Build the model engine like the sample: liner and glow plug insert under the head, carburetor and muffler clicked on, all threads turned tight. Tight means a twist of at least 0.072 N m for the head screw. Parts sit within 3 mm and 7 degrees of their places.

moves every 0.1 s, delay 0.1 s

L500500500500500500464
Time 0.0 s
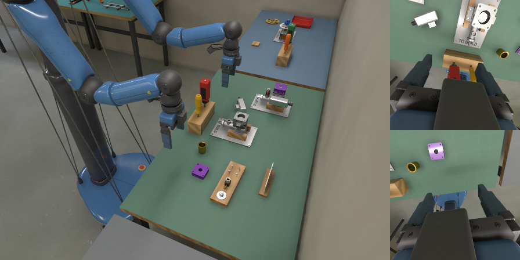C543 R479676427500600500462500408094e407641452 L535676518500600500462500408094e462632546

R498501505
R495502512
R492504521
R489506528
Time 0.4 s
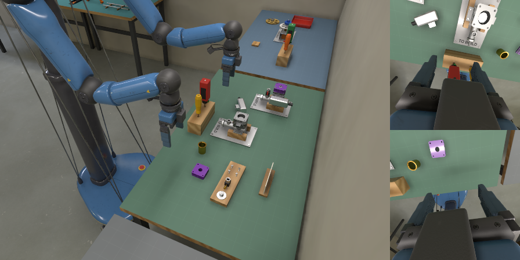C543 R477677432500600500462500408094e404643455 L536676518500600500462500408060e462632546

R489507529
R490506524
R493503515
R498501506
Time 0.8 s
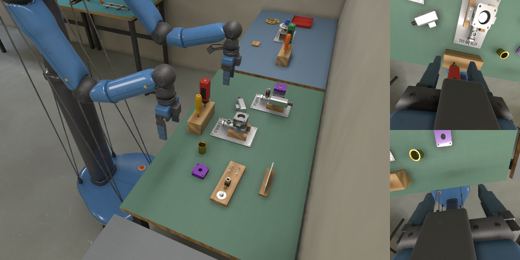C543 R473679442500600500462500408094e399645459 L535676518500600500462500408058e462632546

R500501501
hold
hold
B501500497
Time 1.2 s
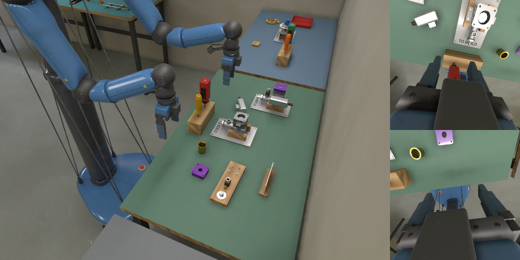C543 R473680442500600500462500408094e399645459 L536676518500600500462500408058e462632546

B502500489
B504500479
B506501469
B508501459
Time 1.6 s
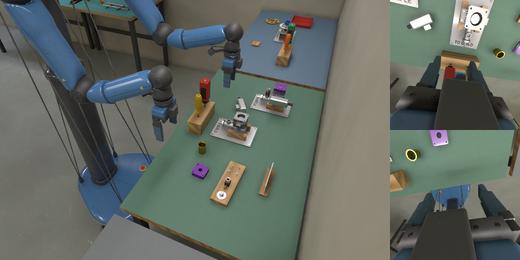C543 R469679437500600500456500410094e396645457 L536676508500600500456500410058e465632540

B510501449
B511500442
B513500436
B514501430
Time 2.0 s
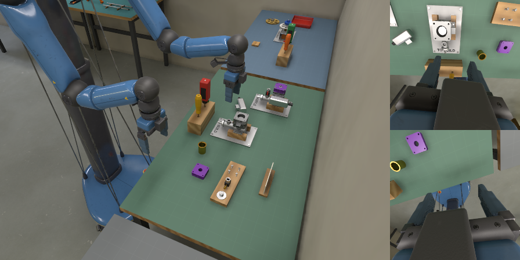C543 R456679417500600500439500421094e389645452 L536676473500600500439500421058e471632522

B514501425
B514501423
B515500422
B515500422
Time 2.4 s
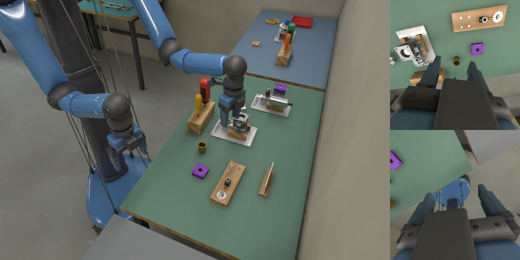C543 R434679397500600500422500437094e378645448 L525676434500600500422500437058e474632496

B515500423
L499499500 B514501427
B513501432
B512501438
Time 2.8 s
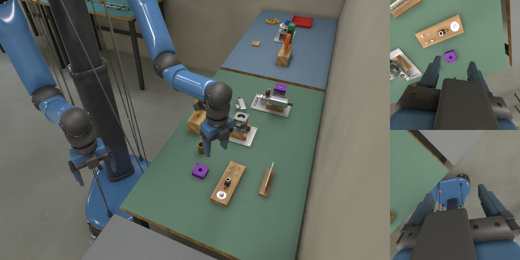C543 R413680385500600500411500454094e367645446 L510676403500600500411500454058e471632472

B511501445
B509501452
B507500461
B505500472
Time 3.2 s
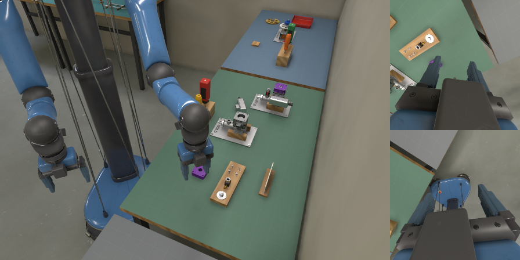C543 R395680379500600500405500468094e359645446 L493676381500600500405500468058e467632456

B503500483
B502500492
hold
hold
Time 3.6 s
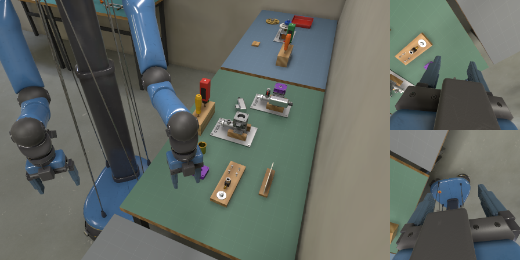C543 R392680379500600500404500471094e358645446 L490676379500600500404500471058e465632453

hold
hold
hold
L501505512500497500500
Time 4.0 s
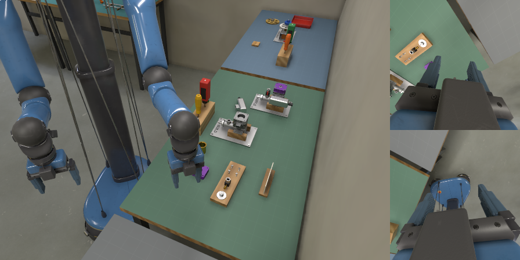C543 R393680379500600500404500471094e358645446 L491676379500600500405500470058e465632453

L504512525500493500500
L507520539500488500500
L509525550500485500500
L510527556500484500500
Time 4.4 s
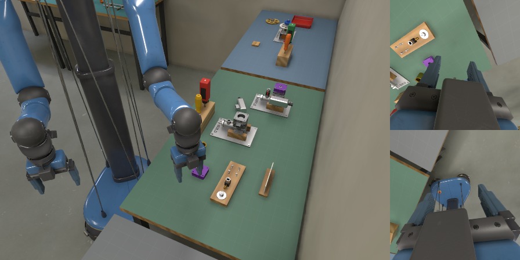C543 R393680379500600500404500471094e358645446 L494686398500600500412500453058e463641467

L510528557500484500500
L509529556500484500500
L509529556500483500500
L509528556501483500500
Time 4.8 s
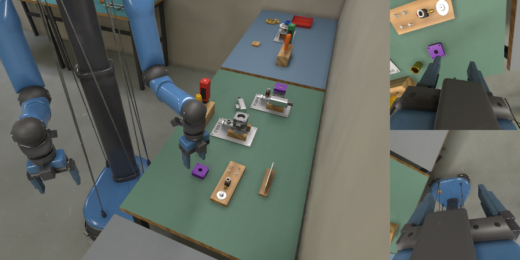C543 R393679379500600500404500471094e358645446 L498698423500600500427499432058e457648488

L509528556501484500500
L509528556500484499500
L509529556500483499500
L510528556500484500500
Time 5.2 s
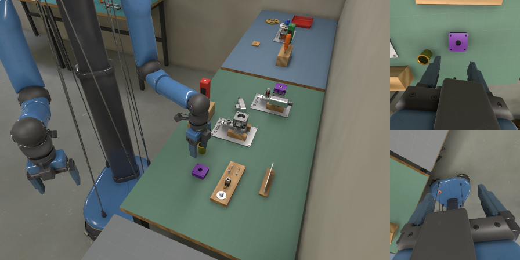C543 R393679379500600500404500471094e358645446 L502711447500600500446499416058e448650504

L509527553501485500500
L507522543501487499500
L505515530501491499500
L503507515
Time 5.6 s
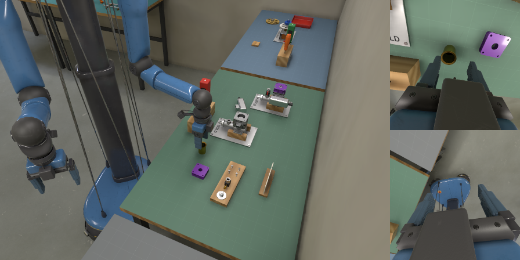C543 R392679379500600500404500471094e358645446 L505719463500600500461500408058e440650509

L501502504500499500500
hold
hold
L500504500
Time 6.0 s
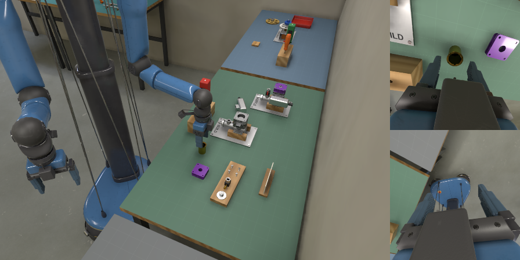C543 R393679379500600500404500471094e358645446 L505720464500600500461500408058e440650509

L500509500
L500512499500499500500
L500512499
L500508500
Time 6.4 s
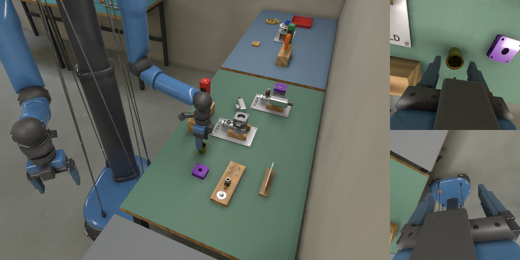C543 R393679379500600500404500471094e358645446 L505725464500600500462500407058e440650509

hold
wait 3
L500499500500500500460
L500500500500500500460
L500500500500500500460
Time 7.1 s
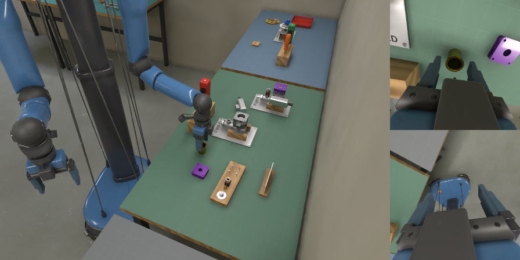C543 R393679379500600500404500471094e358645446 L505725464500600500462500407058e440650509

hold
L500499500500500500460
L500500500500500500490
L502498501500500500490
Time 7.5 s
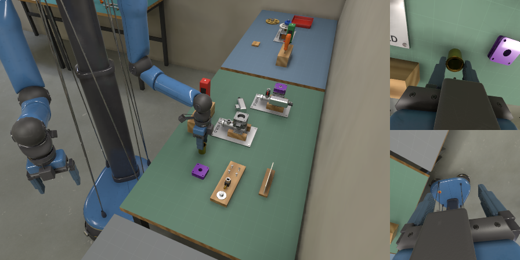C543 R393679379500600500404500471094e358645446 L505725464500600500462500407038e441650509

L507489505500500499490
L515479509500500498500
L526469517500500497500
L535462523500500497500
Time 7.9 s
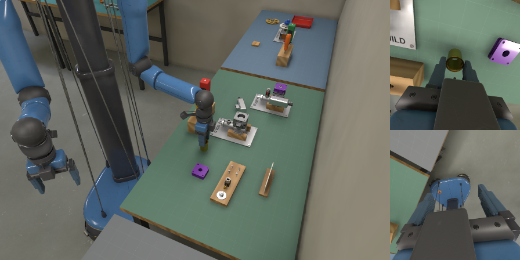C543 R393680379500600500404500471094e358645446 L512717468503600499462500407037e441650508

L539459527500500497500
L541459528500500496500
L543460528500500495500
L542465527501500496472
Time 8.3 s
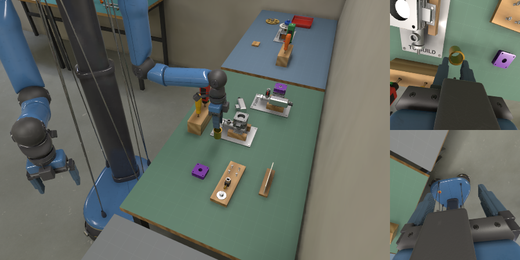C543 R393679379500600500404500471094e358645446 L527701479507600498462501407028e448650504

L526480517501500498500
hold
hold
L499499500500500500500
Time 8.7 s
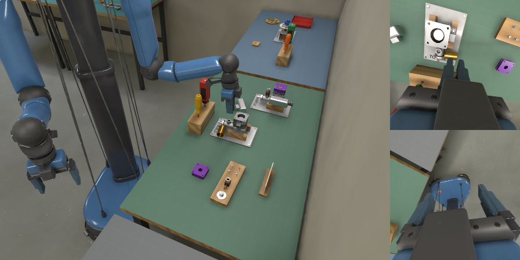C543 R393679379500600500404500471094e358645446 L536694485510599499462503407000e453650502

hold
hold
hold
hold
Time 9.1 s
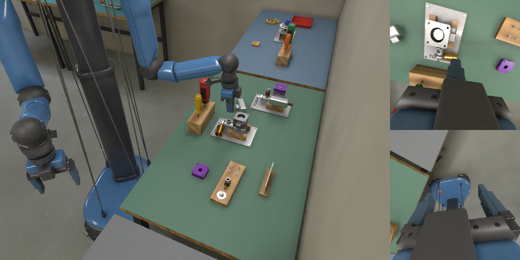C543 R392679379500600500404500471094e358645446 L536693485510599499462503407000e454650502

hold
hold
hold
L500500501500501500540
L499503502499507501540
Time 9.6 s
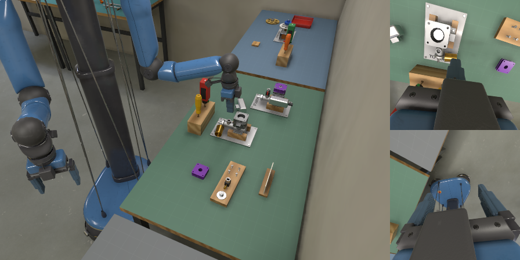C543 R393679379500600500404500471094e358645446 L536694485510599499462503408000e454650502

L497506505498515501540
L495509508497524502540
L494511510496531502531
L494512510495535501500
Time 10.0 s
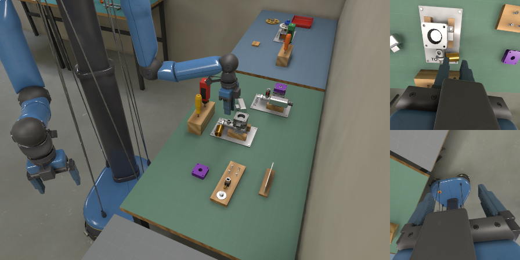C543 R393679379500600500404500471094e358645446 L534697488505599491433497426046e452650503

L493513511494536500500
L493513511493535499500
L493513511493535499500
L493514511493536498500
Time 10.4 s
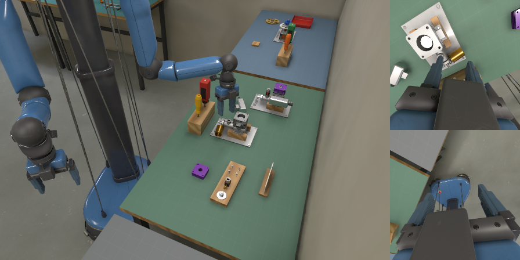C543 R393679379500600500404500471094e358645446 L531703492498598480404492472048e452650504

L494516510492535496500
L493523506491533495500
L492529502492529495500
L494531498495519497500
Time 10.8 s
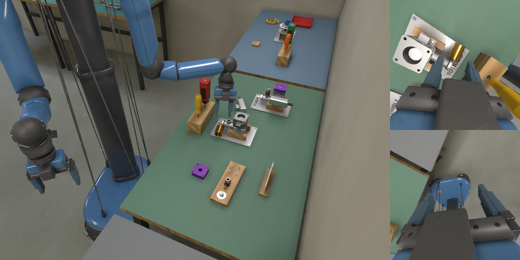C543 R393679379500600500404500471094e358645446 L528712495492595471401497516048e454650504

L496528495498509498500
L497516496
L499505499500501500500
hold
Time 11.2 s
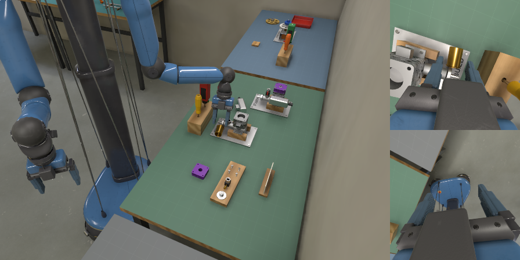C543 R393679379500600500404500471094e358645446 L527721494490594469404500529048e455650504

hold
L498509497
L497518493
L497521492
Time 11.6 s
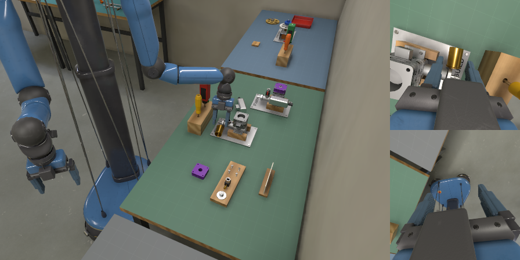C543 R393679379500600500404500471094e358645446 L526725492490594469404500529048e455650504

L498518493
L499511496
hold
hold
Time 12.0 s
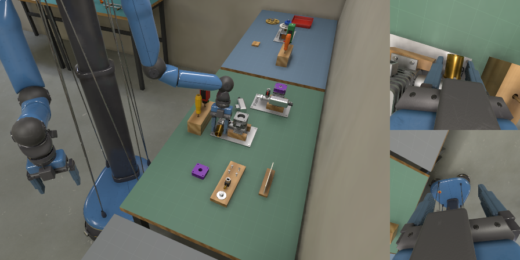C543 R393680379500600500404500471094e358645446 L526731490490594469404500529048e456650504

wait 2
L500500500500500500460
L500500500500500500460
L500500500500500500460
hold
L500499500500500500460
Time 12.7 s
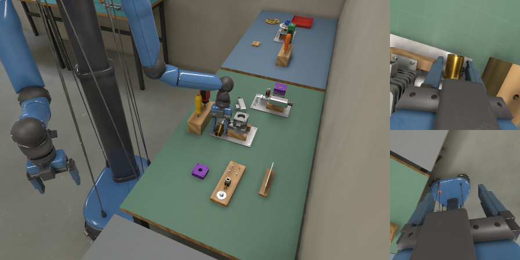C543 R393679379500600500404500471094e358645446 L526731490490594469404500529036e456650504

L500499500500500500490
L500499500500500500490
L500497500500500500490
L500493499
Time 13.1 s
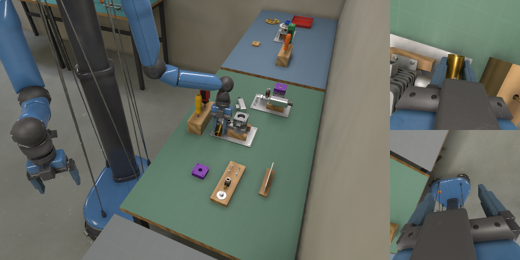C543 R393679379500600500404500471094e358645446 L526730490490594469404500529034e455650504

L499489497
L498487496
L498490497
hold
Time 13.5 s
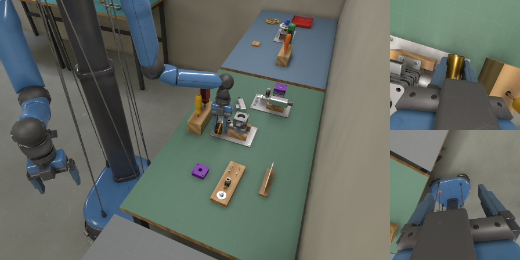C543 R393679379500600500404500471094e358645446 L525726489490595469404500529034e453650504

hold
hold
L499498497506503495500
L496497493512506491500
L493496488518509486500
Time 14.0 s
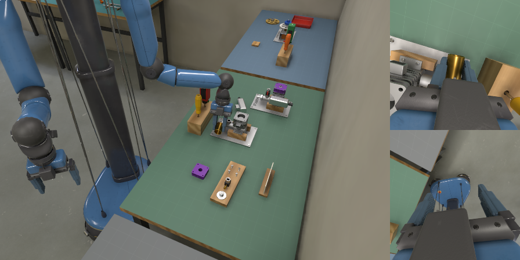C543 R393679379500600500404500471094e358645446 L524725488495597478406503534034e449650504

L493496486523511483500
L493497486526512481500
L494499487527512480500
L495501487527512480500
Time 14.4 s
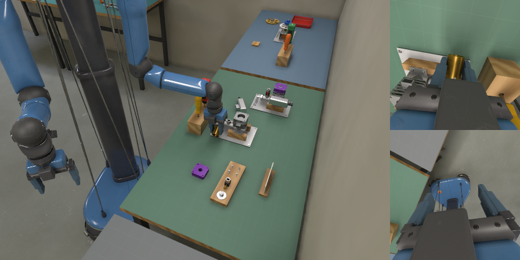C543 R392680379500600500404500471094e358645446 L522724482518598510414511550034e439650508

L497503487527512479500
L497506488526511478500
L497506488525510479500
L497506488523509481500
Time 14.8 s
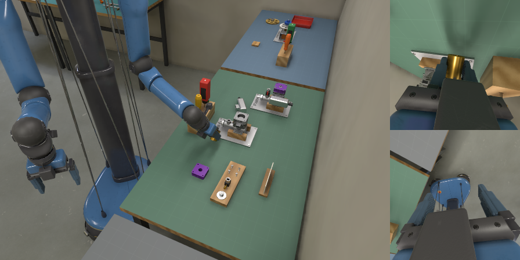C543 R393679379500600500404500471094e358645446 L520726477551576540428512569034e444650509

L497507489522507484500
L497507491520505487500
L497506492517503490500
L497504495512502493500
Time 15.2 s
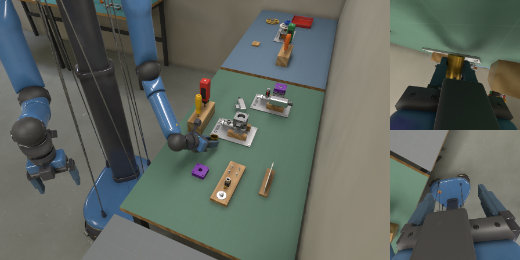C543 R393679379500600500404500471094e358645446 L519729472572543555438502579034e453649492

L498501498506501497500
hold
hold
hold
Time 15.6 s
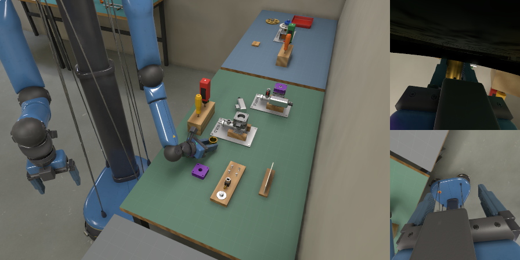C543 R393680379500600500404500471094e358645446 L518729471573538556439500579034e454648488

hold
L500501500
L500504500
L500505500
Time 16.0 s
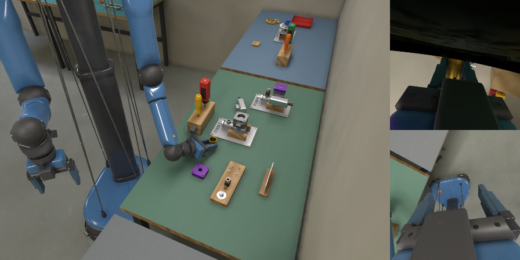C543 R393679379500600500404500471094e358645446 L518730471573538556439500579034e455648487

L500505500
L500503500500499500500
hold
hold
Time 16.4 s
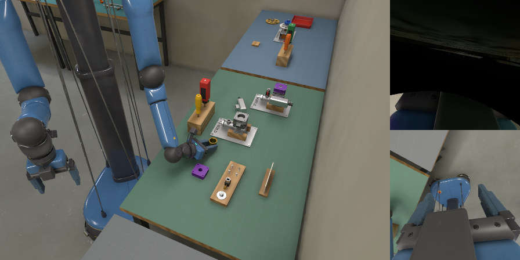C543 R392679379500600500404500471094e358645446 L518731471573537557438500579034e456647484

hold
L500500500500500500500
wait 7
L500500500500500500511
hold
L500501500
hold
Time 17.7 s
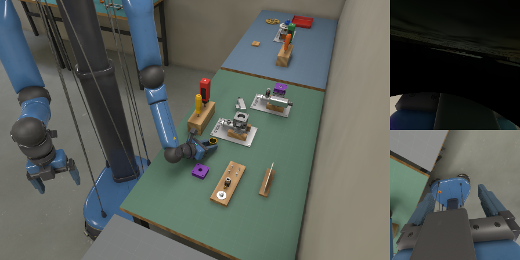C543 R392679379500600500404500471094e358645446 L518731471573537557438500579039e456647484

hold
hold
hold
hold
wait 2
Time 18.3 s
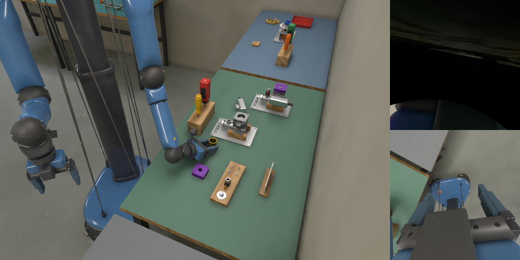C543 R393679379500600500404500471094e358645446 L518732471573537557438500579045e456647483

L499499500
L493497495
L488493491
L489488492
L492485496
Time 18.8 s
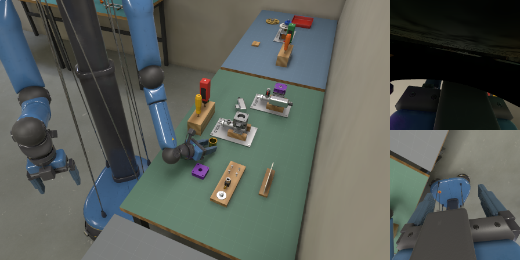C543 R393679379500600500404500471094e358645446 L515729468573537557438500579045e454648486

L498485500
L505487504
L511494508
L513501510
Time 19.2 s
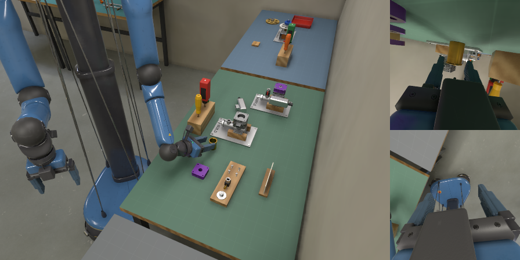C543 R392679379500600500404500471094e358645446 L515724469573537557438500579045e452649492

L509503507
hold
hold
hold
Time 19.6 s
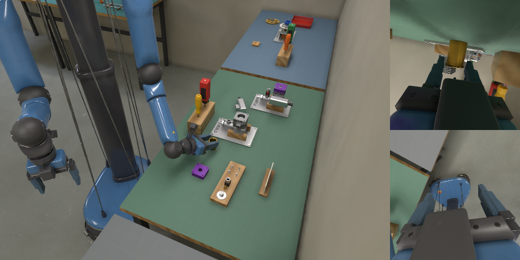C543 R393679379500600500404500471094e358645446 L518725471573537557438500579045e452649492

hold
hold
L497498498495500504513
L494496496490499508500
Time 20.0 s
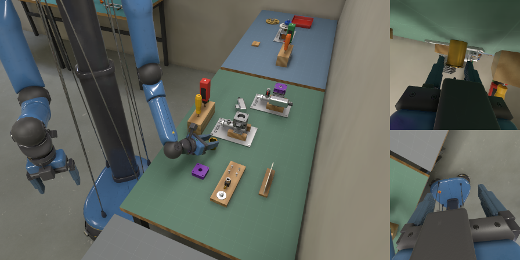C543 R393680379500600500404500471094e358645446 L518724471572540556438501579045e451650495

L496497498484497513500
L500498501478495517500
L502497502476494520500
L502497501475493521500
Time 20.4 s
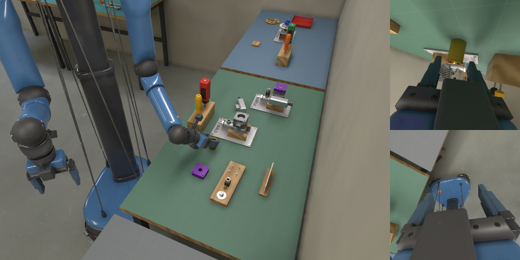C543 R392679379500600500404500471094e358645446 L517723471555572544432507573058e445650507

L501497500475492522500
L501496500477492522500
L501495500478492522500
L500494500479491523500
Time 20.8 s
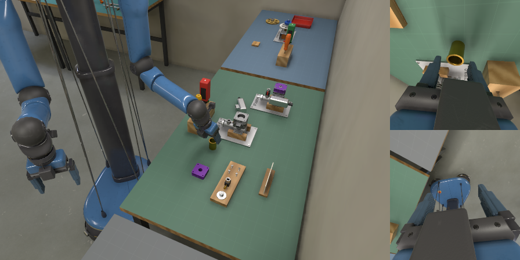C543 R393679379500600500404500471094e358645446 L517721471522596517421507561058e442650508

L500494499483493519500
L501495499489495513500
L500498500495498507500
hold
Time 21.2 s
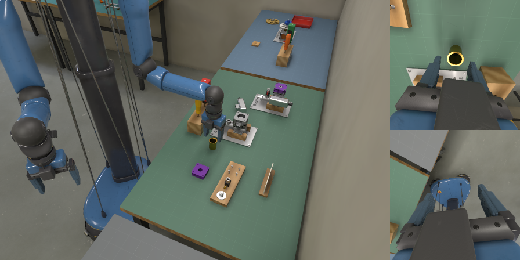C543 R393679379500600500404500471094e358645446 L518720471500600500416500554058e446650505

L499500500500500500500
hold
L499500500
hold
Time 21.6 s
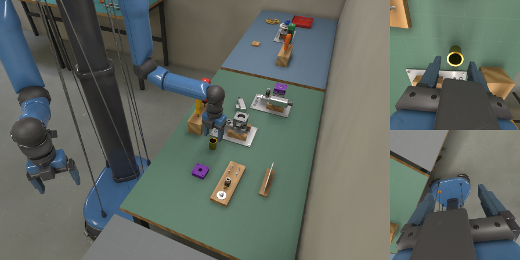C543 R392679379500600500404500471094e358645446 L517720471500600500416500554058e446650505

hold
L499501500
hold
hold
hold
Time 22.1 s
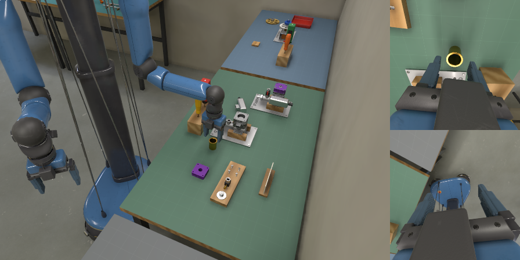C543 R393679379500600500404500471094e358645446 L517720471500600500416500554058e446650505

L500504501
L500508501
L500511500
L500512500
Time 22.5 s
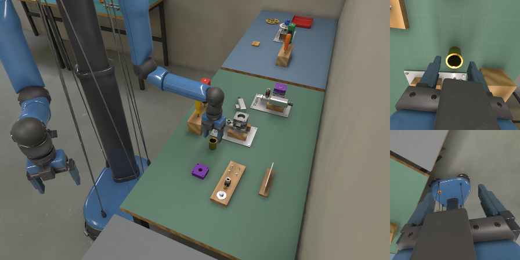C543 R393679379500600500404500471094e358645446 L517723471500600500416500554058e446650505

L500508500
hold
hold
hold
hold
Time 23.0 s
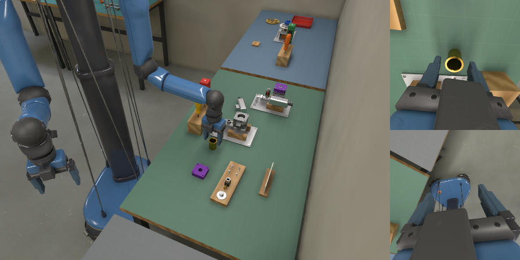C543 R393679379500600500404500471094e358645446 L517725471500600500416500554058e446650504

hold
L501499500
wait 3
L500500500500499500460
L500500500500499500460
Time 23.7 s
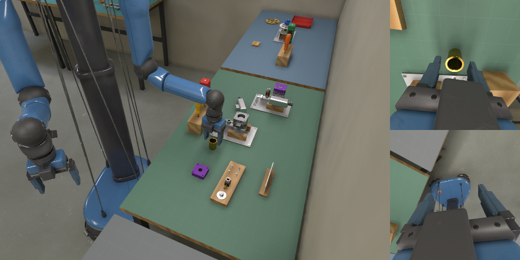C543 R393679379500600500404500471094e358645446 L517725471500600500415500553058e447650504

L500500500500500500460
L500499500500501500460
L500499500500500500462
hold
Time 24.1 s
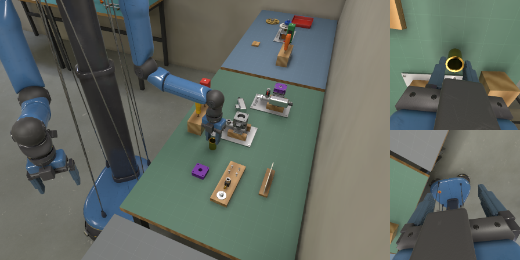C543 R393679379500600500404500471094e358645446 L517725471500600500416500554038e447650504

L500494500
L501482501
L506469505500498500500
L513459510500494499500
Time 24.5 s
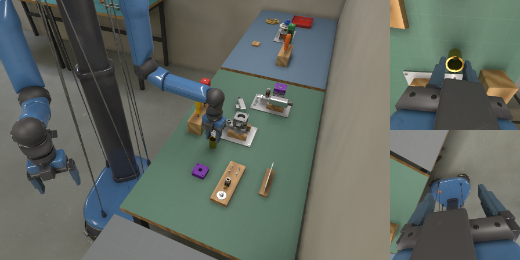C543 R393679379500600500404500471094e358645446 L518720471500600500415500553038e446650505

L522455515500491497500
L529456520499488496500
L535461525499485496500
L539466528499483496500
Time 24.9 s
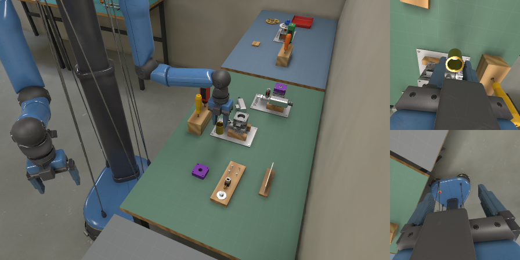C543 R392679379500600500404500471094e358645446 L530699480506600499407506536038e451650503

L539475527499484495500
L536487525499486495500
L530500521499489496500
L522509516499492497500
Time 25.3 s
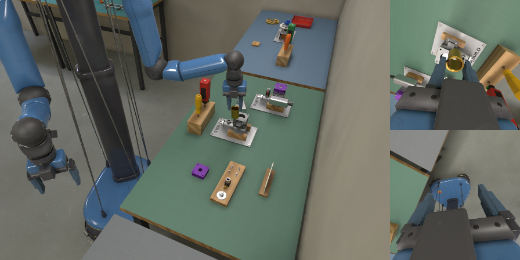C543 R393679379500600500404500471094e358645446 L546693491512599499402512515038e461649502

L514510510499495498500
L506504504
L501500500500499500500
hold
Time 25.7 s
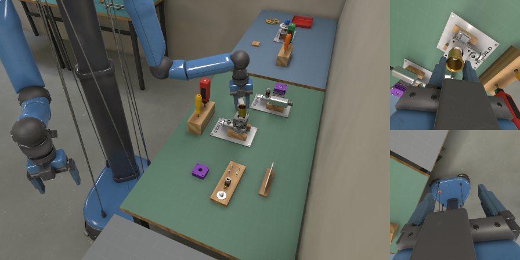C543 R393679379500600500404500471094e358645446 L550695494514599499401514510038e463649502

hold
hold
L499500500
L499502500
L499504499501500500500
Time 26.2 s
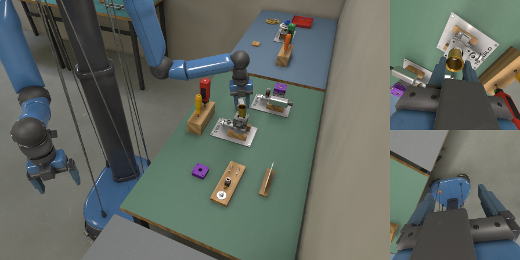C543 R393679379500600500404500471094e358645446 L550696493514599499401514510038e463649502

L499504499
L498503500
L497502501500500501500
L498501501500500502500
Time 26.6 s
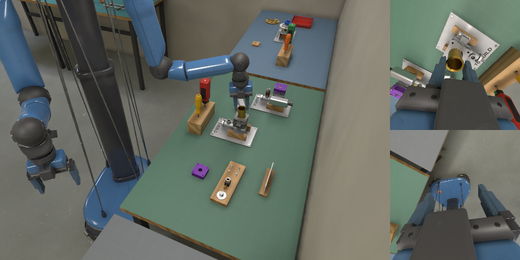C543 R393679379500600500404500471094e358645446 L549697493513599500401513510038e463649502

L500501500500500504500
L501502500501500507500
L502503500501500508500
L501503500501500506500
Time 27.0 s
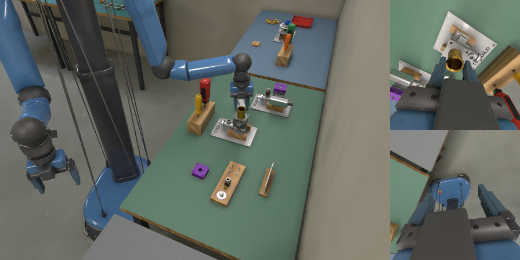C543 R393679379500600500404500471094e358645446 L550698493506600500401506510038e468648502

L501504500501500504500
L500499500500500500500
hold
hold
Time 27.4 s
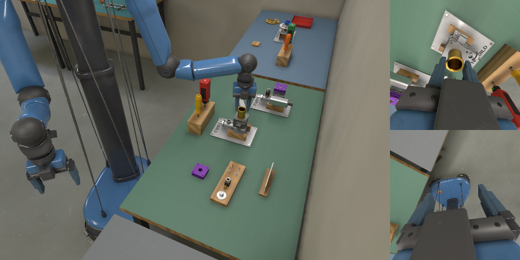C543 R393680379500600500404500471094e358645446 L550698493503600501401503510038e469647501

hold
hold
hold
hold
L500500500500495501500
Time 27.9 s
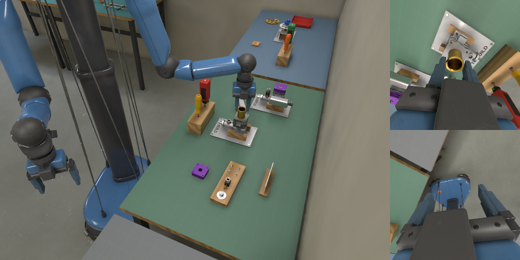C543 R393679379500600500404500471094e358645446 L550698493503600501401503510038e469647501

L501501500500488502500
L501501500500484502500
L500501500500483501500
L500501500499483501500
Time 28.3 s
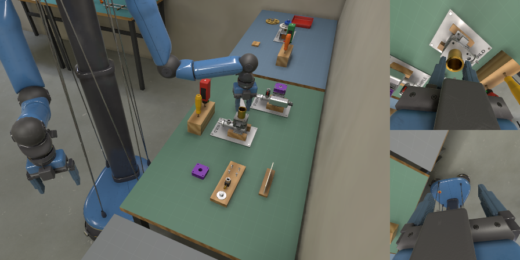C543 R392679379500600500404500471094e358645446 L550698493500600501401501489038e471647501

L500501500499483500500
L500500500500484500500
L499499500500485500500
L499499500500485500500
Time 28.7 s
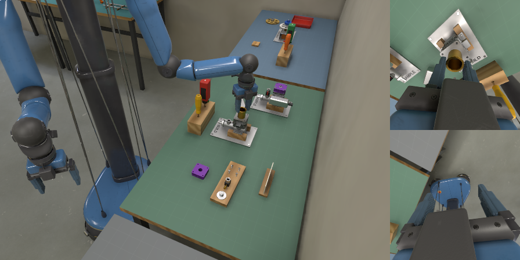C543 R393679379500600500404500471094e358645446 L550699493500600500406500465038e471647501

L500499500500485500500
L500501500500493500500
L500503500500504500500
L500505500500510500500
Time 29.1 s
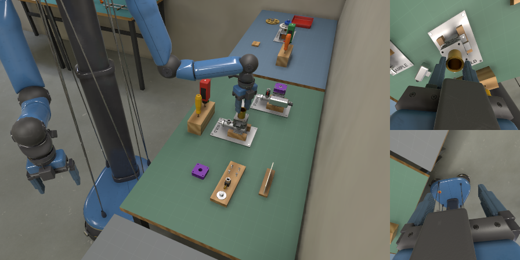C543 R393679379500600500404500471094e358645446 L550699493500600500410500456038e471647501

L500505500500511500500
L500504500500511500500
L500504501500511500500
L500504501500511500500
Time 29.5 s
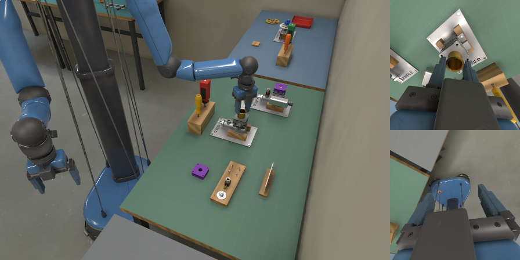C543 R393679379500600500404500471094e358645446 L550702493500600501404500472038e471647501

L499504500500511500500
L500504500500511499500
L500505500500510499500
L500505500500510500500
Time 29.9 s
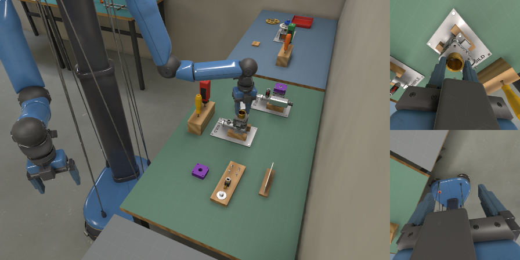C543 R393679379500600500404500471094e358645446 L550704493501600500401501488038e471647501

L500504500500511500500
L500499500500498500500
hold
hold
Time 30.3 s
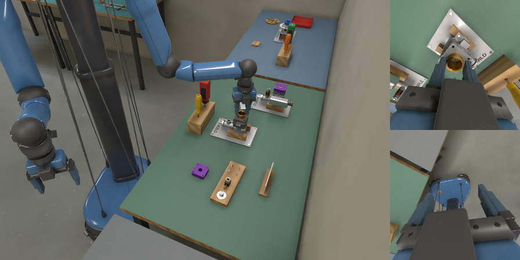C543 R393680379500600500404500471094e358645446 L551704493500600501400500490037e471647501

hold
hold
hold
L500505500500507500500
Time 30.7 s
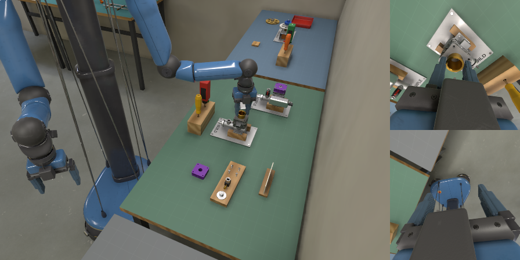C543 R392679379500600500404500471094e358645446 L550704493500600500400500491037e471647501

L500511500500515500500
L499515500500518500500
L499520500500517500500
L499523500500511501500
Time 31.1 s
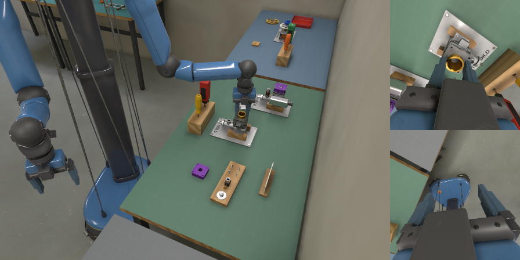C543 R392679379500600500404500471094e358645446 L551707493502600500401502514038e471647501

L499524500
L499520500
L499516500
L499508500
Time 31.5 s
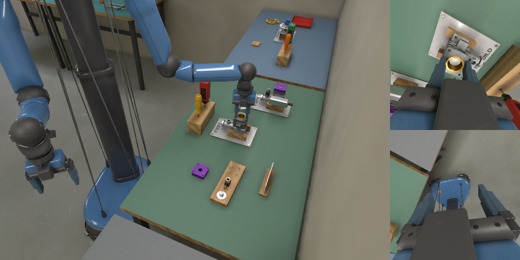C543 R392680379500600500404500471094e358645446 L551708493501600500401501516037e472647501

L499501500
L499499500
hold
hold
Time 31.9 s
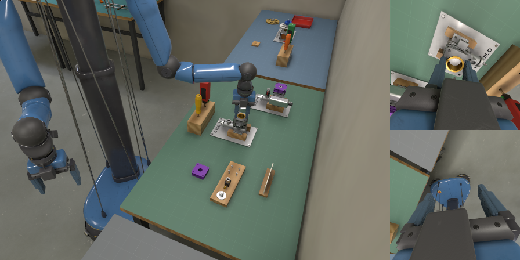C543 R393679379500600500404500471094e358645446 L551708493501600500401501516037e470647501

hold
hold
L500500500500500500500
hold
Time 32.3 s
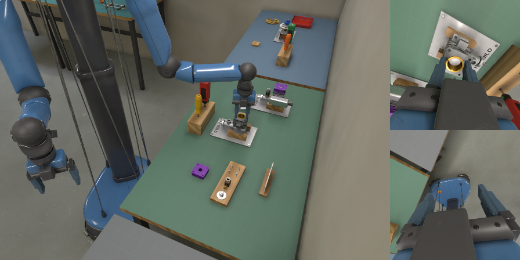C543 R393679379500600500404500471094e358645446 L551708493501600500401501516037e471647501

hold
hold
L500500500500500500510
L499499500
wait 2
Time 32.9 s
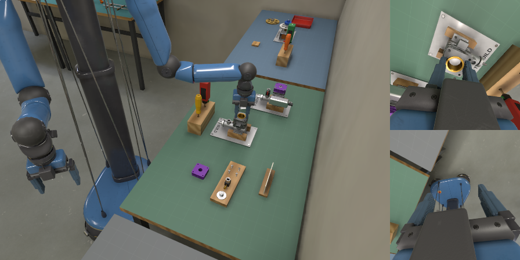C543 R393679379500600500404500471094e358645446 L551708493501600500401501516040e471647501

L499499500501501500500
hold
L500500500500500500500
hold
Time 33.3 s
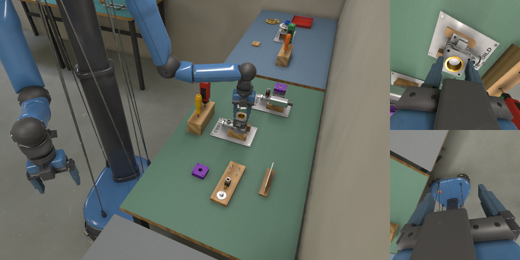C543 R392679379500600500404500471094e358645446 L550708493501600501401500517047e471647501

hold
hold
L499498497
L496493487
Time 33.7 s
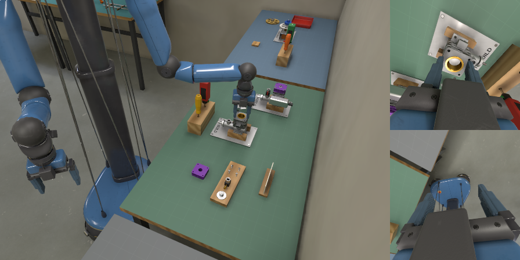C543 R393679379500600500404500471094e358645446 L550708493501600501401500517047e471647501

L491489474500501500500
L486488458500503500500
L483491445500503500500
L481498440500503500500
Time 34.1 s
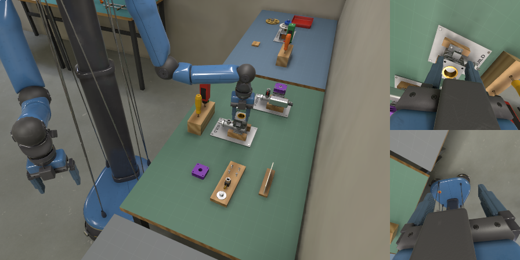C543 R393679379500600500404500471094e358645446 L545703475501600501402501520047e468648498

L480505439499504501500
L481510439499504501500
L482513439499503500500
L482516439499503500500
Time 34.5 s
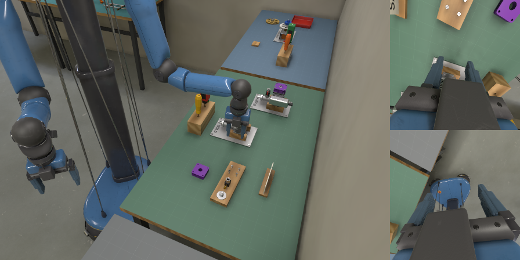C543 R393679379500600500404500471094e358645446 L536707449501600501403500525047e468647491

L481517440499503500500
L481518440499503500500
L481518440499503500500
L482518440499504500500
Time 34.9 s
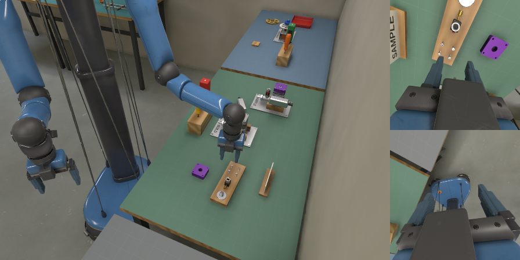C543 R393679379500600500404500471094e358645446 L528715422501600501404500530047e473643478

L484517446499503500500
L488513458499502500500
L492508473
L496503488
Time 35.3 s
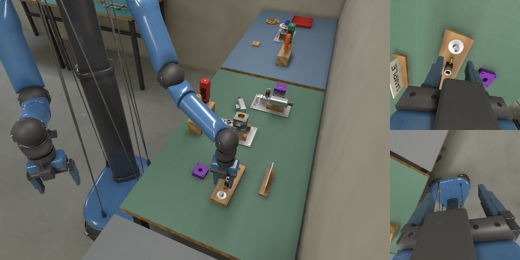C543 R393680378500600500404500471094e358645446 L522721404501600501406500533047e477636464

hold
L500499501
hold
hold
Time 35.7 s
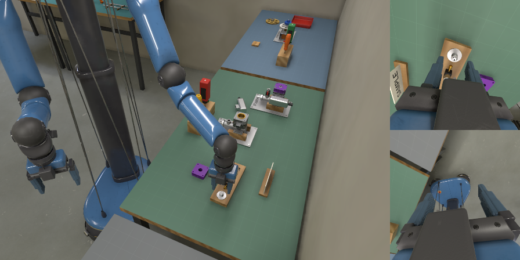C543 R393679379500600500404500471094e358645446 L522721403501600500406501533047e477635464

L501510500500501501482
L501520500
L501522500500500500500
L500520500
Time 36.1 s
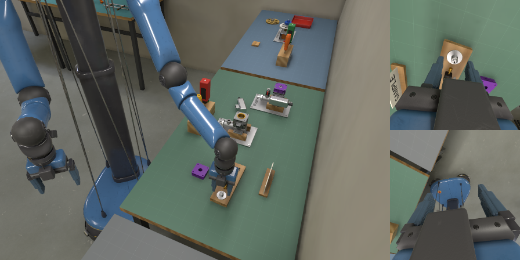C543 R393680379500600500404500471094e358645446 L522728403500600500406500534045e480632460

L500512500
hold
hold
hold
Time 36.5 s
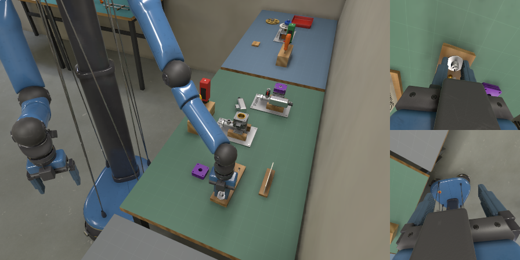C543 R393679379500600500404500471094e358645446 L522731403500600500406500534029e482629457

hold
hold
L500500500500500500470
hold
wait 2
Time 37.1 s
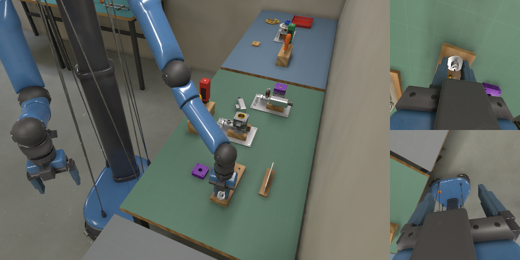C543 R393679379500600500404500471094e358645446 L522731403500600500406500534027e482629457

hold
hold
hold
hold
L500493501
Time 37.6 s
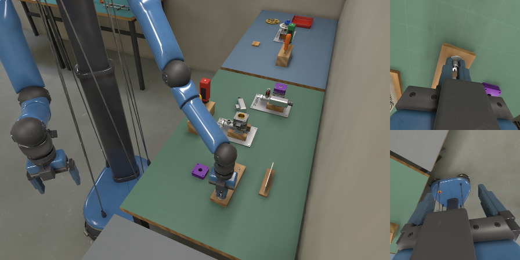C543 R393679379500600500404500471094e358645446 L522731403500600500406500534014e482629457

L501482503
L503472512
L507467524
L510466535500499500500
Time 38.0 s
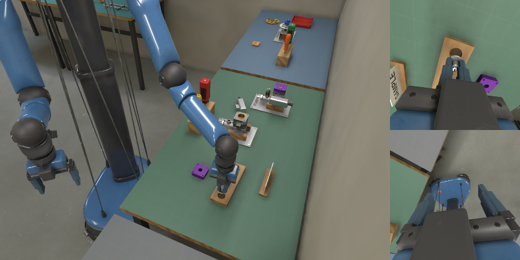C543 R393680379500600500404500471094e358645446 L524720408500600500406500534014e476638468

L513468545
L516473552501499500500
L518480555501499500500
L518485557501499500500
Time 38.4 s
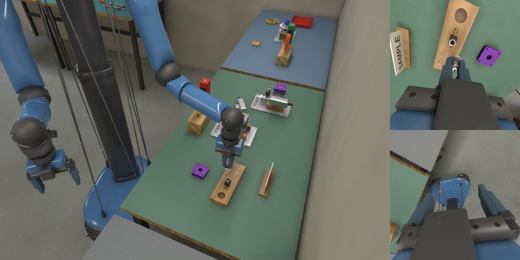C543 R393679379500600500404500471094e358645446 L531708429500600500405501532014e471644483

L518488559501499500500
L518491559500499500500
L519493559500499500500
L519495560501498500500
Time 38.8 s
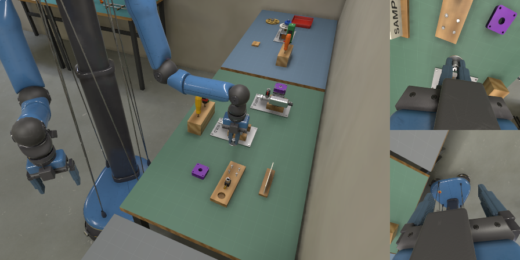C543 R393679379500600500404500471094e358645446 L539704455500600499405501530014e468647493

L519496560
L519496559
L519496559501499500500
L517497554
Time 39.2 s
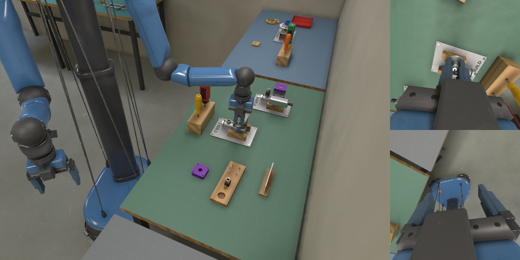C543 R393679379500600500404500471094e358645446 L548702483500600500404500528014e469647499

L513499541
L508501526500499500500
L504501512
hold
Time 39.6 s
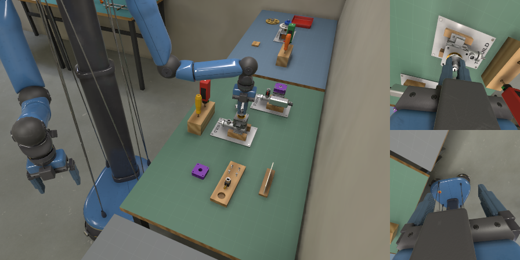C543 R393679379500600500404500471094e358645446 L551702493500600499404500527014e471647501

L500500500
hold
L500501501
L500505501
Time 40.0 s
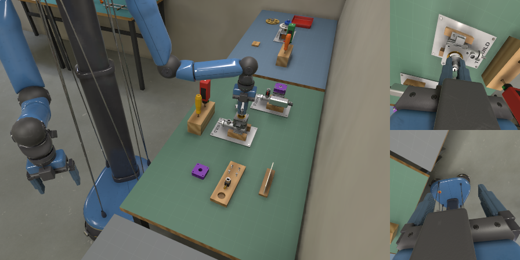C543 R393679379500600500404500471094e358645446 L551702493500600500404500527014e471647501

L500508500501500499500
L500508500
L500507500
L500510500
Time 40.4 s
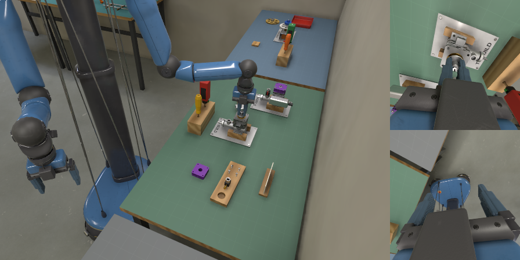C543 R393679379500600500404500471094e358645446 L551706493501600501404501527014e471647501

L500513500
L500516500
L500519500
L500518500
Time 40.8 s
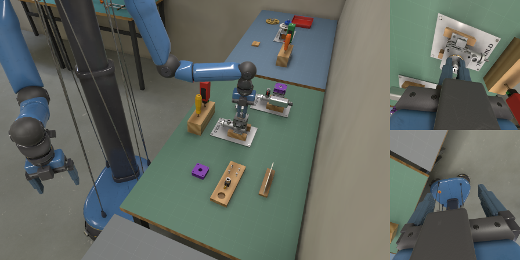C543 R391679379501600500404500471094e358645446 L551707493502600501404501527014e472647501

L500516500
L500508500
L500501500
L500500500
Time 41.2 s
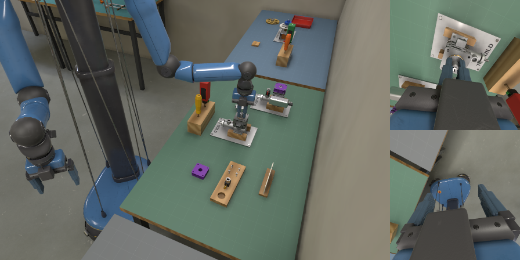C543 R392680379500600500404500471094e358645446 L551707493501600501404501527014e471647501

hold
hold
hold
L500500500500500500540
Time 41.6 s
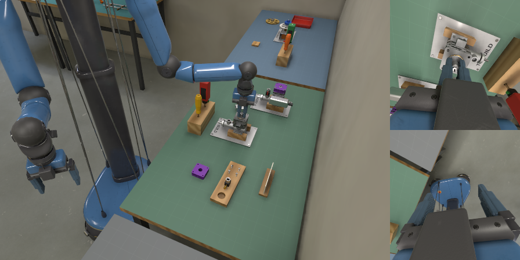C543 R392679379500600500404500471094e358645446 L551707493501600501404500527014e471647501

L500500500500500500540
L500500500500500500540
L499500500500500500540
L499500501500500500540
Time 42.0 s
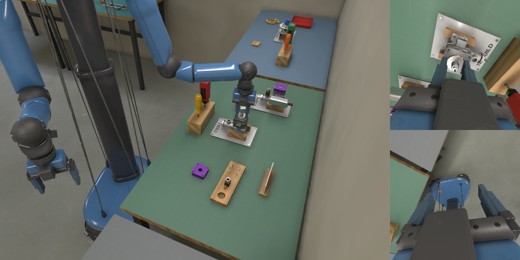C543 R393679379500600500404500471094e358645446 L551707493501600501404500527047e471647501

L500500501500500500529
hold
hold
hold
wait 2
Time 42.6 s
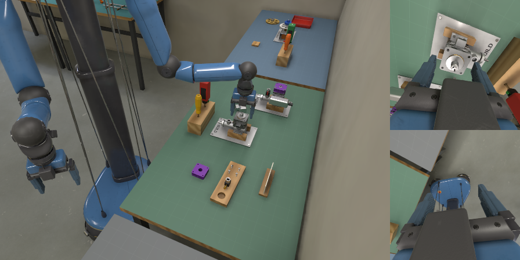C543 R393679379500600500404500471094e358645446 L551707493501600501404500527076e471647501

hold
L498498497500499500500
L492494491500495500500
L484492482500488500500
L474492469499480500500
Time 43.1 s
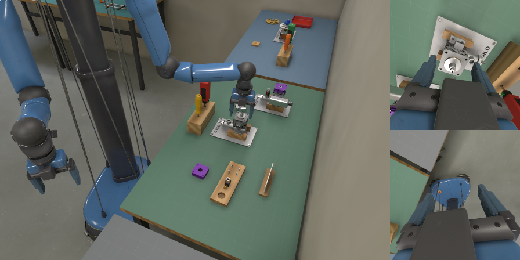C543 R393679379500600500404500471094e358645446 L546705487501600501401501514076e468648501

L466497458499474500500
L461506453500470501500
L460515453500468501500
L462521453499468500500
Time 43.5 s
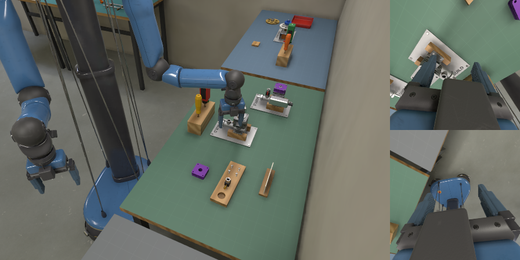C543 R392679379500600500404500471094e358645446 L531707469500600501403501475076e457649500

L463524454499469500500
L462526455499469500500
L463527455499469500500
L463527455499470501500
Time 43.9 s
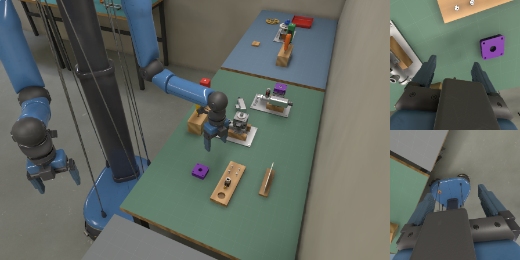C543 R393679379500600500404500471094e358645446 L515718450501600501425501433076e453650499

L466525458499472501500
L474520467499477500500
L482514478499484500500
L491507490
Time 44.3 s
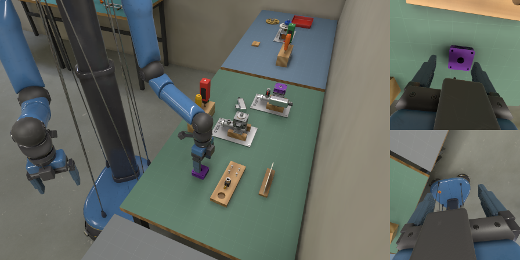C543 R393680379500600500404500471094e358645446 L503727435501600501452501412076e454649496

L498501497
L501499500499500500500
hold
L500502500
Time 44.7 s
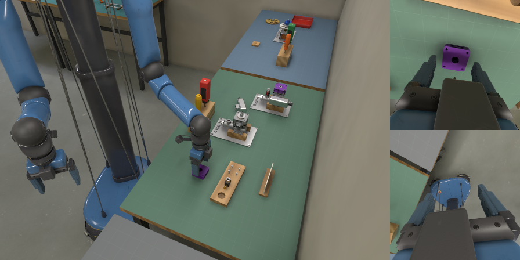C543 R393679379500600500404500471094e358645446 L502727435500600500453500411076e454649495

L500509499
L500516499
L500518500
L500515501
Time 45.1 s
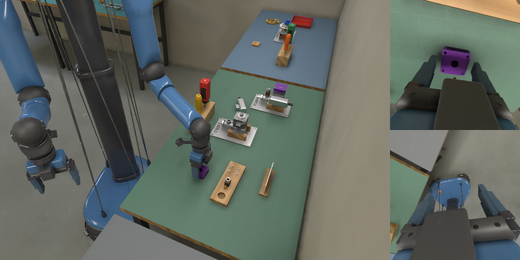C543 R393680379500600500404500471094e358645446 L502734434500600500453500412076e455649494

L500508501
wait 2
L500499500500500500460
L500500500500500500460
L500500500500500500460
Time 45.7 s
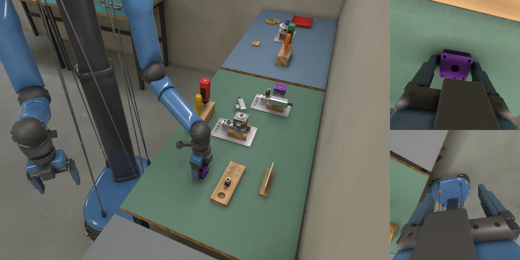C543 R392679379500600500404500471094e358645446 L503735434500600500453500412076e456649493

hold
L500499500500500500460
L500499500500500500490
L500499500500500500490
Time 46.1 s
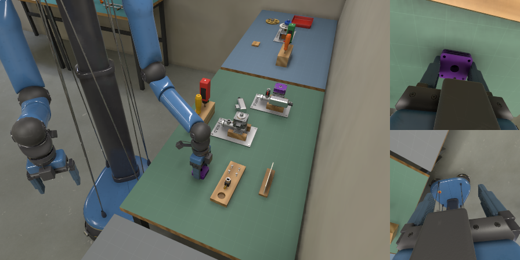C543 R393679379500600500404500471094e358645446 L503735434500600500453500412057e456649493

L503494504500500500490
L508485511
L517477521500499500500
L524471530
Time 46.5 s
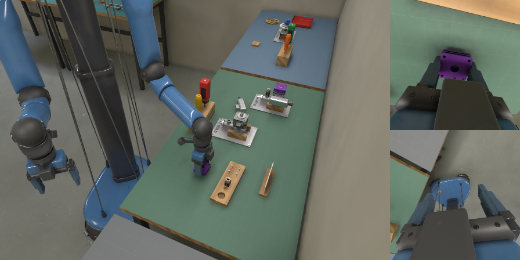C543 R393680379500600500404500471094e358645446 L507729439500600500454500411057e454649496

L529468536500499500500
L531466539
L532466539501499500500
L531466538501498500500
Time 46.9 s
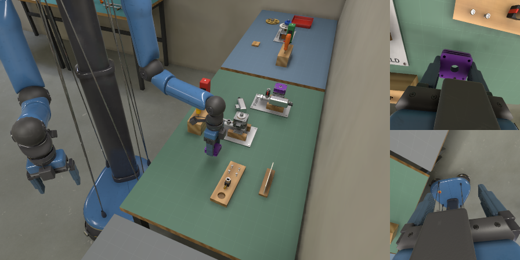C543 R393679379500600500404500471094e358645446 L521713458500600500455499410057e453650500

L532467539
L533468540
L534470541501499499500
L535474542
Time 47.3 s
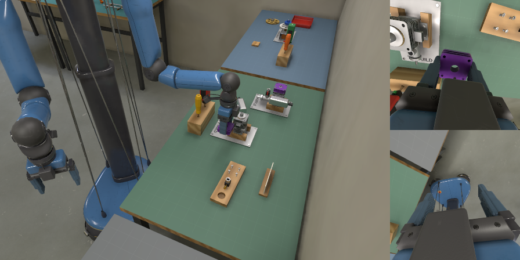C543 R393679379500600500404500471094e358645446 L536700475501600500457500410057e459649500

L536481543501499500500
L536491543
L528501534500499500500
L518509522
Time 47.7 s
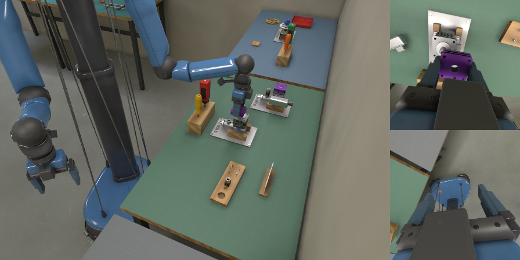C543 R393679379500600500404500471094e358645446 L549697491500600499458499409057e469647501

L509509511
hold
hold
hold
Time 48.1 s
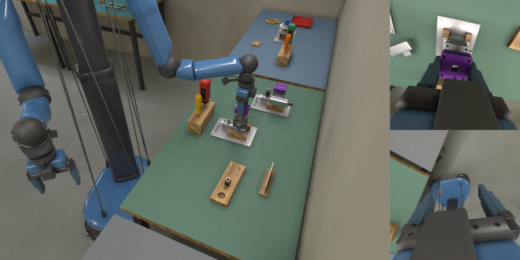C543 R393679379500600500404500471094e358645446 L550699493500600500458500409057e471647501

hold
L501505500
L501511500
L500513500
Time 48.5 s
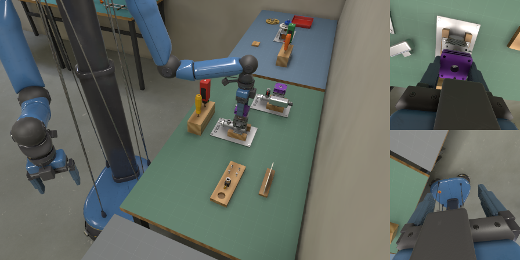C543 R393679379500600500404500471094e358645446 L551702493500600500458500409057e471647501

L500513500
L500512500
L500509500
L499505500
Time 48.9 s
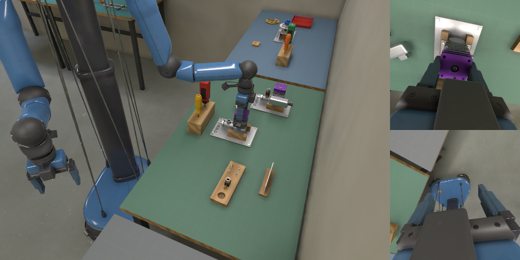C543 R393679379500600500404500471094e358645446 L551707493500600500458500409057e471647501

hold
hold
L500501500500499500513
hold
L500501500500500500500
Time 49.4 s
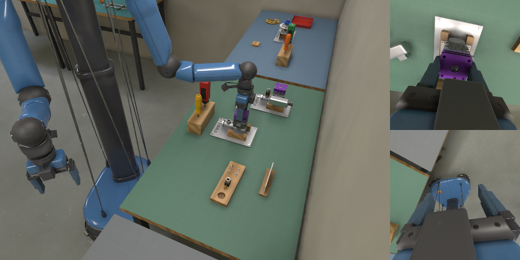C543 R392679379500600500404500471094e358645446 L551707493500600500459500409057e471647501

hold
hold
hold
hold
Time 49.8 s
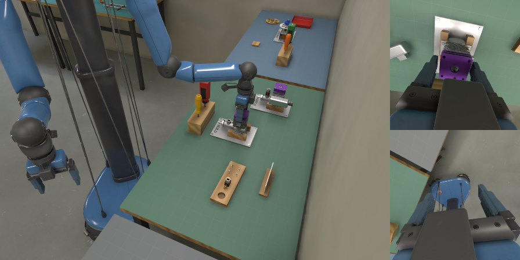C543 R393679379500600500404500471094e358645446 L551707493500600500459500409070e471647501

hold
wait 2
L499493499500501500500
L499482498500502500500
L498476492500509500500
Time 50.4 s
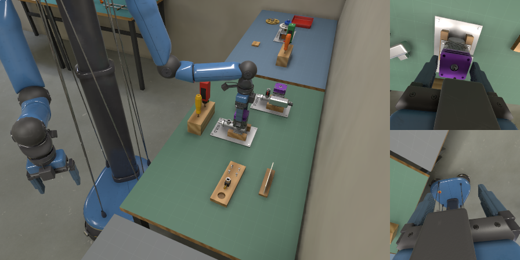C543 R393679379500600500404500471094e358645446 L550704492500600500457500410070e471647501

L495478482500521500500
L492485473500530500500
L491493469500535500500
L491499467500537500500
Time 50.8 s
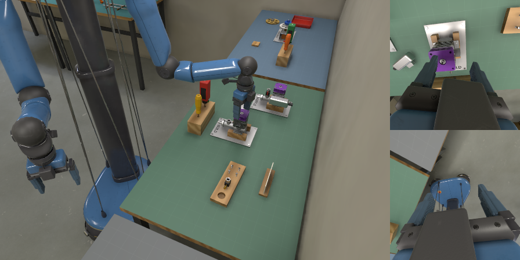C543 R392679379500600500404500471094e358645446 L547697482501600500425501434070e470647499

L491501467500537500500
L492501468500537500500
L492502468500537500500
L491503468500537500500
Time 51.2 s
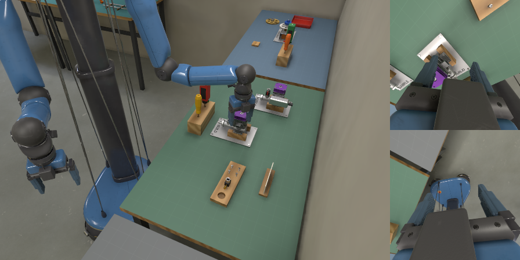C543 R393679379500600500404500471094e358645446 L543698466501600500400501493070e469647496

L491505469500536500500
L491507469500536501500
L492508470500537501500
L492509470499537500500
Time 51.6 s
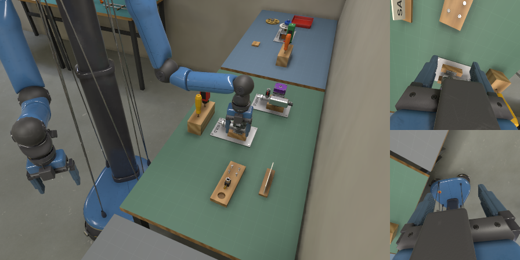C543 R393679379500600500404500471094e358645446 L540701454500600501409500541070e470646492

L492511470499537500500
L492512471500537500500
L492513472500536500500
L492515471499536500500
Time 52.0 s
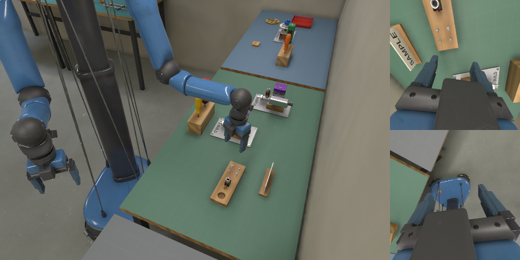C543 R393679379500600500404500471094e358645446 L536706441500600501445499583070e471645487

L492516471499537500500
L492515472500537500500
L492515472500537500500
L493516472499536500500
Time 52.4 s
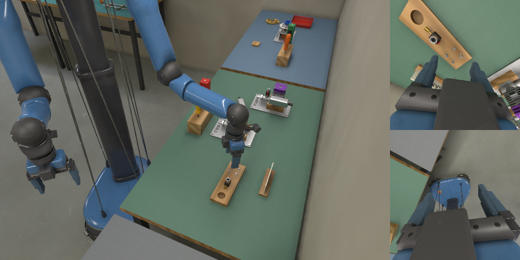C543 R393679379500600500404500471094e358645446 L532714426500600501506499600070e474643480

L493515473499536500500
L493512476499531500500
L495509482499522499500
L497506490500513499500
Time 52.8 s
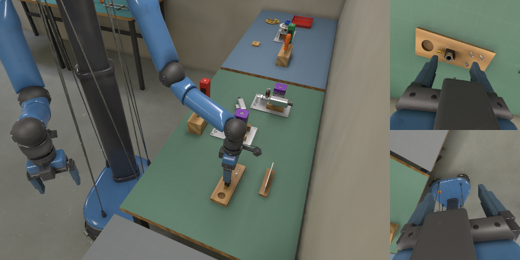C543 R393680379500600500404500471094e358645446 L530719418500600500543500590070e477640474

L499502497500505500500
hold
L500499501
L500499501500500500500
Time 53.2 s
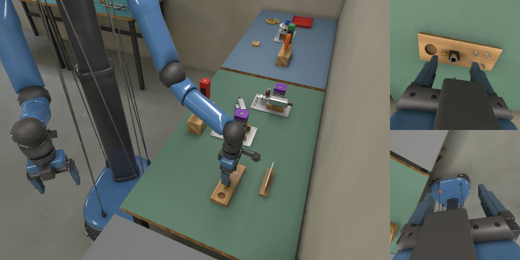C543 R393679379500600500404500471094e358645446 L530720417500600500547500588070e477639473

L500503500500500500470
L500510500
L499514500500501500500
L500514500
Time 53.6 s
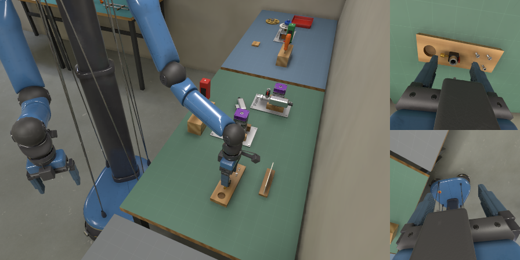C543 R393679379500600500404500471094e358645446 L530724417500600500548500588068e478639472

L500511500
hold
hold
hold
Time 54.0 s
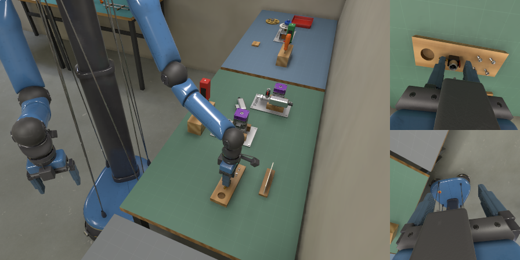C543 R393679379500600500404500471094e358645446 L530726417500600500548500588040e479638471

hold
hold
hold
L500500500500500500460
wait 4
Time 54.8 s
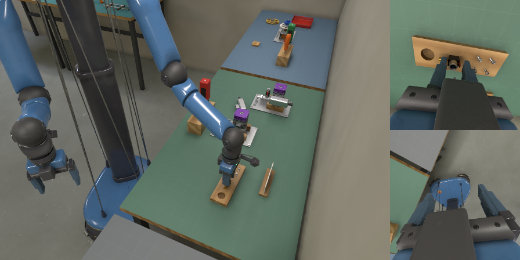C543 R393679379500600500404500471094e358645446 L530726417500600500548500588023e479638471

hold
L500493501500499500500
L500480501
L497470507500493500500
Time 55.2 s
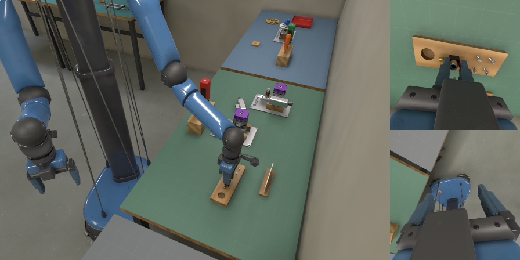C543 R393680379500600500404500471094e358645446 L530723417500600500547500588023e477639472

L493465517500482500500
L490470527500472501500
L488482533500466501500
L486493535500463500500
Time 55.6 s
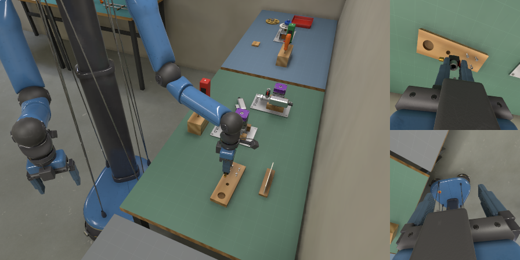C543 R393680379500600500404500471094e358645446 L527711425500600499518501598023e469645483

L486498535501462500500
L487499535501462501500
L488500534500462501500
L489500534500463500500
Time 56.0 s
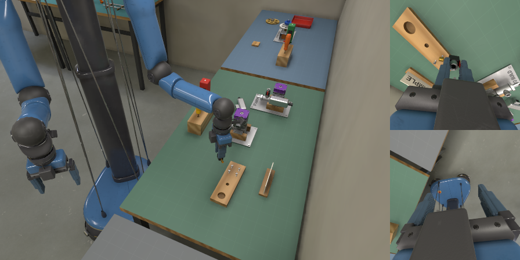C543 R393680379500600500404500471094e358645446 L520710442500600500455500589023e459649494

L491499535501463500500
L495498534501462500500
L498499533500462500500
L502499533500463500500
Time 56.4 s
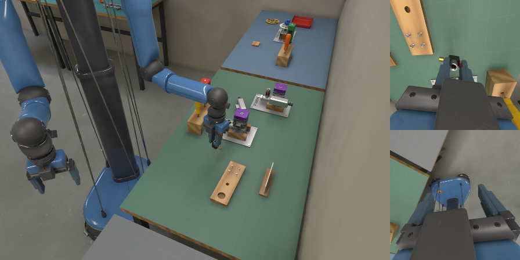C543 R392679379500600500404500471094e358645446 L518709456500600500417500556023e451650502

L506499533500463500500
L509499532500463501500
L513499532501463501500
L516499532501463500500
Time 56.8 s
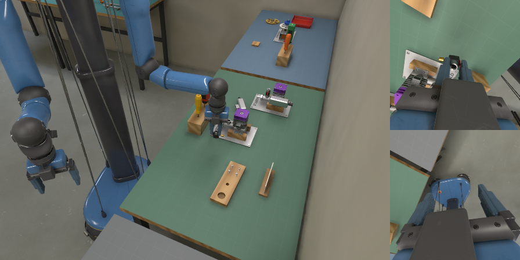C543 R393679379500600500404500471094e358645446 L522709472499600499400499495023e449650503

L518498531501462500500
L519498531501462500500
L519498531501463500500
L519499532500463499500
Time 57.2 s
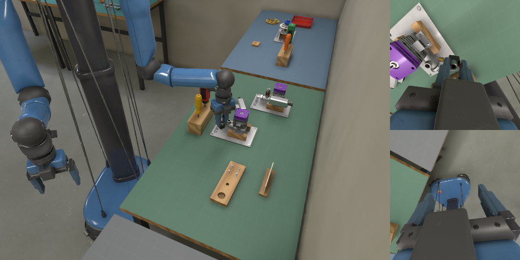C543 R393679379500600500404500471094e358645446 L529708484499600500415499447023e452650503

L519499531500463499500
L517499526501469500500
L511501519501478500500
L507502511500486500500
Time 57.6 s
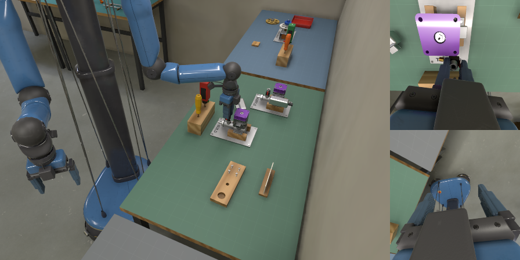C543 R393679379500600500404500471094e358645446 L536708496500600500451500413023e457650503

hold
L500500501
hold
hold
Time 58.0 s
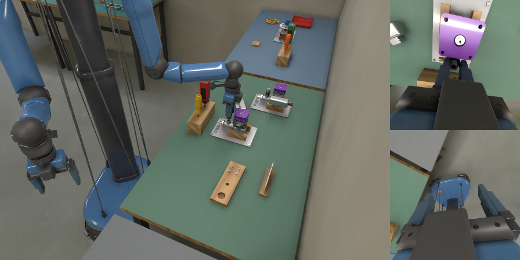C543 R393679379500600500404500471094e358645446 L537709498500600500459500409023e458649503

L500503500
L499508500500501500500
L499510500
L500509500
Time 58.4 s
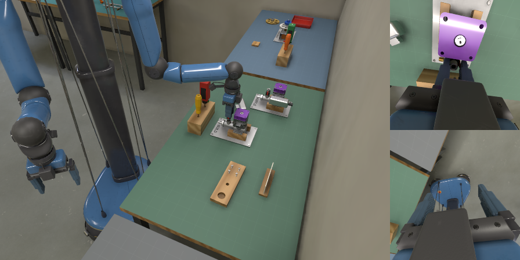C543 R393679379500600500404500471094e358645446 L537712498500600500458500409023e458649503

L500511500
L500515500
L500518500
L499523501
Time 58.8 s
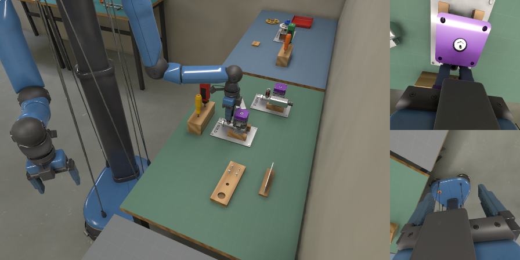C543 R392679379500600500404500471094e358645446 L537714498500600500458500409023e459649503

L499524501
L499522500
L499511500500500502500
L499500500
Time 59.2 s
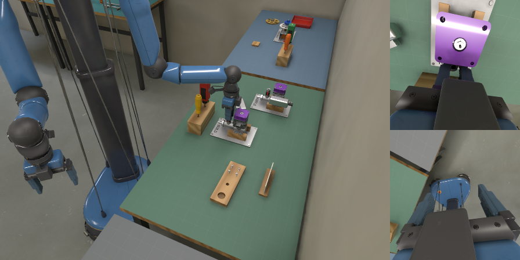C543 R391680379501600500404501471094e358645446 L537714498502600500458501409023e458649503

L499497500
hold
L499497501
hold
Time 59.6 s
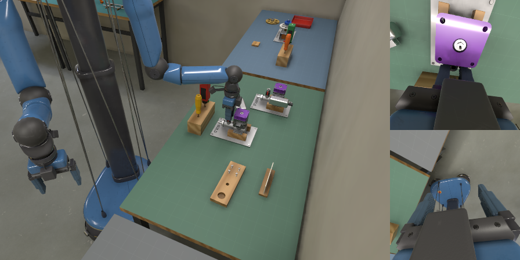C543 R393679379500600500404500471094e358645446 L537714498500600500458500409023e458650503

L499499500
hold
hold
hold
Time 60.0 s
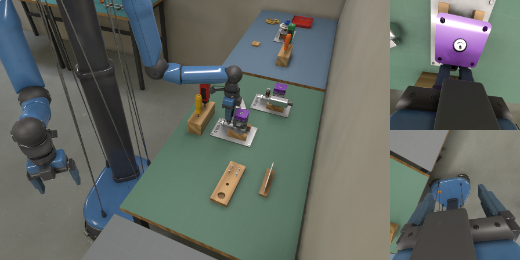C543 R393679379500600500404500471094e358645446 L537714498500600500458500409023e458649503

L499499500
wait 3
L499499500500500500533
hold
L499497500
hold
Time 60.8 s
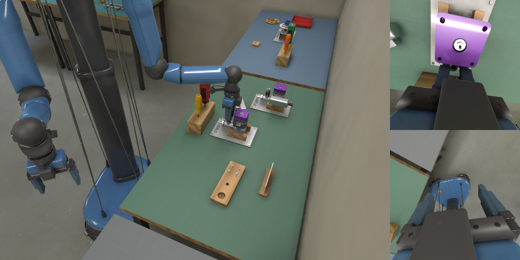C543 R393679379500600500404500471094e358645446 L537714498500600500458500409038e458649503

L500499501
hold
hold
hold
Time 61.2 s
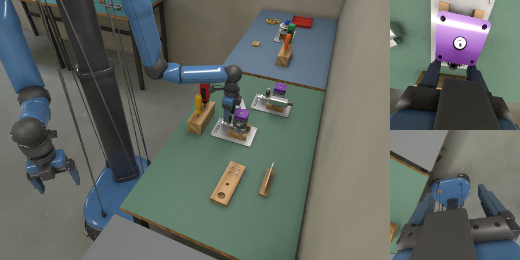C543 R393679379500600500404500471094e358645446 L537714498500600500458500409056e458650503

hold
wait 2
L500494503500497500500
L499485508500492500500
L497482517500484500500
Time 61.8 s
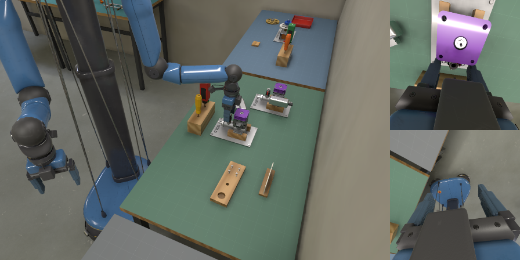C543 R393679379500600500404500471094e358645446 L537710500500600500463500407056e457650503

L496484526500474500500
L497489531500468500500
L501495532500466500500
L506501532500465500500
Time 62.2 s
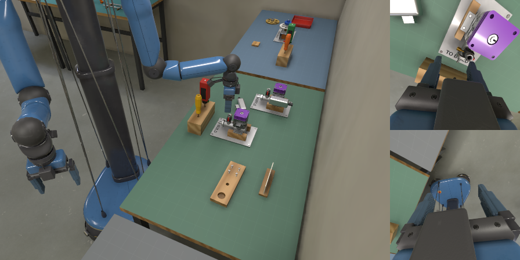C543 R392679379500600500404500471094e358645446 L536706511500600500501500400056e457650505

L511505530500464500500
L515509528500464501500
L518512528500465500500
L519514528501465500500
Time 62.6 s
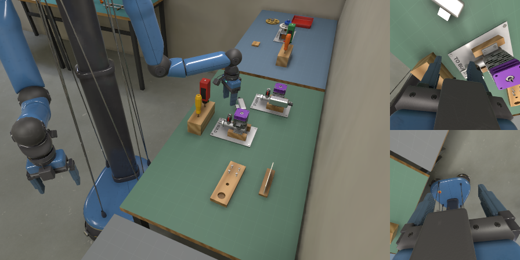C543 R393679379500600500404500471094e358645446 L542709525500600499558500419056e465648508

L520515527501465500500
L521516526500465500500
L521516526500465499500
L521516526501465499500
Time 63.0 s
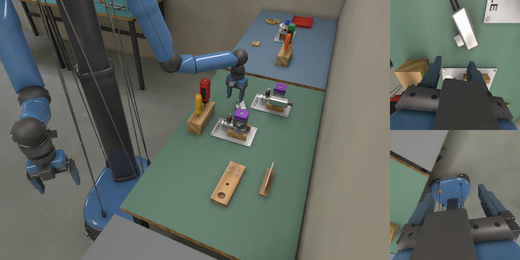C543 R393679379500600500404500471094e358645446 L551717537500600500592500460056e476645513

L520516525500465500500
L517513522500470500500
L513509516500478500500
L507505509500488499500
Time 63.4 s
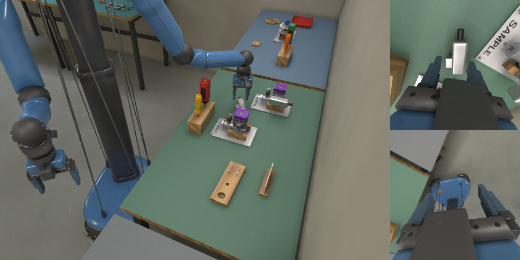C543 R393679379500600500404500471094e358645446 L558722546499600500600501500056e488639519

L502501503501496499500
hold
L500499499500500500500
L500500500
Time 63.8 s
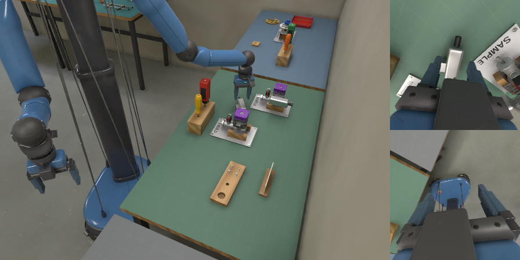C543 R393679379500600500404500471094e358645446 L559723547500600500600500508056e489639520

hold
hold
hold
L499509499
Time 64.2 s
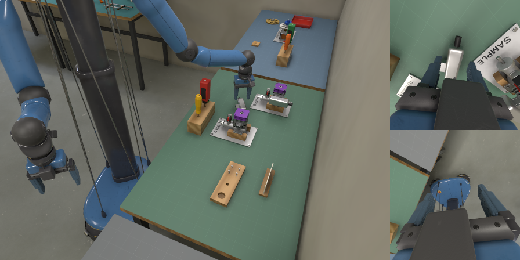C543 R393679379500600500404500471094e358645446 L560723547500600500600500508056e489638520

L499519499
L499523499
L501521500
L500513500
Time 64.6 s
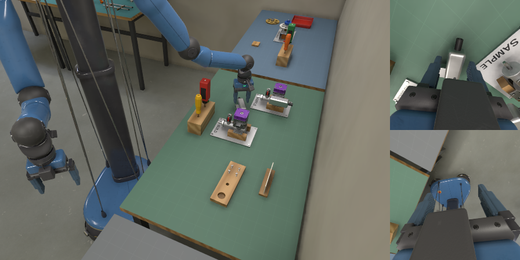C543 R393679379500600500404500471094e358645446 L559732547500600500600500508056e494635522

hold
hold
hold
hold
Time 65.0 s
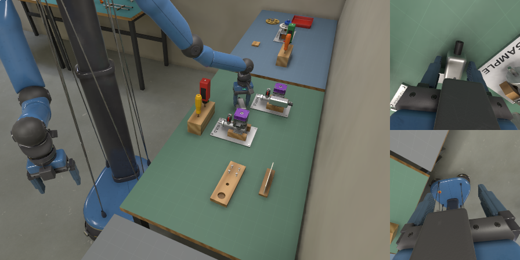C543 R393679379500600500404500471094e358645446 L559733547500600500600500508056e494635522

L500500500500500500460
L501500500500500500460
L501500501500500500460
hold
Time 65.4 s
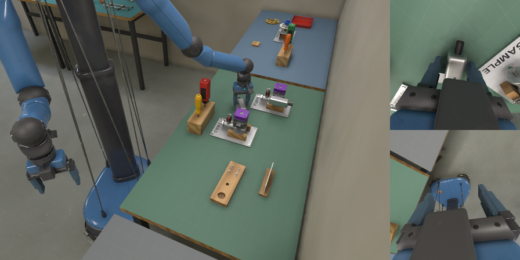C543 R393679379500600500404500471094e358645446 L559733547500600500600500508055e495635522

L499499500500500500460
L500499500500500500464
L500498499
L499488497500502500500
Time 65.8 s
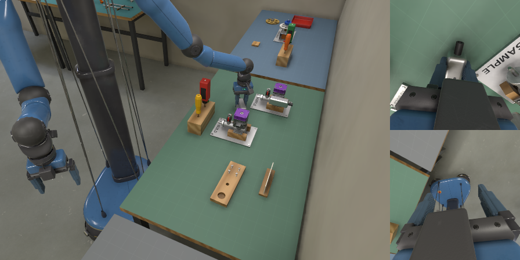C543 R393679379500600500404500471094e358645446 L559733547500600500600500508035e494635522

L497477493500506500500
L493467483500515500500
L488462473500523500500
L484463466500530500500
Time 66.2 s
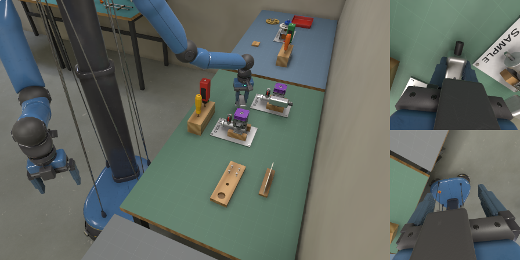C543 R393679379500600500404500471094e358645446 L557722542500600500600500492035e483642515

L483465461500534501500
L484468459500536501500
L485469458500536501500
L487471457499536501500
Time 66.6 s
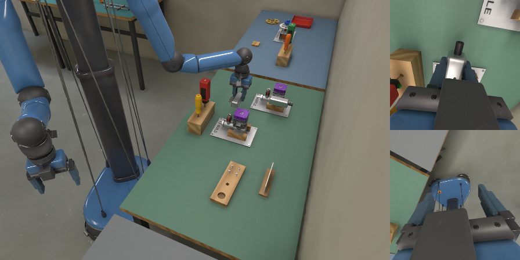C543 R393680379500600500404500471094e358645446 L550705522500600501579500438035e471647508

L489473455499536501500
L492476454499536500500
L495478452500536500500
L499480450500536501500
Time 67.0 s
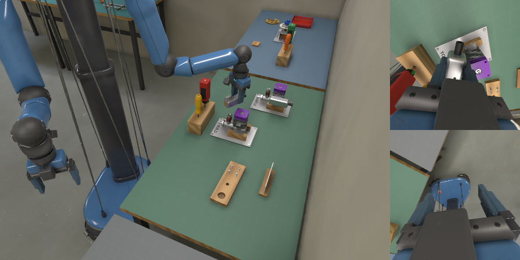C543 R393679379500600500404500471094e358645446 L546696505500600500542500409035e467648503

L502483449500536501500
L504489449499536500500
L505495449499535500500
L505510455499530500500
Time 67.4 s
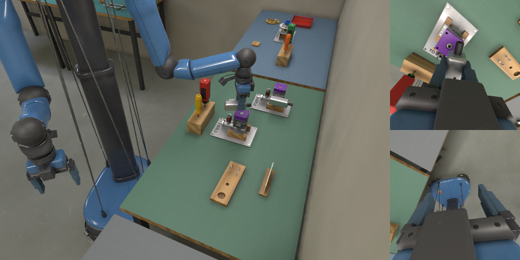C543 R393679379500600500404500471094e358645446 L547689480500600501482501402035e471647498

L504528465500523500500
L503544479500514500500
L501554491499506500500
L500548498499502500500
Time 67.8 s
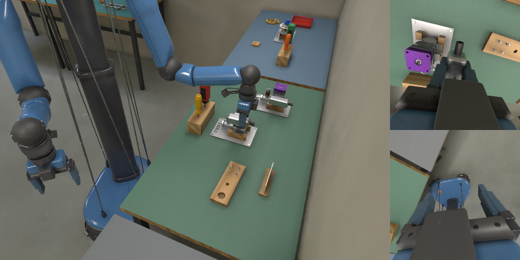C543 R393680379500600500404500471094e358645446 L548707469500600500459500409035e473646495

L500533501
L500517501
hold
hold
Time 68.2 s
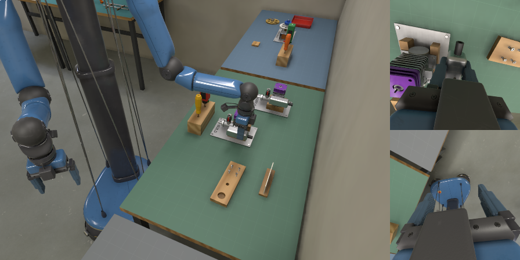C543 R393679379500600500404500471094e358645446 L548716469500600500458500409035e474646495

hold
L502499505
L504499509501499500500
L506500512
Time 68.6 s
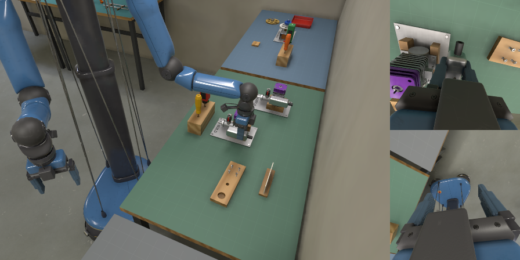C543 R392680379500600500404500471094e358645446 L549716471500600500459500409035e474646495

L506500513
L507499516
L506499516
L507499517
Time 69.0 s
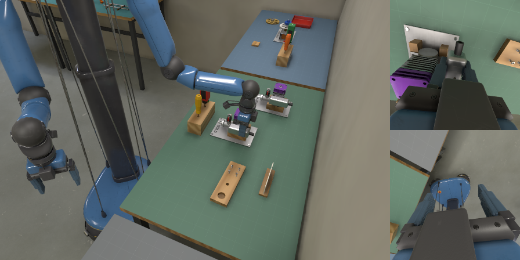C543 R392680378500600500404500471094e358645446 L551716475499600499460499408035e476645496

L509499520
L508499520
L507499517
L503499507
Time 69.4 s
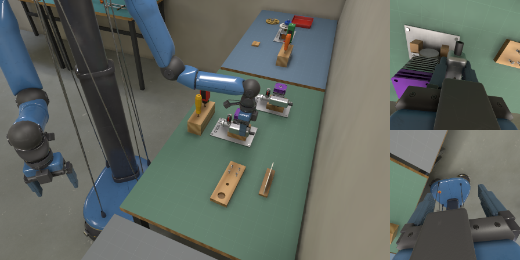C543 R391680377500600501404500471094e357645446 L551716475499600499460499408035e476645496

L498499498
L498499498502501499500
L499499501502500499500
hold
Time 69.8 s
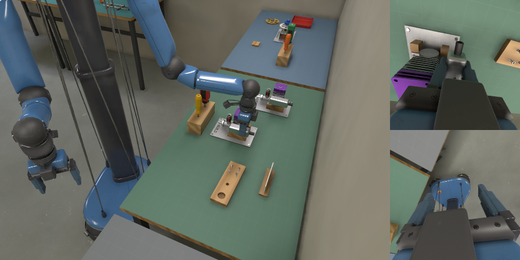C543 R393679379500600500405500470094e358645447 L551716475500600500459500409035e475645496

hold
L499499500500500500500 B500500500
hold
hold
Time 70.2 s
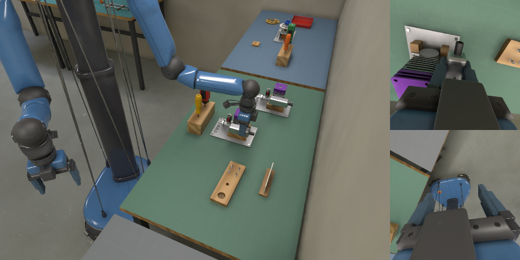C543 R393680379500600500405500470094e358645447 L551716475500600500459500409035e475645497

hold
L499499500
hold
hold
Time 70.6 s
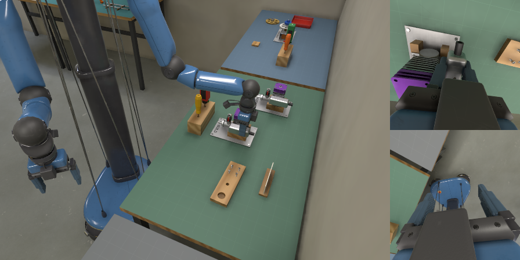C543 R393680379500600500405500470094e358645447 L551716475500600500459500409035e475645497

hold
hold
L500499500
hold
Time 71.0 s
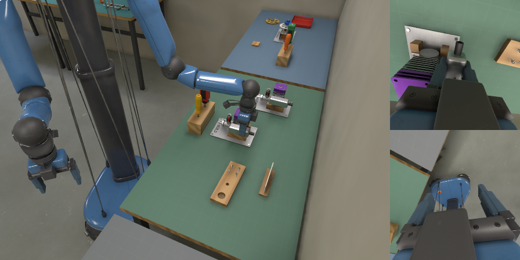C543 R393679379500600500405500470094e358645447 L551716475500600500459500409035e475645496

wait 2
L499499500500500500510
L499499499501500500504
hold
L499499499501500499500
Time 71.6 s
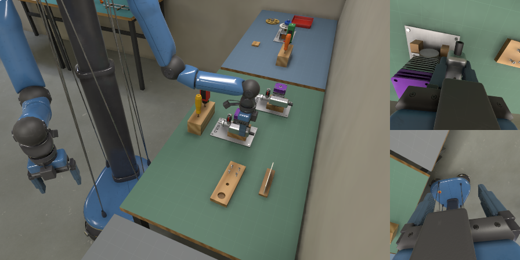C543 R393679379500600500405500470094e358645447 L551716475500600500459500409042e475645496

L500499501
hold
hold
hold
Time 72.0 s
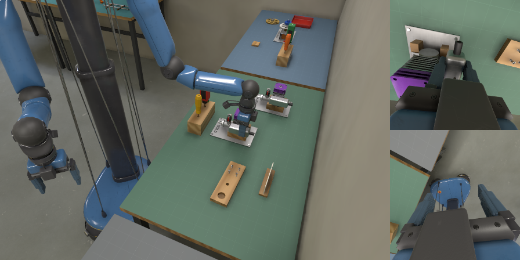C543 R393679379500600500405500470094e358645447 L551716475500600501459501409039e475646496

L503496499
L509489496
L511482494
L506477494
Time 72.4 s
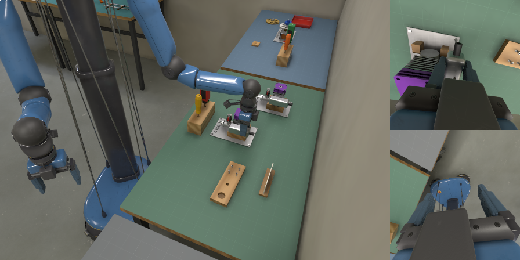C543 R393679379500600500405500470094e358645447 L554713474501600501459501409039e478645495

L499478490500504500500
L490486479500511500500
L482497468500517501500
L477504457500522501500
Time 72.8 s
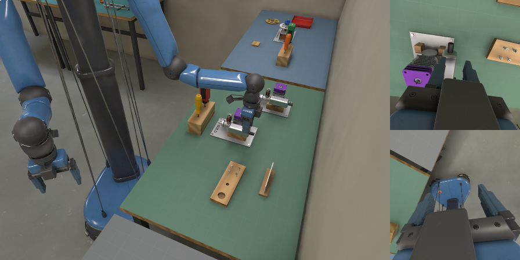C543 R393679379500600500405500470094e358645447 L552706467500600501449501414039e476645493

L475510452499526500500
L474519452499528500500
L475527454499529500500
L477530456499528500500
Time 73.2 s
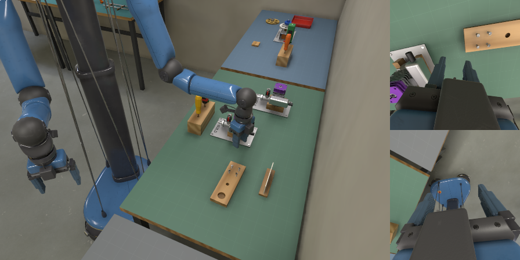C543 R393680379500600500405500470094e358645447 L539714444500600501416501446039e473645487

L480529462499524500500
L485524471500519500500
L490515482500512500500
L496506492499505501500
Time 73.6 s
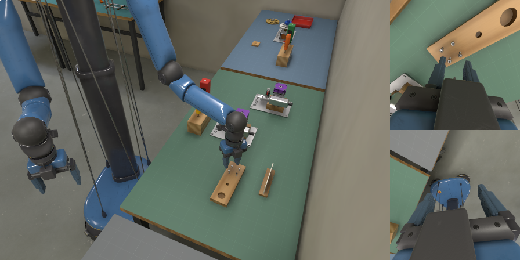C543 R393680379500600500405500470094e358645447 L532724431500600501404501472039e475643481

hold
hold
hold
hold
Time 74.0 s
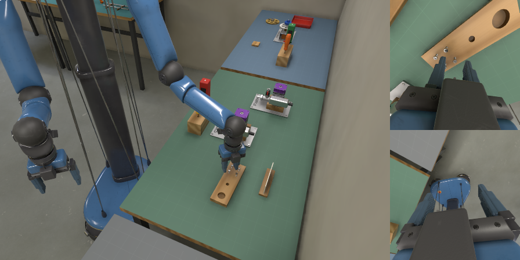C543 R393679379500600500405500470094e358645447 L532725430500600500404500473039e475643480

L499508500500500499483
L499514500
L500510500500500500500
hold
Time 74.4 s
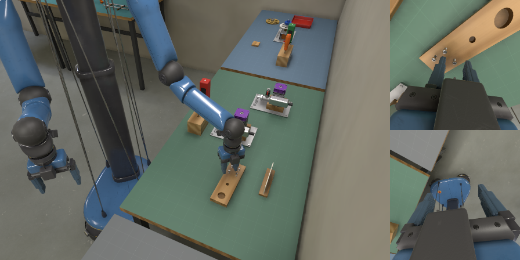C543 R393680379500600500405500470094e358645447 L532728430500600500404500473026e476642480

hold
hold
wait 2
L500500500500500500478
hold
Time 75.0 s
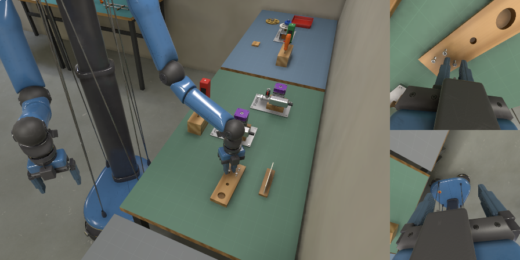C543 R393679379500600500405500470094e358645447 L532729430500600500404500473022e476642480

hold
hold
hold
hold
hold
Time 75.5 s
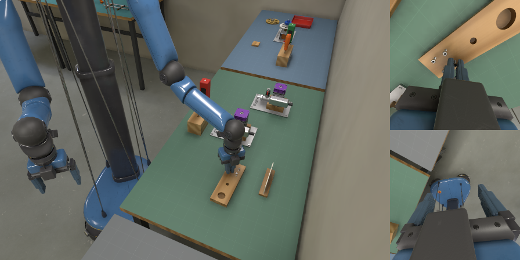C543 R393679379500600500405500470094e358645447 L532729430500600500404500473008e476642480

hold
L500493501
L500482502
L503472511
L509466525
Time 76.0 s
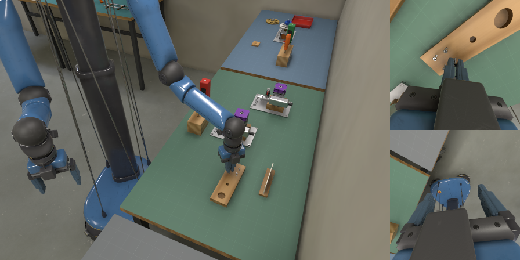C543 R393680379500600500405500470094e358645447 L533722432500600500404500473008e474644482

L514465537
L517468545500500500500
L519472549
L519475551500500500500
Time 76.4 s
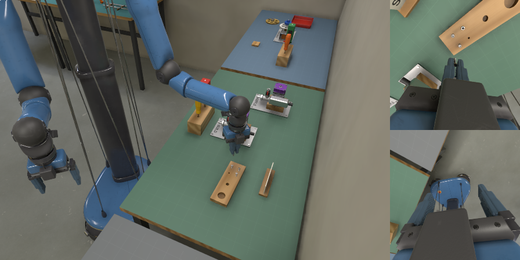C543 R393679379500600500405500470094e358645447 L539709448500600499404500473008e471646491

L519475551
L519475551
L519476551
L519478549500500499500
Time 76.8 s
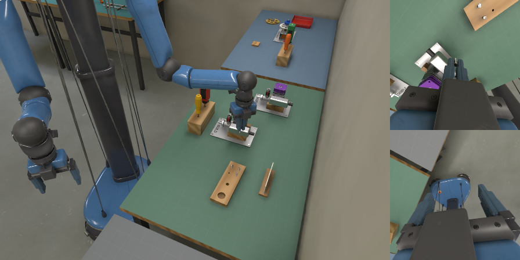C543 R393679379500600500405500470094e358645447 L548697472500600499404500473008e472646497

L516486540
L511497528
L506503515
L502503505
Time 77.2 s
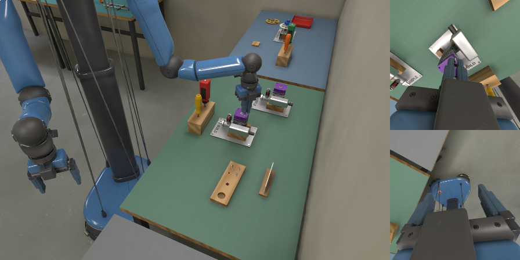C543 R393679379500600500405500470094e358645447 L553694485501600498404501473008e474646500

L500501501
hold
hold
L500501500
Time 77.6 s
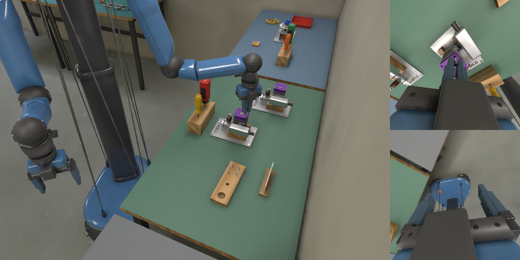C543 R393680379500600500405500470094e358645447 L553694485501600499404501473008e474646500

L500503500501500501500
L500505500
L501505500501500500500
L500505500
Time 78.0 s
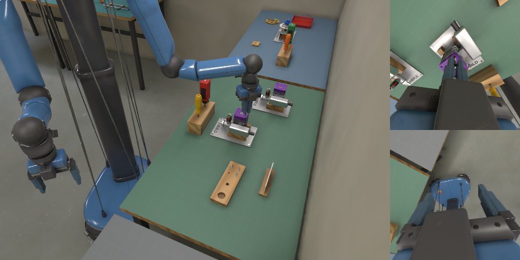C543 R393679379500600500405500470094e358645447 L553696486500600500404500473008e475646499

L500505500
L500506501
L500505501
L499505500
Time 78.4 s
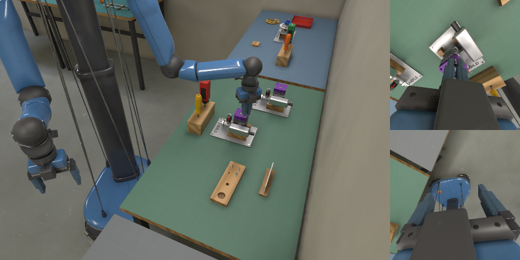C543 R393679379500600500405500470094e358645447 L553699486501600500404501473008e475646499

L499506500
L500506500
L500505500
L500505500
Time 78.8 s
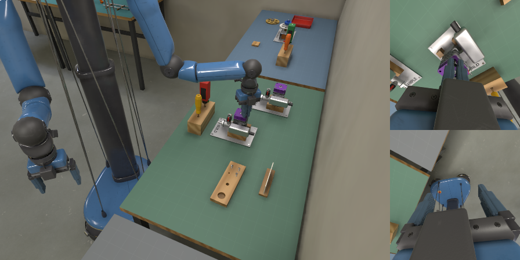C543 R393679379500600500405500470094e358645447 L553701486501600500404501473008e474646499

L499505500
L499504500
L499502500
L500500500
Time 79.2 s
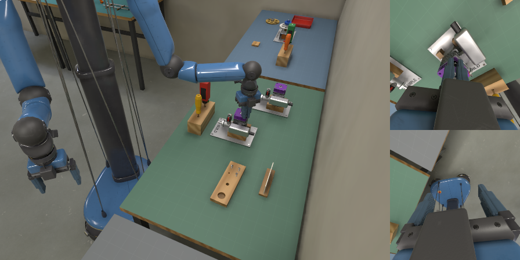C543 R393679379500600500405500470094e358645447 L553702486501600500404501473008e474646499

hold
hold
hold
hold
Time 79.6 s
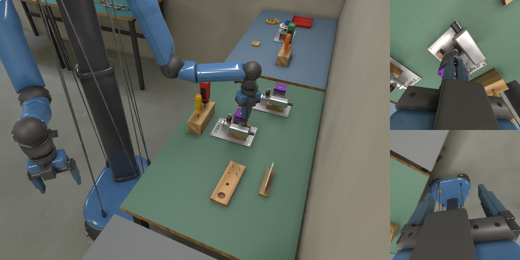C543 R393679379500600500405500470094e358645447 L553702486501600500404501473008e474646499

hold
L499500500500500500514
hold
L499499500
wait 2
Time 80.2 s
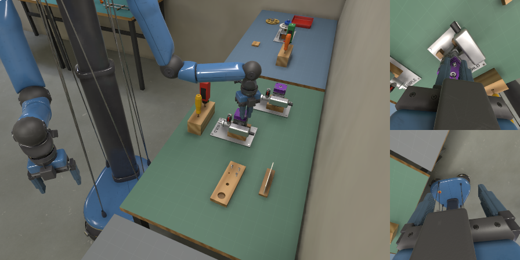C543 R393679379500600500405500470094e358645447 L553702485501600500404501473022e474646499

hold
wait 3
L499496495500502501500
L497491487500504501500
L493490472500509500500
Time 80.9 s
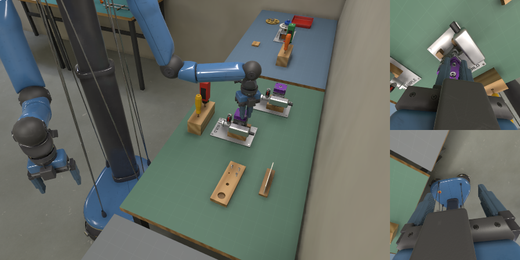C543 R393679379500600500405500470094e358645447 L553700483500600500403500476022e474646499

L489494455500514500500
L487504445500518500500
L486516441500520500500
L486525441499520500500
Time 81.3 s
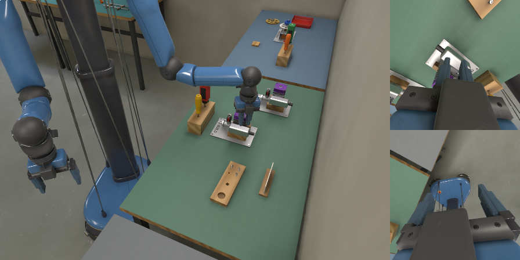C543 R393679379500600500405500470094e358645447 L547702461500600501400500501022e474645493

L486530442499520500500
L487533443499520500500
L487534444499519500500
L489531454499516500500
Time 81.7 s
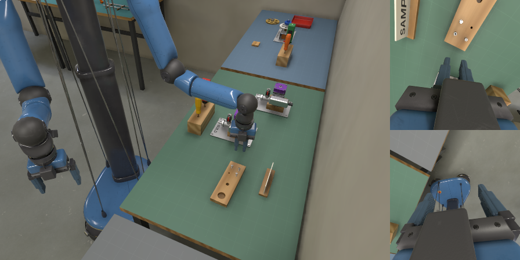C543 R393679379500600500405500470094e358645447 L541716435500600500405500531022e478642482

L492527468499511500500
L496518483499506500500
L499507495
hold
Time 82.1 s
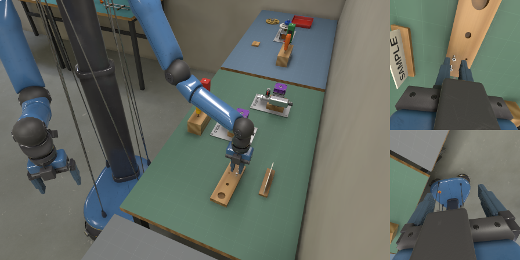C543 R393680379500600500405500470094e358645447 L539725426500600500409500541022e482638475

L500499501500500500500
hold
hold
L500505500
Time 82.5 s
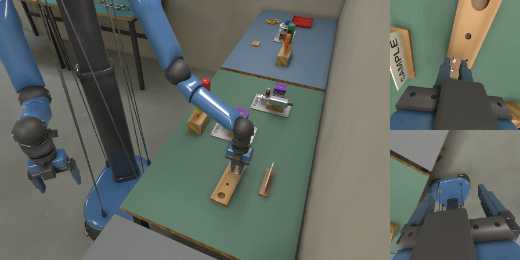C543 R393679379500600500405500470094e358645447 L539724426500600500409500541022e482638475

L500513500
L500512500
hold
hold
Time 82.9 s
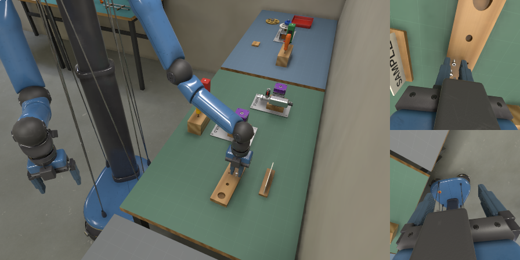C543 R393679379500600500405500470094e358645447 L539728426500600500409500541022e484637474

L500500500
hold
L500500500500500500478
hold
hold
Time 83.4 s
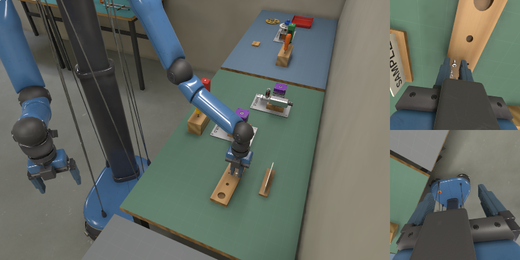C543 R393679379500600500405500470094e358645447 L539729426500600500409500541022e484637473

hold
hold
hold
hold
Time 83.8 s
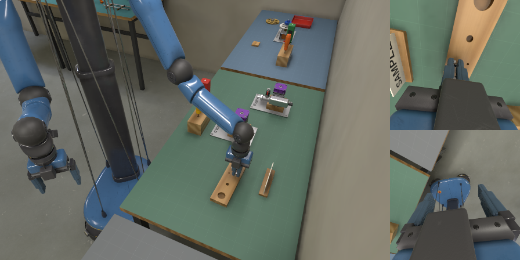C543 R393679379500600500405500470094e358645447 L539729426500600500409500541008e484637473

L500492501
L500480501
L501467508500499500500
L502456519500497500500
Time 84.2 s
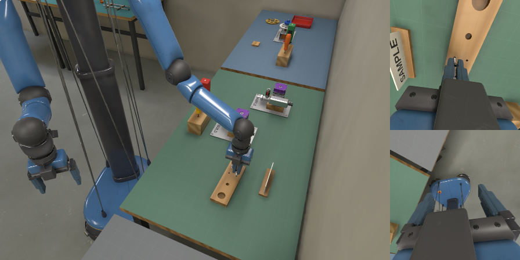C543 R393680379500600500405500470094e358645447 L539720428500600500409500541008e480640477

L503455532500495500500
L505459543500493500500
L506465551500492501500
L506471555501491501500
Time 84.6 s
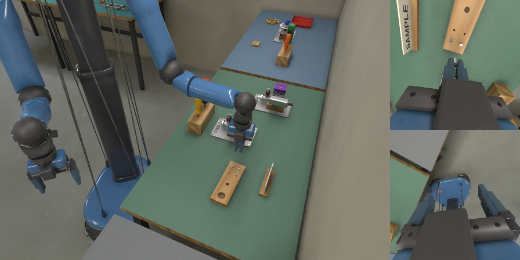C543 R393679379500600500405500470094e358645447 L542701448500600499405500530008e474645488

L506477557501491501500
L507482559501491500500
L507487560501491500500
L507492562501490500500
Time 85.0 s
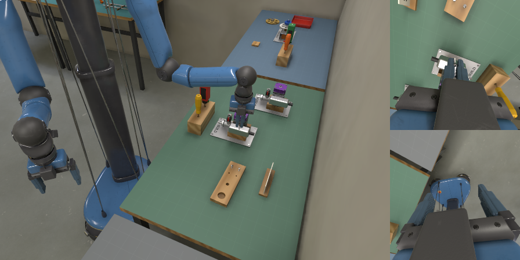C543 R393679379500600500405500470094e358645447 L545693473500600499401500517008e470647497

L507496562501491500500
L507499560501491500500
L506502551501493500500
L504504537500495500500
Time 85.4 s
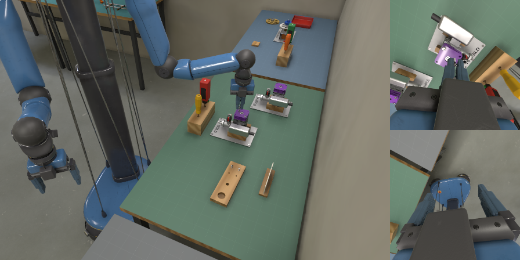C543 R393679379500600500405500470094e358645447 L547693495500600499400500506008e469648502

L502504521500497500500
L501502508
hold
hold
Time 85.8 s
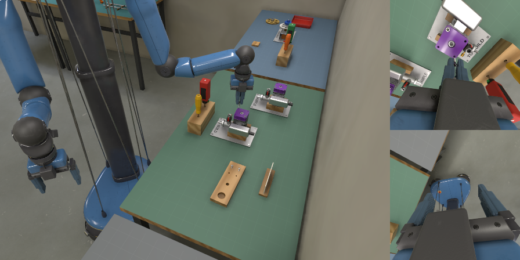C543 R393679379500600500405500470094e358645447 L547694500500600499400500503008e469648503

hold
L500501500500500501500
L500503500500500503500
L501505500500500503500
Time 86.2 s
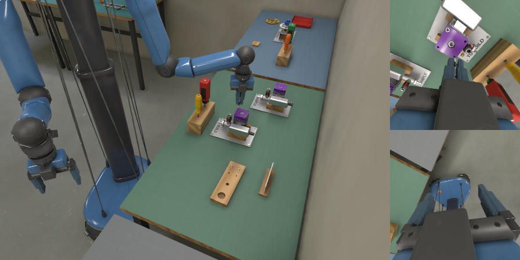C543 R393679379500600500405500470094e358645447 L547695500498600500400498503008e470647503

L501505500
L500505500
L499506500
L499506500
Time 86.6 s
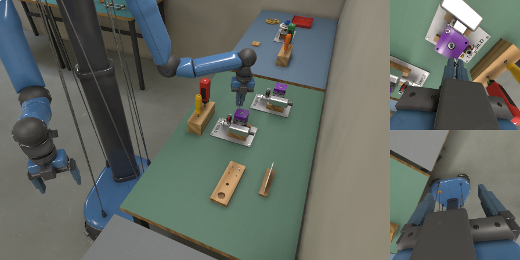C543 R393679379500600500405500470094e358645447 L548698500496600500400496503008e470647503

L500505500
L500505500
L500505500
L500505500
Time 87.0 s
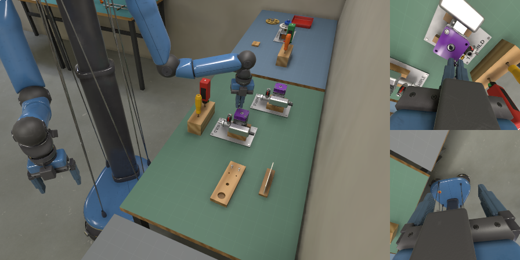C543 R393679379500600500405500470094e358645447 L548700500497600500400497503008e470647503

L500505500
L500505500
L500505500
L500504500
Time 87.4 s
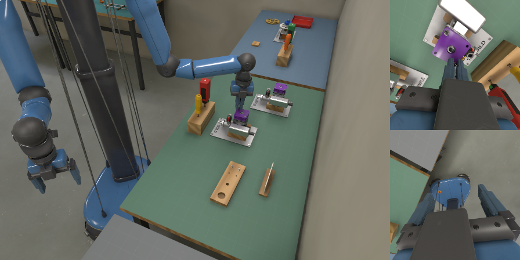C543 R393679379500600500405500470094e358645447 L548702500497600500400497503008e470647503

hold
hold
L500500500
hold
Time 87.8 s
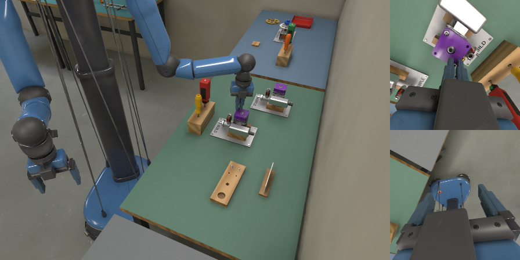C543 R393679379500600500405500470094e358645447 L548702500497600500400497503008e470647503

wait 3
L500500500500500500514
L500501500
hold
hold
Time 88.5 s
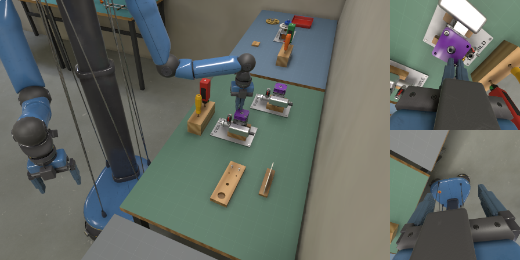C543 R393679379500600500405500470094e358645447 L548702500497600500400497503020e470647503

L500501500
hold
hold
hold
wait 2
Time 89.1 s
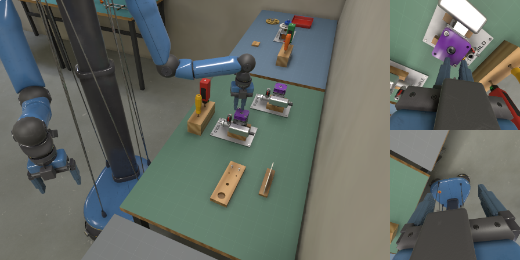C543 R393679379500600500405500470094e358645447 L548703500497600500400497503022e470647503

L499496498500499500500
L498488493500497500500
L496484482500492500500
L494487466501485500500
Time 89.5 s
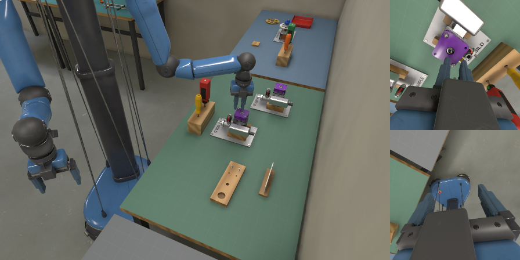C543 R393679379500600500405500470094e358645447 L546698494497600500400497494022e469647503

L491497454501480500500
L490510448501477499500
L490520446500475499500
L490526447500474500500
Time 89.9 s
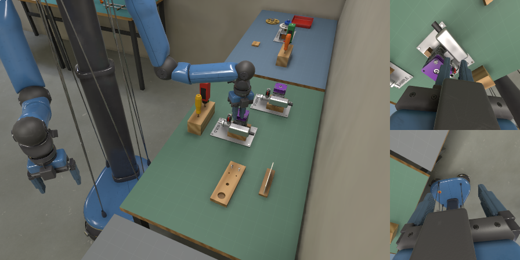C543 R393680379500600500405500470094e358645447 L542703472498600501409498459022e468648498

L490529448500474500500
L491530449499475499500
L491531450499475499500
L491531452500476499500
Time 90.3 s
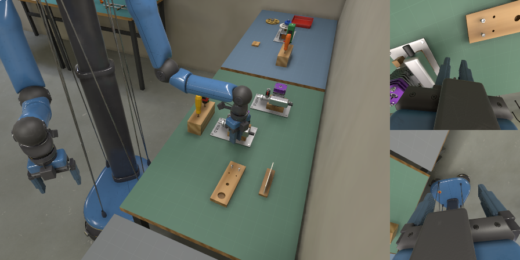C543 R393679379500600500405500470094e358645447 L539715452499600500427499431022e471646491

L492527457500479499500
L494521467499483499500
L497513479499489499500
L499505491
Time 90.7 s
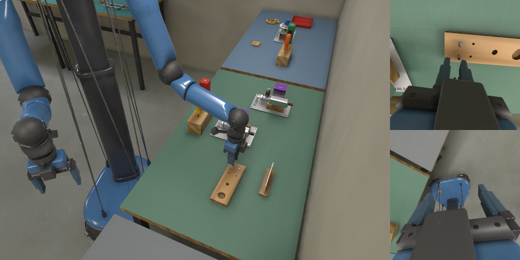C543 R393680379500600500405500470094e358645447 L536725437500600501447501415022e475643484

L500500499499499500500
hold
hold
L500500500
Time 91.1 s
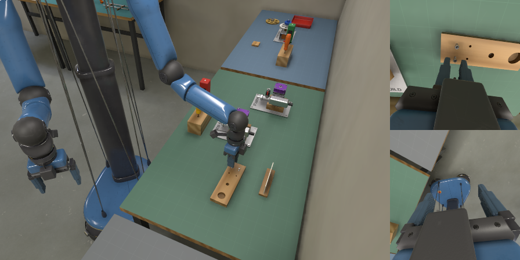C543 R393679379500600500405500470094e358645447 L536724437500600500448500415022e475643484

L500501500
L500507500
L500513500
L500510500
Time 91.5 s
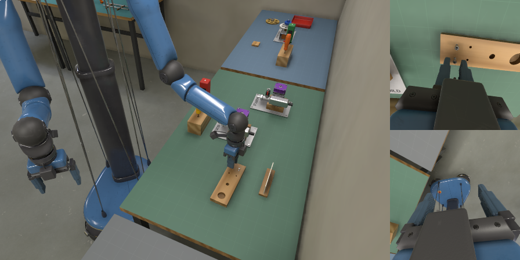C543 R393679379500600500405500470094e358645447 L536728437500600500448500415022e476643483

hold
hold
L500499500500500500478
L500500500
hold
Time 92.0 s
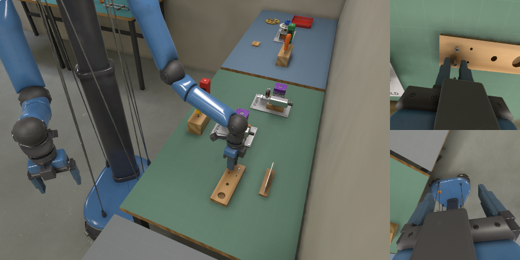C543 R393679379500600500405500470094e358645447 L536729437500600500448500415013e476643482

hold
hold
hold
L500498500
L500486501
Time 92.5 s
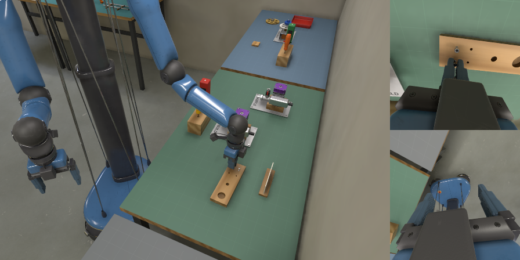C543 R393679379500600500405500470094e358645447 L536729437500600500448500415008e476643482

L501472504
L502461517
L503455533
L505458547
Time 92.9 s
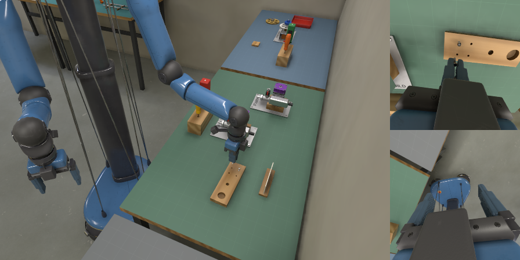C543 R393680379500600500405500470094e358645447 L537713444500600500448500415008e471646489

L507464556
L508470560
L508474562
L508477562
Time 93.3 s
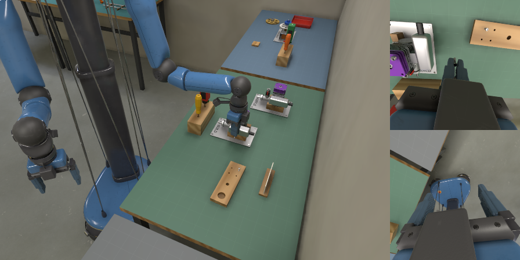C543 R393679379500600500405500470094e358645447 L540700466500600499448499415008e466648497

L507479559
L505489546
L503501531
L502504516
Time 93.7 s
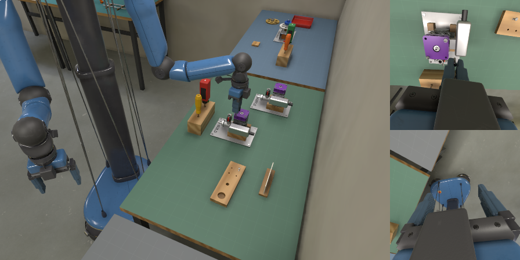C543 R393679379500600500405500470094e358645447 L543694489500600499448499415008e465648501

hold
hold
hold
L500500500
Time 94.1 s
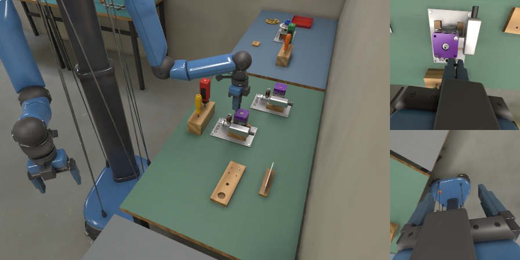C543 R393680379500600500405500470094e358645447 L543694490500600500448500415008e465648502

L500502501
L500504501499500501500
L500506500
L501506500499500500500
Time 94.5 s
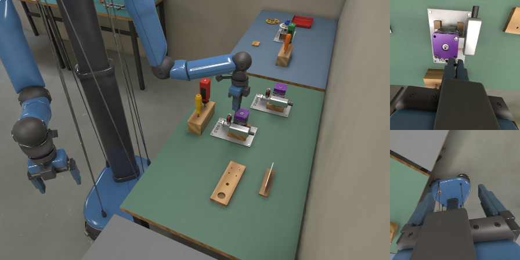C543 R393679379500600500405500470094e358645447 L543695490499600499448499415008e465648502

L500505500
L499505500
L499505500
L500505500
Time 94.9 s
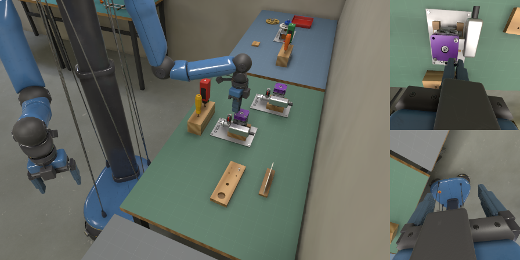C543 R393679379500600500405500470094e358645447 L543698490499600499448498415008e465648502

L500505500
L500505500
L500506500
L500506500
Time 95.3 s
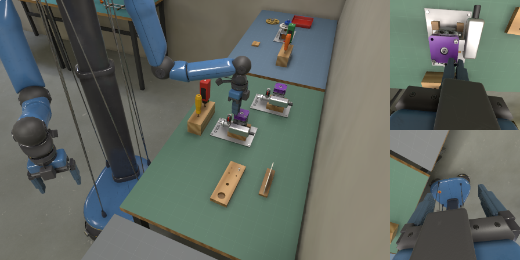C543 R393679379500600500405500470094e358645447 L543701490499600499448498415008e465648502

L500505500
L500504500
L500503500
hold
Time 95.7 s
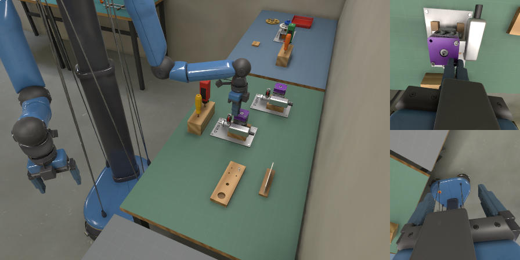C543 R393679379500600500405500470094e358645447 L543702490499600499448498415008e465648502

L500500500
hold
hold
hold
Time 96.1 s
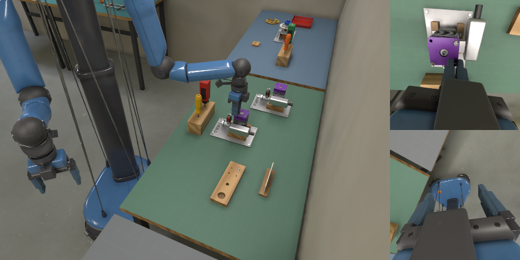C543 R393680379500600500405500470094e358645447 L543702490499600499448498415008e464649502

hold
hold
L500500500500500500514
hold
hold
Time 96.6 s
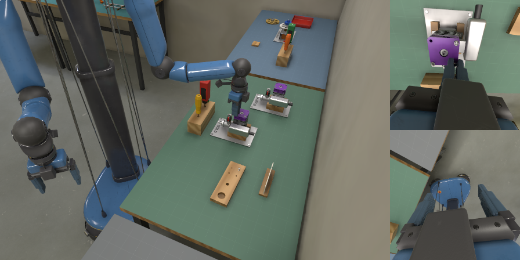C543 R393679379500600500405500470094e358645447 L543702490499600499447498415008e464648502

hold
hold
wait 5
L500498499
L500490493
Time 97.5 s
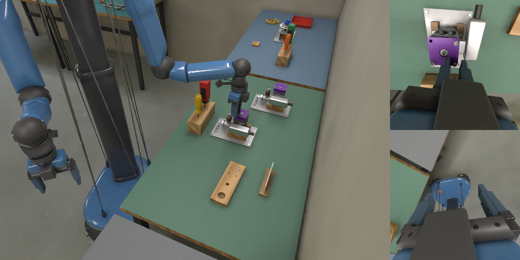C543 R393679379500600500405500470094e358645447 L543702490499600499448498415022e465648502

L500483484
L500487470
L500498456
L499513447501500500500
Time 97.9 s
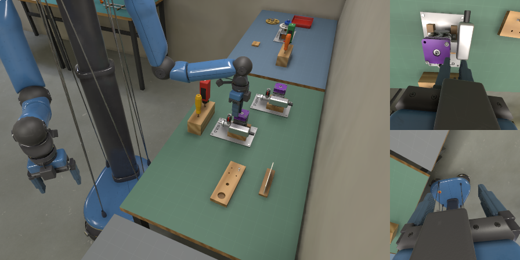C543 R393679379500600500405500470094e358645447 L543697480499600499448499415022e467648499

L500525443
L500533442
L500535444
L499536446
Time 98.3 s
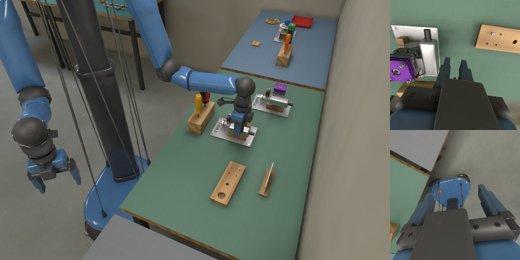C543 R393679379500600500405500470094e358645447 L543711453499600501447500415022e473645490

L499536448
L500530458
L500521470500500499500
L500511485
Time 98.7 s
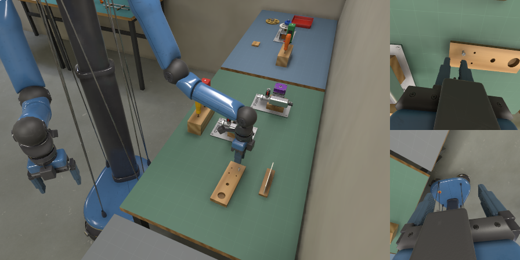C543 R393679379500600500405500470094e358645447 L543723435499600501448500415022e482639479

L500503496
hold
L500499501499500500500
hold
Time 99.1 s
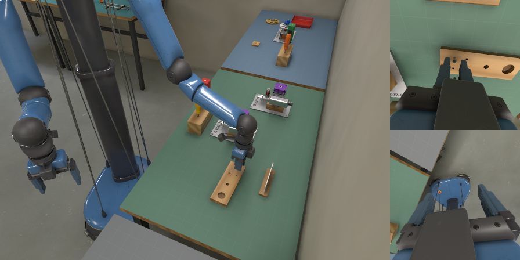C543 R393679379500600500405500470094e358645447 L543725433500600500447500415022e483639478

L500501500
L500508500
L500513500
L500509500
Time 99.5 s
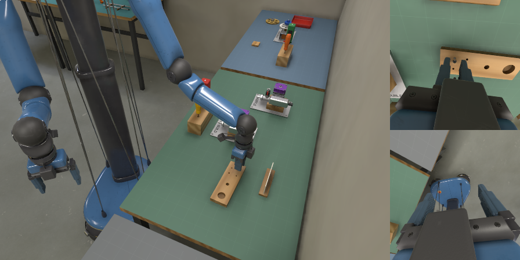C543 R393680379500600500405500470094e358645447 L543728433500600500447500415022e484638477

hold
hold
hold
L500500500500500500478
hold
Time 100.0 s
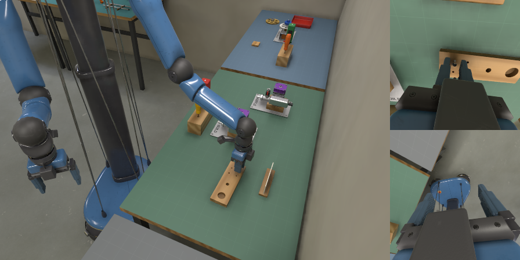C543 R393679379500600500405500470094e358645447 L543729433500600500447500415022e484638477

hold
hold
hold
hold
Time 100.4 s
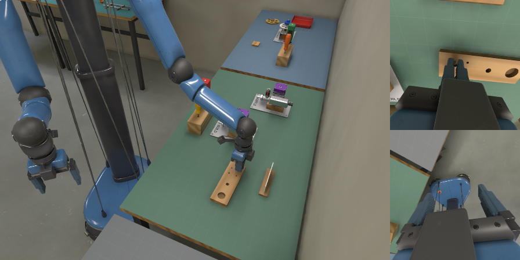C543 R393679379500600500405500470094e358645447 L543729433500600500447500415008e484638477

L500497501
L500486501
L501473504
L503461515
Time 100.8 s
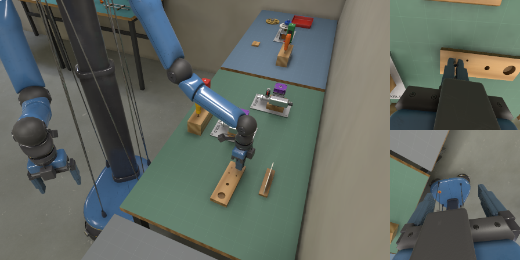C543 R393680379500600500405500470094e358645447 L543723434500600500447500415008e482640479

L506454528
L509456541500500500500
L511461549
L513466554
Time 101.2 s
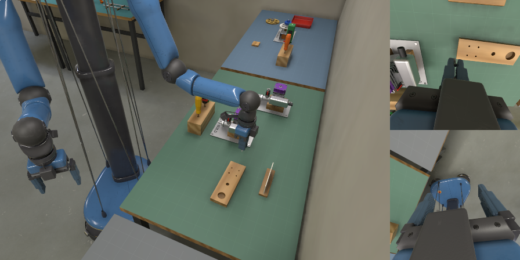C543 R393679379500600500405500470094e358645447 L547704450500600499448500415008e477644488

L514471557
L514475558500500499500
L514479559
L514488560
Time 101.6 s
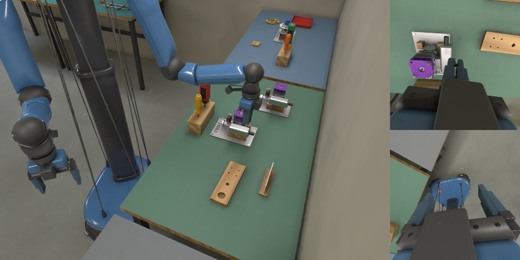C543 R393680379500600500405500470094e358645447 L554692478501600498448499415008e476645496

L514498559
L511506546
L508509532
L504506516
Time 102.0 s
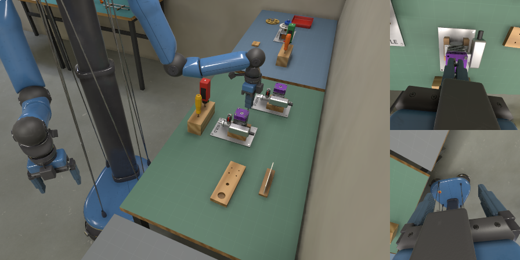C543 R393679379500600500405500470094e358645447 L558694495501600499448499415008e478645502

hold
L500500500
hold
hold
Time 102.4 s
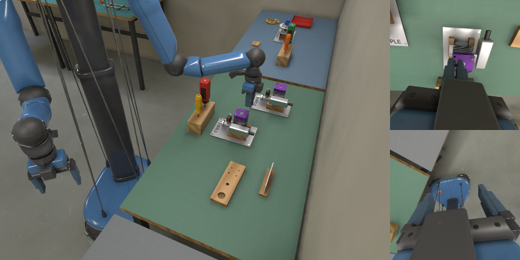C543 R393680379500600500405500470094e358645447 L558694496501600499448500415008e478645502

L500502500499500501500
L500505500499500502500
L500506501499500502500
L500505500
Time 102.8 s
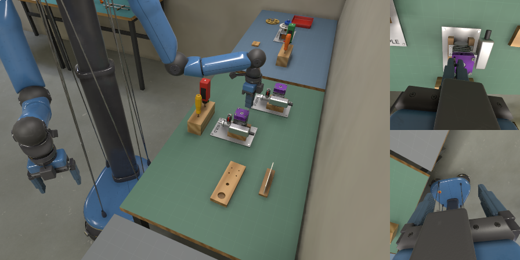C543 R393679379500600500405500470094e358645447 L558696496499600498448498415008e479644502

L500505500
L499505500
L499505500
L500506500
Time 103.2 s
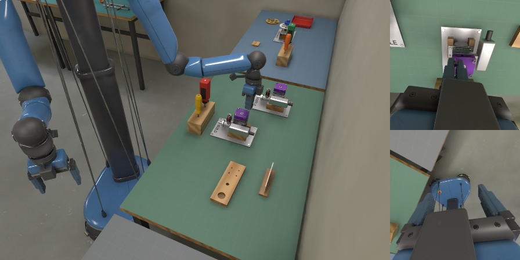C543 R393679379500600500405500470094e358645447 L558698496499600498448498415008e479645502

L500506500
L500505500
L499505500
L500505500
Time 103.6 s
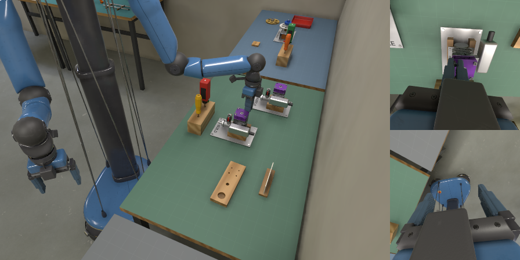C543 R393679379500600500405500470094e358645447 L558701496499600498448498415008e479645502

L500505500
L500505500
hold
L500500500
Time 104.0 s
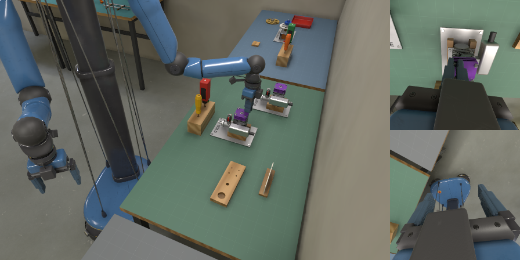C543 R393679379500600500405500470094e358645447 L558702496499600498448498415008e479644502

hold
hold
hold
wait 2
L500500500500500500516
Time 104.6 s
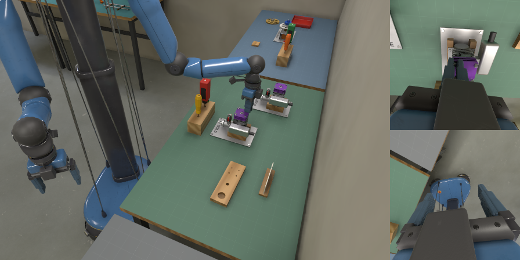C543 R393679379500600500405500470094e358645447 L558702496499600498448498415008e479645502

hold
hold
hold
hold
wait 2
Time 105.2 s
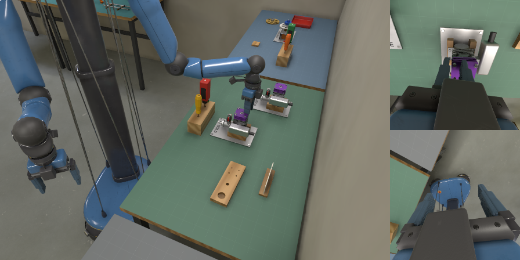C543 R393679379500600500405500470094e358645447 L558702496499600498448498415024e479645502

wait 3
L500495500
L499485500
L499472501
L499460501500500499500
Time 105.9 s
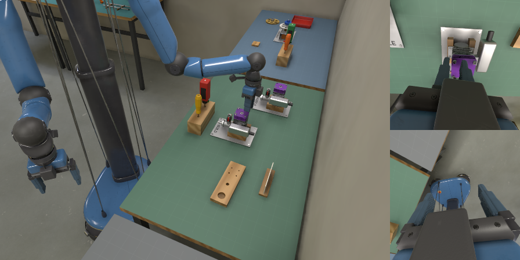C543 R393679379500600500405500470094e358645447 L558694496499600498448498415024e479645502

L499451500500500497500
L500447500499500493500
L500451500499500491500
L499462500499500491500
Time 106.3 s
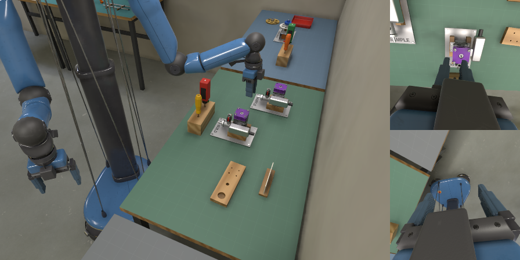C543 R393679379500600500405500470094e358645447 L558674496509600497448502415024e478645502

L499474500499500492500
L500488500
L500497500500500499500
hold
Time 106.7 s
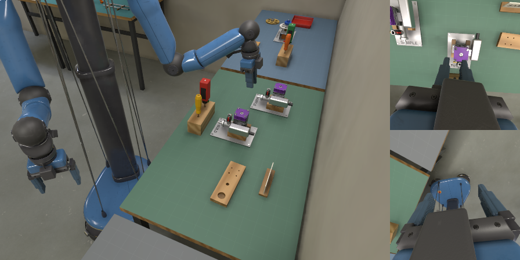C543 R393679379500600500405500470094e358645447 L557667496516599496448505415024e477645502

hold
B499499500
B495494500
B489486500
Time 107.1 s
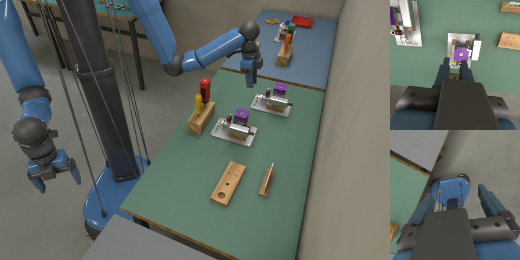C543 R392680379500600500405500470094e357645447 L556668496516599496448505415024e476645503

B482478500
B476471500
B472467500
B469463500
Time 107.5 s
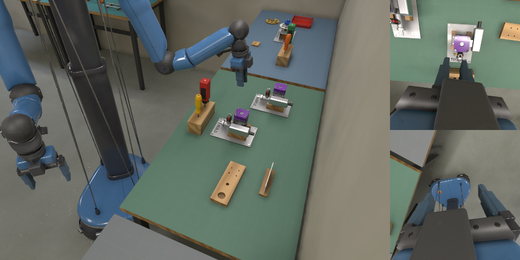C543 R378680385500600500405500470094e343645453 L543667502516599496448505415024e462645509

B468462500
L501501500 B469463500
B471466500
B474469500
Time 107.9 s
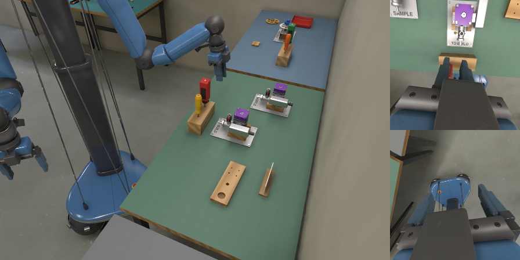C543 R358679394500600500405500470094e323645461 L522667511516599496448505415024e442645517

B479475500
B485481500
B491489500
hold
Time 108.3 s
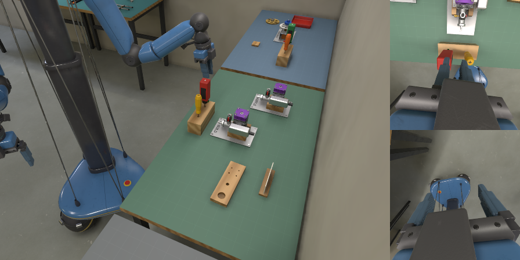C543 R346679398500600500405500470094e312645466 L511667515517599496448505415024e431645521

hold
hold
hold
hold
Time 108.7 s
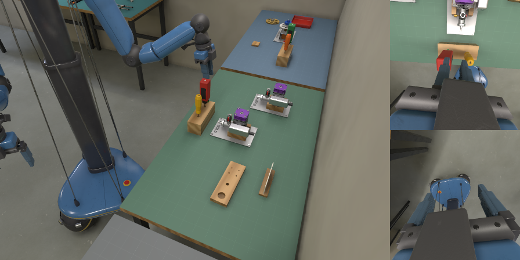C543 R349680398500600500405500470094e313645465 L513668514516599496448505415024e432645521

hold
hold
hold
hold
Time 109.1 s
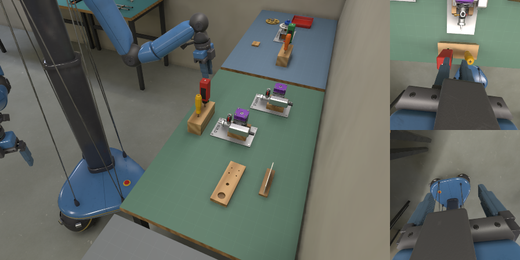C543 R347679398500600500405500470094e313645466 L512667515516599496448505415024e431645521

hold
L500502502499492501540
L499503504498483502500
L498504506497474502500
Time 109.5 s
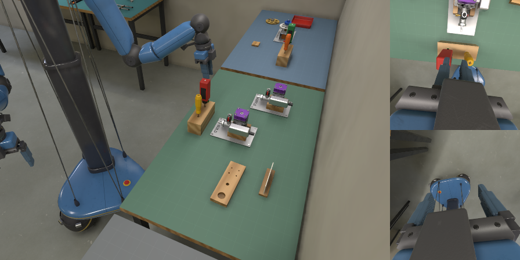C543 R348680398500600500405500470094e313645465 L512668516515599497463503407028e431645521

L497505507496467502500
L498507508495464503500
L499508508496463503500
L499507508496463503500
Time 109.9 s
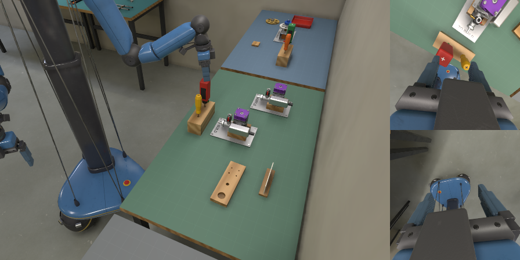C543 R347679398500600500405500470094e313645466 L511671519513599498510497401064e431645522

L498507508496463503500
L498507508497463502500
L498507508497462502500
L498506508497462502500
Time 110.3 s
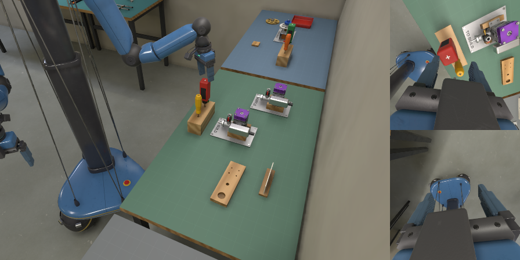C543 R348679398500600500405500470094e313645465 L511674522510600499563493423064e431646523

L498506507498464502500
L499505506499471502500
L499504505499480501500
L500502503499489501500
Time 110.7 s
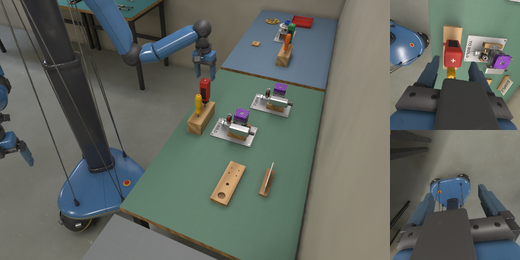C543 R348679398500600500405500470094e313645466 L510677525507600501590494457064e431646524

hold
hold
hold
hold
L499500499
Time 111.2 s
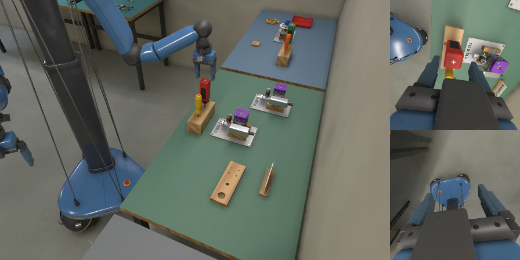C543 R348679398500600500405500470094e313645466 L510677525506600500591494460064e431645524

hold
hold
hold
L499508501500501502500
L498519501500501505500
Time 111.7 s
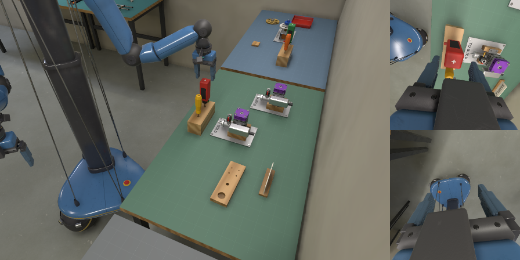C543 R348679398500600500405500470094e313645466 L510677525506600500591494460064e431645524

L499533500
L501544500500500502500
L500542500
L500531500
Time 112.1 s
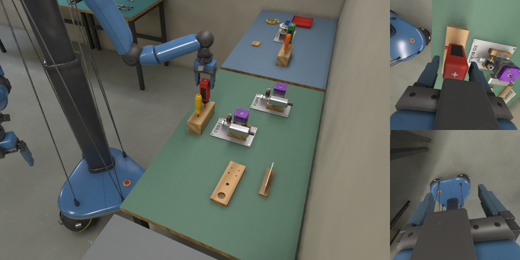C543 R348679398500600500405500470094e313645466 L510695525500600500591500459064e430646524

L500517500
hold
hold
hold
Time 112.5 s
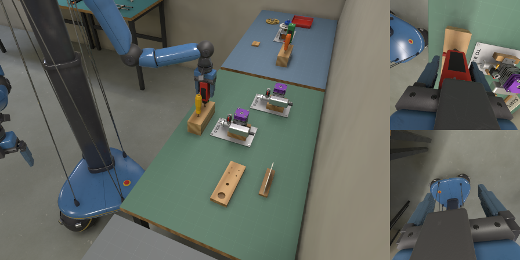C543 R348679398500600500405500470094e313645466 L510699525501600500591499459064e429646524

L500500500500500500460
L500500500500500500460
L500500500500500500460
hold
hold
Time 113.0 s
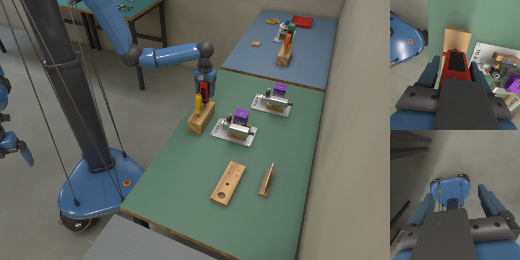C543 R348679398500600500405500470094e313645466 L510700525501600500591499459048e429646524

L499499500500500500460
L499497500500500500490
L500487500500500500490
L499475501500500500490
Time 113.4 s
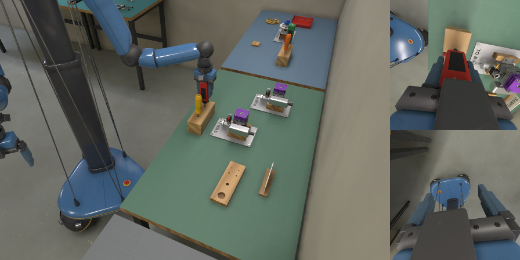C543 R348679398500600500405500470094e313645465 L510696525501600500591499459046e429646524

L499466501
L499463500
L500470500
L502479501500500499500
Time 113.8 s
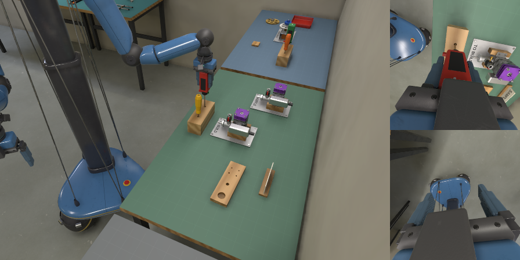C543 R348679398500600500405500470094e313645465 L509684525501600500591499459046e431645524

L506481503500500498500
L513477505500500497500
L526475511500500497500
L538475515500500498500
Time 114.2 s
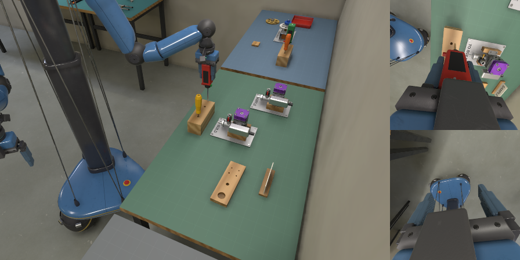C543 R347680398500600500405500470094e313645466 L518673529505600500591495459046e438643525

L543475508
L542475495500500501500
L538473477500500499500
L533471463500500497500
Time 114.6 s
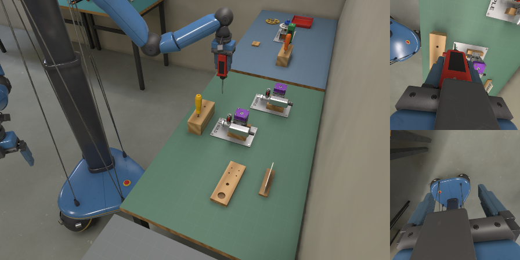C543 R348679398500600500405500470094e313645466 L534664526505600500591495459046e456633524

L527473454
L523477451499500501500
L518490457499500504500
L514505467500500505500
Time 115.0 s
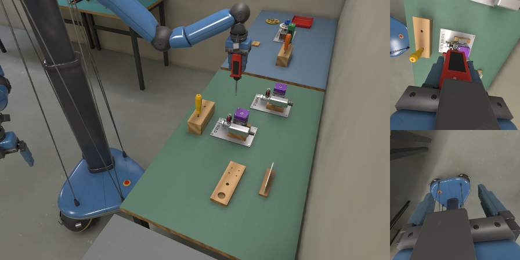C543 R347680398500600500405500470094e313645466 L545656506503600500591497459046e467622515

L509517481
L504520492
L500513499
hold
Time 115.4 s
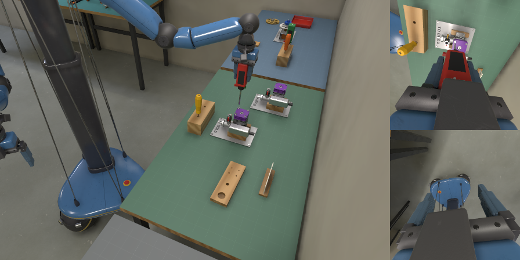C543 R348679398500600500405500470094e313645465 L548664500501600500591499459046e469620513

hold
hold
L500503500
L501506500
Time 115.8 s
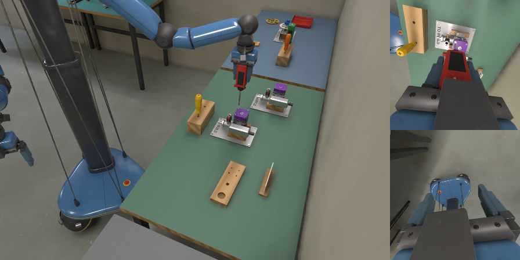C543 R348679398500600500405500470094e313645466 L547664500501600500591499459046e469620513

L501508500
L500508501
L499510501
L499513500
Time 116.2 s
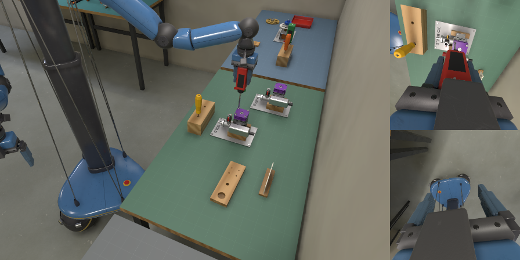C543 R347679398500600500405500470094e313645466 L548667501501600500591499459046e469620513

L500514500
hold
hold
hold
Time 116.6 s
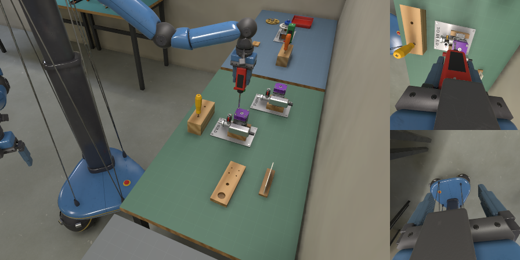C543 R347680398500600500405500470094e313645466 L547667500501600500591499459046e469620513

hold
hold
hold
hold
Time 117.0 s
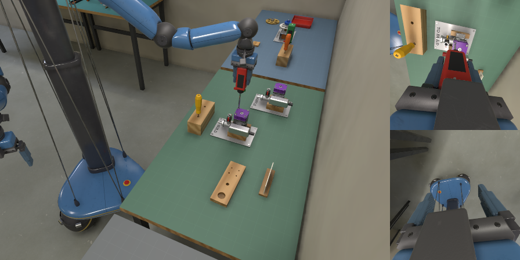C543 R347680398500600500405500470094e313645466 L547667500501600500591499459046e469620513

hold
hold
hold
hold
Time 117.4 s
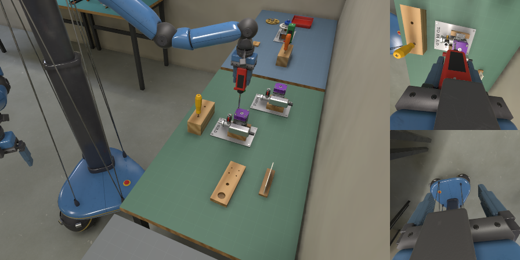C543 R347679398500600500405500470094e313645466 L547667500501600500591499459046e469620513

hold
hold
hold
hold
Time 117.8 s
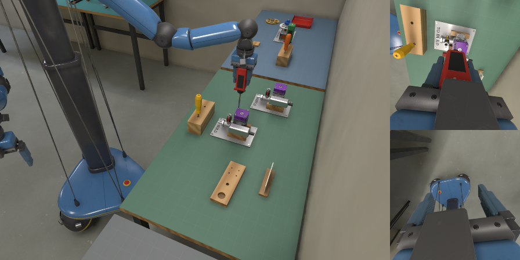C543 R347679398500600500405500470094e313645466 L547667500501600500591499459046e469620513

hold
hold
hold
hold
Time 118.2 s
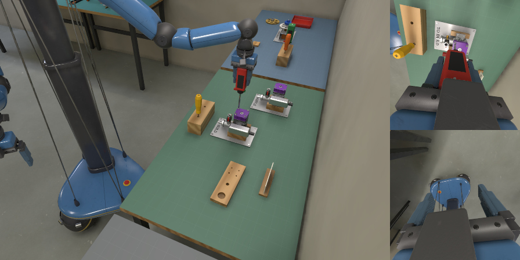C543 R347679398500600500405500470094e313645466 L547667500501600500591499459046e469620513

hold
hold
hold
L500510500
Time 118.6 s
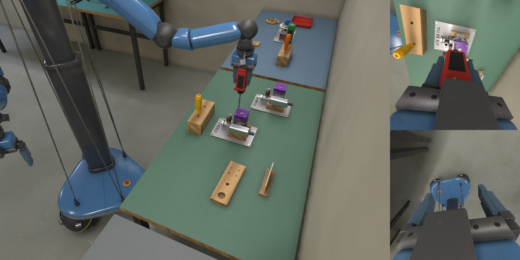C543 R347679398500600500405500470094e313645466 L547668500501600500591499459046e469620513

hold
hold
hold
hold
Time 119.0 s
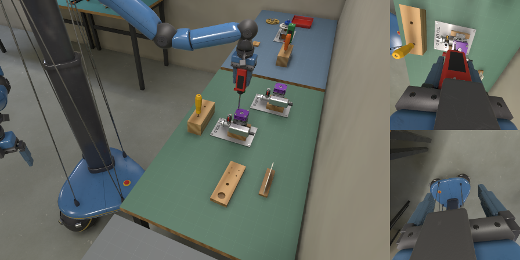C543 R347679398500600500405500470094e313645465 L547668500501600500591499459046e469620513

hold
hold
hold
hold
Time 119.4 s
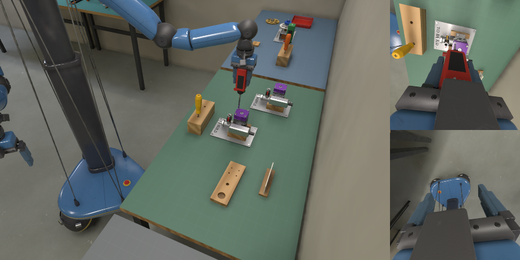C543 R347679398500600500405500470094e313645465 L547668501501600499592499461046e469620513

hold
hold
hold
hold
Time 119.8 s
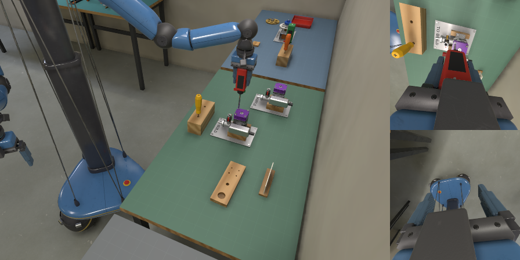C543 R347679398500600500405500470094e313645466 L547668501501600500592499461046e469620513

hold
hold
hold
L500498500500499501500
L500487500500497501500
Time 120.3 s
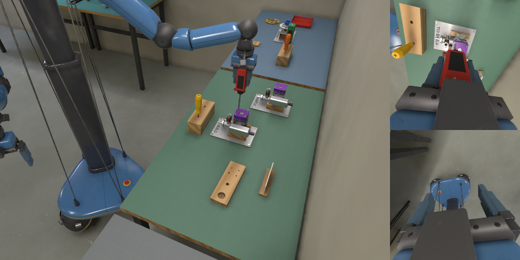C543 R348680398500600500404500470094e313645466 L547668501501600500593499462046e469620513

L500479500500497501500
L500479498
L502486487
L507493475
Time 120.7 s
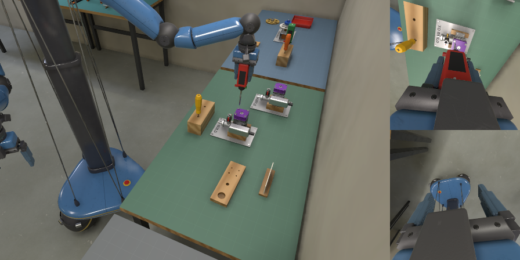C543 R348679398500600500405500470094e313645465 L549661498500600500593500464046e471618511

L512500467
L513503466
L509504478
L503505493
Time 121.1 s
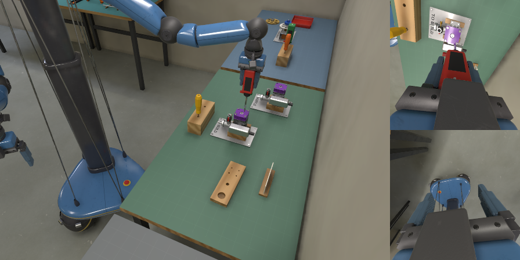C543 R348680398500600500405500470094e313645466 L553663485500600500593500464046e476610505

L499505501
L498505502
L498507502
L499509501
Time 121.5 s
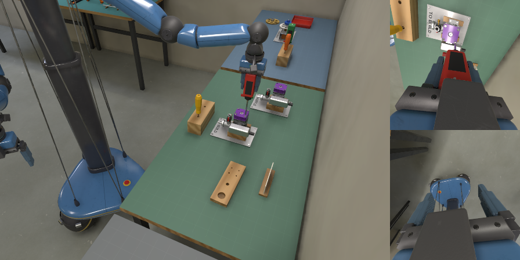C543 R348679398500600500405500470094e313645465 L553666486500600500593500464046e475610505

L500511500
L499512500
L499514500
hold
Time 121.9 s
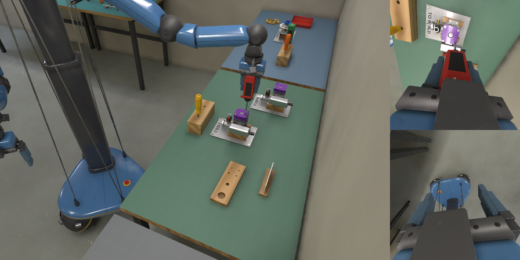C543 R347679398500600500405500470094e313645466 L553667486501600500593499464046e476610505

hold
hold
hold
hold
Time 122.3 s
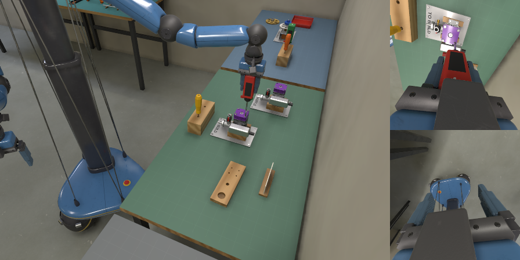C543 R347679398500600500405500470094e313645466 L553667486501600500593499464046e476609505

hold
hold
hold
hold
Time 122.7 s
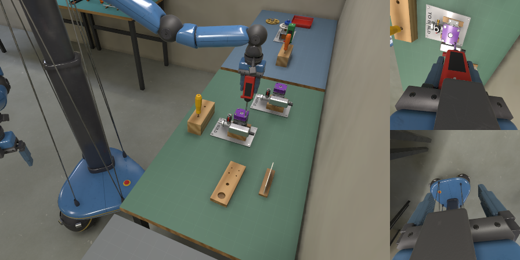C543 R347679398500600500405500470094e313645466 L553667486501600500593499464046e476610505

hold
hold
hold
hold
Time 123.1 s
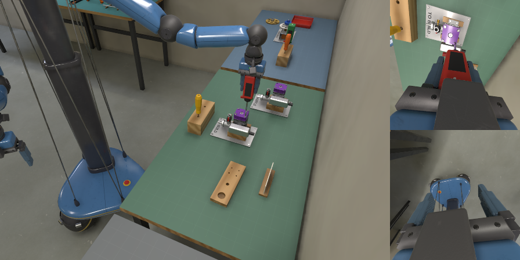C543 R347679398500600500405500470094e313645466 L553667486501600500593499464046e476610505

hold
hold
hold
hold
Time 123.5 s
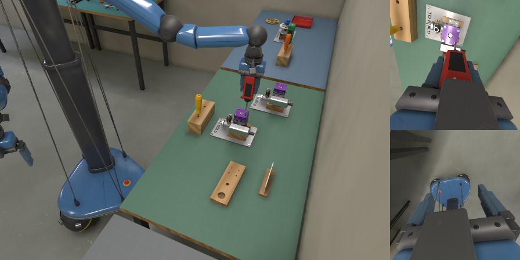C543 R347679398500600500405500470094e313645466 L553668486501600500593499465046e476610505

hold
hold
hold
hold
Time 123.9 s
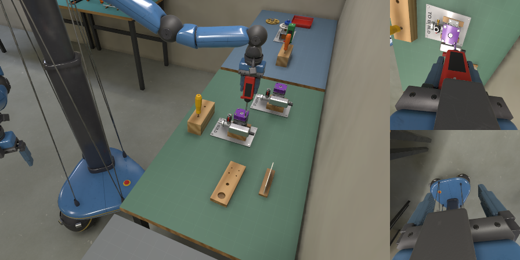C543 R347679398500600500405500470094e313645465 L553668486501600500594499465046e476610505

hold
hold
hold
hold
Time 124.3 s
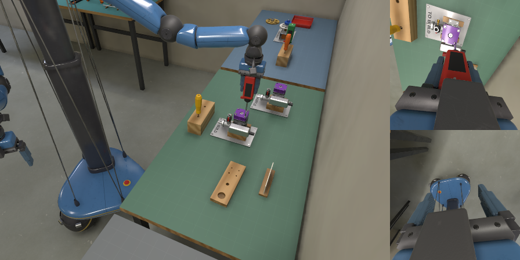C543 R347679398500600500405500470094e313645465 L553668486501600500594499465046e476610505

hold
hold
hold
hold
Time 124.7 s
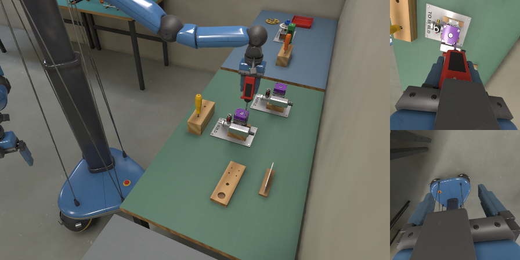C543 R347679398500600500405500470094e313645465 L553668486501600499594499467046e476610505

hold
hold
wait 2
L500498500501501500500
L500488500500499500500
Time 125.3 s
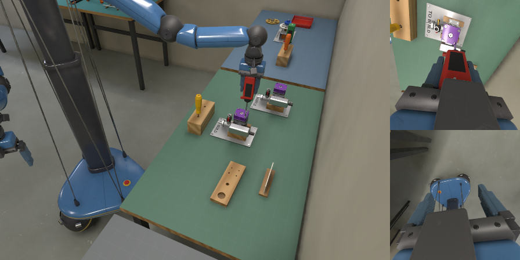C543 R347679398500600500404500470094e313645466 L553668486501600500595499468046e475611505

L500480500500499500500
L500474501
L499484509
L505493518
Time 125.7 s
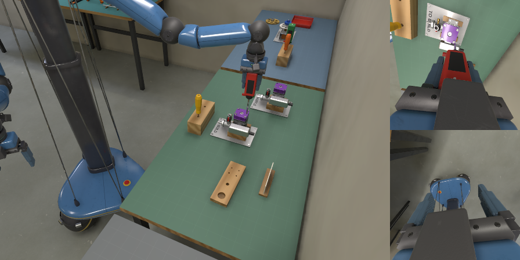C543 R348679398500600500405500470094e313645465 L554661487501600500595499469046e476610506

L510500524
L512504524
L508505515
L502505504
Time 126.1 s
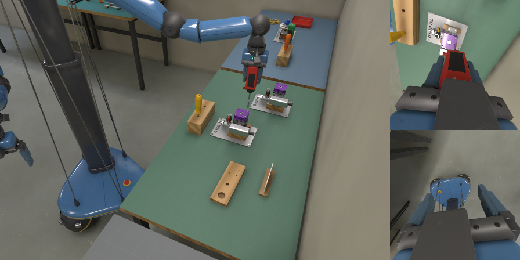C543 R348679398500600500405500470094e313645465 L558662496501600500595499469046e478607510

L499505500
L497505499
L498506500
L499509500
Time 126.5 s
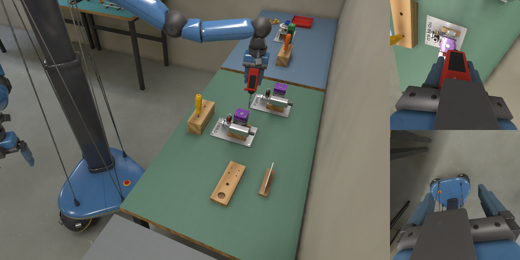C543 R348679398500600500405500470094e313645465 L558665496501600500595499469046e478607510

L500511501
L500512500
L500512500
hold
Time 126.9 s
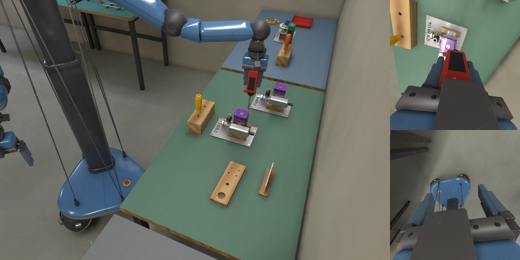C543 R347679398500600500405500470094e313645466 L558667496501600500595499469046e479606510

hold
L501512500
L501512500500500501500
L500512500
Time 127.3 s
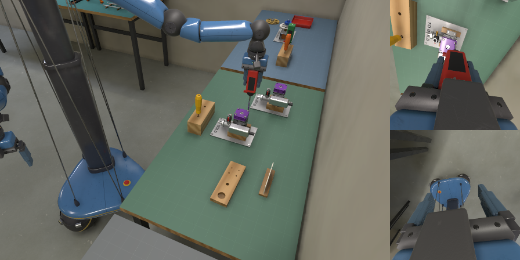C543 R347680398500600500405500470094e313645466 L558667496501600500595499469046e479606510

hold
hold
hold
hold
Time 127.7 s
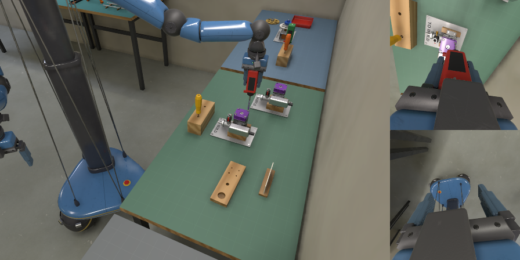C543 R347679398500600500405500470094e313645466 L558667496501600500595499469046e479606510

hold
hold
hold
hold
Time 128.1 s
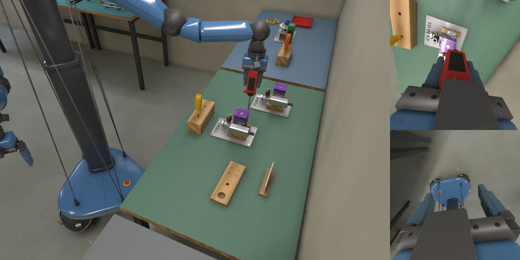C543 R347679398500600500405500470094e313645466 L558667496501600500595499469046e479606510

hold
hold
hold
hold
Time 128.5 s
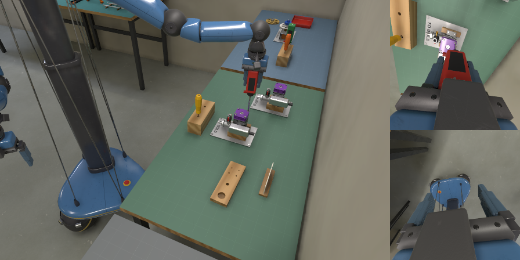C543 R347679398500600500405500470094e313645466 L558668496501600500595499469046e479606510

hold
hold
hold
hold
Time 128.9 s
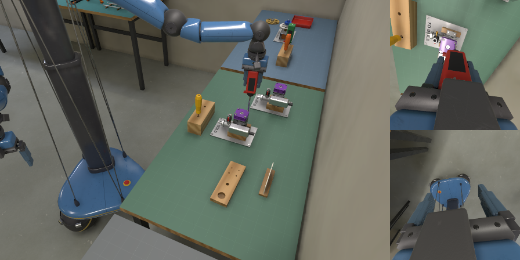C543 R347679398500600500405500470094e313645466 L558668496501600500595499469046e479606510

hold
hold
hold
hold
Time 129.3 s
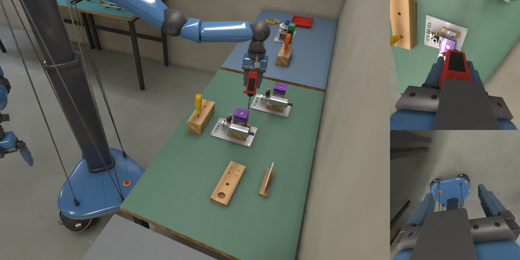C543 R347679398500600500405500470094e313645466 L558668496501600500595499469046e479606510

hold
hold
hold
hold
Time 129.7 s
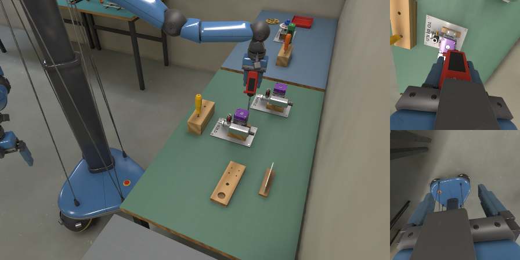C543 R347679398500600500405500470094e313645465 L558668496501600500595499470046e479606510

hold
hold
hold
hold
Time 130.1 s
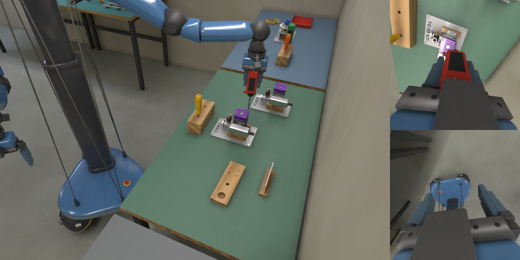C543 R347679398500600500405500470094e313645466 L558668496501600499596499471046e479606510

hold
L500498499501499500500
L500487500501497500500
L500479500500497501500
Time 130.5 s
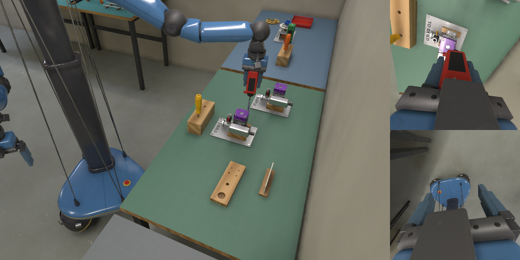C543 R347680398500600500404500470094e313645466 L558668496501600500596499472046e478607509

L497479500
L485486496
L472494491
L466500487
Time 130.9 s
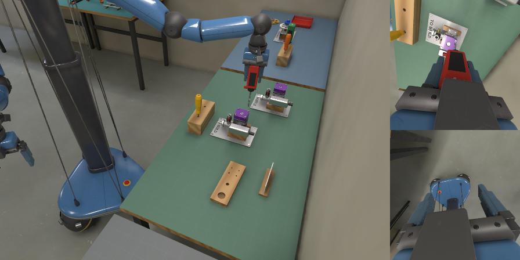C543 R348679398500600500405500470094e313645465 L554661494500600500597500474046e474613509

L466503487
L478505492
L493506497
L500506500
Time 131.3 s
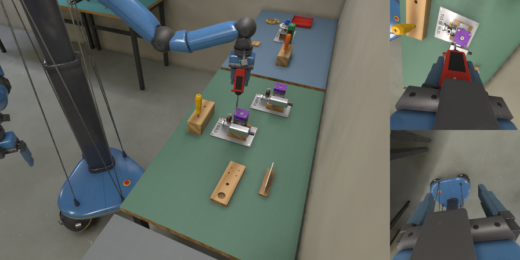C543 R348680398500600500405500470094e313645465 L543663490500600500597500474046e467622508

L500506501
L500508501
L499509500
L499510499
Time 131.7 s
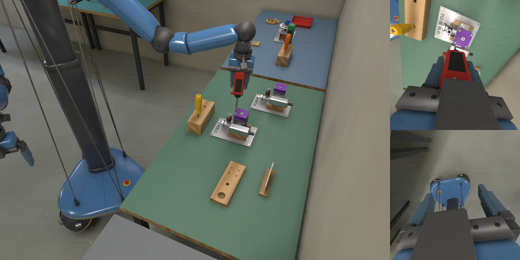C543 R348679398500600500405500470094e313645465 L543667490500600500597500474046e466622508

L499512500
L499513500
hold
hold
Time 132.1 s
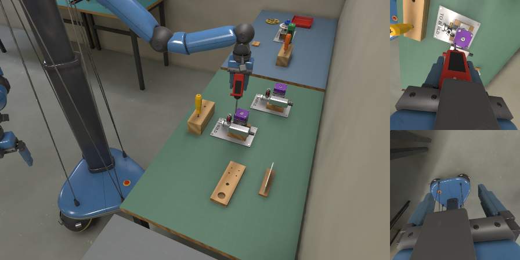C543 R346679398500600500405500470094e313645466 L542667490502600500597498474046e466622508

hold
hold
hold
hold
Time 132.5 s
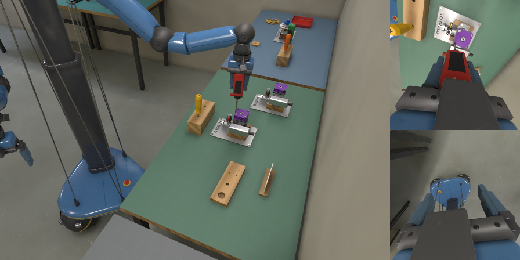C543 R347680398500600500405500470094e313645466 L543667490501600500597499474046e466622508

hold
hold
hold
hold
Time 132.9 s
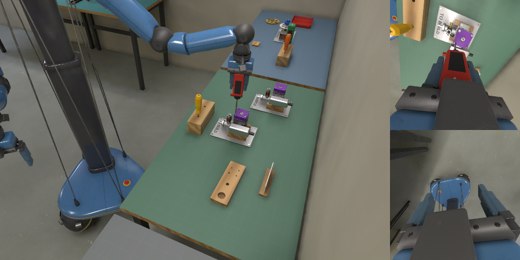C543 R347679398500600500405500470094e313645466 L543667490501600500597499474046e466622508

hold
hold
hold
hold
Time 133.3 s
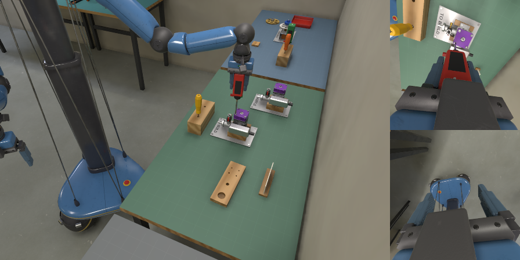C543 R347679398500600500405500470094e313645466 L543667490501600500597499474046e466622508

hold
hold
hold
hold
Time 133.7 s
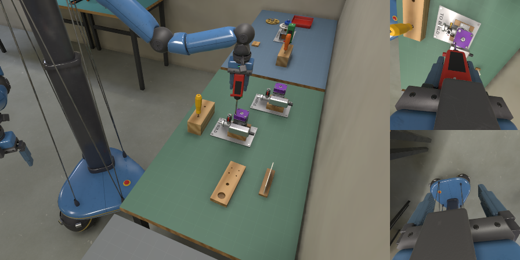C543 R347679398500600500405500470094e313645466 L543668490501600500597499474046e466622508

hold
hold
hold
hold
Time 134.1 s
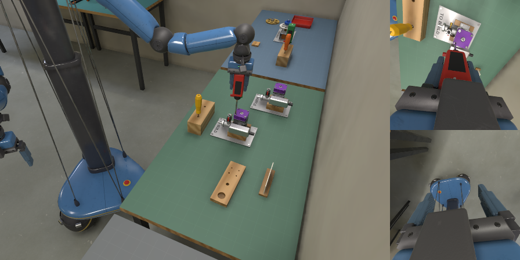C543 R347679398500600500405500470094e313645466 L543668490501600500597499474046e466622508

hold
hold
hold
hold
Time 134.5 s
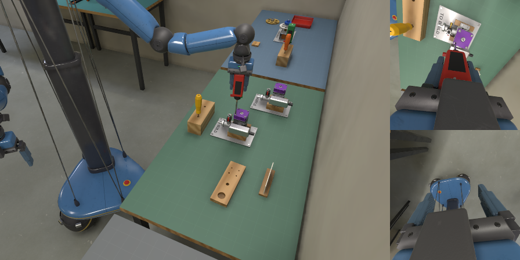C543 R347679398500600500405500470094e313645465 L543668490501600500597499475046e466622508

hold
hold
hold
hold
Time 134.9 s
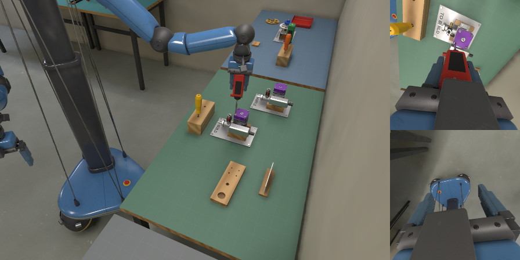C543 R347679398500600500405500470094e313645466 L543668490501600499597499476046e466622508

hold
hold
hold
L500498500500499500500
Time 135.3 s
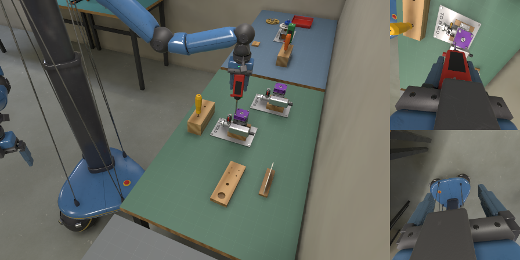C543 R347679398500600500405500470094e313645466 L543668490501600500597499476046e466622508

L499488500500497500500
L498482502
L493485506
L484496515500502500500
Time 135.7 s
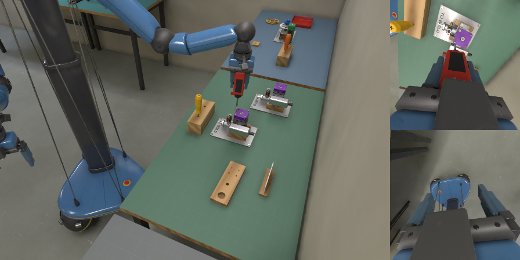C543 R348679398500600500405500470094e313645465 L543664491501600500598499478046e465623509

L477506523500504500500
L470514531500506500500
L466519537500507500500
L463520539501507501500
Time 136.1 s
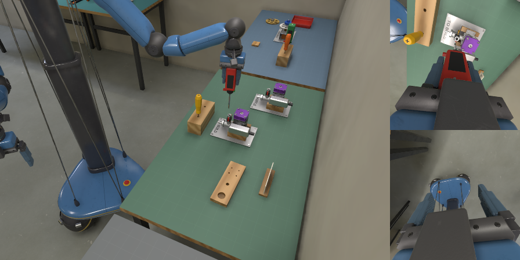C543 R347679398500600500405500470094e313645465 L532668502501600500596499471046e453634516

L463519539501507501500
L463518538500507500500
L465518536500506500500
L473516527500504501500
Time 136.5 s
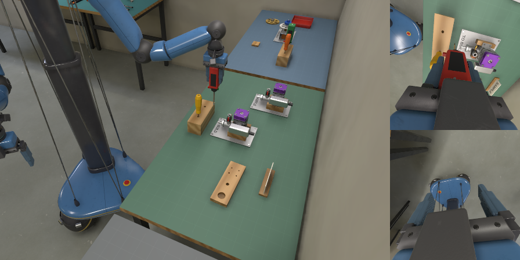C543 R348679398500600500405500470094e313645465 L516677519501600500592499461046e437643522

L484512516501503501500
L494507507
L499502502
L500499500
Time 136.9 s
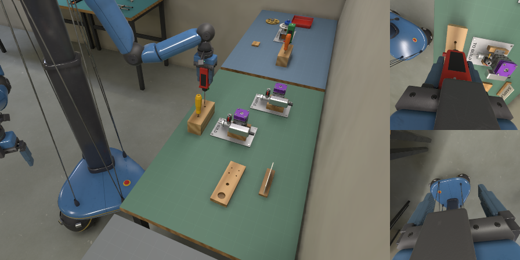C543 R348679398500600500405500470094e313645466 L510681525500600500591500458046e433645524

hold
hold
hold
hold
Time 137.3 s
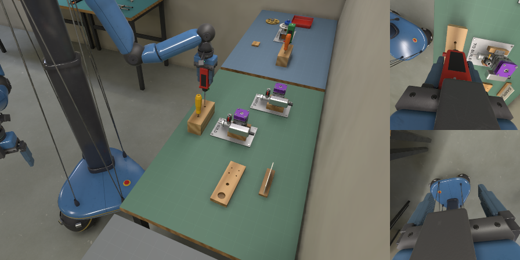C543 R348679398500600500405500470094e313645465 L510681525500600501591500458046e433645524

L500498501
hold
hold
hold
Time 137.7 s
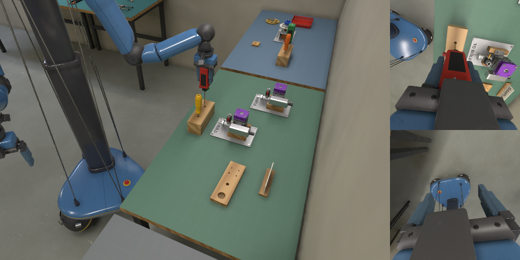C543 R348679398500600500405500470094e313645466 L510681525500600501591500458046e433645524

L499510500
L499522500
L499528500
L500528500
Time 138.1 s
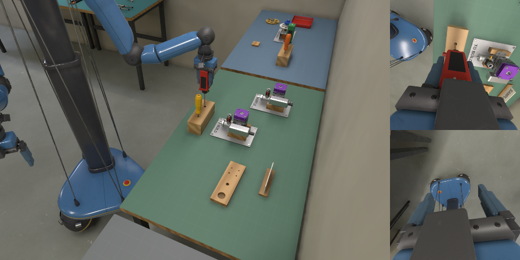C543 R347679398500600500405500470094e313645466 L510686525500600501591500458046e432645524

L499538500
L501528501
L501514500
L499502500
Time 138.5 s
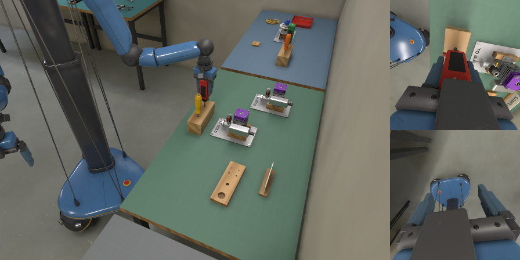C543 R348680398500600500405500470094e313645465 L510699525500600500591500458046e430646524

hold
hold
L500499500500500500524
hold
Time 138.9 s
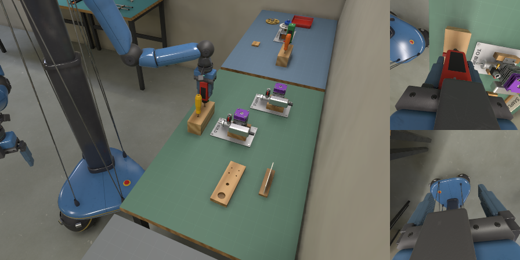C543 R347679398500600500405500470094e313645466 L509699525501600501591500458046e430646524

hold
hold
hold
hold
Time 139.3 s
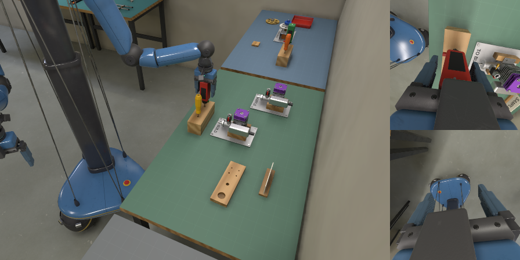C543 R348679398500600500405500470094e313645465 L510699525500600501591500458070e430646524

hold
hold
hold
hold
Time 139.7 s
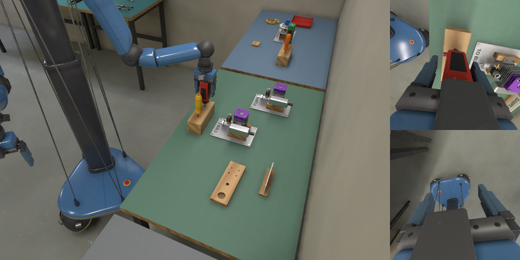C543 R348679398500600500405500470094e313645466 L510699525500600501591500458070e430646524

L500499501
L502493505
L505486512
L511483525
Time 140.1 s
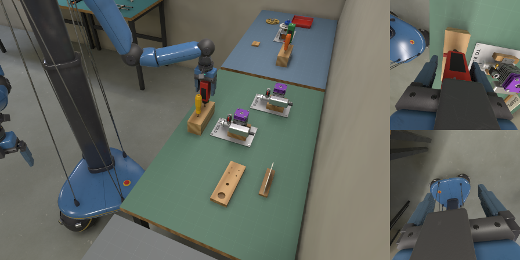C543 R347680398500600500405500470094e313645466 L511696528500600501591500458070e431645524

L516483537
L517485537
L513488530
L507494516
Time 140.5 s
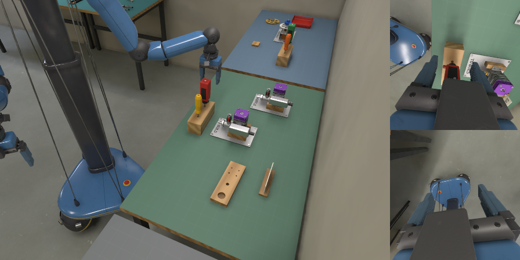C543 R348679398500600500405500470094e313645466 L517690542500600500591500458070e439642529

hold
hold
hold
L500499500
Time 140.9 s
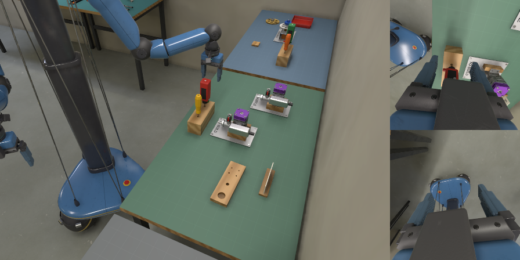C543 R347680398500600500405500470094e313645466 L518689543500600500591500458070e440642530

hold
L501500501
hold
L501500500
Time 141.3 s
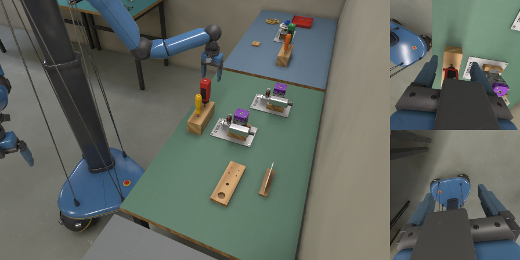C543 R348679398500600500405500470094e313645466 L518689544500600500591500458070e440642530

hold
hold
hold
hold
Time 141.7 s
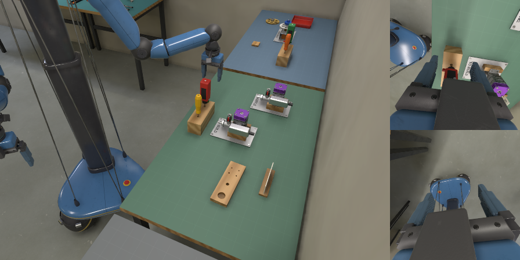C543 R348679398500600500405500470094e313645466 L518689543500600500591500458070e440642530

hold
hold
hold
hold
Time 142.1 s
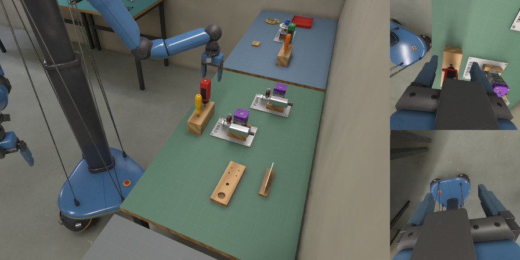C543 R348679398500600500405500470094e313645466 L518689544500600500591500458070e440642530

hold
hold
hold
hold
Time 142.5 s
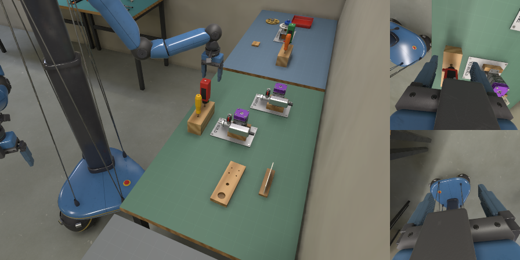C543 R348679398500600500405500470094e313645466 L518689543500600500591500458070e440642530

done
